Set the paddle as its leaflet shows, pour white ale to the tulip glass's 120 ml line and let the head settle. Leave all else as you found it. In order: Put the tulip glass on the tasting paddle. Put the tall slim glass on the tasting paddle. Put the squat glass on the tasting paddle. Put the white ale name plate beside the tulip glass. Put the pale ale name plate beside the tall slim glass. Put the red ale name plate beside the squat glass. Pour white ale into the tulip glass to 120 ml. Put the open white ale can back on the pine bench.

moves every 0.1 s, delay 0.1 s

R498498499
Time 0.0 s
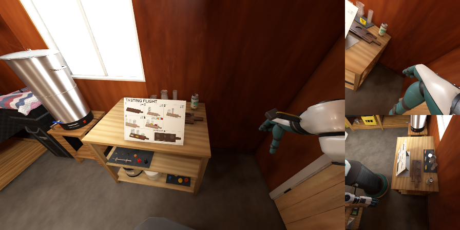C539 R593589324500600500529500596096t515488623i521606624m504606625r487607622l472604602e596493236 E517535

R501499499500502500500
R504500499501504500500
R515503497501508500500
R528505494502512500500
R540507492502515500500
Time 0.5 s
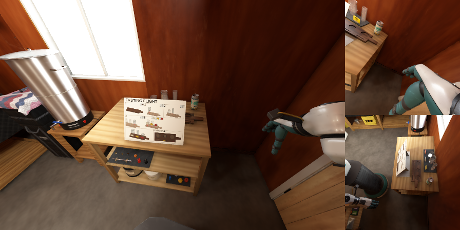C539 R598591324499600501537499593096t515488623i521606624m504606625r487607622l472604602e598494235 E517535

R546506491501516499500
R548505491500516499500
R548502491500516499500
R548500491500516500500
R549498492499516500500
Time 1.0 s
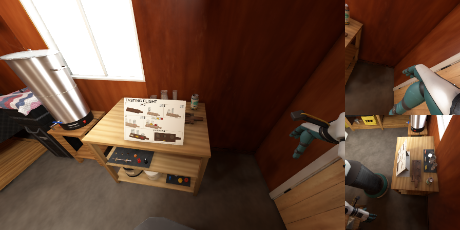C539 R624594319500600503564498577096t515488623i521606624m504606625r487607622l472604602e612508225 E517535

R547496492499515500500
R544494492498515499500
R533493494498513499500
R519494497499510499500
R507496499499506499500
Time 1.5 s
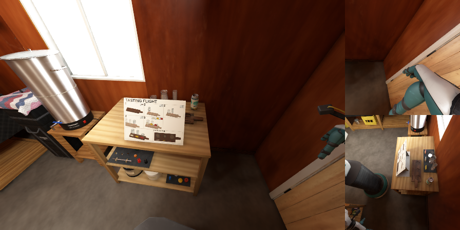C539 R643593316499600500579500561096t515488623i521606624m504606625r487607622l472604602e613510226 E517535

R502497499
R500497499500501500500
R499498499
hold
hold
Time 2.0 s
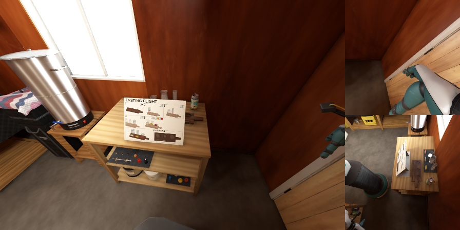C539 R645592316500600500582500558096t515488623i521606624m504606625r487607622l472604602e612509227 E517535

B504503505
B509508513
B515514522
B521520531
B527525539
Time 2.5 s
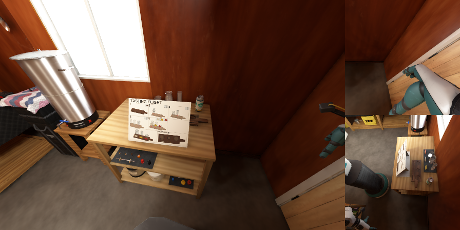C538 R644592316500600501582500558096t515488623i521606624m504606625r487607622l472604602e612509226 E517535

B532530546
B536534553
B539538558
B541541562
B544545567
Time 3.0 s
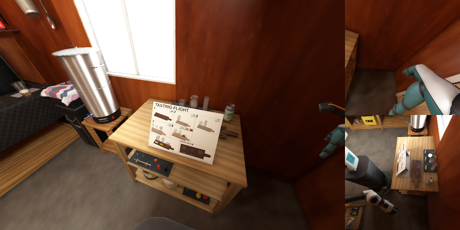C538 R644592316499600500582500558096t515488623i521606624m504606625r487607622l472604602e611509228 E517535

B546546570
B548548572
B548548573
B547547571
B546546570
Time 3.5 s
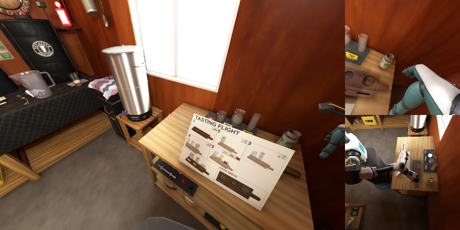C539 R644592316500600500582500558096t515488623i521606624m504606625r487607622l472604602e611509226 E517535

B544544566
B541541562
B539538558
B535534553
B531529546
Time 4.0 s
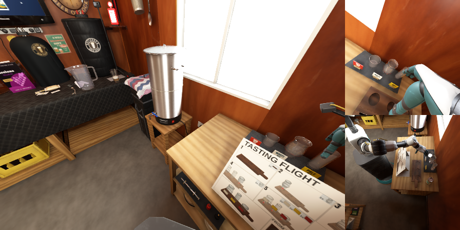C539 R645592315500600500582500558096t515488623i521606624m504606625r487607622l472604602e612509226 E517535

B525524537
B520519530
B515514522
B509508513
hold
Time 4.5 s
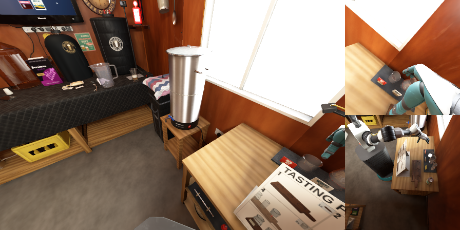C539 R645592315500600500582500558096t515488623i521606624m504606625r487607622l472604602e613510224 E517535

hold
hold
hold
R497498502
hold
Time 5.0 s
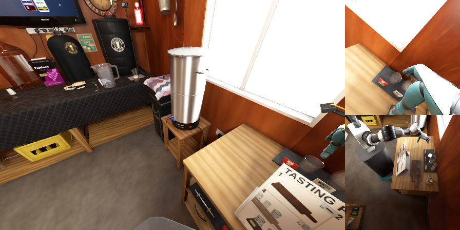C538 R645592316499600500582500558096t515488623i521606624m504606625r487607622l472604602e612509227 E517535

hold
hold
hold
E490498
E467495
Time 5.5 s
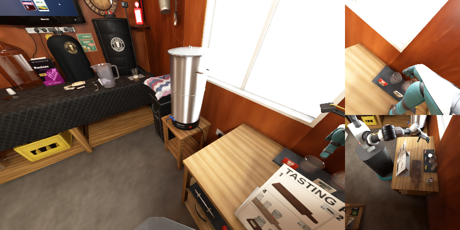C538 R644592317500600500581500558096t515488623i521606624m504606625r487607622l472604602e612509228 E516535

E435490
E402485
E376481
E358479
E353478
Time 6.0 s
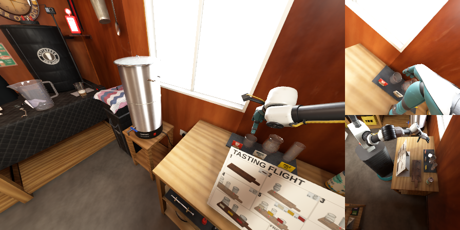C534 R582594375500600500542500591096t515488623i521606624m504606625r487607622l472604602e598511282 E487531

E360479
E378481
E406485
E441491
hold
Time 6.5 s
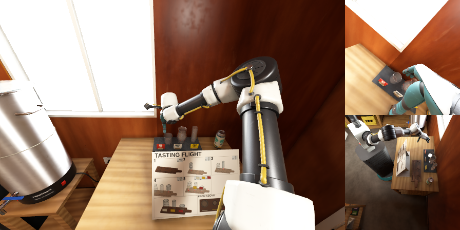C528 R486596395500600500484500599096t515488623i521606624m504606625r487607622l472604602e551513327 E453526

hold
hold
hold
hold
hold
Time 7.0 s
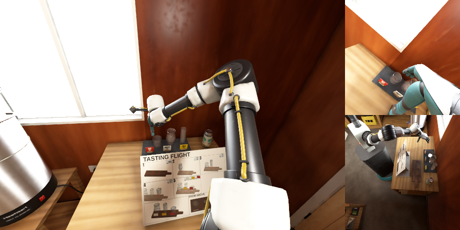C527 R475596394500600500478500597096t515488623i521606624m504606625r487607622l472604602e544513330 E449525

hold
hold
hold
hold
hold
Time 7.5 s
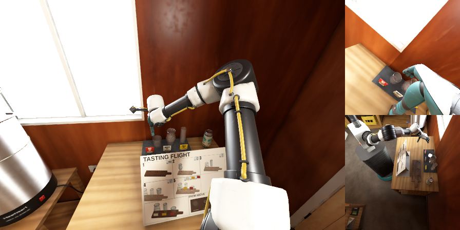C527 R475596394500600500478500597096t515488623i521606624m504606625r487607622l472604602e544513330 E449525

R500497497
hold
R500497497
hold
hold
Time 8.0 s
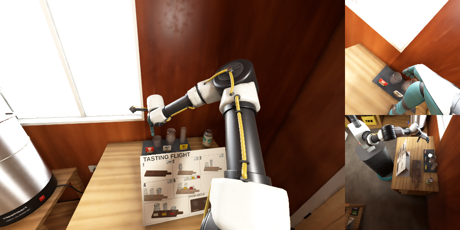C527 R475596393500600500478500597096t515488623i521606624m504606625r487607622l472604602e544513330 E449525

hold
R500502499e500505501
R500509499e501513502
R500519499e502522504
R500525499e502527506
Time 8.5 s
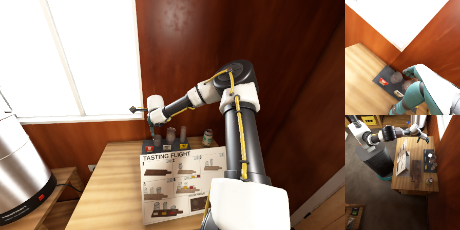C528 R475597393500600500478500597096t515488623i521606624m504606625r487607622l472604602e545513330 E449525

R499520499500500500500e503524504
R499516498e503524503
R500517498e505527503
R501518498e506528504
R501516498e507526503
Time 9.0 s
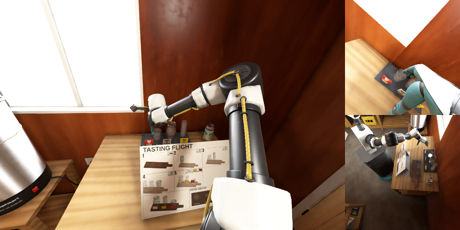C529 R479598390500600499478501598096t515488623i521606624m504606625r487607622l472604602e550514329 E449525

R500510498e507524502
R500502498e507518500
Re504508500
hold
hold
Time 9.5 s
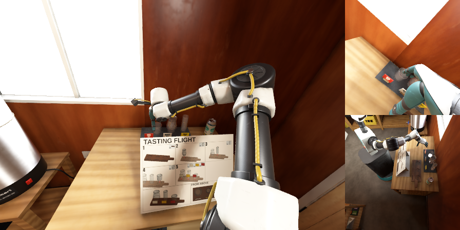C530 R482593388500600500478500598096t515488623i521606624m504606625r487607622l472604602e556516326 E449525

hold
hold
R501499500500503500500
R503499501500506500500
R508500506501511500500
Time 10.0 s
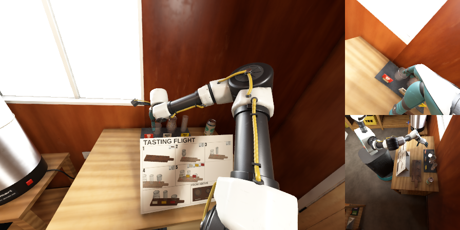C530 R483594388500600499482501598096t515488623i521606624m504606625r487607622l472604602e555515326 E449525

R512501513501515500500
R517502520500517500500
R521502525500518500500
R524502528500518500500
R525502532500518500500
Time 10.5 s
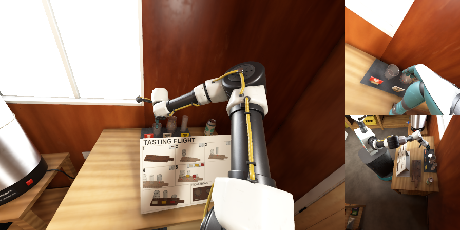C530 R492596399499600500512500599096t515488623i521606624m504606625r487607622l472604602e551515328 E449525

R526502535500518499500
R527502537501518499500
R528502538501518499500
R529502539501518499500
R526502537501517499500
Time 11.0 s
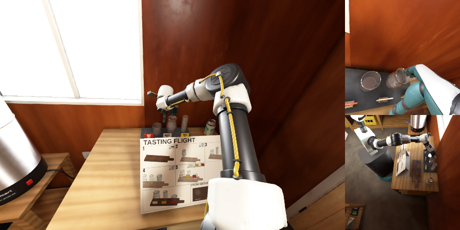C530 R506598419500600499543501590096t515488623i521606624m504606625r487607622l472604602e539518332 E449525

R523502533501516500500
R515501522501513500500
R508499511501509499500
R503498502501505499500
R501498499
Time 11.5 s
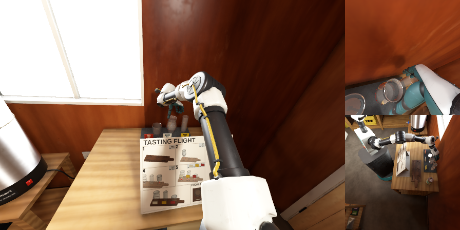C530 R513599430500600500559500580096t515488623i521606624m504606625r487607622l472604602e528524335 E449525

hold
hold
hold
hold
hold
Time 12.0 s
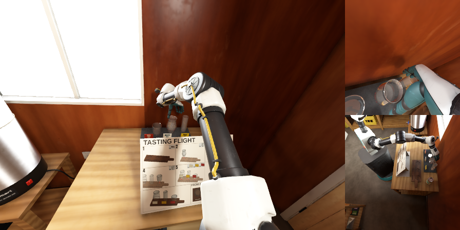C530 R513599430500600500560500580096t515488623i521606624m504606625r487607622l472604602e527525335 E449525

Ri501500500r500492501l500499501
Ri502500500m501500500r500462496l502480507
Ri502500500m502500500r502437471l505448498
Rm502500500r502447450l507438471
Rr502474452l505459452
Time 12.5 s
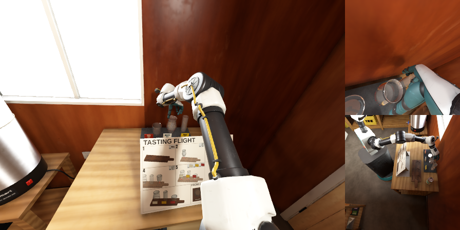C530 R513599430500600500560500580096t515488623i523606624m506606625r489544594l477551599e527525335 E449525

Rr501496473
Rl500501483
hold
R500500498t500510501i501492501m500490500r500500499l501500498
R499505499
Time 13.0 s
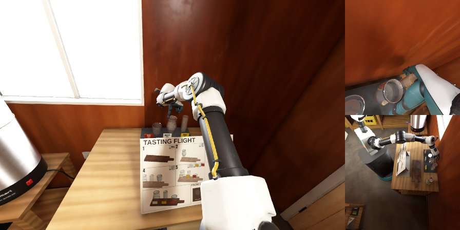C530 R513599430500600500560500580096t515490624i523603625m506604625r490540567l479539561e527525335 E449525

R498510500i500493501m500495500l500500499
R498514500t500504501m500499500
R499517499t500501500m500498500
R500517499500499501500i500499500m500498500
R500515498t500499500
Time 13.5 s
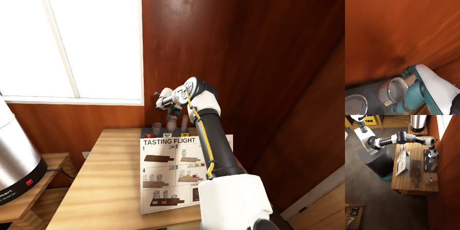C530 R512608431500600500560500580082t515499624i524596626m506596625r490540566l478539560e524529337 E449525

R501513498500500500500t500499500
R501508497
hold
hold
R500498498
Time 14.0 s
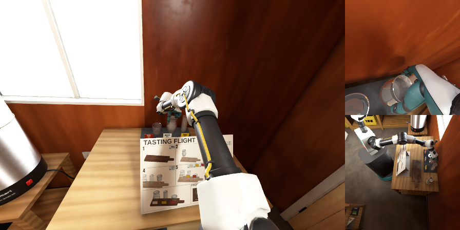C530 R512612431500600500560500580083t515498624i524596626m506596625r490540566l478539560e523531338 E449525

hold
hold
Rt500506500i500496500m500494500
Rt500512500i500489500m500488500
Rt500511500m500488500
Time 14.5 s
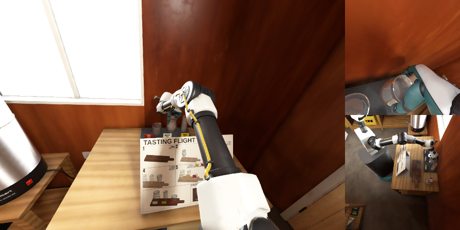C530 R512612431500600500560500580077t515501625i524593626m506593625r490540566l478539560e523532338 E449525

Rt500511500i500490500m500489500
Rt500498500i500496500m500495500
Ri500501500m501500500
Rt500507500i500499500m500498500r500500499l501500499
Rt500515500i500496500m500494499r500500497l501500497
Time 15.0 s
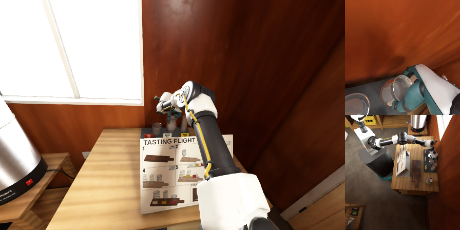C530 R512612431500600500560500580062t515506625i524584626m506583626r490540566l479539560e523532338 E449525

Rt501520498i499492499m500491498
Rt501517498r500500497l501500497
Rt501517498i499492499m500489498r500500497l501500497
Rr500500497
Rr500500497l500500498
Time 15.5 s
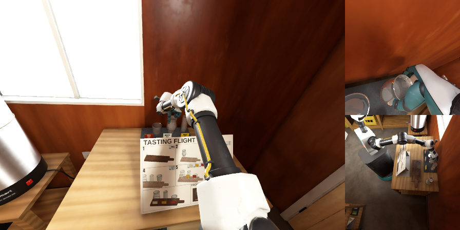C530 R512612431500600500560500580058t515509624i523582625m506582625r490540561l479539555e523532338 E449525

Rm500490498r500501497l500500498
hold
Rr500501498l500501498
R501497497
hold
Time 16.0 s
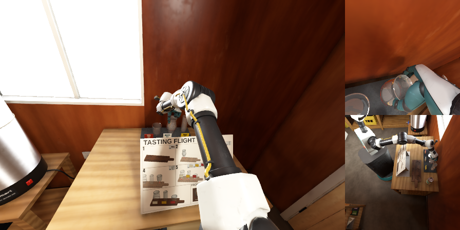C530 R512612431500600500560500580058t516509624i523582625m506582625r490541558l479540552e523532338 E449525

Rt500518498r499501499l500501499
hold
hold
R501489497r500501499l500501499
R501480496500501500500
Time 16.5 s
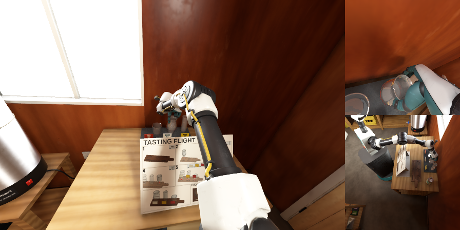C530 R512611431500600500560500580058t515509624i523582625m506582625r490542557l478541551e524531337 E449525

R501469492501505499500
R502463485501511498500
R503462476502515498500
R505467467501517498500
R507476461501518498500
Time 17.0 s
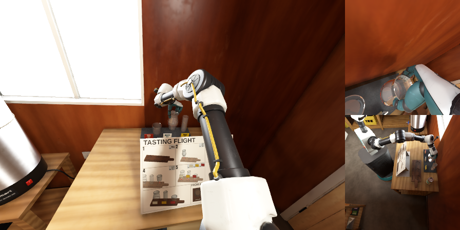C530 R513596422503600502574497567057t515510624i523582625m506582625r490542556l478542551e528520333 E449525

R509484459501519499500
R510493457500519499500
R511500455499519500500
R512509453499519501500
R513516453499518501500
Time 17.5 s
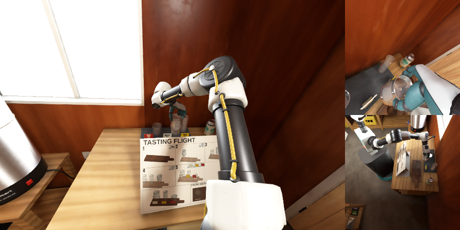C530 R518594401504600502592496540057t515510624i523582625m506582625r490542556l478542551e539513329 E449525

R513523457499517502500
R511527463499516503500
R508524474499513503500
R505517484499509502500
R503507492499505501500
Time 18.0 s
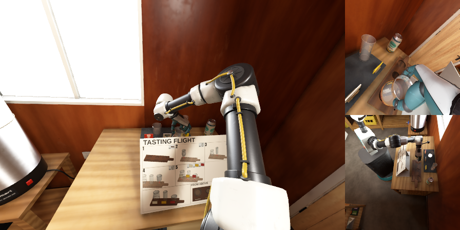C530 R522605386500600501598500517057t515510624i523582625m506582625r490542556l478542551e547517329 E449525

R501501496
hold
hold
hold
hold
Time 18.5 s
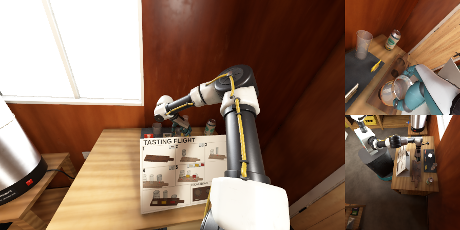C530 R523606385500600500599500514057t515510624i523582625m506582625r490542556l478542551e548517330 E449525

R500498500
hold
hold
Rt499517499i500493500r500501500
hold
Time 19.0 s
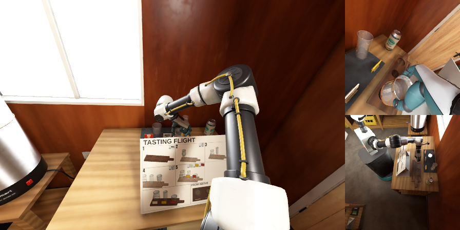C530 R523607385500600500599500514057t515510624i524582625m506582625r490542556l478542551e547517330 E449525

hold
hold
hold
hold
R502501499
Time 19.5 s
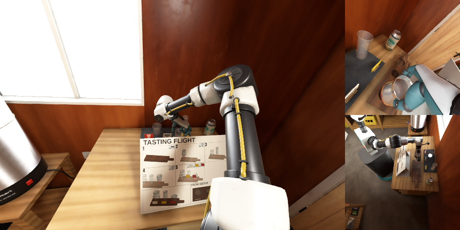C530 R523607385500600500599500514057t514509625i524581626m506582625r490543556l478542551e547517330 E449525

R503504501t501517498
R503507501500500499500
R502507501
R501506500
R500506499501500500500
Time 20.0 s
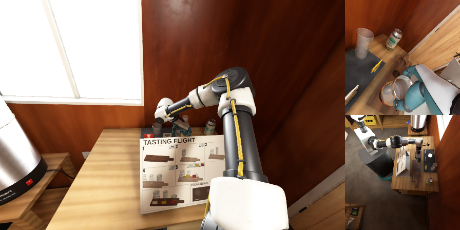C530 R524611387501600500599499514057t514510624i524581626m506582625r490543556l478542551e546519331 E449525

R500506498
R500505498t502517498
hold
hold
hold
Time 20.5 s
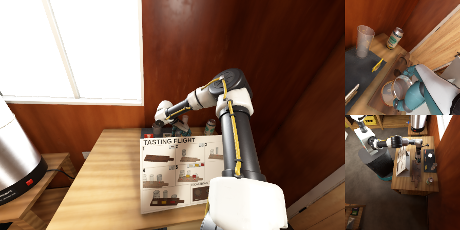C530 R524613387501600501599499514057t515509624i524581626m506582625r490543556l478542551e545520332 E449525

R500500499t501513500i499495500m500493499
Rt500504500i500498500m500497500
Rt500499500i500501500m500501500
Rt500497500i500503500m500503500
R501500498t500496500i500505500m500505500
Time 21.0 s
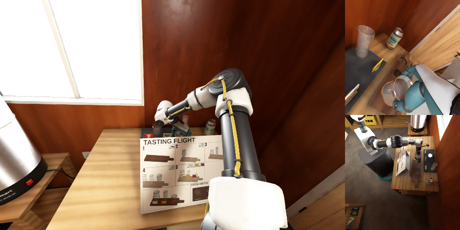C530 R524613387501600501599499514060t515507624i524582626m506583625r490543556l478542551e545520332 E449525

Rt500490500i500512500m500511500r500499502l500499504
Rt500493500i500509500m500509500r500498506l500499503
Rt500497500m500505500r500499504l501498506
Rl501499502
Rr500500502l501498503
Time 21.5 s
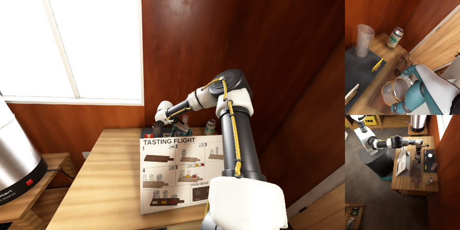C530 R524614387501600500599499514079t515500624i524593626m507593625r490541561l478540556e546521332 E449525

R500498499l501499503
Rr500500502
Rr500500502
Rr500500502l500500501
R500493498r500500502
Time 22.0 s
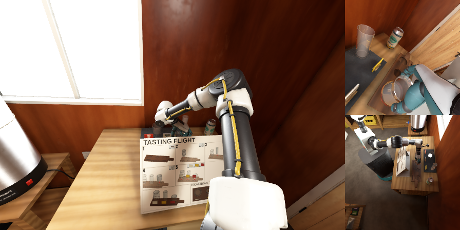C530 R524614387501600500599499514078t515500624i524593626m507593625r490541564l479539559e546521332 E449525

R499485498
R499476499r500499501
R500470499r500499501
R502467506500496499500
R505467519500490497500
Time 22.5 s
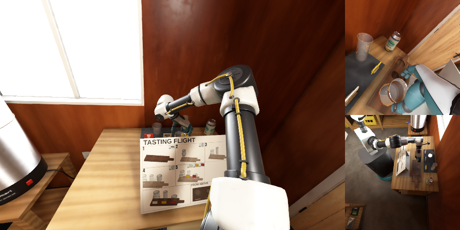C530 R524604387501600501599499515078t515500624i524593626m507593625r490540566l479538559e548518330 E449525

R509472533500486496500
R511480543500484496500
R513488548500484497500
R514493550500484498500
R515496551500484499500
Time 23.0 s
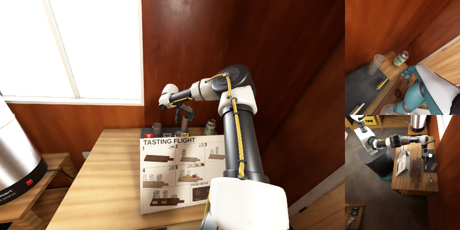C530 R529594407506600500592495539078t515500624i524593626m507593625r490540566l479538559e546518330 E449525

R515498551500485500500
R515501549500486501500
R513504544500487503500
R511505536500488504500
R507505524501490504500
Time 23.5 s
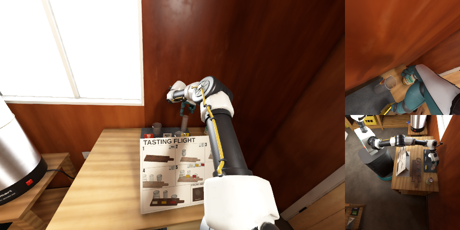C530 R536595432503600499579498561078t515500624i524593626m507593625r490540566l479538559e535527336 E449525

R504503512501494503500
R502500503501497501500
hold
hold
hold
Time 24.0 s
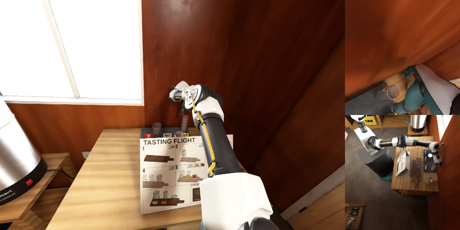C530 R537597438500600499574500567078t515500624i524593626m507593625r490540566l479538559e530534339 E449525

hold
hold
R501499495
hold
hold
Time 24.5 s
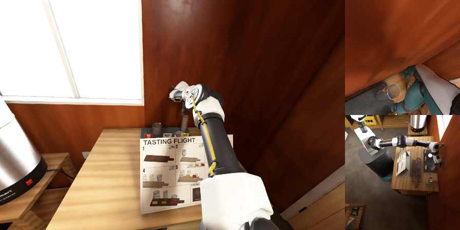C530 R538597437500600500574500567078t515500624i524593626m507593625r490540566l479538559e531533339 E449525

hold
R499503496t500505500i500496500m500495500
R498508496
R499514496t500505500m500495500
R499517496501500501500t500501500i500501500m500499500
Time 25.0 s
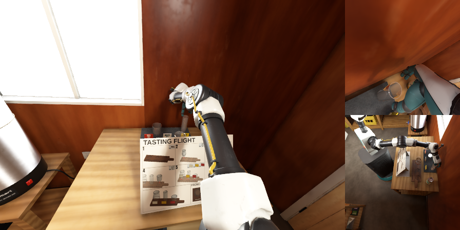C530 R537601437500600500574500567069t515505624i524589626m506589625r490540566l479538559e530535339 E449525

R500518497t500506500i499498500m500497500r500500499l500501500
R500517497t500501500i500497500m500499500r499500500
R500514497t500505500i500498500m500497500r500500499
R500511496t500499500i500499500m500501500r500500501
R501505496m500501500
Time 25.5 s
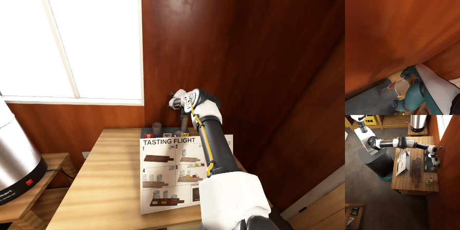C530 R537610437499600500574500567063t515509624i524587626m506586625r490540565l479539559e530538340 E449525

Rm500501500
R501498497
Rt500499500
hold
Rt500512500i500489500m500488500
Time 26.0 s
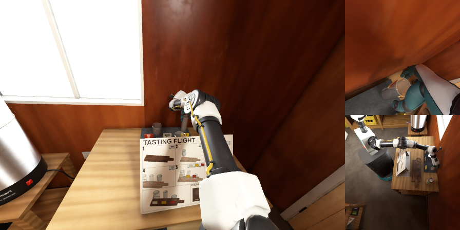C530 R537611437499600500574500567065t515507624i524587626m506587625r490540566l479539559e530539340 E449525

Rt500512500
Rt500511500i500489500m500488500
Rt500503500i500494500
Ri500498499m500499499
Rt501509499i500497499m500497499r500500498l500500499
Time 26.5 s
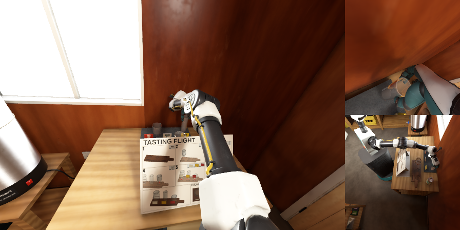C530 R537611437499600500574500567045t515516625i524576626m506575626r490540566l479539559e530539340 E449525

Rt501517497i499494499m500495498r500500497l501500497
Rt501517497i499493499m500493498
Rt501518497i499490499m500491498r500500497l501501497
Rm500490498r500500497
Rr500500497l500500498
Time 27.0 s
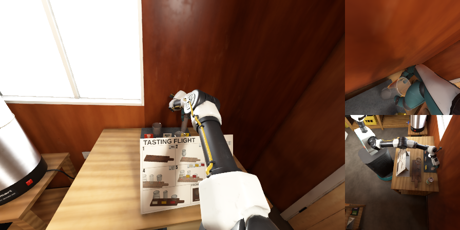C530 R537611437499600500574500567042t515518624i524576626m507575625r490540562l479540556e530539340 E449525

Rt501518496i499490498r500500497l500500498
hold
Rr500501497l500501498
hold
R500497496
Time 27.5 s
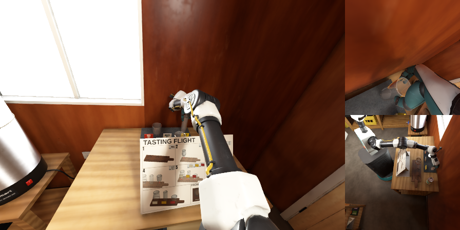C530 R537611437499600500574500567042t515518624i524575625m507574625r490540558l479541553e530539340 E449525

R500496496m499492498r500501498l500501498
hold
hold
Rr499502499
hold
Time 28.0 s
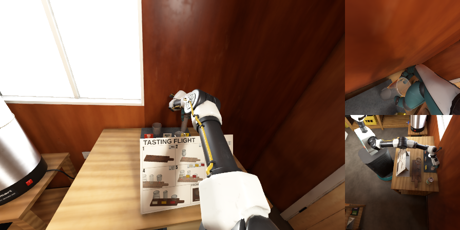C530 R537611437499600500574500567042t515518624i524575625m506574625r490542556l478542551e530538340 E449525

R500496497
R500488497
R501478495500501500500
R505468485500507500500
R509464473499514501500
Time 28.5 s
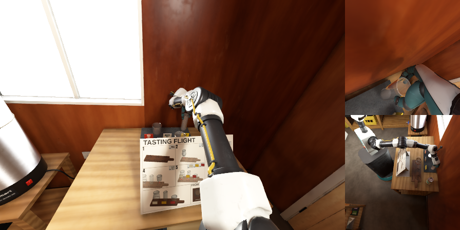C530 R537605436499600500575500566042t515518624i524575625m506574625r490543556l478542551e531536339 E449525

R513464463499518502500
R515470458499519502500
R514478457499520501500
R513485458498520501500
R511493461498520500500
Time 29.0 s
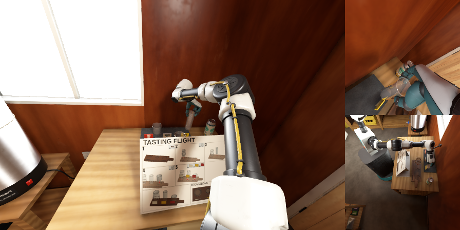C530 R543591419497600500592503539042t515518624i524575625m506574625r490543556l478542551e549524333 E449525

R510499463498521500500
R510504465499521499500
R509507467499521499500
R508511470499520499500
R507514471499520499500
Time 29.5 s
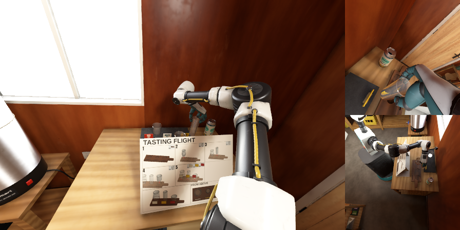C530 R548594400497600500600503500042t515518624i524575625m506574625r490543556l478542551e564528329 E449525

R506516474499520499500
R505517477499521499500
R504517481499520499500
R503516484499518499500
R502511489499515499500
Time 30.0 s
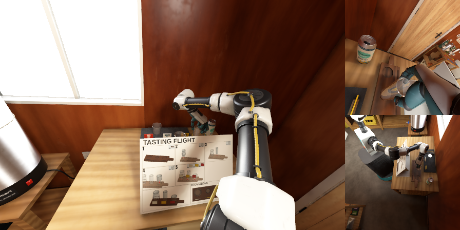C530 R550603390499600500594501466042t515518624i524575625m506574625r490543556l478542551e565532330 E449525

R501505494500510499500
R500500497500505499500
R500498498500502500500
R501498498
hold
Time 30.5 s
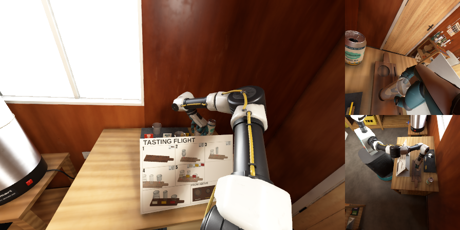C530 R550605389500600500590500457042t515518624i524575625m506574625r490543556l478542551e562531331 E449525

hold
hold
hold
hold
hold
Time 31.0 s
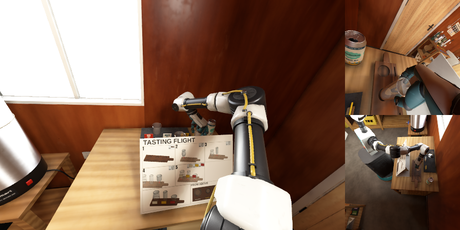C530 R550605389500600500590500457042t515518624i524575625m506574625r490543556l478542551e562531331 E449525

hold
R501498499
hold
hold
hold
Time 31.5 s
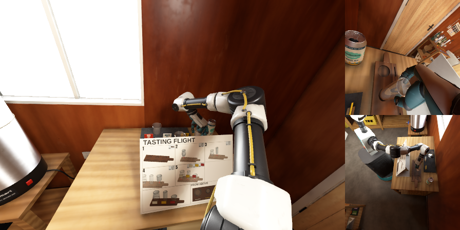C530 R550606389500600500590500457042t515518624i524575625m506574625r490543556l478542551e562531331 E449525

R500502498
R500507499
R501509499
R501509499
R500508498
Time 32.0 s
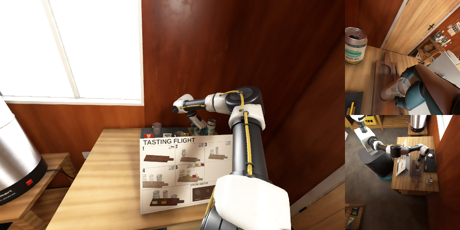C530 R551609390500600499590500457042t515518624i524575625m506574625r490543556l478542551e561531332 E449525

R500507498
hold
hold
hold
hold
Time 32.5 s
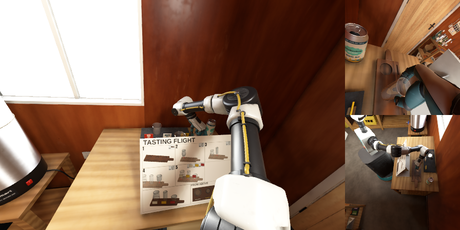C530 R550612390500600500590500457042t515518624i524575625m506574625r490543556l478542551e559532333 E449525

R501498498t500514498i499493499m501493498
Rt500505500i500498500m500498500
Rt500499500i500501500m500501500
Rt500497500i500503500m499503500
Rt500496500i500505500m500505500
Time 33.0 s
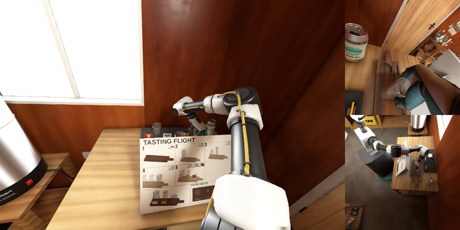C530 R551612390500600500590500457046t515515625i524577626m506576626r490543556l478542551e560532333 E449525

Rt500493500i500508500m500509500r500498504l500498504
Rt500495500i500506500m500507500r500499504l500499503
Rt500498500i500503500m500504500r500498507l501498506
Rr500500504l501499503
Rr500500504l500500503
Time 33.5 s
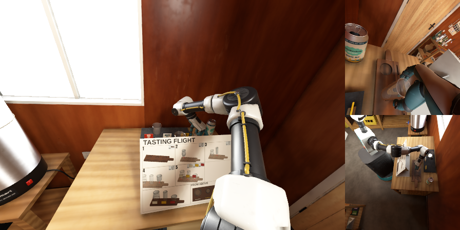C530 R551612390500600500590500457059t514510625i524584626m506584626r490541561l478540556e560532333 E449525

Rr500500502l500500502
Rr500500502
hold
Rr500500501l501500501
R500493498t501488500i500512500m500512500r500499501
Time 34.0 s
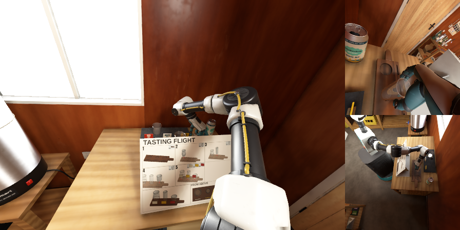C530 R551612390500600500590500457059t514510625i524584626m506584626r490541565l478539558e560532333 E449525

R500485498t501487500i500513500m500513500
R500475498501499499500r500499501l500500501
R499467497501498499500
R493463497502495500500
R483461498504489500500
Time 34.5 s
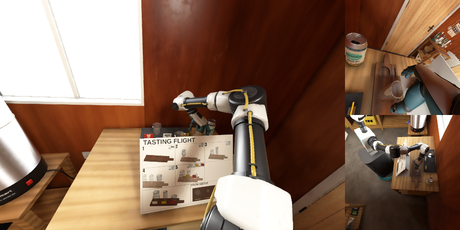C530 R550602390501600501591499459084t515497625i524597626m506596626r490540566l479539560e562530331 E449525

R473466500506484499500
R466474502506482498500
R464484504506482499500
R464490506505481499500
R466494508505481499500
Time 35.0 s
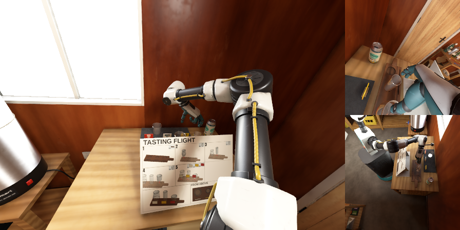C530 R535589392501599511599500486085t515497625i524597626m506597626r490540566l479539560e558519328 E449525

R468496508505481499500
R469498509505481500500
R470501510504481500500
R471503512504481500500
R472504512503481499500
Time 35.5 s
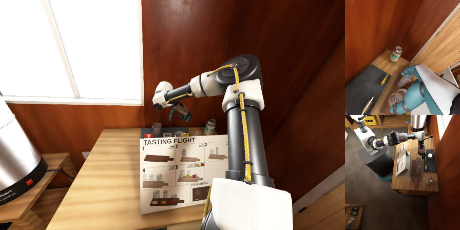C530 R517590399498598519597498523085t515497625i524597626m506597626r490540566l479539560e544511327 E449525

R474504513503480499500
R475505513502480499500
R477506513502481499500
R477507514501481499500
R478508515501481499500
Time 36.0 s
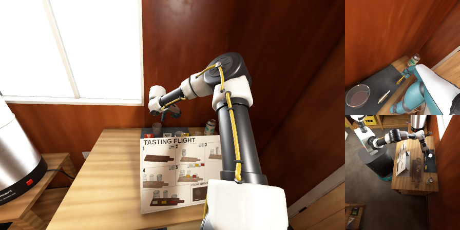C530 R504594406494598520583494555085t515497625i524597626m506597626r490540566l479539560e537512328 E449525

R480509515501481498500
R482509515500480498500
R482510515499480498500
R484510515499481498500
R484511515499481497500
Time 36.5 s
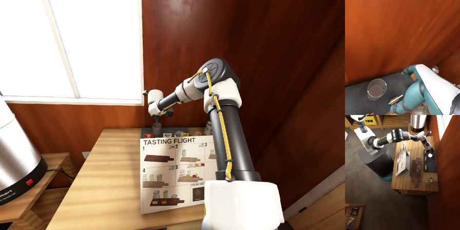C530 R494600415492598516559492580085t515497625i524597626m506597626r490540566l479539560e532516331 E449525

R486511515498481497500
R487511515497481497500
R488512514497482497500
R489513513497482496500
R491513511496482496500
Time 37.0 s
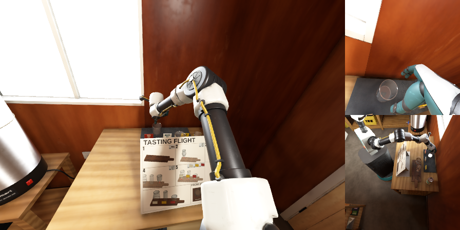C530 R487607422494600507529495596085t515497625i524597626m506597626r490540566l479539560e525522334 E449525

R493513510496482496500
R495511507497485496500
R497508503498489497500
R499504500499493498500
hold
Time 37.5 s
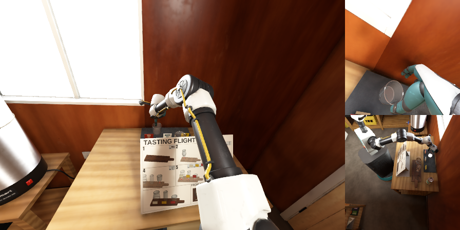C530 R485613426499600501506499600085t515497625i524597626m506597626r490540566l479539560e520527335 E449525

hold
hold
R500503497
R500509497499501500500
R500515497
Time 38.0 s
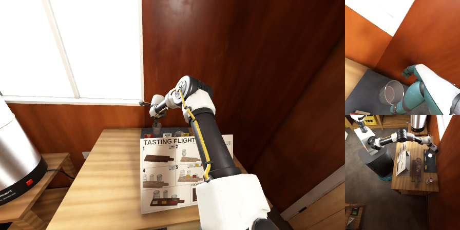C530 R485615426499600500505500600085t515497625i524597626m506597626r490540566l479539560e518528336 E449525

R500517497
R501519497500500499500
R501518497
R500515498
R500511498
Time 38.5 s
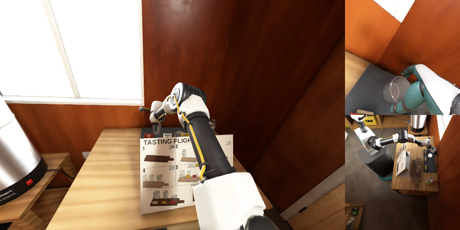C530 R485625425500600499505501600085t515497625i524597626m506597626r490540566l479539560e516533337 E449525

R501505498
hold
hold
hold
Rt500505500i500495500m500495500
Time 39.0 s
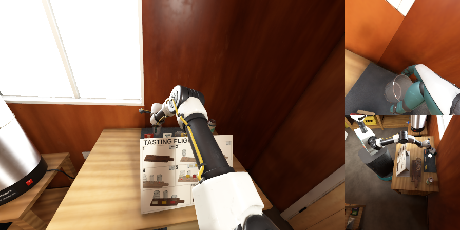C530 R485627426500600499505501600085t515497625i524597626m506597626r490540566l479539560e515535338 E449525

Rt500511500i500489500m500489500
Rt500511500i500489500m500489500
Rt499503500i500501500m500499500
Rt500505500i500499500m500498499r500500499l500500499
Rt500511500i499495500m500495499r500500497l500500497
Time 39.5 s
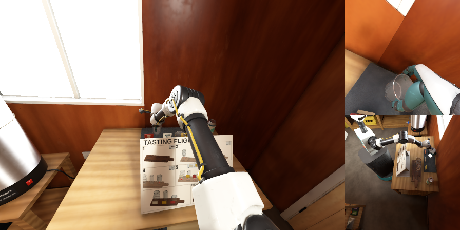C530 R485627426500600499505501600067t515506625i524589626m506588625r490540566l479539560e515535338 E449525

Rt501518499i499490500m500491499l501500497
Rr500500497
Rt500517499i500491500m500491499r500500497l501501498
Rl501500498
Rm500491499r500500497l500500498
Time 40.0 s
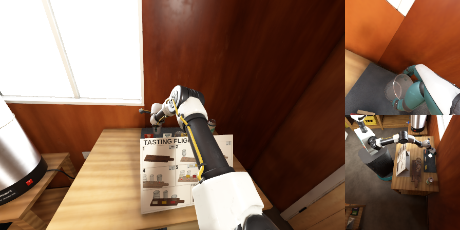C530 R485627426500600499505501600062t515509625i524586626m506586625r490540561l479540555e515535338 E449525

Rr500501497l500500498
hold
Rt501517498r500501497l500501498
R500493497
R500485497
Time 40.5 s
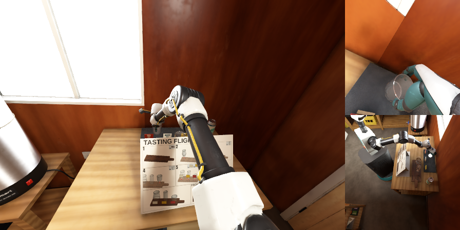C530 R485627425500600499505501600062t515509625i524586626m506586625r490541557l478541552e515535338 E449525

R503478498501504501500r500501499l500501499
R508477499501510502500
R514479500501514503500
R519480501502517503500r500501499l500500499
R525482502502519503500
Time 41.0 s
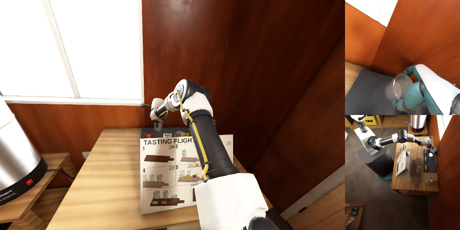C530 R488618426497600501520500598062t515509624i524586626m506586625r490542557l478542551e518530337 E449525

R529483502502519503500
R532485501501519502500
R533486500501519502500
R533487500501519502500
R534487499502519502500
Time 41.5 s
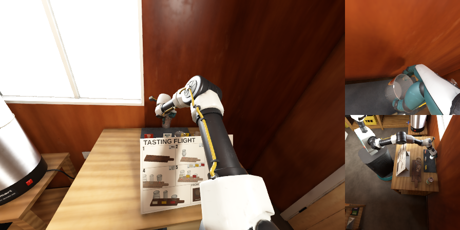C530 R505611428493600506555499584062t515509624i524586626m506586625r490542556l478542551e528527336 E449525

R534488498502519502500
R535490496501519502500
R535491495500519502500
R534491495501519502500
R534492494501519502500
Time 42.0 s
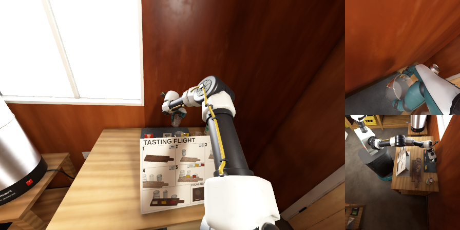C530 R522607428492599510580500560062t515509624i524586626m506586625r490542556l478542551e537527336 E449525

R534493492500519501500
R534494491500519501500
R533494490500519501500
R533495488500519501500
R532496487499519501500
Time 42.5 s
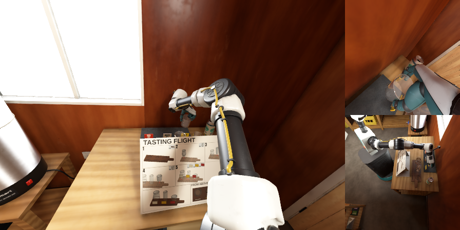C530 R538605425493599513594502534062t515509624i524586626m506586625r490542556l478542551e544528335 E449525

R532498486499519501500
R530498485499519501500
R530500483499520501500
R529500482499519500500
R528501480498519500500
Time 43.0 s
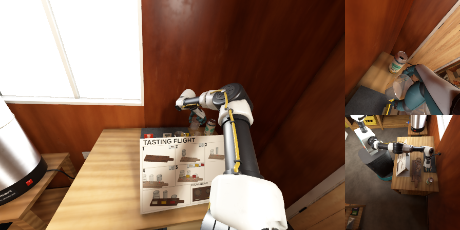C530 R555605417496599514600505496062t515509624i524586626m506586625r490542556l478542551e553531335 E449525

R527502479498519501500
R525504478498519501500
R524505478497519500500
R523507476497519500500
R521508475496519500500
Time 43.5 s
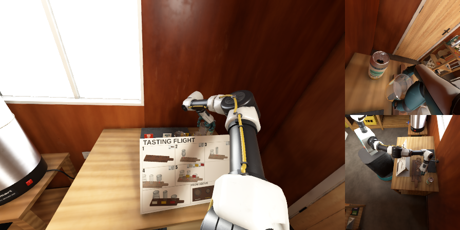C530 R567608408498599511594505466062t515509624i524586626m506586625r490542556l478542551e559535334 E449525

R520510474496519500500
R518511475496519500500
R515515475496519500500
R512517477496518500500
R509517481496515500500
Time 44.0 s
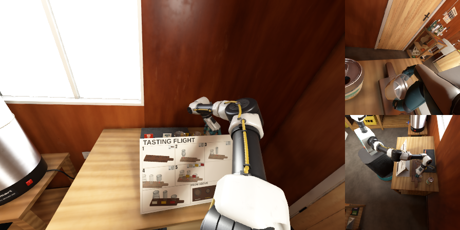C530 R576617396501600503575502434062t515509624i524586626m506586625r490542556l478542551e564542333 E449525

R505513488496511500500
R501507493498507500500
R499502496
hold
hold
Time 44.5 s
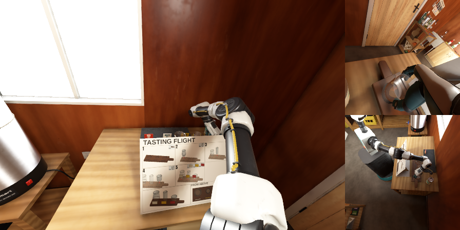C530 R577622393501600500567499426062t515509624i524586626m506586625r490542556l478542551e558542336 E449525

hold
hold
R500496496
R499496495
hold
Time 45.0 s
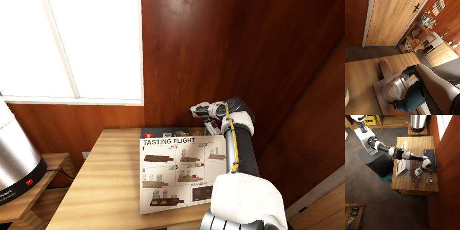C530 R577622393501600500567499426062t515509624i524586626m506586625r490542556l478542551e559542335 E449525

hold
hold
hold
hold
hold
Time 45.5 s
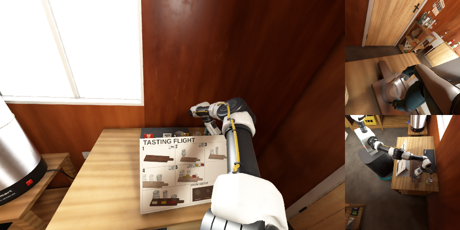C530 R577622393501600500567499426062t515509624i524586626m506586625r490542556l478542551e559542335 E449525

R501500498
R501504500500500501500t502517499i498492499r499501500
R501506501
R500506500
R500505498
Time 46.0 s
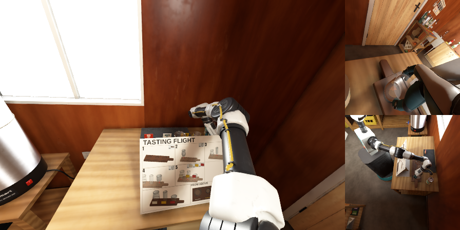C530 R577625394500600500567500426062t516509625i523586625m506586625r490543556l478542551e554544338 E449525

R501505496
R501505496t500517499m501491499
R500504497
hold
hold
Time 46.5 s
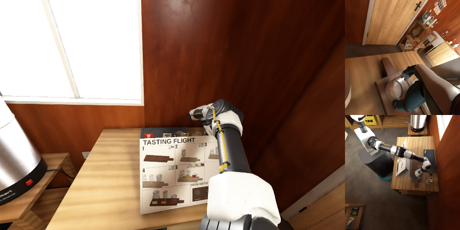C530 R577628394500600500567500426062t516508625i523586625m506585625r490543556l478542551e551546339 E449525

hold
R501499497t500509500i500496500m500496500
Rt501500500i500501500m500500501
Rt500498500i500502500m500502500
Rt500496500i500504500m500504500
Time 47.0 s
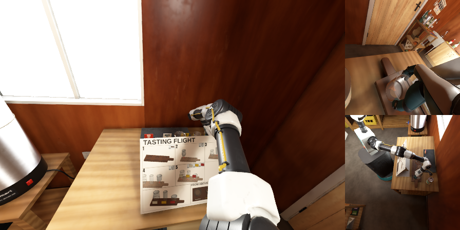C530 R578629394500600500567500426065t516506625i523587625m506587626r490543556l478542551e551546339 E449525

R500498496t500493500i500508500m500508499r500499502l500499501
Ri500506500r501497503l501498505
Rt499496500m500504500r500499505l501499504
Rr500499503l501498504
Rr500500502l501499504
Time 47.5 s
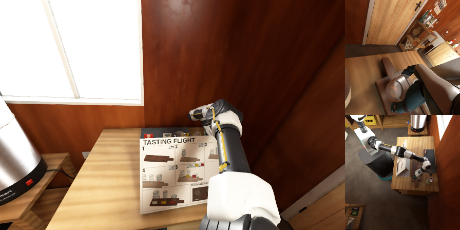C530 R577629394500600500567500426079t515500625i523594625m506594625r490541560l478540555e551546339 E449525

Rr500501504l500499504
Rr500501504l500501503
Rr500500502l500500502
Rr500499501
Rt500505500i500493500m500494500r500499502
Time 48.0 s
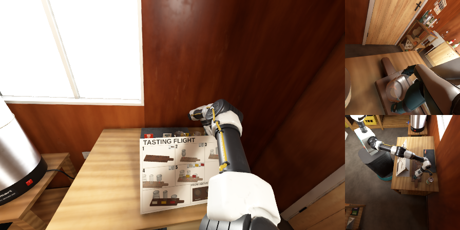C530 R577629394500600500567500426079t515499625i523594625m506594625r490541564l478539560e551546339 E449525

Rt500511500i500489500m500488500
Rt500511500i501495500
Rt500503500i500495500m500495500
Rt500502500i500497500m500499500
Rt500509500i499494500m500496499r500500498l501501498
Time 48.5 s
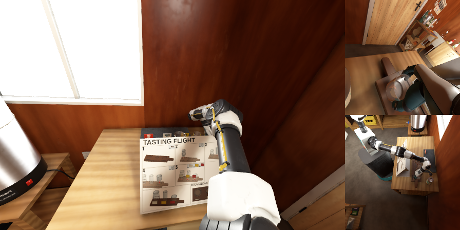C530 R577629394500600500567500426065t515506625i524585625m506585626r490541566l478539560e551546339 E449525

Rt501516499i499492500m500493499r500500497
Rt501517499i499491500m500492499l501501497
Rt501518499i500490500m500491499r500500497
Rr500500497l500500498
Ri499489499m500490498r500500497l500500498
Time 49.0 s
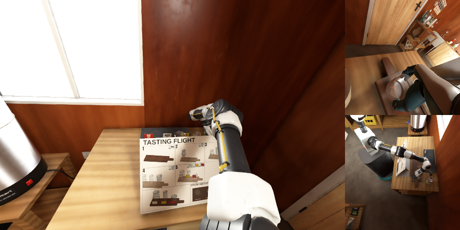C530 R577629394500600500567500426062t515508625i524584626m506585625r490541562l479540556e551546339 E449525

Rr500500497l500500498
hold
Rm500491499r500501497l500501498
hold
R499497496
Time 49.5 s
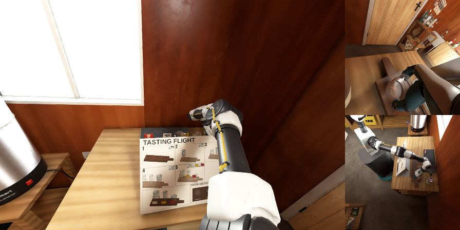C530 R577629394500600500567500426062t515507625i524584625m506584625r490541558l478541553e551546339 E449525

R499497495r500501498l500501498
R499498495
hold
hold
hold
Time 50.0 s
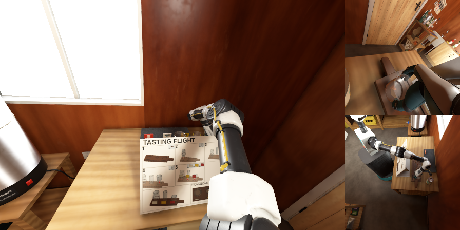C530 R577629394500600500567500426062t516507625i524584625m506584625r490542556l478542551e552545339 E449525

hold
Rt500509500i500495500m500496500
Rt500499500i500499500m500499500
Rt500498500i500502500m500502500
Rt500496500i500504500m500504500
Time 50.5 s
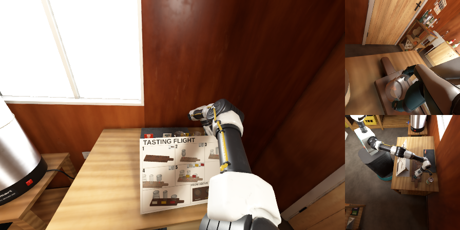C530 R577629394500600500567500426065t516505625i524585625m506585626r490542556l478542551e552545339 E449525

Rt500493500i500510500m500510500r500499502l500499501
Ri500509500r500497503l500500503
Rt499497500i500505500m500505500r500499506l500499503
Rt499500500l501498506
Rr500500503
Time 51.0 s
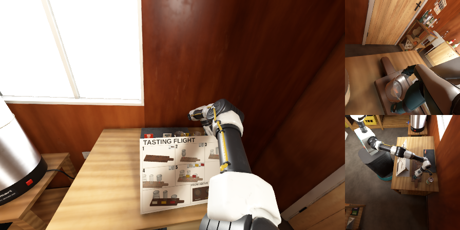C530 R577629394500600500567500426081t515499625i524595626m506594626r490540561l478540555e552545339 E449525

Rt500501500r500500502l500500503
Rr500500502l500500502
Rr500500502
Rr500500502
R500496497r500500502
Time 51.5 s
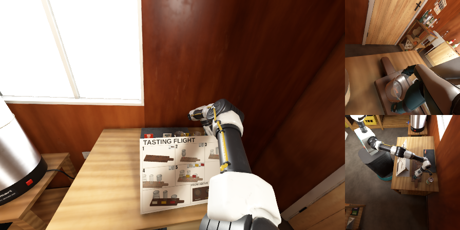C530 R577629394500600500567500426080t515500625i524595626m506594626r490540565l478539559e552545339 E449525

R501489497
R501480496
R501471495
R499464496501499501500
R495460499502495503500
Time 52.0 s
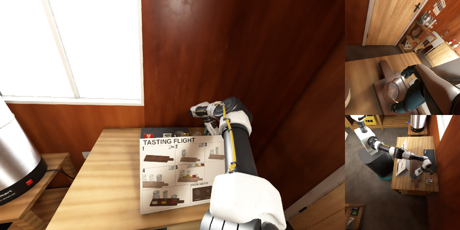C530 R577621394500600500567500426080t515500625i524594626m506594626r490540566l478539559e557542336 E449525

R489459503503492505500
R479461508505489506500
R469464513506486508500
R460471515507485509500
R455477516507484509500
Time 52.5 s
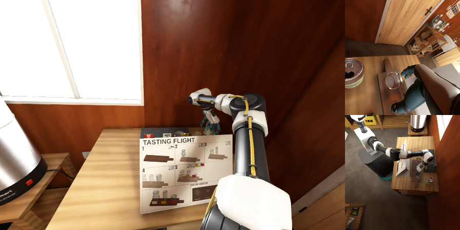C530 R566602399488599507579513440080t515500625i524594626m506594626r490540566l478539559e565536331 E449525

R453484515507484509500
R452487513507485509500
R450490510507485510500
R448491508507484510500
R448492505507484509500
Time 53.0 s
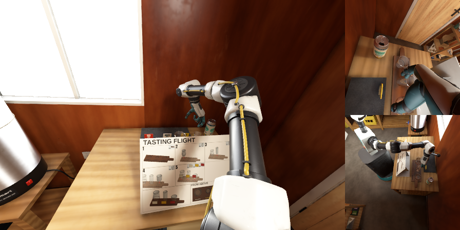C530 R538595408468594513589534469080t515500625i524594626m506594626r490540566l478539559e552523331 E449525

R447492503507485509500
R447493499508485510500
R447493496508485510500
R448493492507485510500
R447492490507485509500
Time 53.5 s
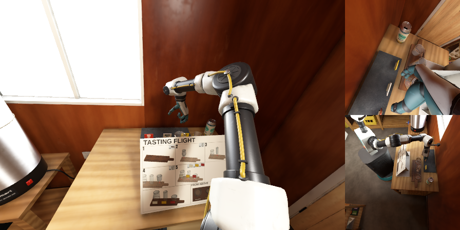C530 R510592408450586513586550498080t515500625i524594626m506594626r490540566l478539559e544515329 E449525

R448492486507485509500
R449491483508485510500
R451490479508485510500
R453489476507485510500
R458489474507485510500
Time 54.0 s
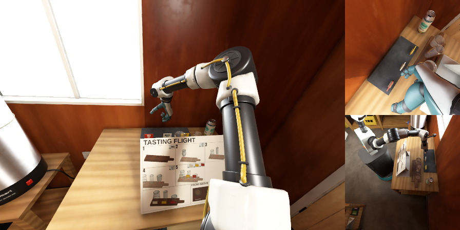C530 R483588399435575509574561527080t515500625i524594626m506594626r490540566l478539559e539506324 E449525

R463490474507486510500
R475492480506488508500
R487494488504491506500
R495496494502495504500
hold
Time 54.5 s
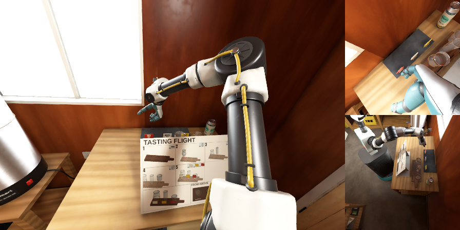C530 R471585392425567502560566545080t515500625i524594626m506594626r490540566l478539559e542504322 E449525

hold
hold
hold
R501498499
R501499500
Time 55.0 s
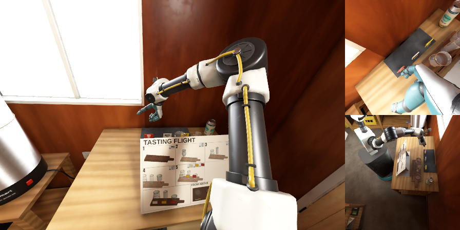C530 R471585391425566502560566545080t515500625i524594626m506594626r490540566l478539559e542504322 E449525

hold
hold
hold
R500500498
R500507499e500510503
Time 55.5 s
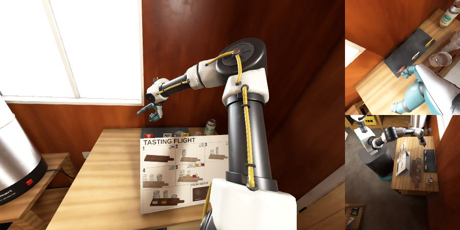C530 R471586392425566502560566545080t515500625i524594626m506594626r490540566l478539559e542504322 E449525

R500517499500500499500e502520505
R500525499e504529507
R499526499e507531507
R500522498e510531506
R501515498e512530504
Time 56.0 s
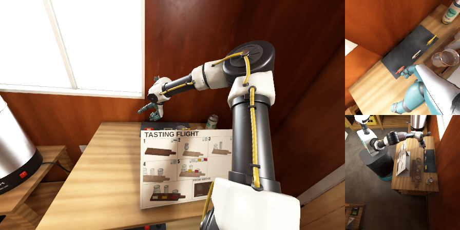C531 R475587389426567502561566545080t515500625i524594626m506594626r490540566l478539559e547504321 E449525

R502507497501500501500e512526502
R501499497e508514501
hold
hold
hold
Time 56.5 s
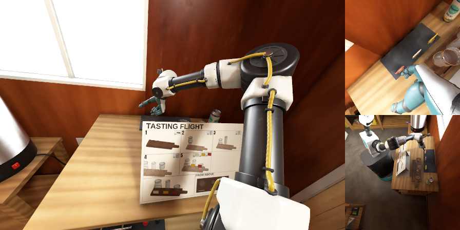C532 R479582386425566503560566545080t515500625i524594626m506594626r490540566l478539559e555505319 E449525

hold
hold
R500498499
R500497500502499500500
R498495501504496499500
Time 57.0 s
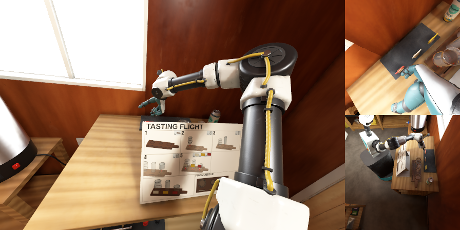C532 R479582386425567503560565546080t515500625i524594626m506594626r490540566l478539559e555505319 E449525

R497493503505494499500
R495491505508492499500
R493488507510490498500
R491486508512488497500
R490483508514485497500
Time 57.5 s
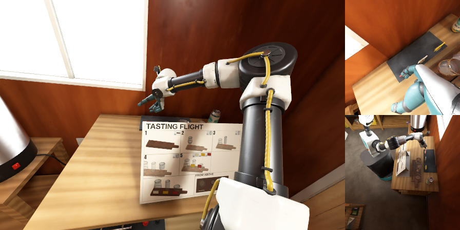C532 R477578389427568501555557561080t515500625i524594626m506594626r490540566l478539559e555505318 E449525

R488481508516483497500
R486479508519480496500
R484478507521478494500
R482476505522476493500
R480475503523475492500
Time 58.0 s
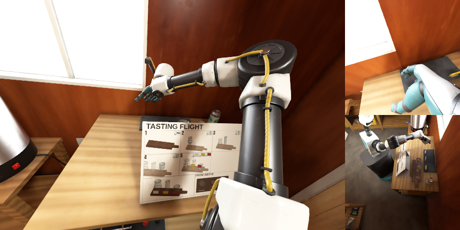C532 R470569394433575500531529591080t515500625i524594626m506594626r490540566l478539559e554504318 E449525

R479475500524473490500
R478476496526472489500
R477477493527469488500
R476479490528468486500
R476480488531465484500
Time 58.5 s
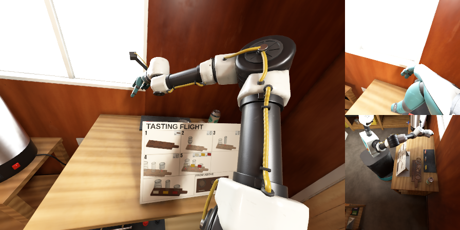C532 R458557393451587507476479595080t515500625i524594626m506594626r490540566l478539559e551502317 E449525

R477484485533462482500
R478488482535459480500
R481492481537458478500
R484497479538457477500
R489502479537457476500
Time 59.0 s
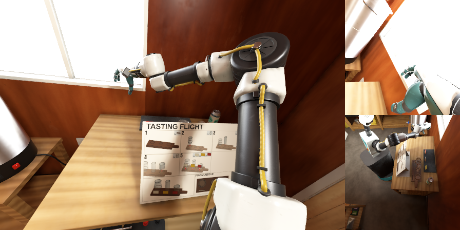C532 R447553386471588537414459530080t515500625i524594626m506594626r490540566l478539559e548502318 E449525

R493508479537456475500
R498512480536456474500
R502516481535456474500
R507519483533456473500
R511522486531457473500
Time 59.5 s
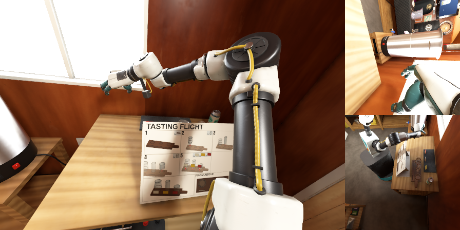C532 R446559378467568565417513445080t515500625i524594626m506594626r490540566l478539559e545502319 E449525

R516523489528458473500
R520524491525459473500
R523523495522461473500
R526522497520462472500
R528520500517464472500
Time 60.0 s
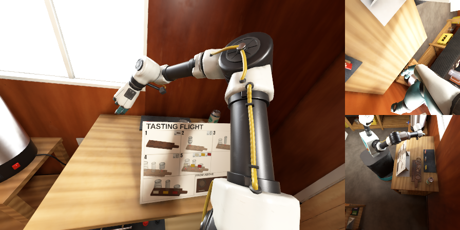C532 R456572375448559562490568427080t515500625i524594626m506594626r490540566l479539559e543503320 E449525

R530518502514467473500
R532515504511469474500
R532512505509472475500
R531509506507475476500
R530507506505478477500
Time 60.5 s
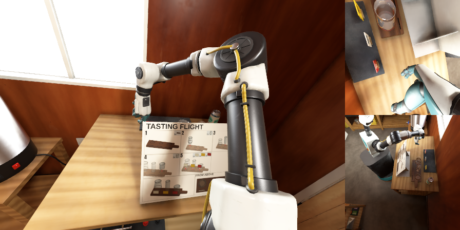C532 R472581377447572545556569455080t515500625i524594626m506594626r490540566l479539559e540503320 E449525

R529504507504481479500
R526502506503484481500
R523500506502486483500
R519499505501489485500
R516498503501491488500
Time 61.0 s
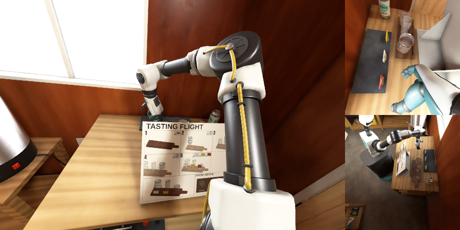C532 R485583380460584536584550477080t515500625i524594626m506594626r490540566l479539559e538503320 E449525

R513498502500494491500
R509498501500496494500
R505498501500498496500
hold
hold
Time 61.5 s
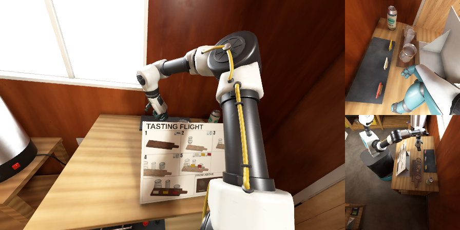C532 R490583381467589532591539485080t515500625i524594626m506594626r490540566l479539559e537503320 E449525

hold
R504501502499497499500
R510505509496494498500
R520511521493491496500
R529516531492489494500
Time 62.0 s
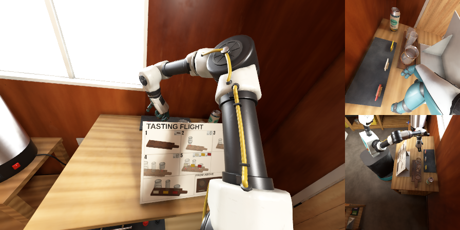C532 R493585384468591527592536488080t515500625i524594626m506594626r490540566l478539559e538505322 E449525

R535520535491487492500
R535521535491486491500
R532520532492487490500
R528519527492488490500
R519517518494490492500
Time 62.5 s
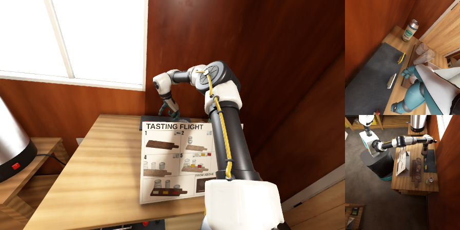C532 R510596401478597505597522506080t515500625i524594626m506594626r490540566l479539559e536518330 E449525

R510513509496493494500
R504506503499496496500
hold
R500498498
hold
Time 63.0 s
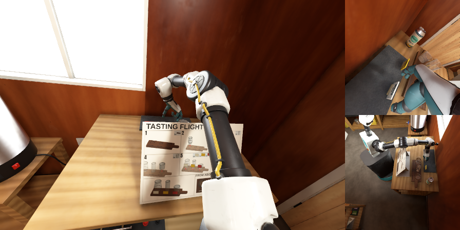C532 R514602405485599498598515513080t515500625i524594626m506594626r490540566l478539559e532526333 E449525

hold
Ri499500500m500499499
Rt500497500i497503500m499484496
Rt500493500i495507500m499463483
Rt500490499i493510499m500454461
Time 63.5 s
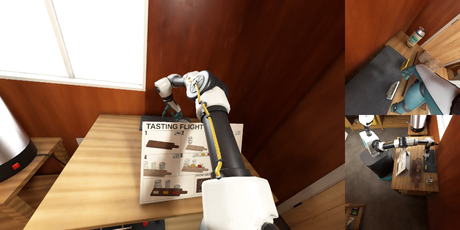C532 R514602405485599498598515513076t515496625i521599626m506575620r490540566l478539559e532526333 E449525

Rt500491498i494507498m501469456
Rm501487472
hold
Rm500499495
hold
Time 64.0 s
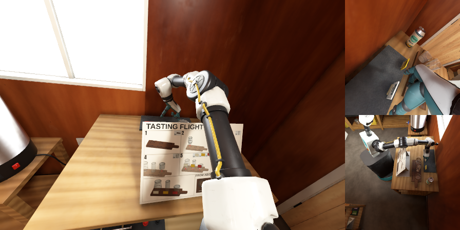C532 R514602405485599498598515513072t515488623i515605624m506544578r490540566l478539559e532526333 E449525

R500500498t500510502i500488502
R499505498i500488502
R499510498500501500500i500490500
R498513499t500505500
R498514499i500500498
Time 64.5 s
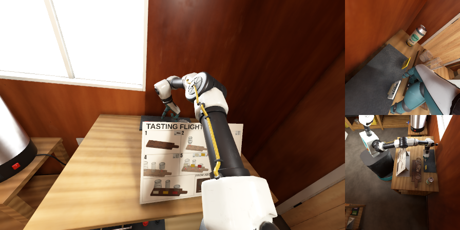C532 R513606405485599498598515513054t515498625i515591626m506543574r490540566l479539559e530528334 E449525

R499513498t500503499
R500511498t500502500i500498500
R501509498t500507501i500492501m500500498r500500498l500500499
R501506498t500501500i500501500m500501500r499500500l501500500
Rm500500501
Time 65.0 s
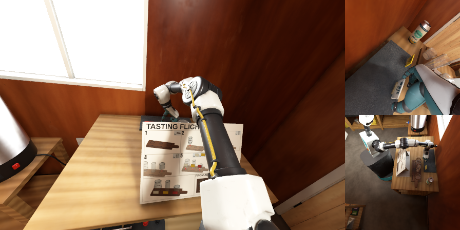C532 R513612405485599498598515512046t515504625i515587626m506544573r490540565l479539559e529531335 E449525

Rm500500501r500500501l500500501
hold
hold
R500499498t500513500i500489500
R500500498
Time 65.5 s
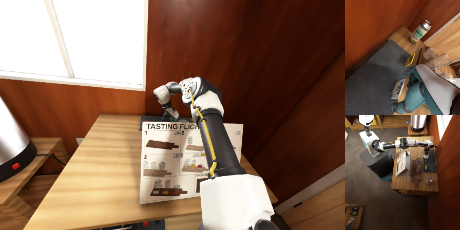C532 R513613405485599498598515512050t515502624i515592626m506544574r490540566l478539560e529531335 E449525

Rt500506500i500495500
Rt500503500i500498500m500500499r500500499l501500499
Rt500507500i500493500m500500497r500500497l501500497
Rt501510499i501489499
Rm500500497r500500497l501500497
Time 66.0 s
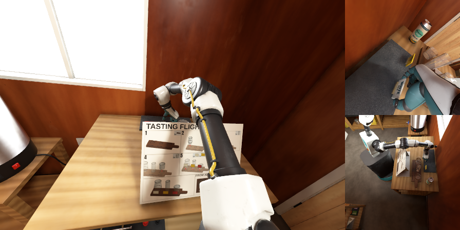C532 R513613405485599498598515512037t515511624i515583626m506544572r490540564l479539557e529531335 E449525

Rt501512499i501488499m500500497r500500497l501500498
Rt500513499m500500497r500500497l500500498
Rm500500497r500500497l500500498
Rm500500497r500500497l500500498
hold
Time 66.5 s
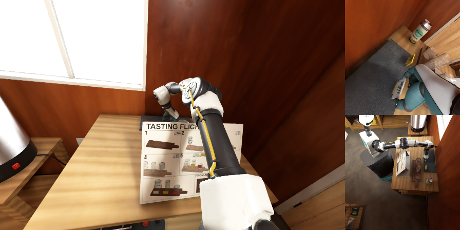C532 R513613405485599498598515512036t515512624i515582625m506544567r491540559l479539554e529531335 E449525

Rm500500497r500501498l500501498
R500495498
R500488498m500500497
R500480497500503500500m500501498r499501499l500501499
R500473494500507501500
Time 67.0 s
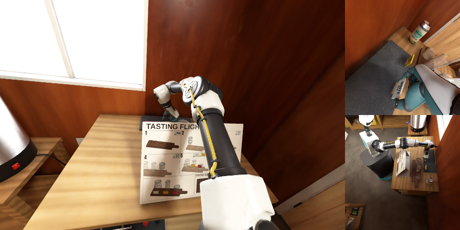C532 R513609404485599498598515511037t515512624i515583625m506544563r490541557l479541552e530529335 E449525

R499467488500511502500
R498461482500516503500r500501499l500501499
R496458478500519502500
R494456478500520502500
R492456479500520502500
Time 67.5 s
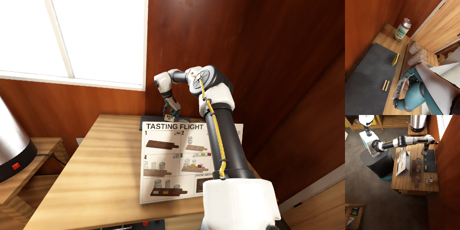C532 R511593398482598503597518487037t515512624i515583625m506545563r490542556l478542551e533522332 E449525

R491456481500520501500
R490458485500520500500
R488460488501520500500
R490468491501517500500
R493478494501513500500
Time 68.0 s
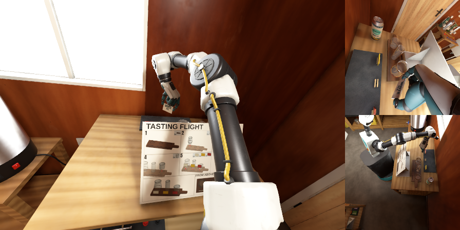C532 R506571391483598511586520452037t515512624i515583625m506545563r490542556l478542551e530514328 E449525

R497489497500507500500
R499495498500503500500
R500498498
hold
hold
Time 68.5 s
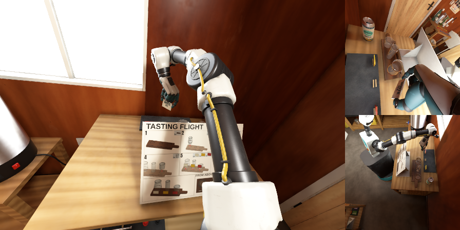C532 R505568390484598512582520446037t515512624i515583625m506545563r490542556l478542551e529515328 E449525

B499500501
B497498502
R501498498 B494496504
B490494506
B486493508
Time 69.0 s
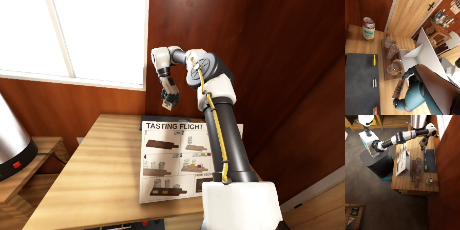C532 R505568390484598512582520447037t515512624i515583625m506545563r490542556l478542551e529514328 E449525

B483491510
B480488512
B476486514
B473485516
B471484517
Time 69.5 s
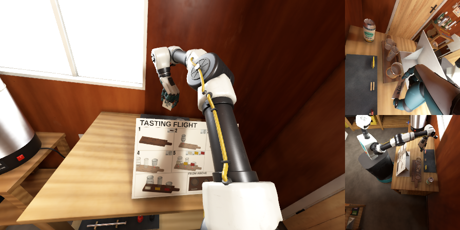C532 R505568390484598512582520447037t515512624i515583625m506545563r490542556l478542551e528514328 E449525

B468482519
B465480521
Rt502512499r500501500 B462478523
B460476524
B458475525
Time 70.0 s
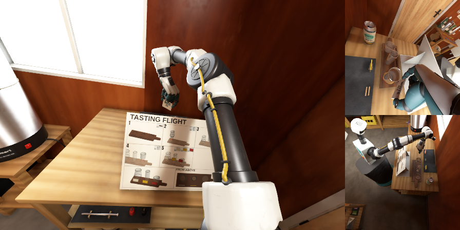C532 R505568391484598512582520447037t516512624i515582625m506545563r490543556l478542551e529515328 E449525

B456475526
B454474527
B453472529
B451471530
B450470530
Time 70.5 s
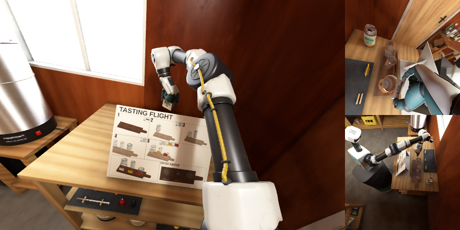C532 R505568391484598512582520447037t516512624i515582625m506545563r490543556l478542551e529515328 E449525

B449470530
B448470531
B447469532
B448469532
Rt500512499 B448469532
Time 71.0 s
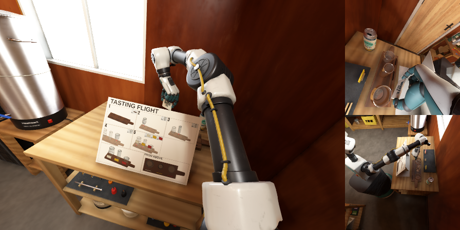C532 R505568391484598513582520447037t516512624i515582625m506545563r490543556l478542551e528515328 E449525

B448469532
B447469532
B448470531
B449470530
B450470530
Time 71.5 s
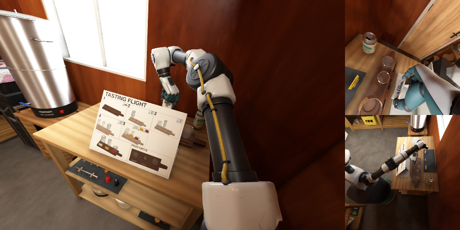C532 R505568391484598513582520447037t516512624i515583625m506545563r490543556l478542551e528515328 E449525

B451471529
B452472529
B454473528
B456475526
B458476525
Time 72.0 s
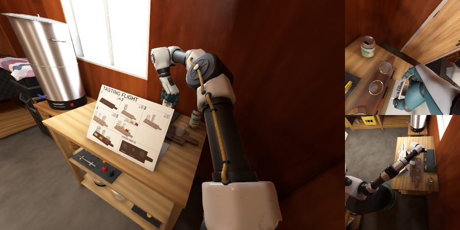C532 R505568391484598512582520447037t516512624i515583625m506545563r490543556l478542551e528515328 E449525

B461477524
B464478522
B466480521
B468482519
B470483518
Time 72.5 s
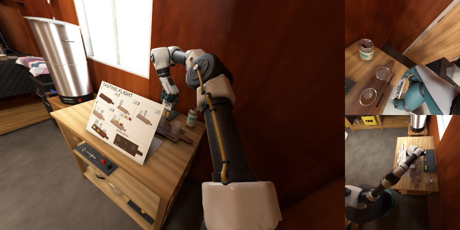C532 R505568391484598512582520447037t516512624i515583625m506545563r490543556l478542551e528515328 E449525

B474485516
Rt499512499 B477487514
B480489511
B483491510
B487493508
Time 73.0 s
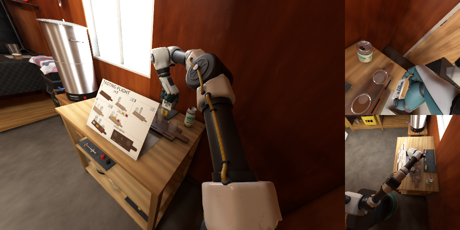C532 R505568391484598512582520447037t514512624i515583625m506545563r490543556l478542551e528515328 E449525

B490494506
B494496503
B497498502
B499498502
B499495505
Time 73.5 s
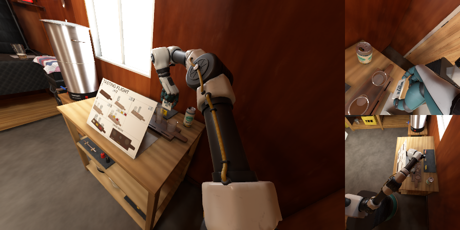C532 R505568391484598512582520447037t514512624i515583625m506545563r490543556l478542551e528515328 E449525

B497490510
B495484514
B493480518
Rt502512499 B492476522
B491471527
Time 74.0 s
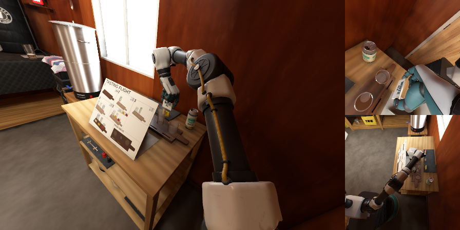C532 R505568391484598513582520447037t514512624i515583625m506545563r490543556l478542551e529515328 E449525

B490467530
B489463534
B489461536
B488458538
B487456540
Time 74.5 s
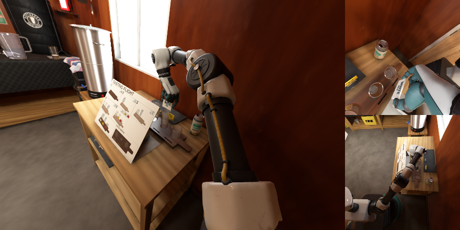C532 R505568391484598512582520447037t515512624i515583625m506545563r490543556l478542551e529515328 E449525

B486453543
B486452544
B486451545
B486450546
B485450545
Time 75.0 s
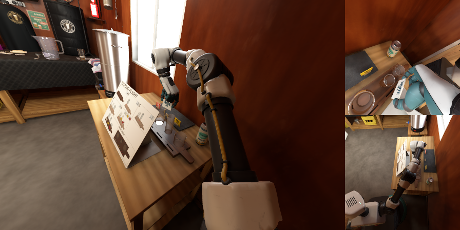C532 R505568391484598512582520447037t515512624i515583625m506545563r490543556l478542551e528515328 E449525

B485451545
B486452544
B487453543
B487456540
B488459538
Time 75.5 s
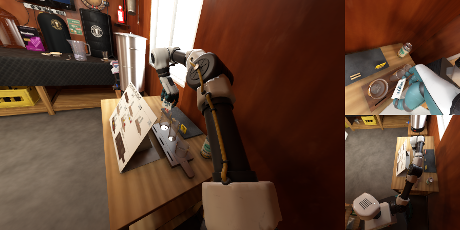C532 R505568391484598512582520447037t515512624i515583625m506545563r490543556l478542551e528515328 E449525

B488461536
B489464533
B490468530
B491471526
B493475522
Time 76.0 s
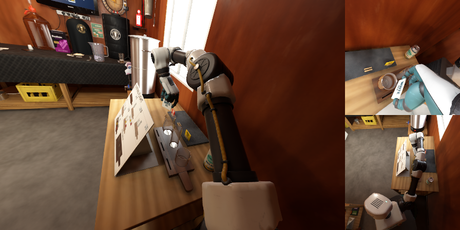C532 R505568390484598512582520447037t515512624i515583625m506545563r490543556l478542551e528515328 E449525

B494480518
B495485514
B497490510
B498495505
hold
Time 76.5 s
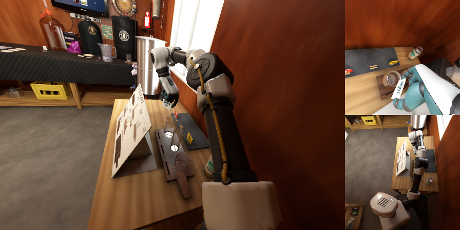C532 R505568390484598512582520447037t515512624i515583625m506545563r490543556l478542551e528514328 E449525

hold
hold
hold
R498502492499502502500
R494507484497505503500
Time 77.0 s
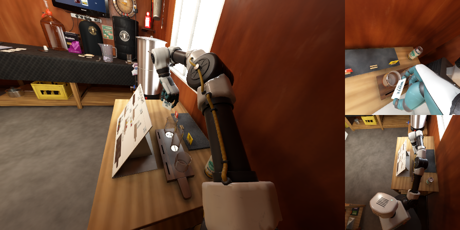C532 R505569390483598512581521446037t515512624i515583625m506545563r490543556l478542551e529514328 E449525

R490515474495509505500
R487521468495513505500
R488525471496516505500
R490525479498518504500
R494525489499520502500
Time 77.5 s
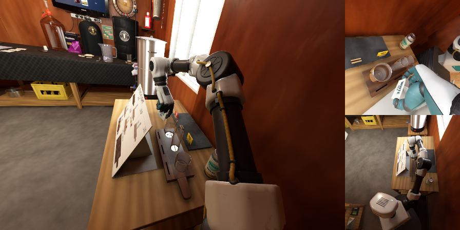C532 R499580378479597511565522427037t515512624i515583625m506545563r490543556l478542551e536513328 E449525

R497524497501520500500
R499527503502520498500
R501530506503519497500
R501535507503518497500
R502538507503516497500
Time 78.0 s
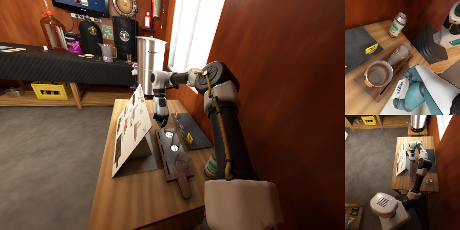C532 R498596380488597520537523410037t515512624i515583625m506545563r490543556l478542551e535521331 E449525

R501534504503512498500
R501525501502507499500
R501512498501503499500
R501503498501501500500
R500498498
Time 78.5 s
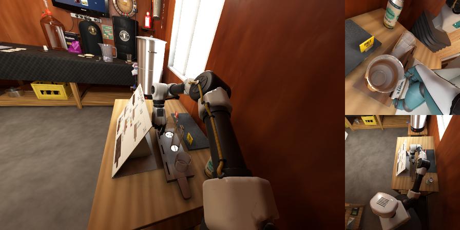C532 R499608381493597523526524407037t515512624i515583625m506545563r490543556l478542551e534526333 E449525

hold
hold
hold
hold
hold
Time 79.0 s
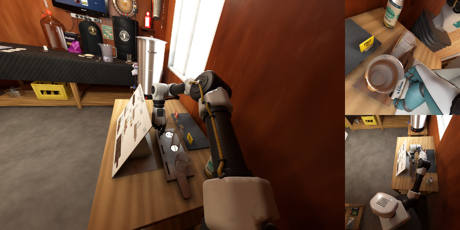C532 R499608381493597524526525407037t515512624i515583625m506545563r490543556l478542551e534526333 E449525

R500500499
R501502499500500499500
R501504499
R500503498500499499500
R500501498
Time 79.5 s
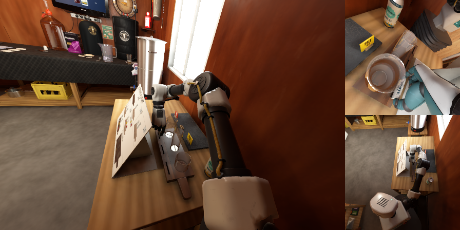C532 R499609381494597523526524407037t515512624i515583625m506545563r490543556l478542551e533526334 E449525

hold
hold
hold
Rt500512499
hold
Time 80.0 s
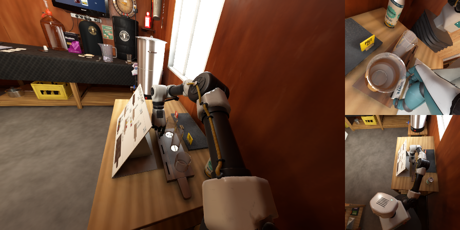C532 R499610381494597523527524407037t515512624i515583625m506545563r490543556l478542551e533527334 E449525

hold
R501499499
R501500499500501500500
R500501499
R500501499
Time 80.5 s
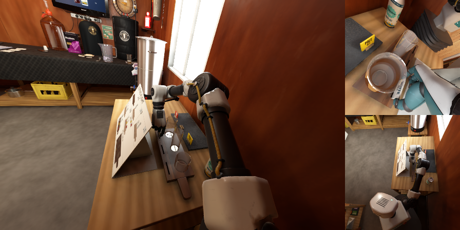C532 R499610382494597523526524407037t515512624i515583625m506545563r490543556l478542551e533527334 E449525

R500501498
R500501498
R501500497
R501499496499500500500
R501499497497500499500
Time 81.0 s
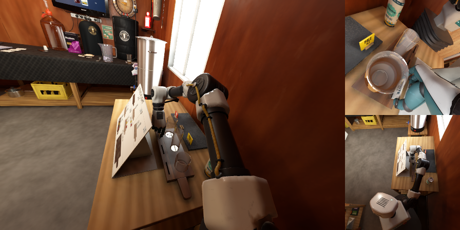C532 R499612381494597523526524406037t515512624i515583625m506545563r490543556l478542551e533528334 E449525

R500500500494500499500
R499502502493500498500
R499503502493500498500
R499503501
R500503500
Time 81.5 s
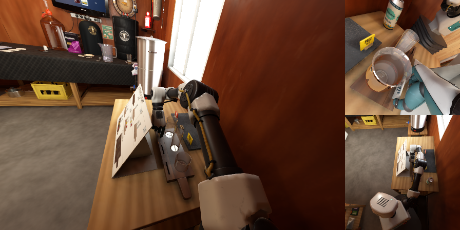C532 R499614382497599513527513404037t515512624i515583625m506545563r490543556l478542551e527534336 E449525

R500502499500500500500
hold
hold
hold
Rt500506500i500494500
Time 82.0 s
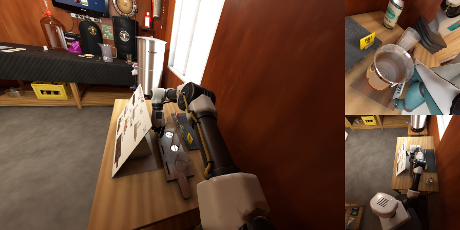C532 R499615382497599512527513404037t515512624i515583625m506545563r490543556l478542551e526535336 E449525

Rt500499500i500499500
Rt500498500i500502500
Rt500496500i500504500
Rt500493500i500507500m500499503r500499502l500499501
Ri500505500m500500506r500498504l501497503
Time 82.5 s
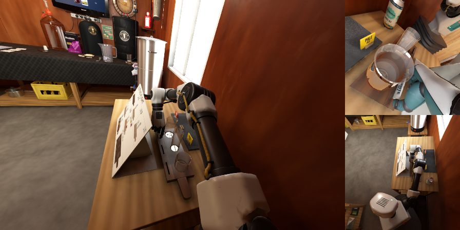C532 R499615382497599512527513404042t515509624i515586625m506545563r490543556l478542551e526535336 E449525

Rm500500506r500499503l500499504
Rt500499500m500500506r500499506l500499503
Rm500499505l501499506
Rm500499504r500499505
Rr500500502
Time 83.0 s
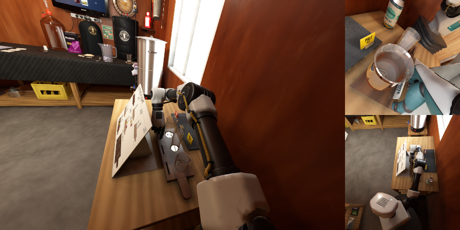C532 R499615382497599512527513404048t514504624i515590625m506543573r490540564l479539558e526535336 E449525

Rr500500502
Rm500500501
R501497498t501498500i500502500
R501490498
R501481498
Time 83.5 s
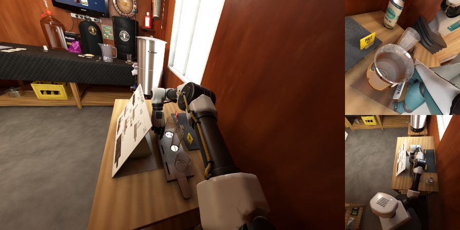C532 R499614382497599512527513404050t515502624i515591625m506543574r490540566l479539559e527535336 E449525

R500473497
R501469497
R504460497500500499500
R510452498501500499500
R518449498502501499500
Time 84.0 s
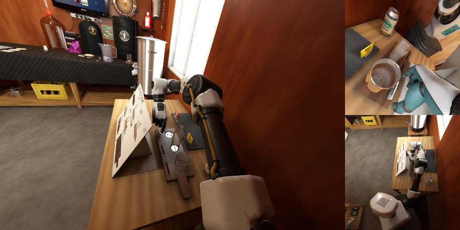C532 R500599382497599513527513405051t515502624i515592625m506543574r490540566l479539559e529529334 E449525

R527453496502501498500
R538464495502501498500
R547476495502501498500
R552492495501501498500
R552505494500501498500
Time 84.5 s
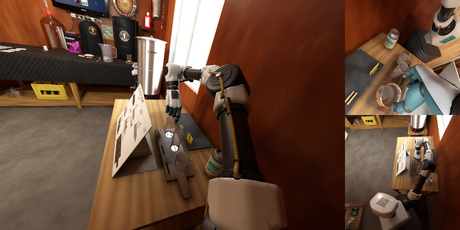C532 R518581381499599517526516405051t515502624i515592625m506543574r490540566l479539559e544519330 E449525

R550519493499501498500
R546528492498500499500
R539535492496499500500
R531538493494499501500
R520533495494499501500
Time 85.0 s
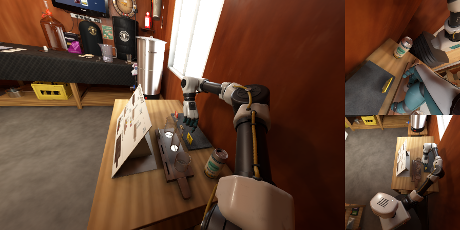C532 R542596378499599512526511404051t515502624i515592625m506543574r490540566l479539559e567532328 E449525

R511524496496499501500
R504511497
hold
hold
hold
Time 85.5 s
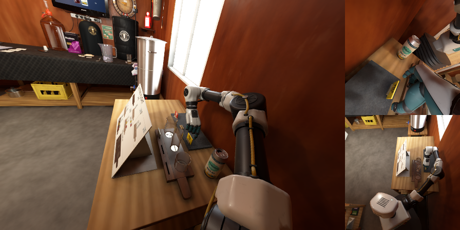C532 R545603377498600508527508404051t515502624i515592625m506543574r490540566l479539559e568535329 E449525

hold
hold
R501505498
R502512498
R502516499499500500500
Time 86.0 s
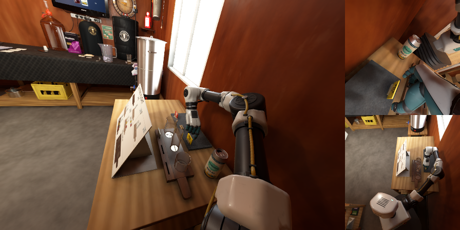C532 R545605377498600508527508404051t515502624i515592625m506543574r490540566l479539559e568536329 E449525

R502516499
R501514498
R501512498
R500506498
hold
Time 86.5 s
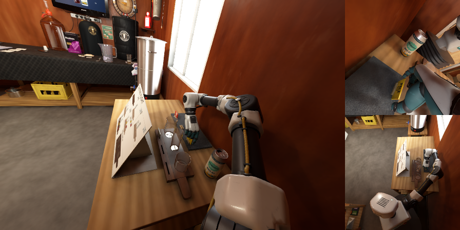C532 R545613377498600507527507404051t515502624i515592625m506543574r490540566l479539559e566538331 E449525

hold
hold
R501498498t500512500i500488500
hold
Rt500503500i501500500
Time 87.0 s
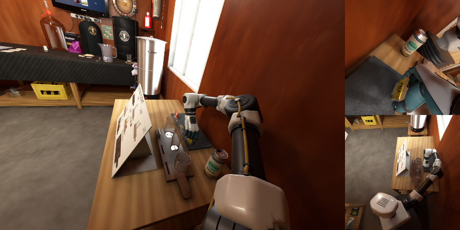C532 R545613377498600507527507404038t515510625i515583626m506543574r490540566l479539559e566538331 E449525

R500498498t500504500i501497500m500500499r500500499
Rt500508500i501491500m500500497r500500497l500500498
Rt500512499i500487499l501500497
Ri500490499m500500497r500500497
Rt501512499i501489499m500500497r500500497l501500497
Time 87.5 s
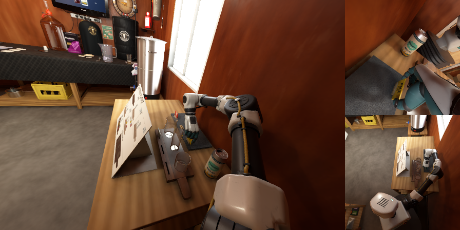C532 R545613377498600507527507404036t515512624i515582625m506543571r490540563l480539557e566538331 E449525

Rm500500497
Rm500500497r500500497l500500498
Rm500500497r500500497l500500498
hold
Rm500500497r499501498l500501498
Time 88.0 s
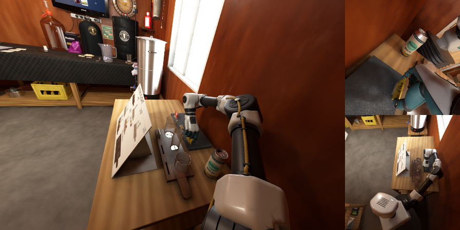C532 R545613377498600507527507404036t515512624i516582626m506543567r491540559l479539553e566538331 E449525

hold
hold
Rm500501498r500501499l500501499
hold
hold
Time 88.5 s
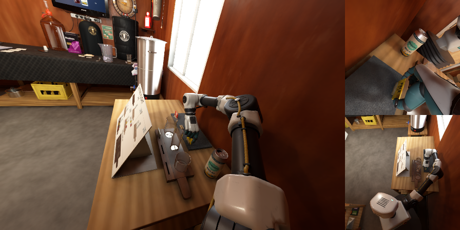C532 R545613377498600507527507404036t515512624i516582626m506544564r490541557l479540552e566538331 E449525

R500492498m500501499r500501499l500501499
R500484498501500500500
R498475497502500500500
R495469496504500500500
R489460495506500499500
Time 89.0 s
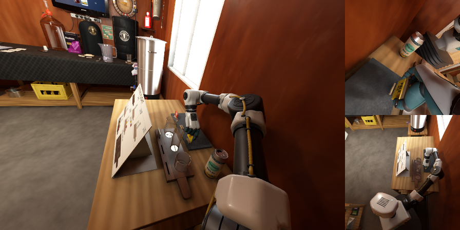C532 R544605377498599510527510404037t515512624i516582626m506545562r490542556l478541551e569536329 E449525

R483454495507500499500
R477451493506500499500
R473453492506500500500
R470456490505500500500
R468459488504500501500
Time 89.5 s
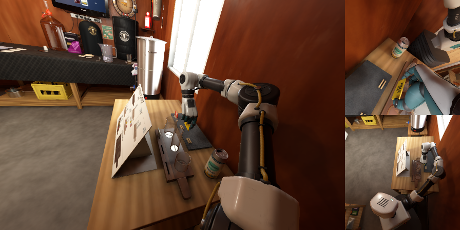C532 R532582375499598521527520406037t515512624i516582626m506545562r490542556l478541551e567523325 E449525

R465464484
R462471480501500501500
R461487475500500501500
R464503471499500502500
R472522472497500502500
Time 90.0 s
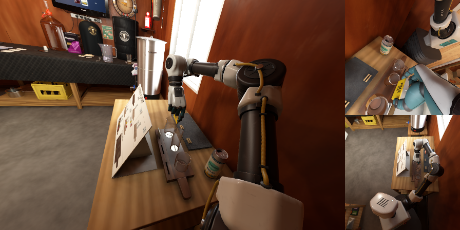C532 R514572365498597522527522406037t515512624i516582626m506545562r490542556l478541551e558512322 E449525

R480536475497500502500
R488546480497501502500
R493549484
R497548489498500501500
R498546492
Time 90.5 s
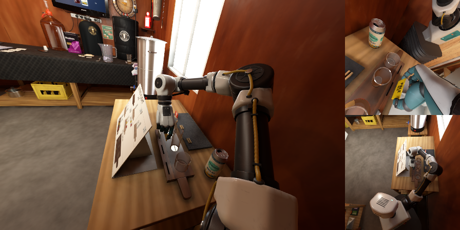C532 R507592356497598519526519405037t515512624i516582626m506545562r490542556l478541551e557516325 E449525

R499538495
R500527496
R501513498500500501500
hold
hold
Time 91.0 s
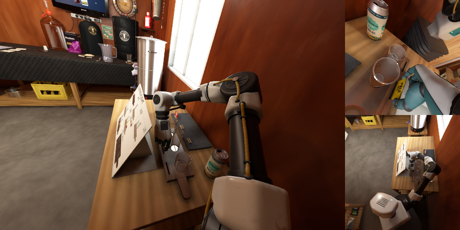C532 R507608354496598517526518405037t515512624i516582626m506545562r490542556l478541551e555522329 E449525

hold
hold
hold
hold
hold
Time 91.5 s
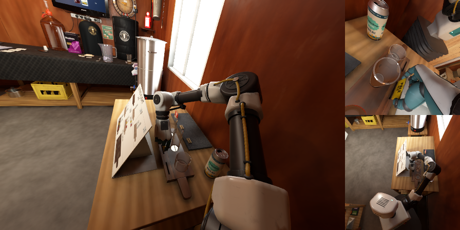C532 R507608354496598517526518405037t515512624i516582626m506545562r490542556l478541551e555522329 E449525

R500500499
R500503500500500501500
R500504500
R501503500
R501501500
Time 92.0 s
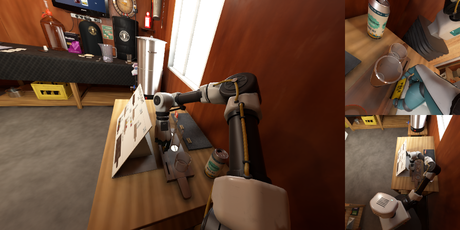C532 R507610355495598517526518405037t515512624i516582626m506545562r490542556l478541551e555523330 E449525

hold
hold
hold
hold
hold
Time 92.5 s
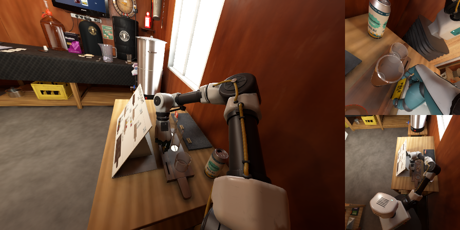C532 R507610355495598517526518405037t515512624i516582626m506545562r490542556l478541551e555523330 E449525

hold
R500499498500499501500
hold
R499500499
R499501499
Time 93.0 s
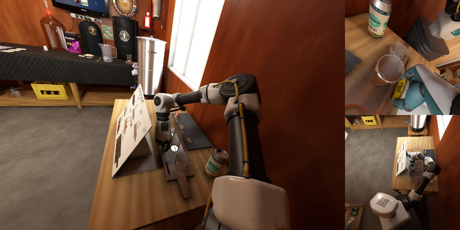C532 R507610355494598517526518405037t515512624i516582626m506545562r490542556l478541551e555523330 E449525

R500502499
R500502498
R501501497
R501500496499500500500
R501500498497500499500
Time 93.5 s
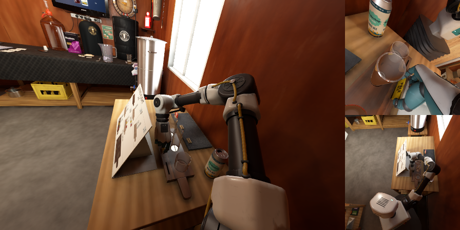C532 R507612355494598517526518405037t515512624i516582626m506545562r490542556l478541551e555524330 E449525

R500500500495500498500
R499501502493500498500
R499502502493500498500
R499504502495500499500
R500504500
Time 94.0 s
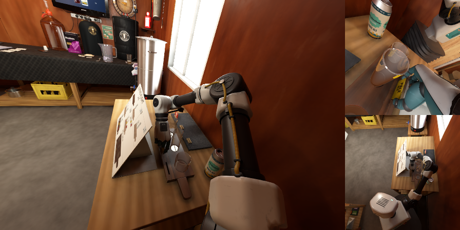C532 R507613355497600507527507404037t515512625i516582626m506545562r490542556l478541551e549524332 E449525

R500502499
hold
hold
hold
hold
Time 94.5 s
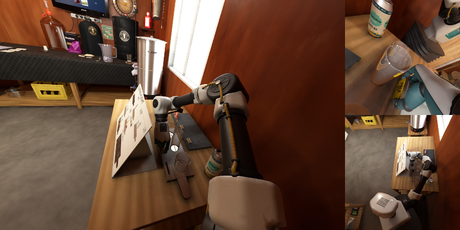C532 R506615356497600506527506404037t515512625i516582626m506545562r490542556l478541551e547525332 E449525

Rt500509499i500491499
Rt500503500i500497500
Rt500499500i500501500
Rt500497500i500503500
Rt500495500i500505500
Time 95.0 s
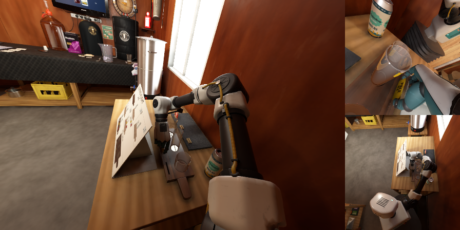C532 R506615356497600506527506404039t515511624i516584625m506545562r490542556l478541551e547525332 E449525

Rt500493500i500507500m500499505r500500503l500499504
Ri500504500m500498507r500499504l500499503
Rt500497500m500499508r500500505l501498505
Rm500500506r500499504l500500503
Rm500500505r500500504l500500503
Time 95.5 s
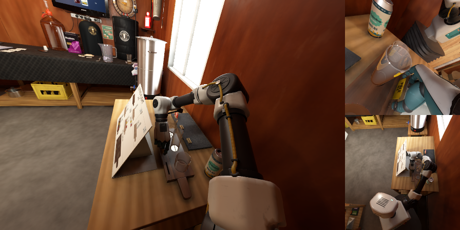C532 R506615356497600506527506404048t515504625i515590625m506544571r490542562l478540556e547525332 E449525

Rr500500502l500500503
Rr500500502l500500502
Rl501500501
Rl501500501
R501494498r500499501
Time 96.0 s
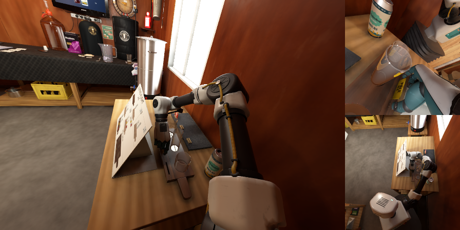C532 R506615356497600506527506404048t515504624i515590625m506543574r490541565l479540559e547525332 E449525

R501486498l500499501
R500478499r500499501
R500472499500499499500
R500464500501496499500
R501455503503493499500
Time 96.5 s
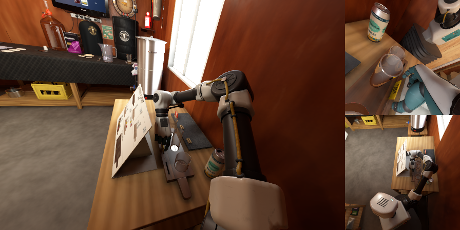C532 R506606356497600506528506404048t515504624i515590625m506543574r490540566l478539560e549523331 E449525

R502449507504490499500
R503448513504487498500
R504452519505484497500
R505458524506483497500
R506464527506483497500
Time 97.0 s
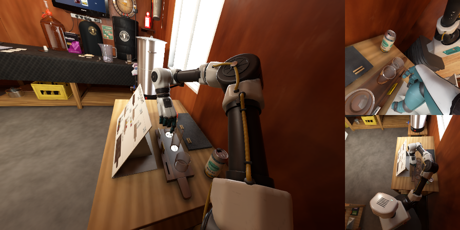C532 R508582363498599513549512414048t515504625i515590625m506543574r490540566l478539560e548512326 E449525

R508472529506483496500
R509479531506482496500
R509485533506482496500
R509491534507482495500
R509496535507483495500
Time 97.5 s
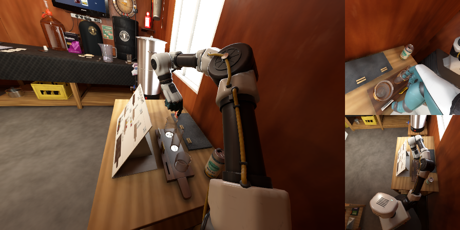C532 R512570380498598522574516434048t515504625i515590625m506543574r490540566l478539560e540508324 E449525

R510501535507483495500
R511506536507483495500
R511510536507483494500
R511513537507483494500
R512517537508483494500
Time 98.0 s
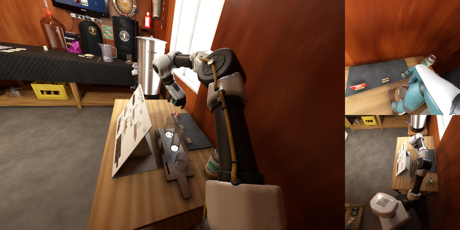C532 R518574402499594533592514465048t515504625i515590625m506543574r490540566l478539560e534513327 E449525

R513521536508483494500
R513525536508483493500
R513528536508483493500
R512531534508484493500
R512533532508484493500
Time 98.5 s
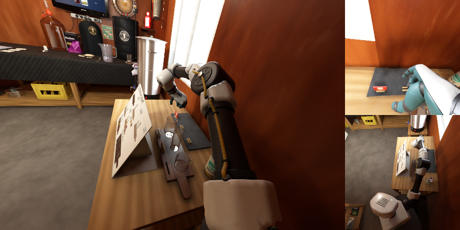C532 R524585419498590543599506492048t515504625i515590625m506543574r490540566l478539560e533520331 E449525

R512534530508484493500
R511533526508485493500
R508526518507487494500
R505517509506490495500
R502508502504494497500
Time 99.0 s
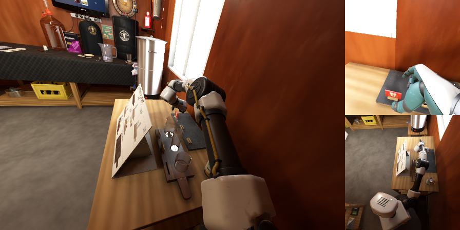C532 R529602434497585553598492518048t515504625i515590625m506543574r490540566l478539560e532531335 E449525

hold
hold
hold
Ri500501500m500500501
Rt500496500i502505500m499501511
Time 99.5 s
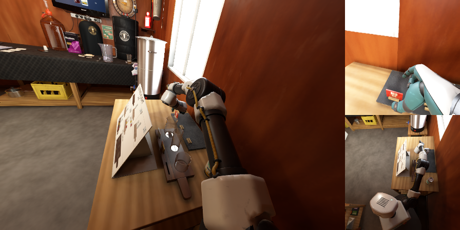C532 R529603434497584554597490520048t515504625i515590625m506543574r490540566l478539560e532531335 E449525

Rt500491500i505511500m499513534
Rt500487499i506513499m499544547
Rt500488498i506508499m501558537
Ri504505499m501548516
Rm501525501
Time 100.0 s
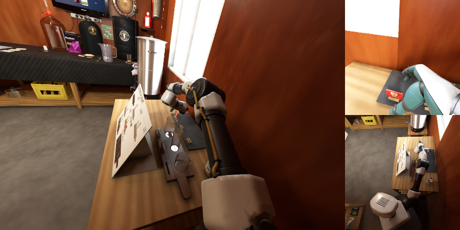C532 R529603434497584554597491520096t515489623i523604625m506598626r490540566l478539560e532531335 E449525

Rt500499500
hold
Rm500501500
R500500499t500512501i500492501m500490500
R500506499500499500500i500488501m500487500
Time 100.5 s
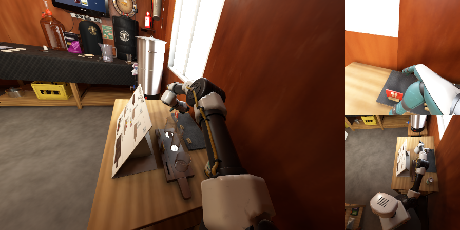C532 R529603434497584554597491520096t515490624i524604625m506604625r490540566l478539560e532531336 E449525

R500512499t500514500i500487500m500487500
R500516498500499500500t500512500i500489500m500487500
R499516498t500514500i500488500m500488500
R499514498t500514500i500487500m500488500
R500510498t500512500i500488500m500488500
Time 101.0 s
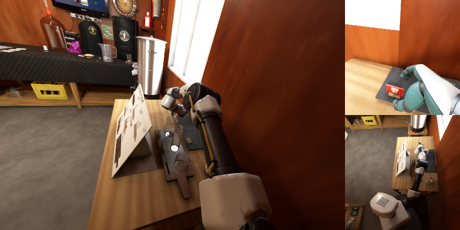C532 R528611435496584554597491522055t515513624i524582625m506582625r490540566l478539560e530536337 E449525

R501504498t500510500i500488500m500488500
Rt500509500i500489500m500489500
Rt500507500i500495500m500496500
Rt500502500i500496500m500496500
Rt500499500i500499500m500501500
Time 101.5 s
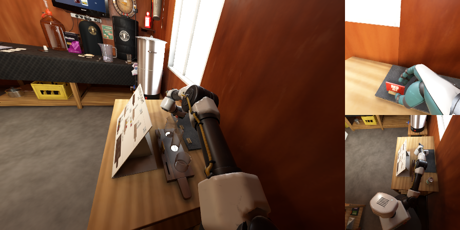C532 R529613435496584554597491522029t515525624i524569625m506569625r490540566l478539560e530537337 E449525

Rt500502500i500497500m500498500l501500499
Rt500504500i500495500m500496500l501500500
Ri500495500
Rt500504500i500495500m500496500
Rt500504500i500495500m500496500
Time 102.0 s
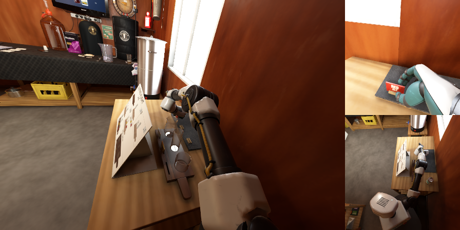C532 R529613435496584554597491522021t515528624i524563625m506565625r490540566l479539560e530537337 E449525

Rt500504500i500495500m500496500
Rt500504500i500494500m500496500
Rt500504500i500494500m500495500
Rt500504500i500494500m500496500
Rt500504500i500494500m500495500
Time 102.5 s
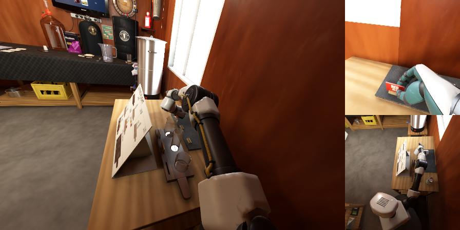C532 R529613435496584554597491522006t515535624i524554626m506558625r490540566l479539560e530537337 E449525

Rt500504500m500495500
Rt500504500m500495500
Rt500499500m500495500
Rt500505498i499495498m500499499
Rt501510497i498493498m500498498r500500498l500500498
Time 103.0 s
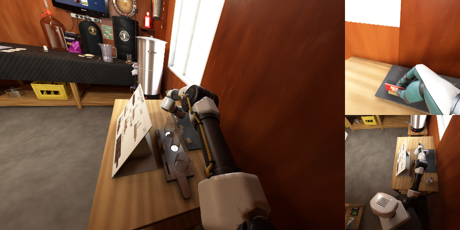C532 R529613435496584554597491522002t515535625i524551626m506552626r490540566l479539560e530537337 E449525

Rt501514495m500498497r500500497l500500497
Rt501513496i498494498
Ri498492497m500496498r500500497l501500497
Rr500500497
Ri497492497l501501498
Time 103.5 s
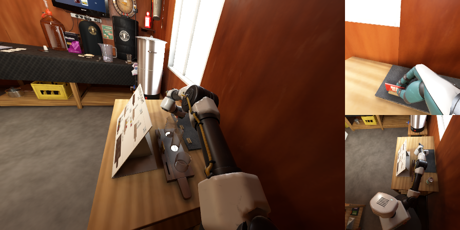C532 R529613435496584554597491522000t515537624i525550626m507553624r490540561l479539555e530537337 E449525

Rr500500497l500500498
hold
R500496498m499497499r500501497l500500498
R500492498
R500486497
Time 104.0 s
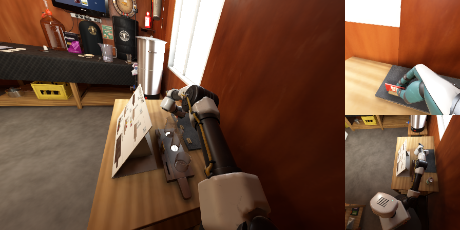C532 R528612435496584554597491522000t515537624i524551626m506553625r491541558l479539553e530537337 E449525

R500481496r499501499l500501499
R498476494
R495470489
R492463485t502512496m500496498r500501499l500501499
R491461481
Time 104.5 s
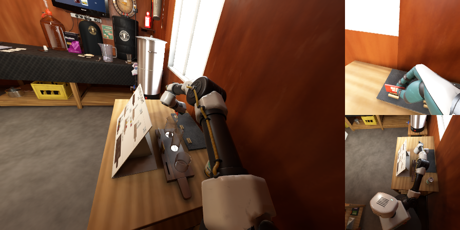C532 R527600431496584554597491522000t515537624i524550626m506553625r490541557l478541552e534527334 E449525

R491464480
R494473484
R496482489
hold
hold
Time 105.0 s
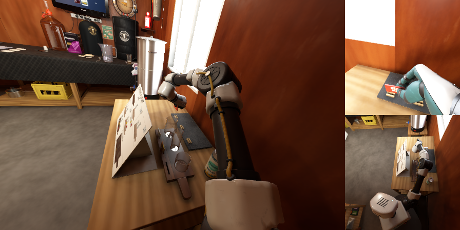C532 R523588425496584554597491522000t515537624i524550626m506553625r490542556l478541551e537519330 E449525

hold
R500497498
hold
hold
B500501499
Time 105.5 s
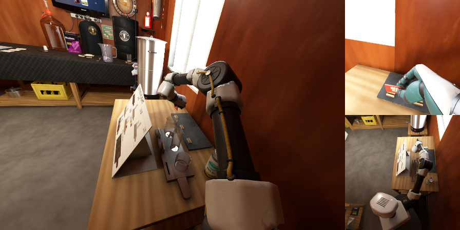C532 R523588425496584554597491522000t515537624i524550626m506553625r490542556l478541551e537518330 E449525

B501508494
B502519484
B503531474
R498494495 B504541465
B505550458
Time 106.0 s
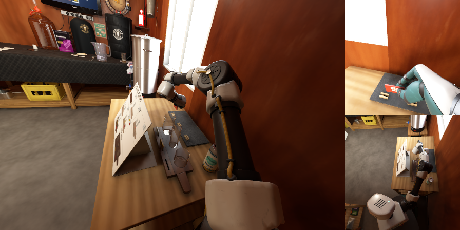C532 R523588424496584554597490522000t515537624i524550626m506553625r490542556l478541551e537518329 E449525

B506556452
B508561447
B509565444
B508566444
B508564446
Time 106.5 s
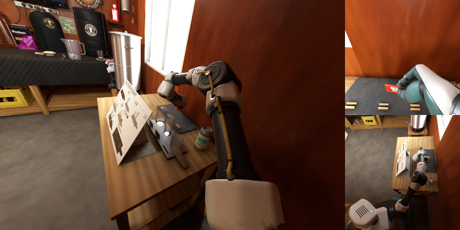C532 R523588425496584554597490522000t515537624i524550626m506553625r490542556l478541551e537518330 E449525

B507559449
B506554454
B505546461
Rt503512496i498493498r500501500 B504536469
B503525478
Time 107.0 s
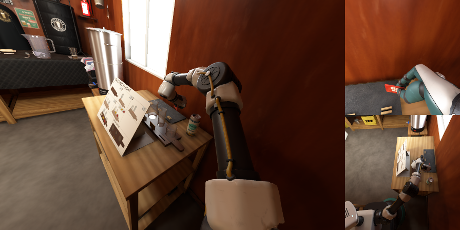C532 R524588426496584554597490522000t515537624i524550626m506553625r490542556l478541551e538519333 E449525

B501513488
hold
hold
hold
hold
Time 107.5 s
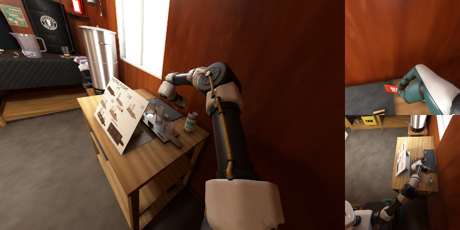C532 R524589425496584554597491522000t515537624i524550625m506553625r490543556l478541551e537519330 E449525

hold
hold
hold
hold
R498496491500499500500
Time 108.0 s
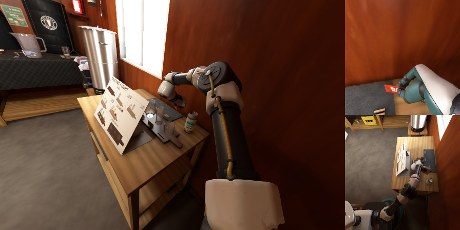C532 R524588425496584554597491522000t515537624i524550625m506553625r490543556l478541551e537519330 E449525

R494494482500497500500i499495498
R490491469500495500500
R488490461500494500500
R485490456500493501500
R484493454501493502500
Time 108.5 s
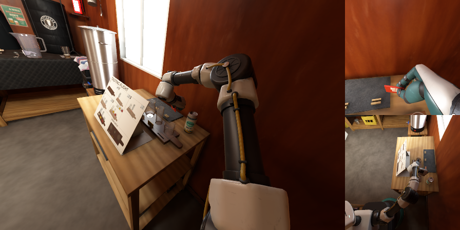C532 R518585410491584554595491530000t515537624i524549625m506553625r490543556l478541551e546511325 E449525

R484496454501492503500
R484499454501491504500
R484504455501490505500
R485511457502490505500
R487521462502491505500
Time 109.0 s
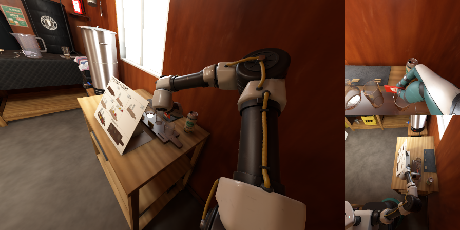C532 R510586390478582554590496543000t515537624i524549625m506553625r490543556l478541551e555508320 E449525

R489531468502491505500
R492538478501493504500
R495539486501494504500
R497532492
R499523495500498501500t504513496i499497499m500495497
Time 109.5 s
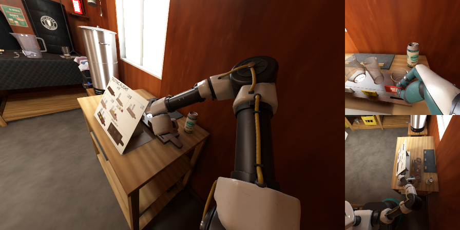C532 R505605377465578552584501555000t515537624i524549625m506553625r490543556l478541551e553512324 E449525

R500511498
R500503498
hold
hold
hold
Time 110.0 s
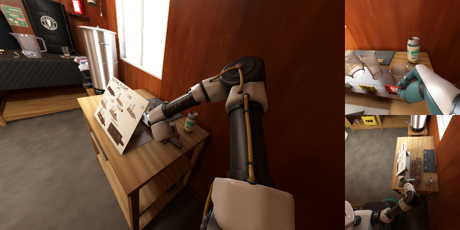C532 R505608377464578552583501556000t516537624i524550626m507553624r490543556l478541551e550513326 E449525

hold
hold
hold
R501500499501500502500
R502503499
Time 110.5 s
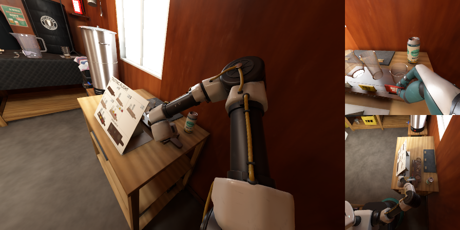C532 R505608377464578552583501556000t516537624i524550626m507553624r490543556l478541551e550513326 E449525

R502505498500500503500
R502504498500501502500
R501502498500501502500
hold
hold
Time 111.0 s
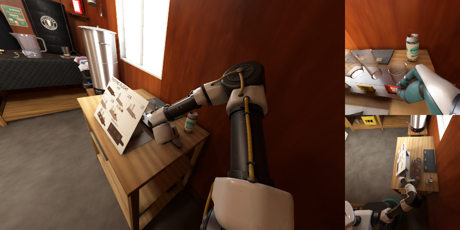C532 R506611377462576552584505555000t516537624i524550626m507553624r490543556l478541551e553516327 E449525

hold
R500498499
hold
hold
hold
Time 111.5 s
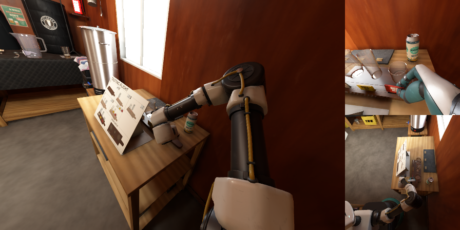C532 R506611377462576552584505555000t516537624i524550626m507553624r490543556l478541551e553516327 E449525

hold
hold
R500499499501499499500
R500501500
R500502500
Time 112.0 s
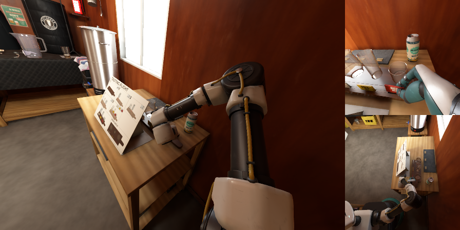C532 R506611377462576553583503556000t516537624i524550626m507553624r490543556l478541551e552516327 E449525

R500502499
R501501499
R501500497
R502500496499500499500
R501499497497500498500
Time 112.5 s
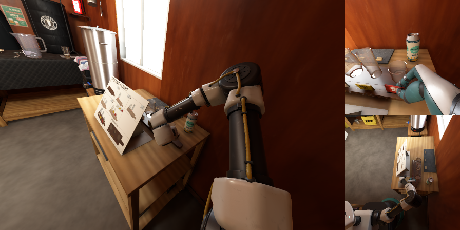C532 R506612377462576552583503556000t516537624i524550626m507553624r490543556l478541551e552516327 E449525

R500499499496500496500
R498499501495500495500
R497500502494500495500
R497502501496500497500
R498504500t503514496m499496499
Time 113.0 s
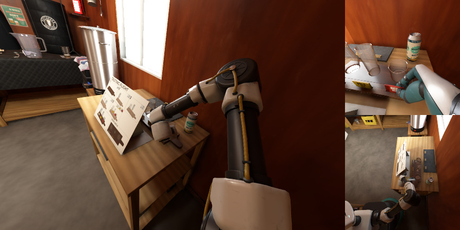C532 R506613378467583546583502555000t516537624i524550626m507553624r490543556l478541551e549514327 E449525

hold
R500499499500500500500
hold
hold
R500499499t502510497i499497499m500497498
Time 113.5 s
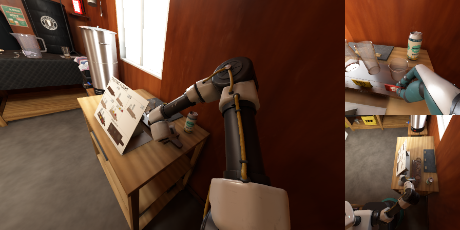C532 R506615378468583545583502555000t516537625i525550626m506553625r490543556l478541551e546514327 E449525

Rt501503499i500499500m500499499
Rt500499500i500501500m500501500
Rt500497500i500503501m500503500
Rt500495500i500504500m500505500
Rt500493500i500512500m500507500r500499502l500500503
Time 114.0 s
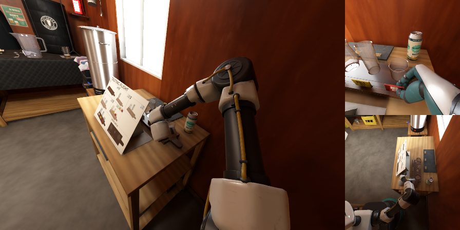C532 R506615378468583545583502555004t516535625i525553627m506556625r490543556l478541551e546514327 E449525

Rt500497500i499509500m500505500r500498506l500499503
Rt499500500i499509500r500499504l501498506
Ri499501499l500499504
Rr500500502l500500503
Rt500501500l500500502
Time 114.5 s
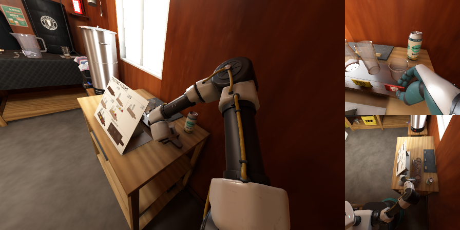C532 R506615378468583545583502555015t515532625i524562626m506561625r490541561l478540557e546514327 E449525

Rr500500502
Rr500500502
Rl501500501
Rr500500502
hold
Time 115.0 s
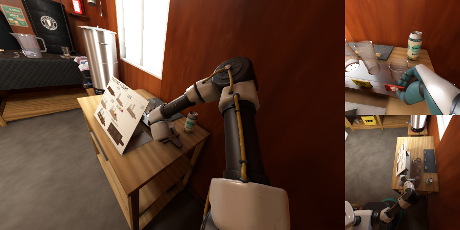C532 R506615378468583545583502555014t515532625i523561626m506561625r490541564l479539559e546514327 E449525

R500494499r500499501
R500486498r500499501
R500477498
R500471498500500501500
R498464495498499505500
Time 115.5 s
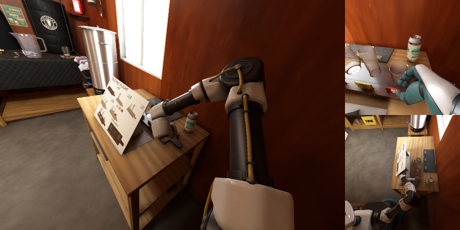C532 R506607377467583545583503555014t515532625i523561626m506561625r490540566l479540559e554513325 E449525

R494457490496497509500
R487454483495496513500
R480457477494495516500
R474463472494494517500
R470468468494494518500
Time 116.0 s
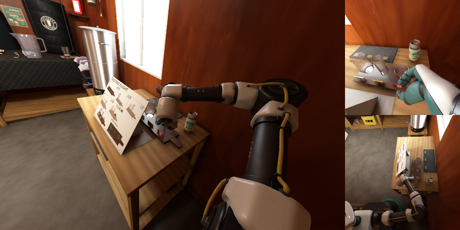C532 R497586368446577535576527560014t515532625i523561626m506562625r490540566l479540559e576522319 E449525

R468473465495494518500
R466477462495494518500
R465479460496494517500
R464482460497493517500
R463484460497493516500
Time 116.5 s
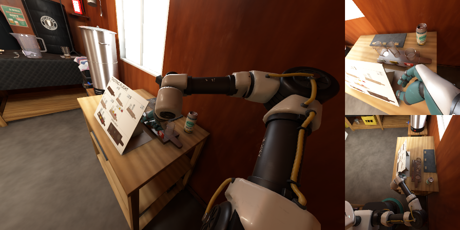C532 R480575349422559523558551564014t515532625i523561626m506562625r490540566l479540559e574508311 E449525

R464486461498493516500
R470490466499493514500
R480494475499494511500
R490497486499496508500
R496499494500498504500
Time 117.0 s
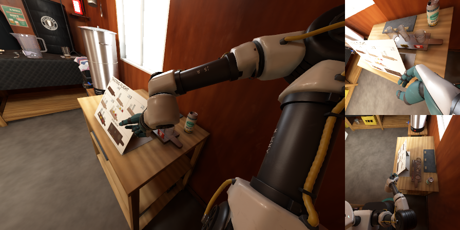C532 R467570336410541514539563567014t515532625i523561626m506562625r490540566l479540559e563492301 E449525

hold
hold
hold
hold
hold
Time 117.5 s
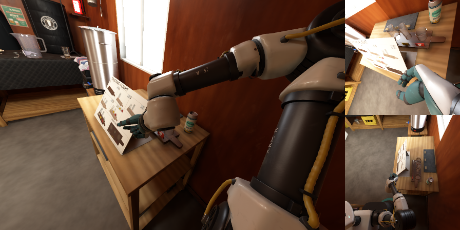C532 R466570335410541513538563567014t515532625i523561626m506562625r490540566l479540559e562491300 E449525

hold
R499499499
hold
hold
hold
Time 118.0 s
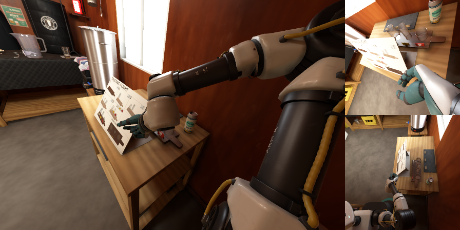C532 R466570335410541513538563567014t515532625i523561626m506562625r490540566l479540559e562491300 E449525

B500498495
B502490482
B503481464
B504473449
B504469442
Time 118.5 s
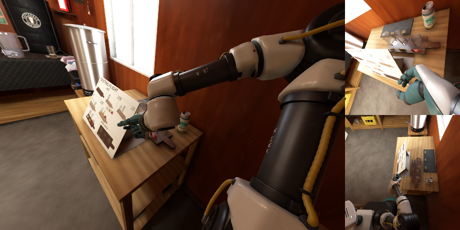C532 R467570336410541513538563567014t515532625i523561626m506562625r490540566l479540559e561492301 E449525

B504469442
B504473449
B503481463
B501491482
R497498496
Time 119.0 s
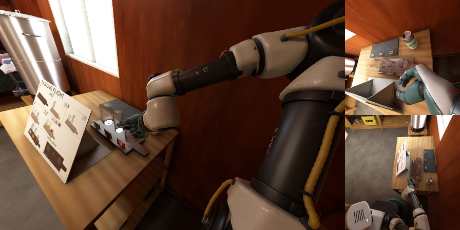C532 R466570335409540513538564567014t515532625i523561626m506562625r490540566l479540559e560490298 E449525

hold
hold
hold
hold
hold
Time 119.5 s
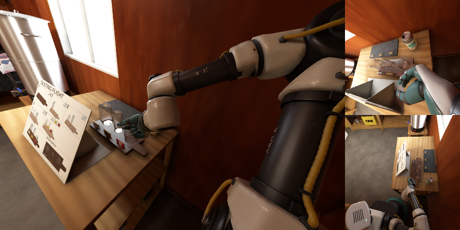C532 R466570336409541513538563567014t515532625i523561626m506562625r490540566l479540559e562491300 E449525

hold
hold
hold
hold
R500499499
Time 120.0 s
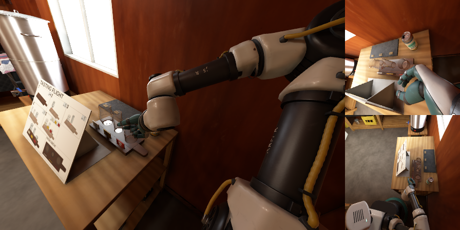C532 R466570335410541513538563567014t515532625i523561626m506562625r490540566l479540559e562491300 E449525

R503503501500502498500
R509512506501505495500
R516521513502508491500
R524529520504511487500
R531533525506514485500
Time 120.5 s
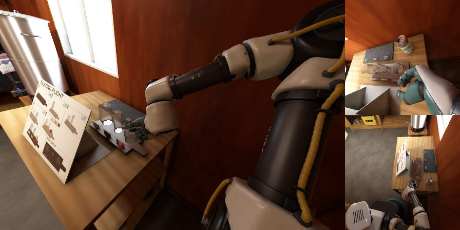C532 R473579341417550523552557564014t515532625i523561626m506562625r490540566l479540559e558492304 E449525

R538534528509516484500
R541530529512517483500
R541525529516517484500
R538517527518515486500
R533511524519512489500
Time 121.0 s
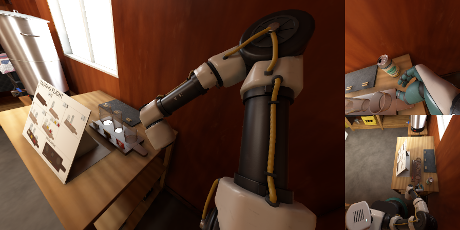C532 R494594357443561555579525555014t515532625i523561626m506562625r490540566l479540559e543496314 E449525

R527506521519509492500
R520502516519506495500
R514499511516504497500
R509497507513502498500
R505497503509501499500
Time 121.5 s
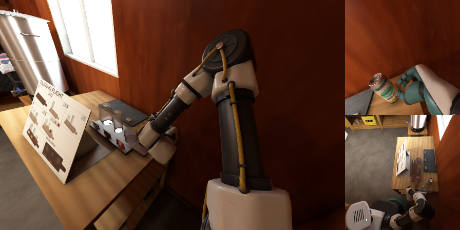C532 R504596367453546575586503551014t515532625i523561626m506562625r490540566l479540559e533504321 E449525

R503498500
hold
hold
hold
R497491500499499502500
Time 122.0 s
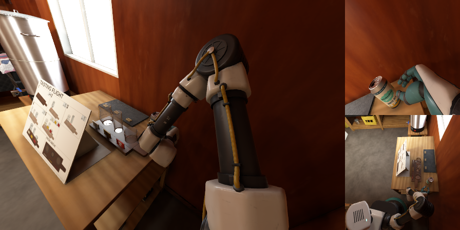C532 R505596367454544577586500551014t515532625i523561626m506562625r490540566l479540559e531505322 E449525

R492483501497497504500
R483474505494495508500
R473469509492493510500
R466467514491492511500
R463467517491492511500
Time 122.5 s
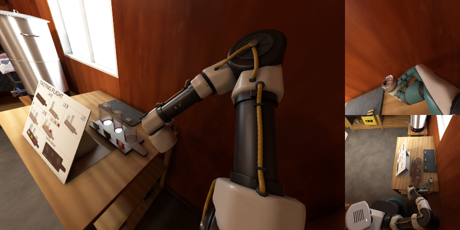C532 R494584371441544568580518557014t515532625i523561626m506562625r490540566l479540559e548500316 E449525

R463466520491491512500
R465465521492491512500
R470465522493491511500
R473467522493491510500
R481474517495492509500
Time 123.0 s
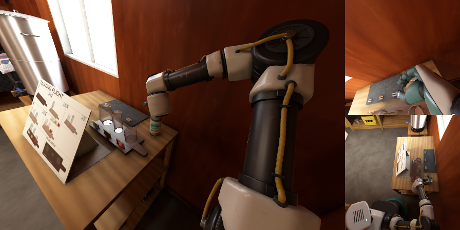C532 R477567382424539552565541564014t515532625i523561626m506562625r490540566l479540559e555498312 E449525

R489484510497494507500
R496492504
R499496501499499501500
hold
R500499498
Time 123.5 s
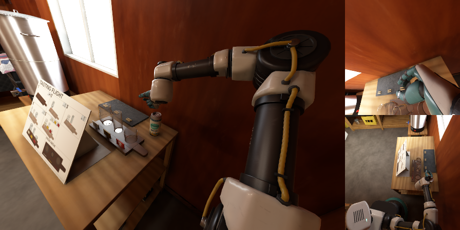C532 R474563385419536547559547565014t515532625i523561626m506562625r490540566l479540559e558500313 E449525

hold
hold
hold
R499499497500499500500
R497502495499498500500
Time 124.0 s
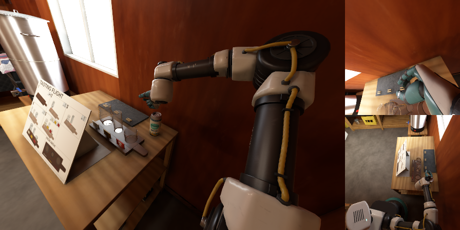C532 R474563385419536547559547565014t515532625i523561626m506562625r490540566l479540559e558500313 E449525

R494505491497497500500
R490508487495495501500
R486510483494492502500
R484512479493490502500
R481512474492489503500
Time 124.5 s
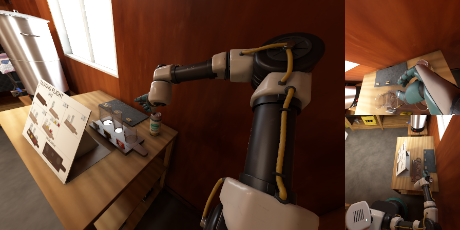C532 R469568379415538536552553567014t515532625i523561626m506562625r490540566l479540559e558501314 E449525

R479511471491488504500
R476510467490486505500
R474507466490485508500
R474503465491485510500
R474499466492486512500
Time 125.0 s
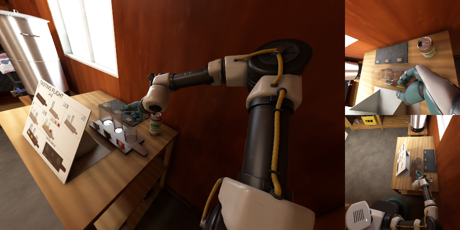C532 R455573361405531506528570566014t515532625i523561626m506562625r490540566l479540559e558504317 E449525

R473493468493487514500
R474487472495489516500
R477483478496492518500
R481479485498495520500
R485478493500499520500e507518512
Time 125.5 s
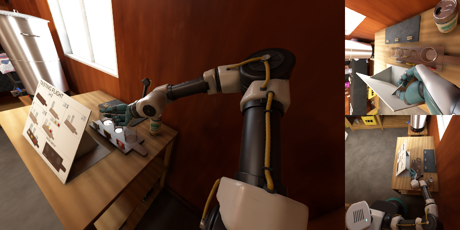C532 R442566349401503489496579562014t515532625i523561626m506562625r490540566l479540559e557508321 E449525

R490477502502503519500e505518510
R495480511503508516500
R501482518506511514500
R506486522511514511500
R509489523517515507500
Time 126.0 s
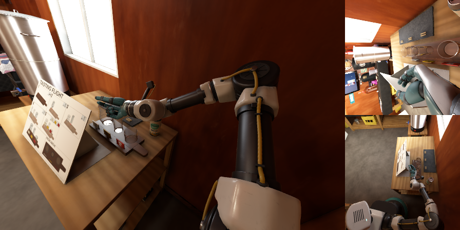C532 R440556356403477501485569570014t515532625i523561626m506562625r490540566l479540559e558515325 E449525

R511492521520516501500
R514495520522518497500
R518498520521519494500
R521502520520520491500
R524504519518521488500
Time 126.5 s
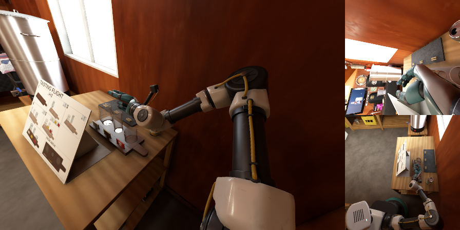C532 R447555368405478521510542590014t515532625i523561626m506562625r490540566l479540559e556518327 E449525

R525507517516521486500
R526508515514521484500
R527509514513521482500
R528509511511520481500
R527509509509519481500
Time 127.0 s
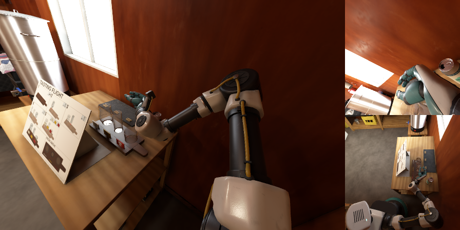C532 R463561378416498554554506584014t515532625i523561626m506562625r490540566l479540559e554521329 E449525

R526509507507517482500
R524508504506516482500
R523507503505515483500
R520506501504513485500
R517505500503510487500
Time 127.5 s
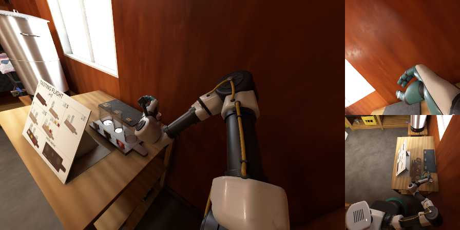C532 R476567382436515575572478566014t515532625i523561626m506562625r490540566l479540559e552522330 E449525

R514503499502508489500
R511502499501507492500
R507501499501505495500
R503499499501503497500
R501498499
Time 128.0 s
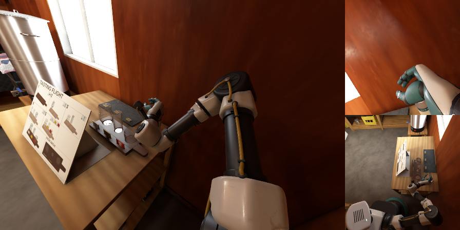C532 R481569383446521582575467558014t515532625i523561626m506562625r490540566l479540559e551523331 E449525

R500498499500500500500
hold
hold
hold
hold
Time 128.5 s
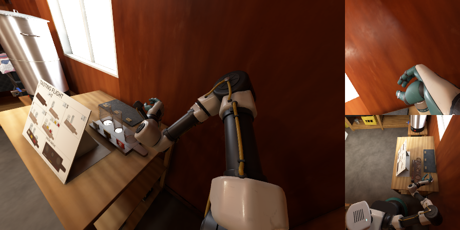C532 R481569383447522582575467558014t515532625i523561626m506562625r490540566l479540559e551522331 E449525

B500500503
B500500514
R500498498 B500500532
B500500545
B500500548
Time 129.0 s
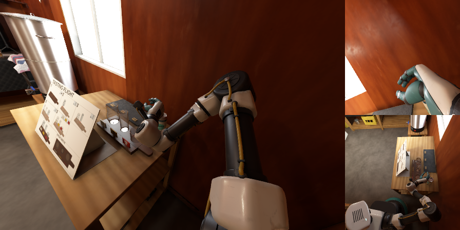C532 R481569383447522582575467558014t515532625i523561626m506562625r490540566l479540559e551522331 E449525

B500500539
B500500523
hold
hold
hold
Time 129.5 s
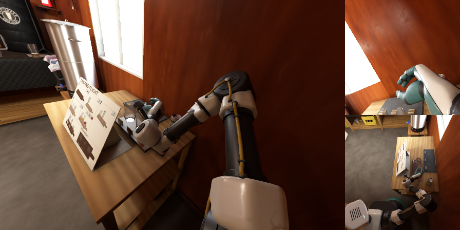C532 R482569383447522582575467557014t515532625i523561626m506562625r490540566l479540559e551523331 E449525

hold
R500500498499503501500
R503503497497506503500
R508509495495510505500
R514516494493513507500
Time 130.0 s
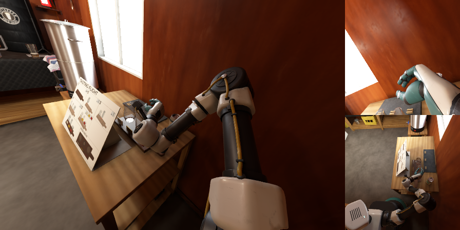C532 R483570382451522584579471554014t515532625i523561626m506562625r490540566l479540559e548520330 E449525

R520521492493515507500
R525525491493516507500
R529527490493517507500
R532528489493518507500
R536528488494518507500
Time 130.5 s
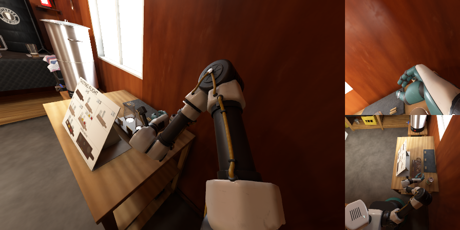C532 R496583379472528592594487533014t515532625i523561626m506562625r490540566l479540559e538517330 E449525

R539528488495518507500
R541527490496518506500
R538525494498518505500
R529519501499515503500
R517512506500509502500
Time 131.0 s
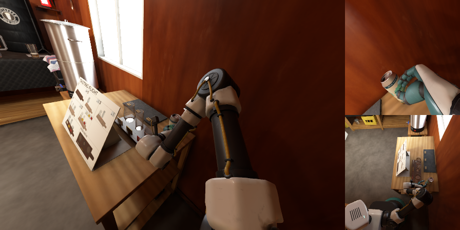C532 R517599375499532595600499501014t515532625i523561626m506562625r490540566l479540559e539524333 E449525

R507505506500505501500
hold
hold
hold
hold
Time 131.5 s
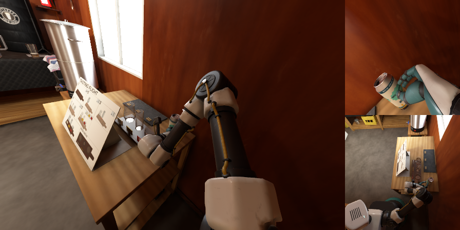C532 R519601377503532595600500497014t515532625i523561626m506562625r490540566l479540559e538525333 E449525

hold
Rt500495501i501506502m500502501r500500501
Rt500482502i500521503m500514503r499499514l501498506
Rt500467501i499532501m499524503r498511539l500500526
Rt500463497i498533497m498536500r496544553l497522545
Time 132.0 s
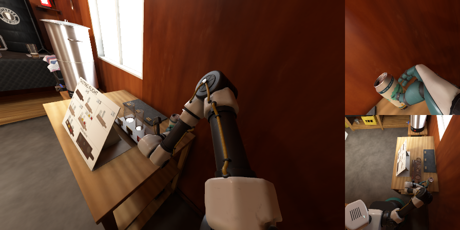C532 R519601377503532595600500497048t515515627i524581629m506575628r490539583l480536569e538525333 E449525

Rt500472496i497524496r498560540l492558538
Ri498513497m499520497r499549516l492559517
Rm499509498r501527500l497538499
Rr500513498l500515495
R500498499
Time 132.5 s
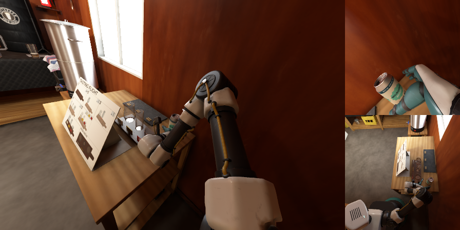C532 R519601377503532595600500497096t515488623i521605625m504605626r488602623l472599605e538525333 E449525

R501500504l500505498
R502503511
R503508521
R503510527
R503510527
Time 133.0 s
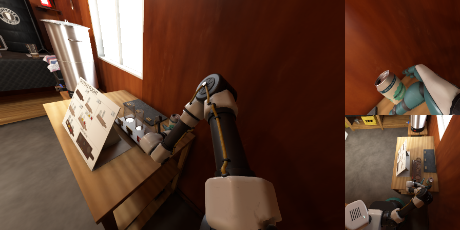C532 R520604385503532595600500497096t515487623i521604625m504606625r487607622l473603603e539528335 E449525

R502508523
R502506519
R501504514
R501501507
hold
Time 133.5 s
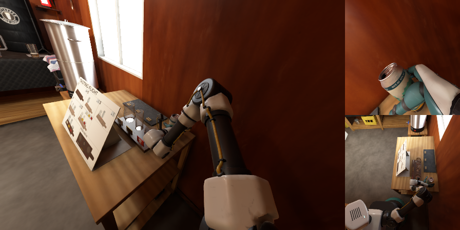C532 R521608395503532595600500497096t515487623i521604625m504606625r487607622l473603603e538531335 E449525

hold
hold
Rt500505502i500495501m500495500r500495500l500496502
Ri500495501
Ri500497500m500495500l500495502
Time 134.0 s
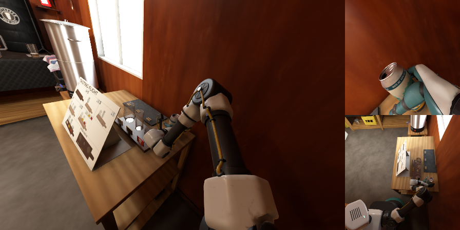C532 R521608395503532595600500497096t515490624i521599626m504603625r487604622l473600605e538531336 E449525

Rt500506501i500502499m500495500r500496500l499495502
Ri500504498m500495500r500496500l499495502
Rt500504500m500495500r500496500l499494502
Rt500503500i500509498m500495500r500496500l500495501
Rm500495500r500496500l500498500
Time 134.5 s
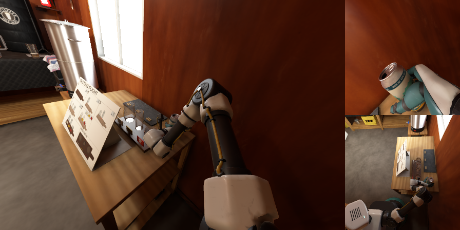C532 R521608395503532595600500497083t515498625i521596627m504595625r487597622l473585610e538531336 E449525

Rt500503500m500495500r500496500l499501499
R500498499m500495500r500496500l499507498
Rt500502499m500495500r500496500
Rt500502499m500495500r500496500
Rt500503500m500495500r500495500
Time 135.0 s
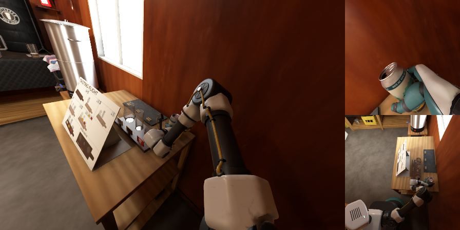C532 R521608395503532595600500497078t515501624i521602625m504588625r487591622l473587610e538531336 E449525

Rt500506500m500495500r500496500
Rt500506500m500495500r500495500
Rm500495500r500495500
Rt500505500m500500499r500495500
Rt500505500m500501500r500495500
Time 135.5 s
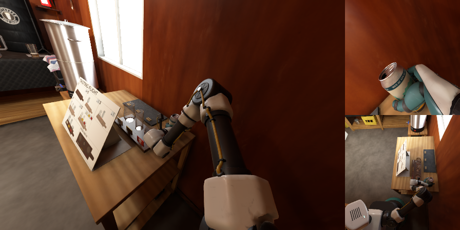C532 R521608395503532595600500497068t515509624i521602625m504581625r488583622l473588609e538531336 E449525

Rt500505500r500499500
Rt500505500i500499500m500498500r500505500
Rt501519498i500491502m500494499l500501500
Rt502532494i500485503m500490498
Rt502533492i500486502m500489498r500498500
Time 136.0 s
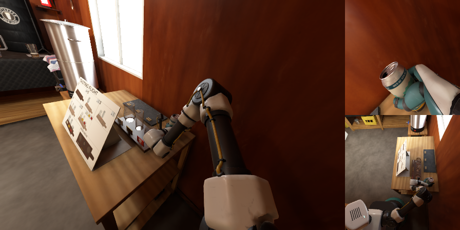C532 R521608395503532595600500497057t515515624i520594628m504582625r487587622l473589609e538531335 E449525

Rt502533491i500488501m500486497r500495500l500499500
hold
Rr500495499
Rt503533491r500498500l500498500
Rr500500499
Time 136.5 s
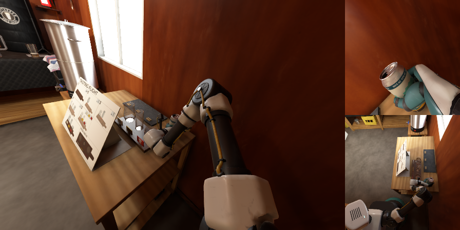C532 R521608395503532595600500497055t515515624i520591628m504580625r487584622l473587609e538531335 E449525

R500494498
R500487498
R500479499500499500500r500498500
R500473499500497499500
R497471503500493498500
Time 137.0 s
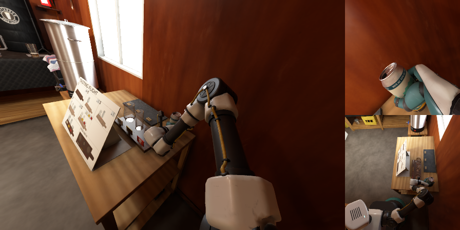C532 R521603395502533595600500498055t514516624i520591628m504580625r487585621l473586609e541530335 E449525

R492471511501488497500
R487476519501484496500
R482484523502482495500
R479491525502482495500
R476494526501481495500
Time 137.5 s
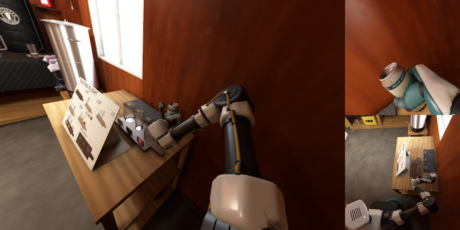C532 R514593403482532593597493522055t514516624i520591628m504580625r487585621l473586609e556533333 E449525

R474495525501481496500
R474496524501481496500
R474496523501481495500
R473496522501481495500
R472495520500481495500t505533491i500492501m501488498r500499501
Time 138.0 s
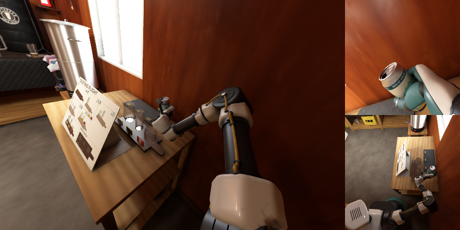C532 R498592418453533582583485554055t514516624i520591628m504580625r487585621l473586609e555534333 E449525

R471494518500481495500
R471493517500481495500
R472492516501482496500r500497500
R471490514501481496500
R471489512501481495500
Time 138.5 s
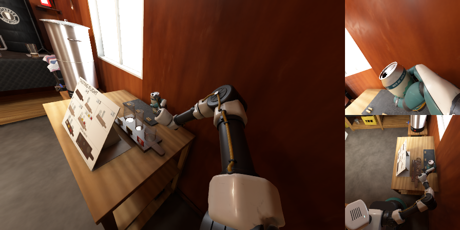C532 R482589427431537563559478578055t515516624i520592628m504580626r487584622l473586609e550534334 E449525

R472488510500481495500r500499500
R472487508500482495500
R474487505500483495500
R477487503500486496500
R481488501500488497500
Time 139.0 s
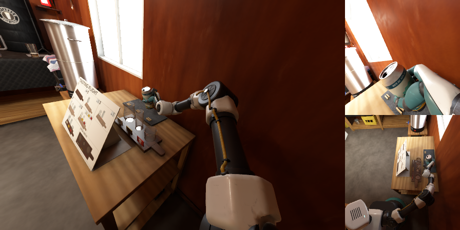C532 R468585430419543540531474591055t516516624i520592628m504580626r487584622l473586609e541532335 E449525

R483489499500489497500
R485490498500489497500
R486490497501490497500
R485491495501490497500
R483491493501488496500
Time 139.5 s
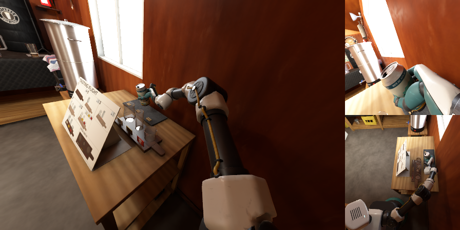C532 R461581430415546525513472595055t516516624i520592628m504580626r487584622l473586609e534530335 E449525

R484493491500488496500
R488496490500490497500
R494498492500494498500
R498498495
hold
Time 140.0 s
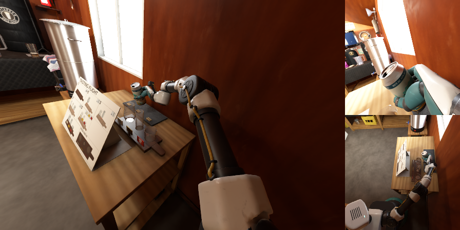C532 R454580427414550511496471596055t516516624i520592628m504580626r487585622l473586609e526530334 E449525

Rt502533491m500488497r501498500
hold
hold
hold
R501497496
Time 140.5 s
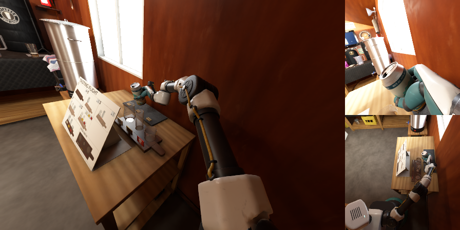C532 R454581427414550511496471596055t515516624i520592628m504580626r488585622l473586609e526530334 E449525

hold
hold
R500496497
hold
hold
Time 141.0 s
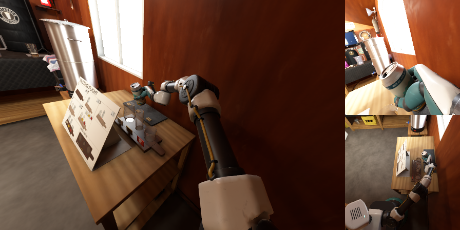C532 R454580426414550511496471596055t515516624i520592628m504580626r488585622l473586609e526529334 E449525

hold
hold
hold
R500498497502500499500
R500498496503499498500
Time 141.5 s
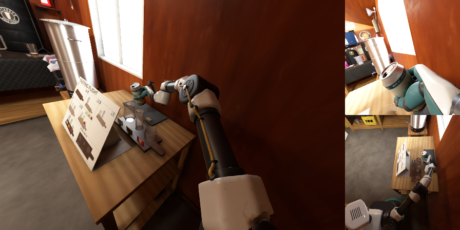C532 R454580426414550512496471595055t515516624i520592628m504580626r488585622l473586609e526529334 E449525

R499499495505499498500
R499499495507499497500
R499500495509500495500t504532491i500493500r500497500
R499499495510500494500
R499498495511500493500
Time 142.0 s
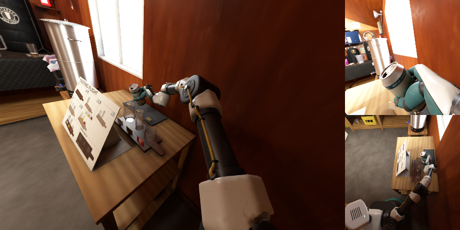C532 R454582425417554516493461592055t515516624i520592628m504580626r488584622l473586609e527529334 E449525

R499499496511500492500t503533492r500499500
R500500497511500492500
R501500497511500493500
R501500497510500493500
R500500497510500493500
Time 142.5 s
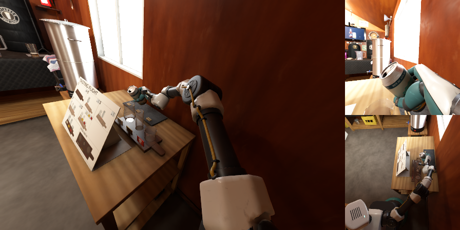C532 R454583425426561528486444582055t516516624i520592628m504580626r488584622l473586609e529530335 E449525

R499500497509500494500t502536490i500485500m500487497r500495499l500499500
R500501497508500495500
R500500497506500496500
R501499497504499497500
Rt502535489i501492499m500485496l500499500
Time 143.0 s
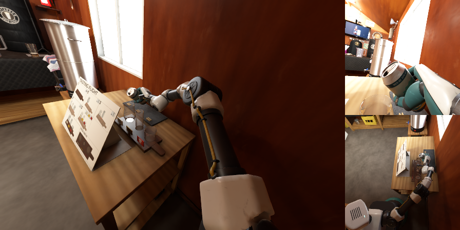C532 R454585425431563536481436575049t517518624i520584628m504580626r487584621l473585609e530531335 E449525

R500497497501500499500
R500497497
Rt501536489i501492499m501483496l500499500
hold
Ri501491499m501481496l500498500
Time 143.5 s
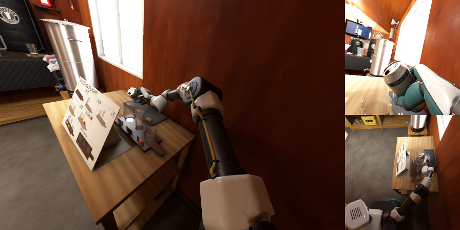C532 R454585425431563536480436574047t518519624i520582626m504581626r487585621l473584609e530531335 E449525

Rt501537488i500491499m500480496
hold
hold
Rt500537488i501490500m501480495l500498500
hold
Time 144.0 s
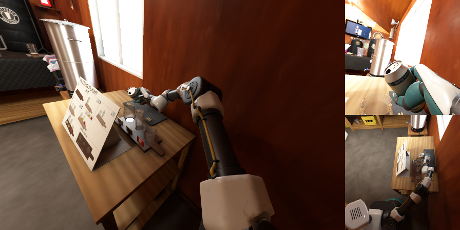C532 R454585425431563536480436574046t519520624i519581625m503580627r487584621l473583609e530531335 E449525

hold
hold
Rl500497500
hold
hold
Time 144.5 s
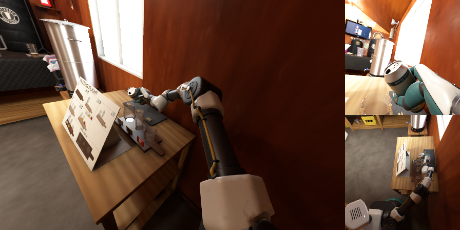C532 R454585425431563536480436574046t519520624i520581626m504580627r487584621l472582609e530531335 E449525

hold
Rl500496501
hold
hold
Rl501498500
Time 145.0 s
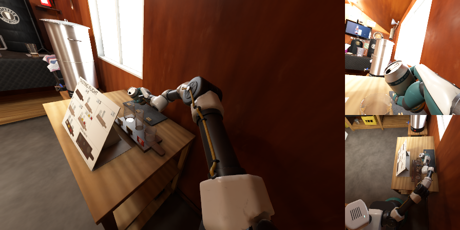C532 R454585425431563536480436574046t519520624i520581626m504580627r487584621l472582609e530531335 E449525

hold
hold
hold
hold
hold
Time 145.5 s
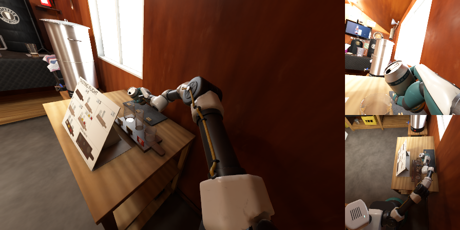C532 R454585425431563536480436574046t519520624i520581626m504580627r487584621l472582609e530531335 E449525

hold
hold
hold
R500497498501500499500
R500497498502499498500
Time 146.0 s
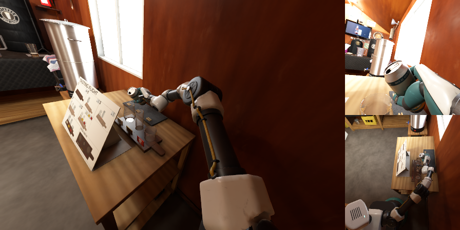C532 R454585425431563536480436574046t519520624i520581626m504580627r487584621l472582609e529531335 E449525

R499497498503498497500
R499496498503497496500
R499496498504497495500
R499497498504497494500
R499497498504497495500
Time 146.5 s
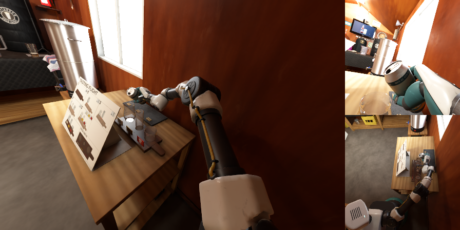C532 R453585426434565537473434570046t519520624i520581626m504580627r487584621l472582609e528531335 E449525

R499497498504497495500
R499497498503498496500
R499497498502498497500
hold
hold
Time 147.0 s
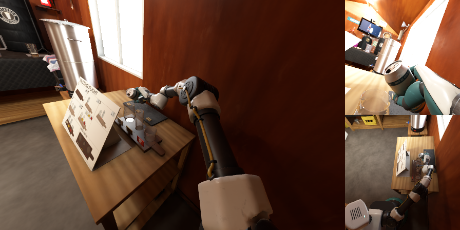C532 R452585426437568537465433565046t519520624i520581626m504580627r487584621l472582609e526531335 E449525

hold
hold
hold
hold
R501497498501500500500
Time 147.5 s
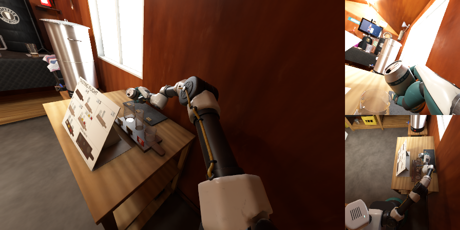C532 R452585426437568537465433565046t519520624i520581626m504580627r487584621l472582609e526531335 E449525

hold
R501497497
hold
hold
hold
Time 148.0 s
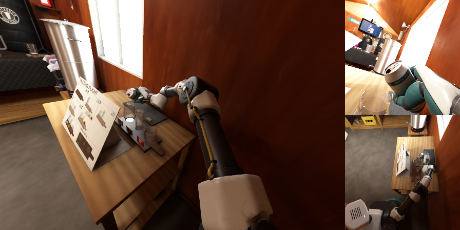C532 R452585426437568537465432565046t519520624i520581626m504580627r487584621l472582609e527531335 E449525

hold
hold
hold
hold
hold
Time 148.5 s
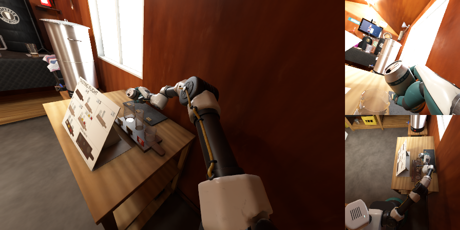C532 R452585426437568537465432565046t519520624i520581626m504580627r487584621l472582609e527531335 E449525

hold
R500496497501500499500
R500497497502500499500
R500497497503500499500
R501499497503500498500
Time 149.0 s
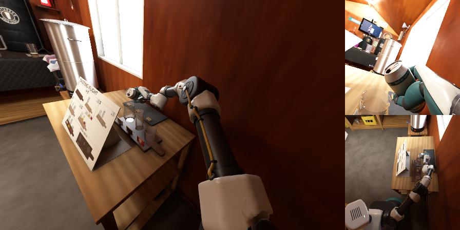C532 R452585426437568538465431564046t519520624i520581626m504580627r487584621l472582609e527531335 E449525

R501498498503500498500
R501498498504500498500
R500499497504500498500
R500499497503500498500
R500498497503500498500
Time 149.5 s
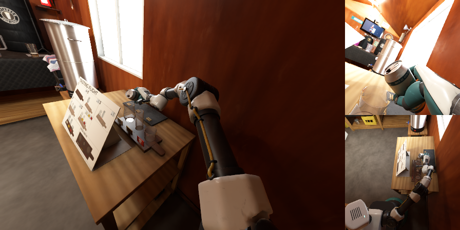C532 R452586426440568542462429560046t519520624i520581626m504580627r487584621l472582609e527531335 E449525

R500498497503500498500
R501498497503500498500
hold
R501497498502500499500
R500497498502500499500
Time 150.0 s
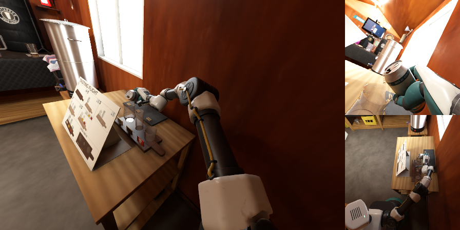C532 R453586426441568545461428557046t519520624i520581626m504580627r487584621l472582609e527531335 E449525

R500498498502500499500
hold
R501497497501500499500
R501497497502500499500
hold
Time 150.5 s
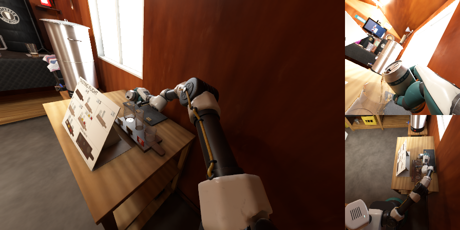C532 R453587426442567547459427555046t519520624i520581626m504580627r487584621l472582609e527531335 E449525

hold
R500497498501500499500
hold
hold
R501497498501500500500
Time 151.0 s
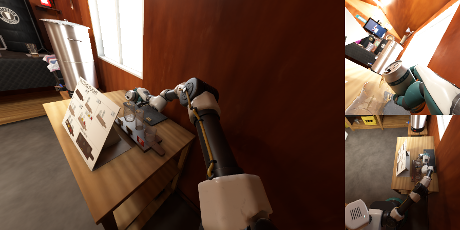C532 R453587426443567547459427554046t519520624i520581626m504580627r487584621l472582609e527532335 E449525

hold
R501497498501500499500
hold
hold
R501497498501500500500
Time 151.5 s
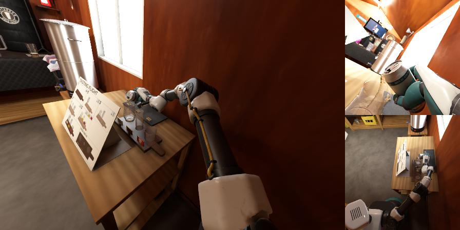C532 R453587426443567548458427554046t519520624i520581626m504580627r487584621l472582609e527532335 E449525

hold
R501497498501500499500
hold
hold
R500497498501500500500
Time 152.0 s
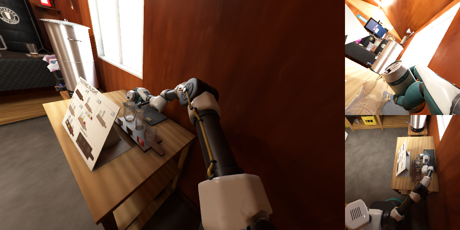C532 R453587426444567548458426553046t519520624i520581626m504580627r487584621l472582609e527532335 E449525

hold
hold
R501497497501500499500
hold
hold
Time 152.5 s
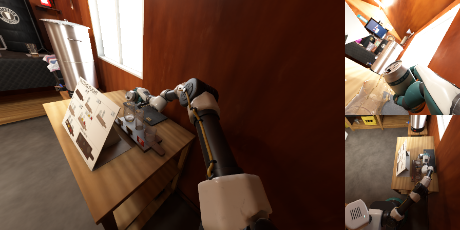C532 R453587426444567549457426552046t519520624i520581626m504580627r487584621l472582609e527532335 E449525

hold
R501497498501500500500
hold
hold
R500497498501500499500
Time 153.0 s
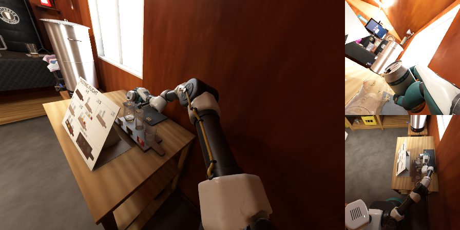C532 R453587427444566550457426551046t519520624i520581626m504580627r487584621l472582609e527532335 E449525

hold
hold
hold
hold
hold
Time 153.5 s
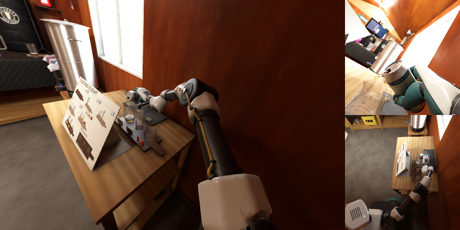C532 R453587427444566550457426551046t519520624i520581626m504580627r487584621l472582609e527532335 E449525

hold
hold
hold
R502497498
R503498498501500500500
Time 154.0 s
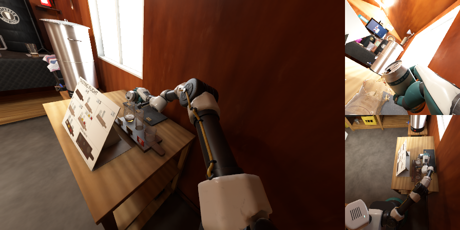C532 R453587427444566550457426551046t519520624i520581626m504580627r487584621l472582609e527532335 E449525

hold
R501498498501500499500
hold
hold
hold
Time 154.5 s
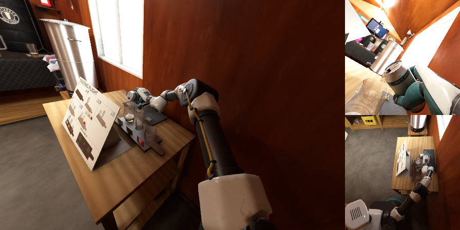C532 R453587427445566551456425550046t519520624i520581626m504580627r487584621l472582609e527532335 E449525

R501496497501500500500
hold
R501497498501500499500
hold
hold
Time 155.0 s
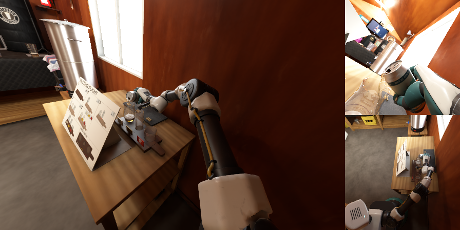C532 R454587427445566551456425549046t519520624i520581626m504580627r487584621l472582609e528532335 E449525

hold
R501496497501500500500
hold
hold
R500497498
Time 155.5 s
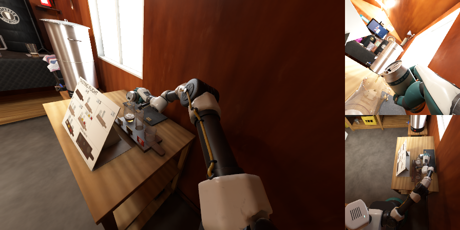C532 R454587427445566552456425549046t519520624i520581626m504580627r487584621l472582609e528532335 E449525

R500497498501500499500
hold
hold
hold
hold
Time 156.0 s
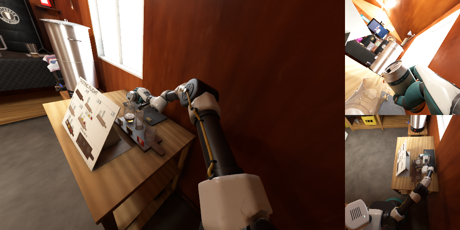C532 R454587427446566552455425549046t519520624i520581626m504580627r487584621l472582609e528532335 E449525

hold
R500497498501500500500
hold
hold
hold
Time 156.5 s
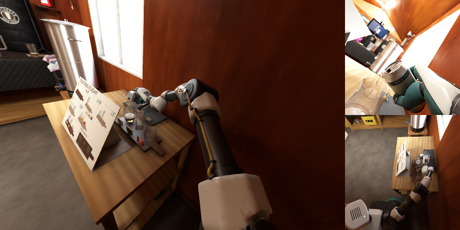C532 R454587427446566552455425548046t519520624i520581626m504580627r487584621l472582609e528532335 E449525

R501497497501500499500
hold
hold
hold
hold
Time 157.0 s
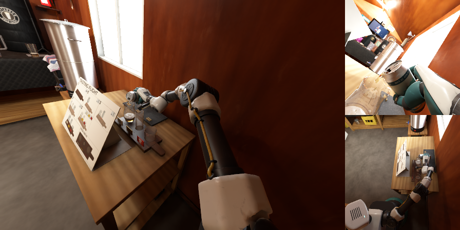C532 R454587427446566553455425548046t519520624i520581626m504580627r487584621l472582609e528532335 E449525

hold
hold
R500496498501500500500
hold
R500497498501500499500
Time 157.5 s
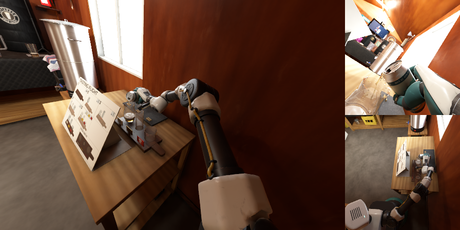C532 R454587427446565553455424547046t519520624i520581626m504580627r487584621l472582609e528532335 E449525

hold
hold
hold
hold
hold
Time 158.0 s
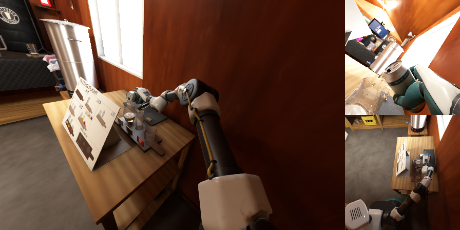C532 R454587427447565553454424547046t519520624i520581626m504580627r487584621l472582609e528532335 E449525

R501497497501500500500
hold
hold
hold
hold
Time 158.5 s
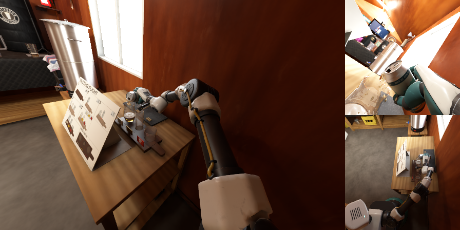C532 R454587427446565554454424546046t519520624i520581626m504580627r487584621l472582609e528532335 E449525

R500497498501500499500
hold
hold
hold
hold
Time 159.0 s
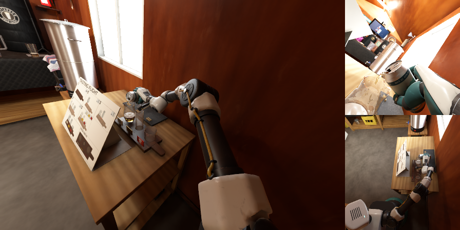C532 R454587427447565554454424546046t519520624i520581626m504580627r487584621l472582609e528532335 E449525

hold
hold
hold
R500496497500500500500
hold
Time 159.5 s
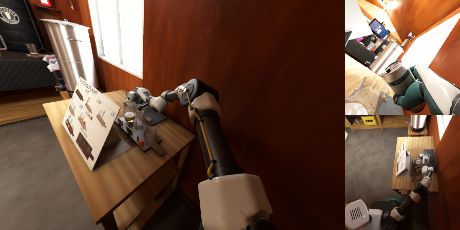C532 R454587427447565554454424546046t519520624i520581626m504580627r487584621l472582609e528532335 E449525

hold
hold
hold
hold
R500497498501500500500
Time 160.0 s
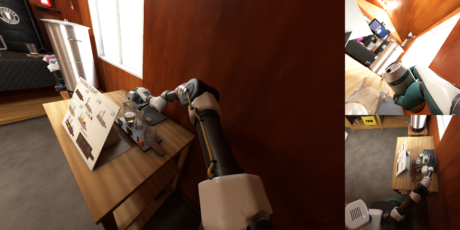C532 R454587427447565554454424546046t519520624i520581626m504580627r487584621l472582609e528532335 E449525

hold
R500497498501500499500
hold
hold
R501497497
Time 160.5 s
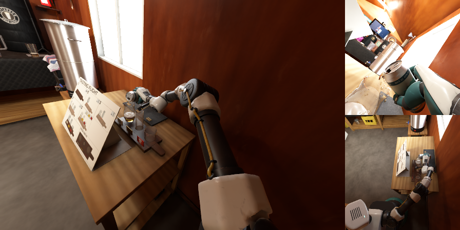C532 R454586427447565555453424545046t519520624i520581626m504580627r487584621l472582609e528532335 E449525

hold
R501497498501500500500
hold
hold
hold
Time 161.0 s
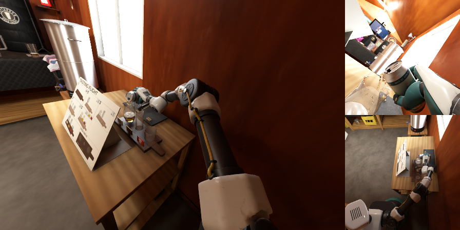C532 R454586427447565555453424545046t519520624i520581626m504580627r487584621l472582609e528532335 E449525

hold
hold
R500497497501500499500
hold
hold
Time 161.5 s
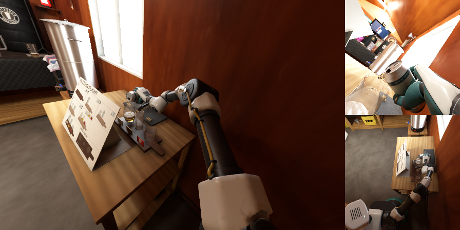C532 R454586427448565555453424544046t519520624i520581626m504580627r487584621l472582609e528532335 E449525

hold
hold
hold
hold
hold
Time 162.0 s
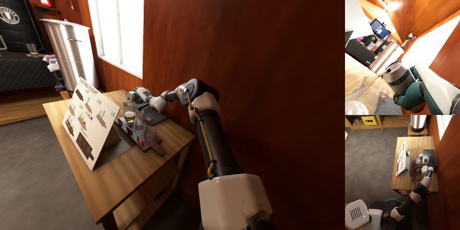C532 R454586427448565555453424544046t519520624i520581626m504580627r487584621l472582609e528532335 E449525

R501496498501500500500
hold
hold
hold
R500497498501500499500
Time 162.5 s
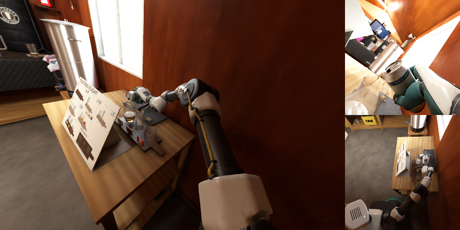C532 R454586427448564556453423544046t519520624i520581626m504580627r487584621l472582609e528532335 E449525

hold
hold
hold
hold
hold
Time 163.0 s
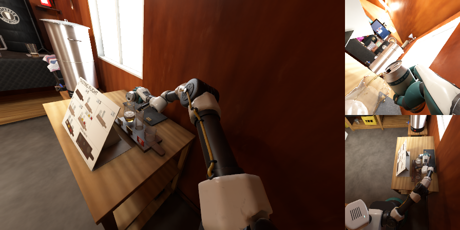C532 R454586427448564556452424543046t519520624i520581626m504580627r487584621l472582609e528532335 E449525

hold
hold
R501498497
hold
hold
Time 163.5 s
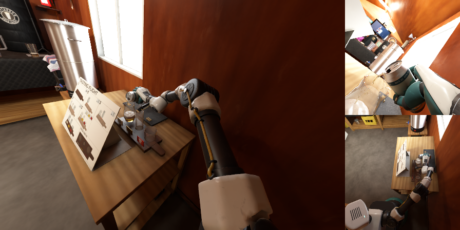C532 R454586427448564556452424543046t519520624i520581626m504580627r487584621l472582609e528532335 E449525

R500497498
hold
hold
hold
hold
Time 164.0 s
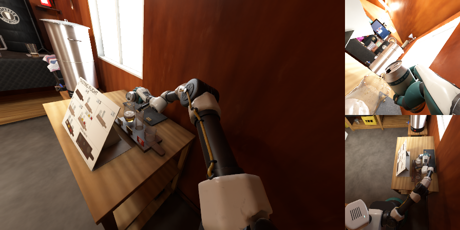C532 R454586427448564556452424543046t519520624i520581626m504580627r487584621l472582609e528532335 E449525

hold
R500497497501500499500
hold
hold
hold
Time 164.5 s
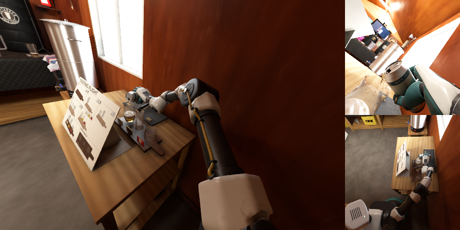C532 R454586427449564557452424543046t519520624i520581626m504580627r487584621l472582609e528532335 E449525

hold
hold
hold
R501498498499500501500
R501498498497501502500
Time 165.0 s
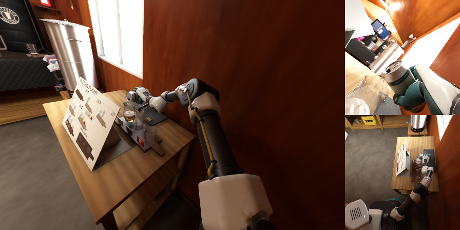C532 R454586427448564556452424543046t519520624i520581626m504580627r487584621l472582609e528532335 E449525

R501499498494501504500
R500499497492500505500
R499498496492500505500
R499497496493500504500
R500497496495500503500
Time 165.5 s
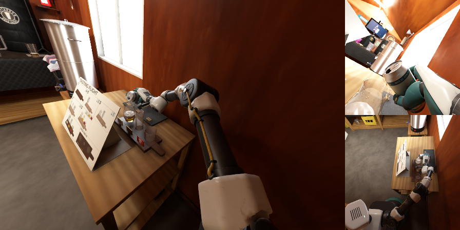C532 R453587426444567549458426552046t519520624i520581626m504580627r487584621l472582609e528532335 E449525

R500497497
hold
R500497497500500500500
hold
hold
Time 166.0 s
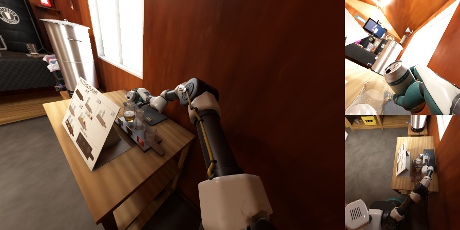C532 R453587426442567546459427555046t519520624i520581626m504580627r487584621l472582609e528532335 E449525

hold
hold
hold
hold
hold
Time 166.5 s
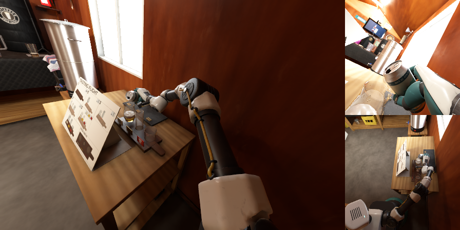C532 R453587426442567546459427555046t519520624i520581626m504580627r487584621l472582609e528532335 E449525

hold
hold
hold
R500495499498500501500
R499493499494500503500
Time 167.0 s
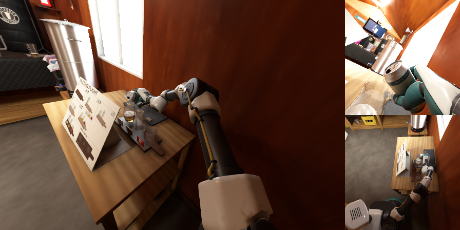C532 R453587426442567546460427556046t519520624i520581626m504580627r487584621l472582609e527532335 E449525

R499491499491500505500
R500491498490500506500
R500491498489500507500
R501491498488500507500
R501491498488500507500
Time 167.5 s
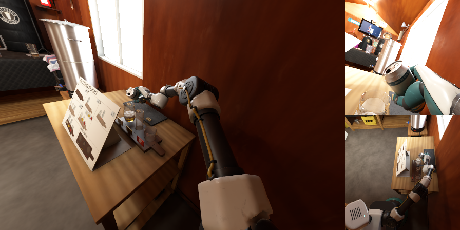C532 R452584426435568534467434567046t519520624i520581626m504580627r487584621l472582609e527531335 E449525

R501491498489500507500
R500492498489500507500
R500493498489500507500
R501494498488500507500
R501495499488500506500
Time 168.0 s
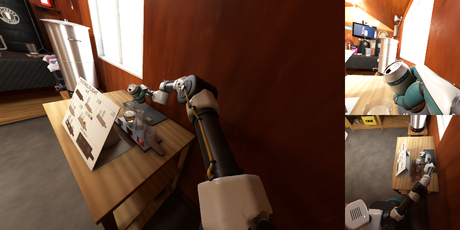C532 R452581425426564520474445580046t519520624i520581626m504580627r487584621l472582609e525530334 E449525

R502494500489501506500
R502494500489501507500
R502494500489501507500
R504495502490502507500
R513498508493508507500
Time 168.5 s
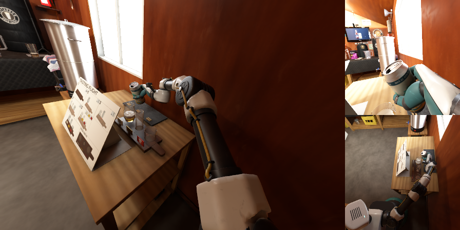C532 R453580426418557508482462591046t519520624i520581626m504580627r487584621l472582609e523531335 E449525

R524503513496514507500
R530507512498517507500
R530508508498517506500
R526507503499515505500
R522506499499513504500
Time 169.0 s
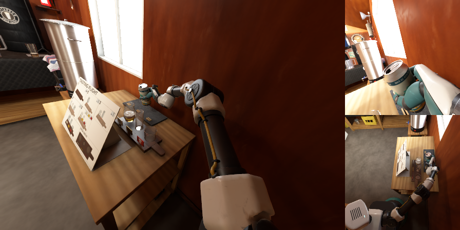C532 R466583433416548527511466593046t519520624i520581626m504580627r487584621l472582609e534532336 E449525

R520506497499512503500
R518504495499512503500
R519505494500513504500
R520504493500513504500
R523505491499515504500
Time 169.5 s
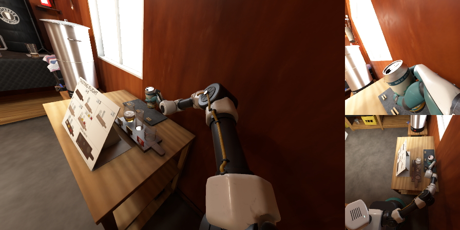C532 R475587433421544543532469590046t519520624i520581626m504580627r487584621l472582609e544534335 E449525

R525505488499517504500
R527507485499519504500
R527507484499520504500
R526506482499520504500
R525506480500519503500
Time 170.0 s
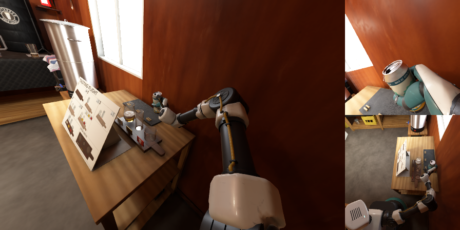C532 R490592426438540567563475573046t519520624i520581626m504580627r487584621l472582609e555536334 E449525

R525505478500519503500
R525505477499520504500
R524505475499520504500
R523505473500519504500
R523504471500519503500
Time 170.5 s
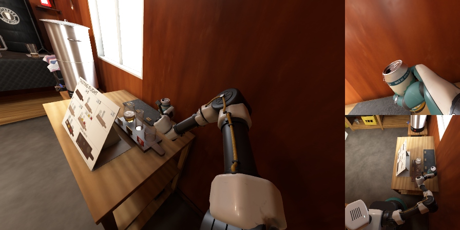C532 R503596417460539583584480550046t519520624i520581626m504580627r487584621l472582609e556536334 E449525

R523504470499520503500
R521505469499520504500
R520506469500520504500
R518507470500519503500
R515508473500519503500
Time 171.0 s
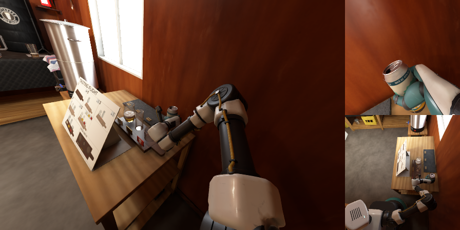C532 R516601400491539592598486516046t519520624i520581626m504580627r487584621l472582609e549532334 E449525

R509508481500515503500
R503507490500511502500
R500503496
hold
hold
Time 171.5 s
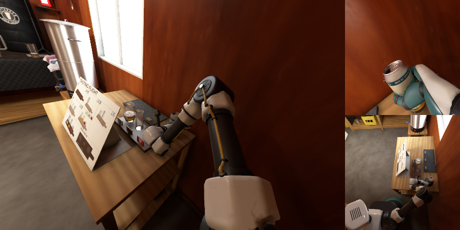C532 R520605395505539592599489500046t519520624i520581626m504580627r487584621l472582609e538529335 E449525

hold
hold
hold
R499497500
hold
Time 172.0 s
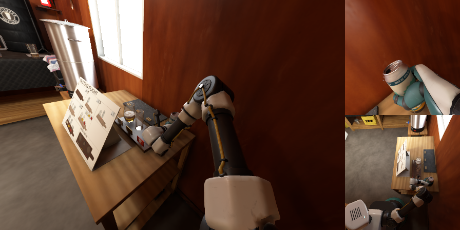C532 R519605395505539592599489500046t519520624i520581626m504580627r487584621l472582609e538529335 E449525

hold
R500498499
hold
hold
hold
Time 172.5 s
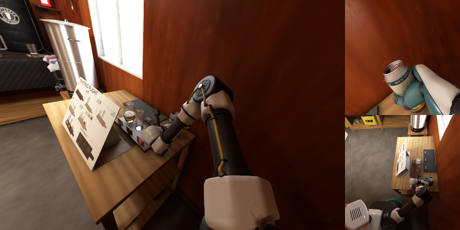C532 R519605395505539592599489500046t519520624i520581626m504580627r487584621l472582609e537529335 E449525

hold
hold
hold
hold
R501498498
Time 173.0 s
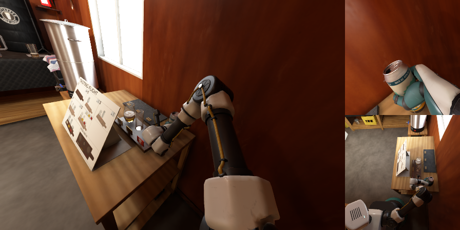C532 R519605395505539592599489500046t519520624i520581626m504580627r487584621l472582609e537529335 E449525

hold
hold
hold
R500501498
R500506498
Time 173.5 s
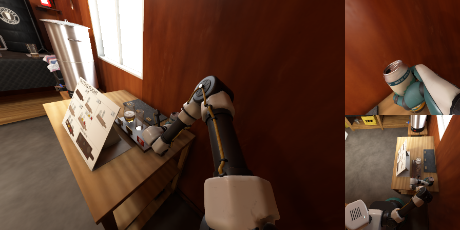C532 R519605395505539592599489500046t519520624i520581626m504580627r487584621l472582609e538529335 E449525

R500507499
R500505499
hold
hold
hold
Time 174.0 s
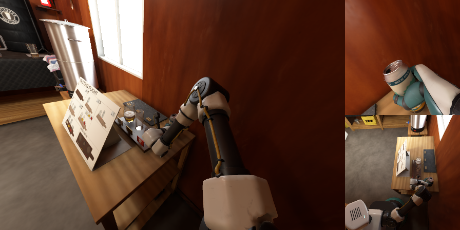C532 R519608395505539592599489500046t519520624i520581626m504580627r487584621l472582609e535530335 E449525

R500499499t499520496i500495500m500490498r500497500l500499500
Rt499500500i500499500m500499500r500499500l500501500
Rt500498500i500502500m500502500r500502500l500502500
Rt500497500i500504500m500504500r500505500l500504500
Rt499488500i500510500m500510499r500510500l500509499
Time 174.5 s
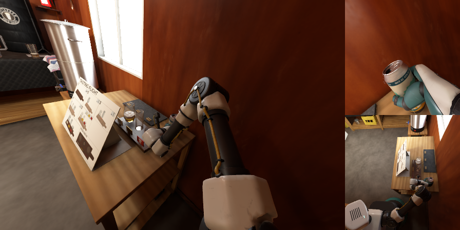C532 R519608396504539592599489500052t520517624i520585626m504582627r487586621l472585609e535530335 E449525

Rt497473499i501523497m500520498r500520500l500517495
Rt497474499i501524496m500522499r501515500l500517493
Rt497482498i501513498
Rt498494499i501501501r500504500
hold
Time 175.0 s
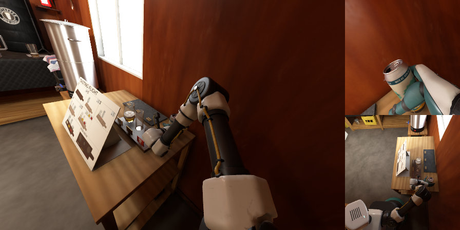C532 R519608395505539592599489500096t516488623i521609623m504606626r488604622l472602603e535530335 E449525

hold
Rm500500499
hold
hold
R500494490
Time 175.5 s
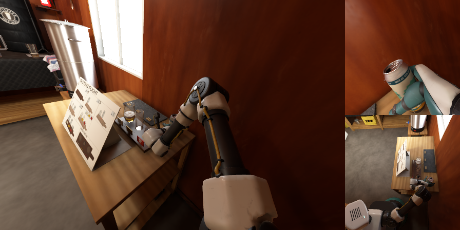C532 R519608395505539592599489500096t515488623i521606624m504607625r487607622l473603603e535530335 E449525

R500489481
R500485472
R499484468
R499483466500501501500
R498480468
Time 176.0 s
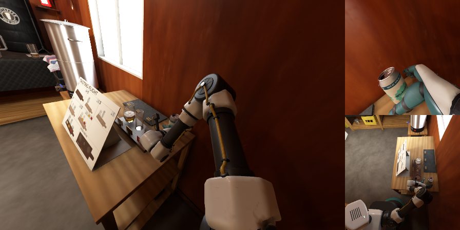C532 R519602382505540592599489500096t515488623i521606624m504607625r487607622l473603603e539526334 E449525

R498469476496502501500
R498456485493503501500
R499447492492503501500
R499445494493502501500
R499446494493500500500
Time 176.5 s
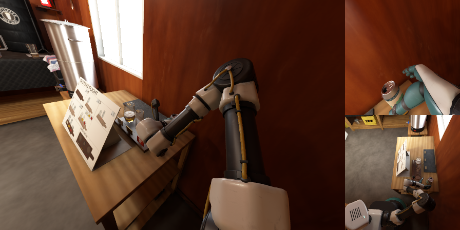C532 R518581375507550587600491497096t515488623i521606624m504607625r487607622l473603603e549512325 E449525

R499447493494499499500
R500458493495498499500
R500470493496497500500
R500485496
R500493498
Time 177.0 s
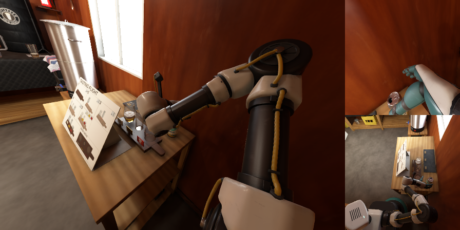C532 R518564372504557582600491502096t515488623i521606624m504607625r487607622l473603603e558503316 E449525

hold
hold
hold
hold
hold
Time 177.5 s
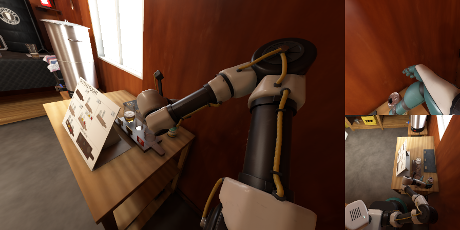C532 R518563372504557582600491501096t515488623i521606624m504607625r487607622l473603603e558503315 E449525

hold
hold
hold
hold
hold
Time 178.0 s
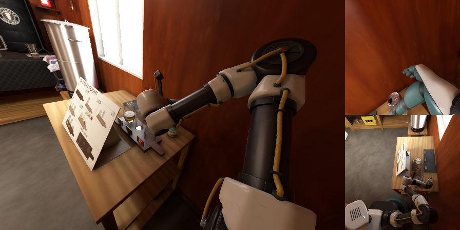C532 R518563372504557582600491501096t515488623i521606624m504607625r487607622l473603603e558503315 E449525

hold
hold
hold
hold
hold
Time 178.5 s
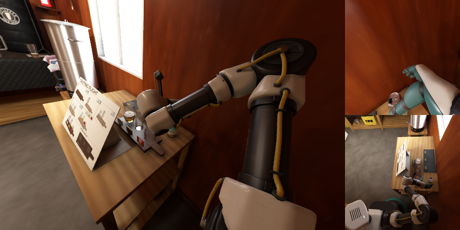C532 R518563372504557582600491501096t515488623i521606624m504607625r487607622l473603603e558503315 E449525

hold
hold
hold
hold
hold
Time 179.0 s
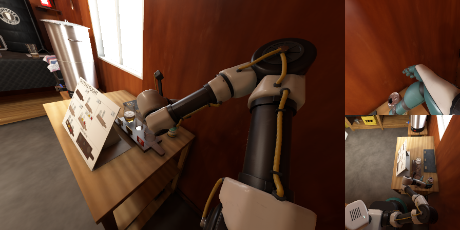C532 R518563372504557582600491501096t515488623i521606624m504607625r487607622l473603603e558503315 E449525

hold
hold
hold
hold
hold
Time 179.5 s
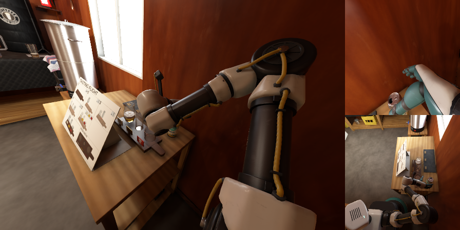C532 R518563372504557582600491501096t515488623i521606624m504607625r487607622l473603603e558503315 E449525

hold
hold
hold
hold
hold
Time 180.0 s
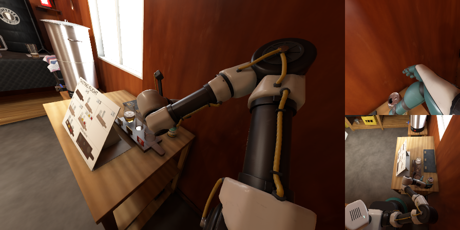C532 R518563372504557582600491501096t515488623i521606624m504607625r487607622l473603603e558503315 E449525

hold
hold
hold
hold
hold
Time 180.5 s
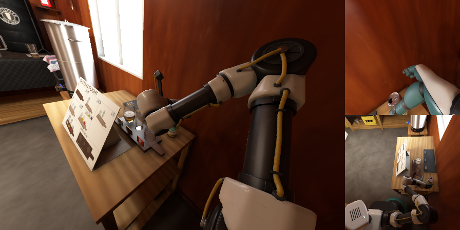C532 R518563372504557582600491501096t515488623i521606624m504607625r487607622l473603603e558503315 E449525

hold
hold
hold
hold
hold
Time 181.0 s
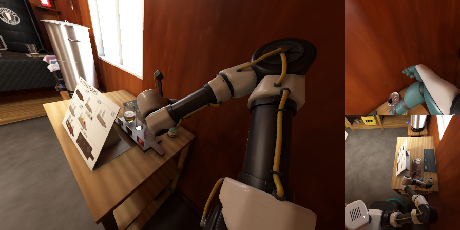C532 R518563372504557582600491501096t515488623i521606624m504607625r487607622l473603603e558503315 E449525

hold
hold
hold
hold
hold
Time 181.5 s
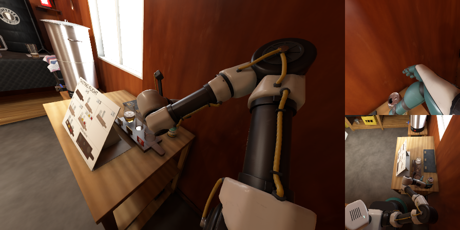C532 R518563372504557582600491501096t515488623i521606624m504607625r487607622l473603603e558503315 E449525

hold
hold
hold
hold
hold
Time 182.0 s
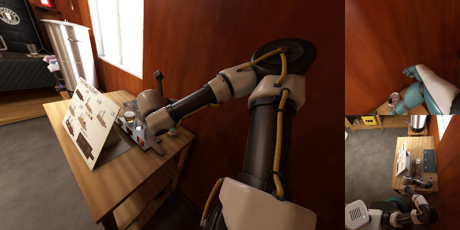C532 R518563372504557582600491501096t515488623i521606624m504607625r487607622l473603603e558503315 E449525

hold
hold
hold
hold
hold
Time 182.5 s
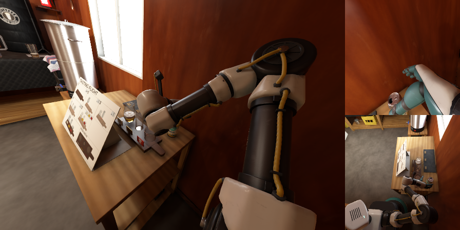C532 R518563372504557582600491501096t515488623i521606624m504607625r487607622l473603603e558503315 E449525

hold
hold
hold
hold
hold
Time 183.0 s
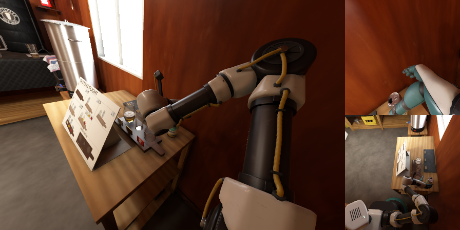C532 R518563372504557582600491501096t515488623i521606624m504607625r487607622l473603603e558503315 E449525

hold
hold
hold
hold
hold
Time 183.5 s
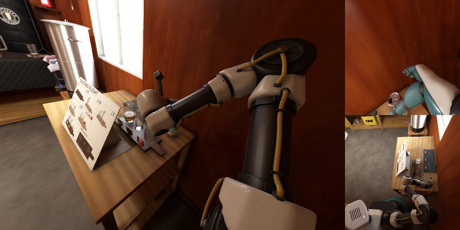C532 R518563372504557582600491501096t515488623i521606624m504607625r487607622l473603603e558503315 E449525

hold
hold
hold
hold
hold
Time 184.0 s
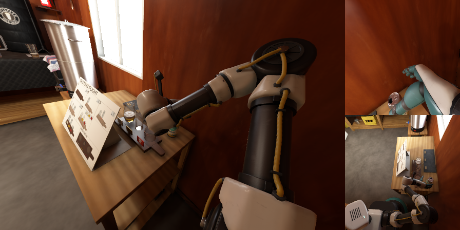C532 R518563372504557582600491501096t515488623i521606624m504607625r487607622l473603603e558503315 E449525

hold
hold
hold
hold
hold
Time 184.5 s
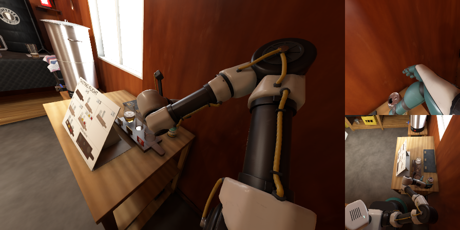C532 R518563372504557582600491501096t515488623i521606624m504607625r487607622l473603603e558503315 E449525

hold
hold
hold
hold
hold
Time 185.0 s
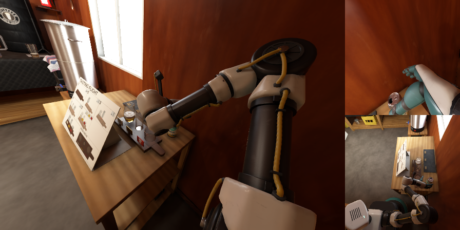C532 R518563372504557582600491501096t515488623i521606624m504607625r487607622l473603603e558503315 E449525

hold
hold
hold
hold
hold
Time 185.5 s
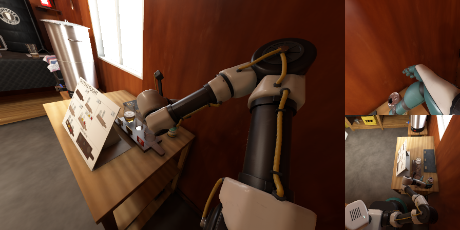C532 R518563372504557582600491501096t515488623i521606624m504607625r487607622l473603603e558503315 E449525

hold
hold
hold
hold
hold
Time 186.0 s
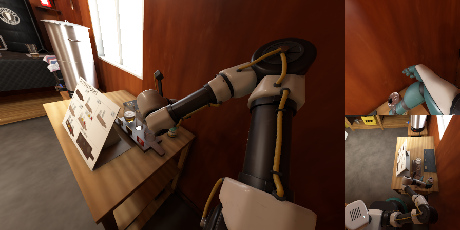C532 R518563372504557582600491501096t515488623i521606624m504607625r487607622l473603603e558503315 E449525

hold
hold
hold
hold
hold
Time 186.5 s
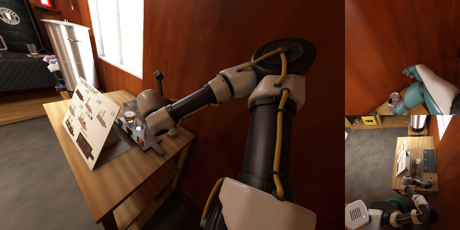C532 R518563372504557582600491501096t515488623i521606624m504607625r487607622l473603603e558503315 E449525

hold
hold
hold
hold
hold
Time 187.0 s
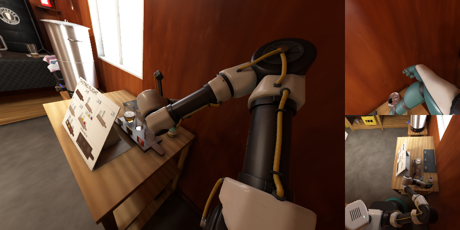C532 R518563372504557582600491501096t515488623i521606624m504607625r487607622l473603603e558503315 E449525

hold
hold
hold
hold
hold
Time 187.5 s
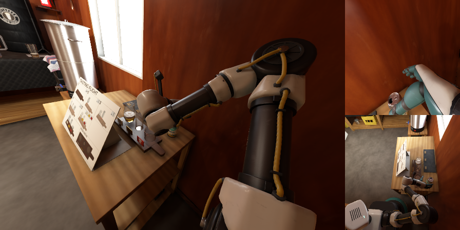C532 R518563372504557582600491501096t515488623i521606624m504607625r487607622l473603603e558503315 E449525

hold
hold
hold
hold
hold
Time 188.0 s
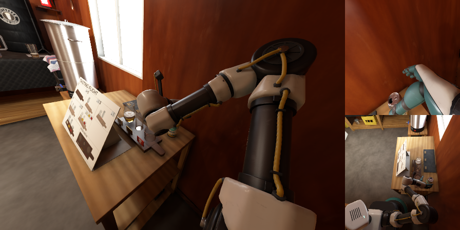C532 R518563372504557582600491501096t515488623i521606624m504607625r487607622l473603603e558503315 E449525

hold
hold
hold
hold
hold
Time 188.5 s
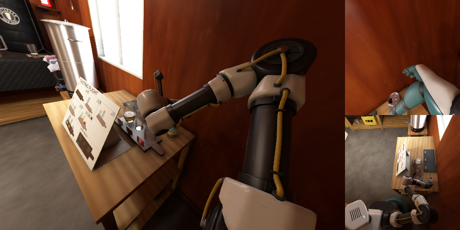C532 R518563372504557582600491501096t515488623i521606624m504607625r487607622l473603603e558503315 E449525

hold
hold
hold
hold
hold
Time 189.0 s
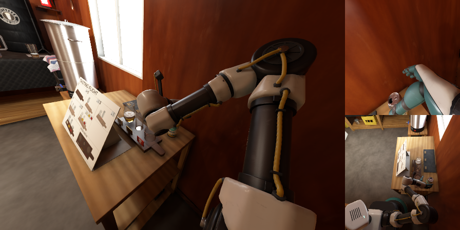C532 R518563372504557582600491501096t515488623i521606624m504607625r487607622l473603603e558503315 E449525

hold
hold
hold
hold
hold
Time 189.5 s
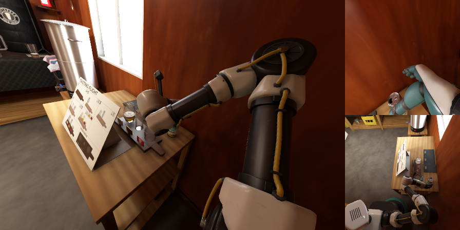C532 R518563372504557582600491501096t515488623i521606624m504607625r487607622l473603603e558503315 E449525

hold
hold
hold
hold
hold
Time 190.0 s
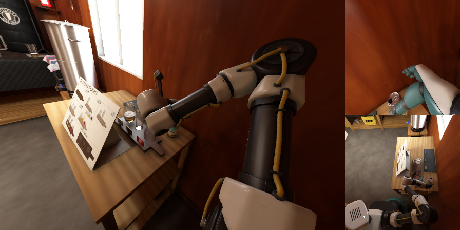C532 R518563372504557582600491501096t515488623i521606624m504607625r487607622l473603603e558503315 E449525

hold
hold
hold
hold
hold
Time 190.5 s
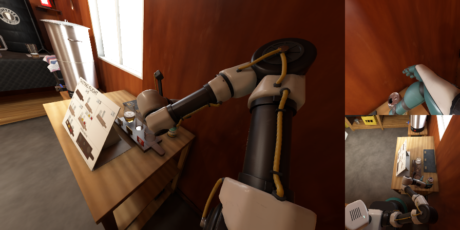C532 R518563372504557582600491501096t515488623i521606624m504607625r487607622l473603603e558503315 E449525

hold
hold
hold
hold
hold
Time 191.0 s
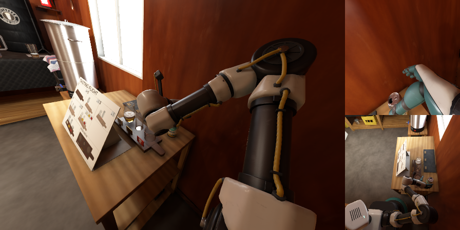C532 R518563372504557582600491501096t515488623i521606624m504607625r487607622l473603603e558503315 E449525

hold
hold
hold
hold
hold
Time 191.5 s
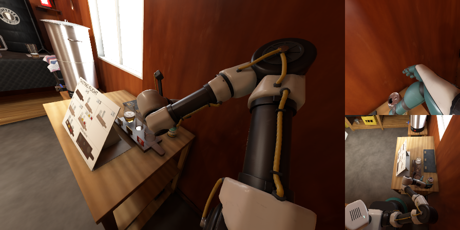C532 R518563372504557582600491501096t515488623i521606624m504607625r487607622l473603603e558503315 E449525

hold
hold
hold
hold
hold
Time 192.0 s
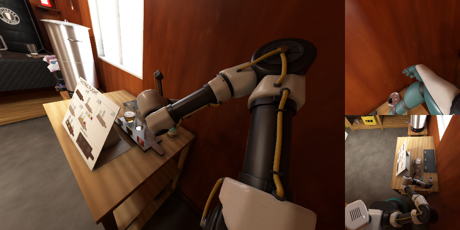C532 R518563372504557582600491501096t515488623i521606624m504607625r487607622l473603603e558503315 E449525

hold
hold
hold
hold
hold
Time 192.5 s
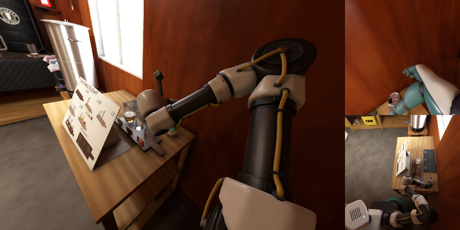C532 R518563372504557582600491501096t515488623i521606624m504607625r487607622l473603603e558503315 E449525

hold
hold
hold
hold
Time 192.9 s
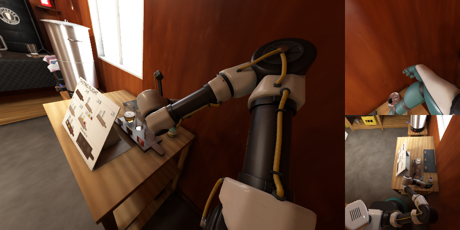C532 R518563372504557582600491501096t515488623i521606624m504607625r487607622l473603603e558503315 E449525

hold
hold
hold
hold
hold
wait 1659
done
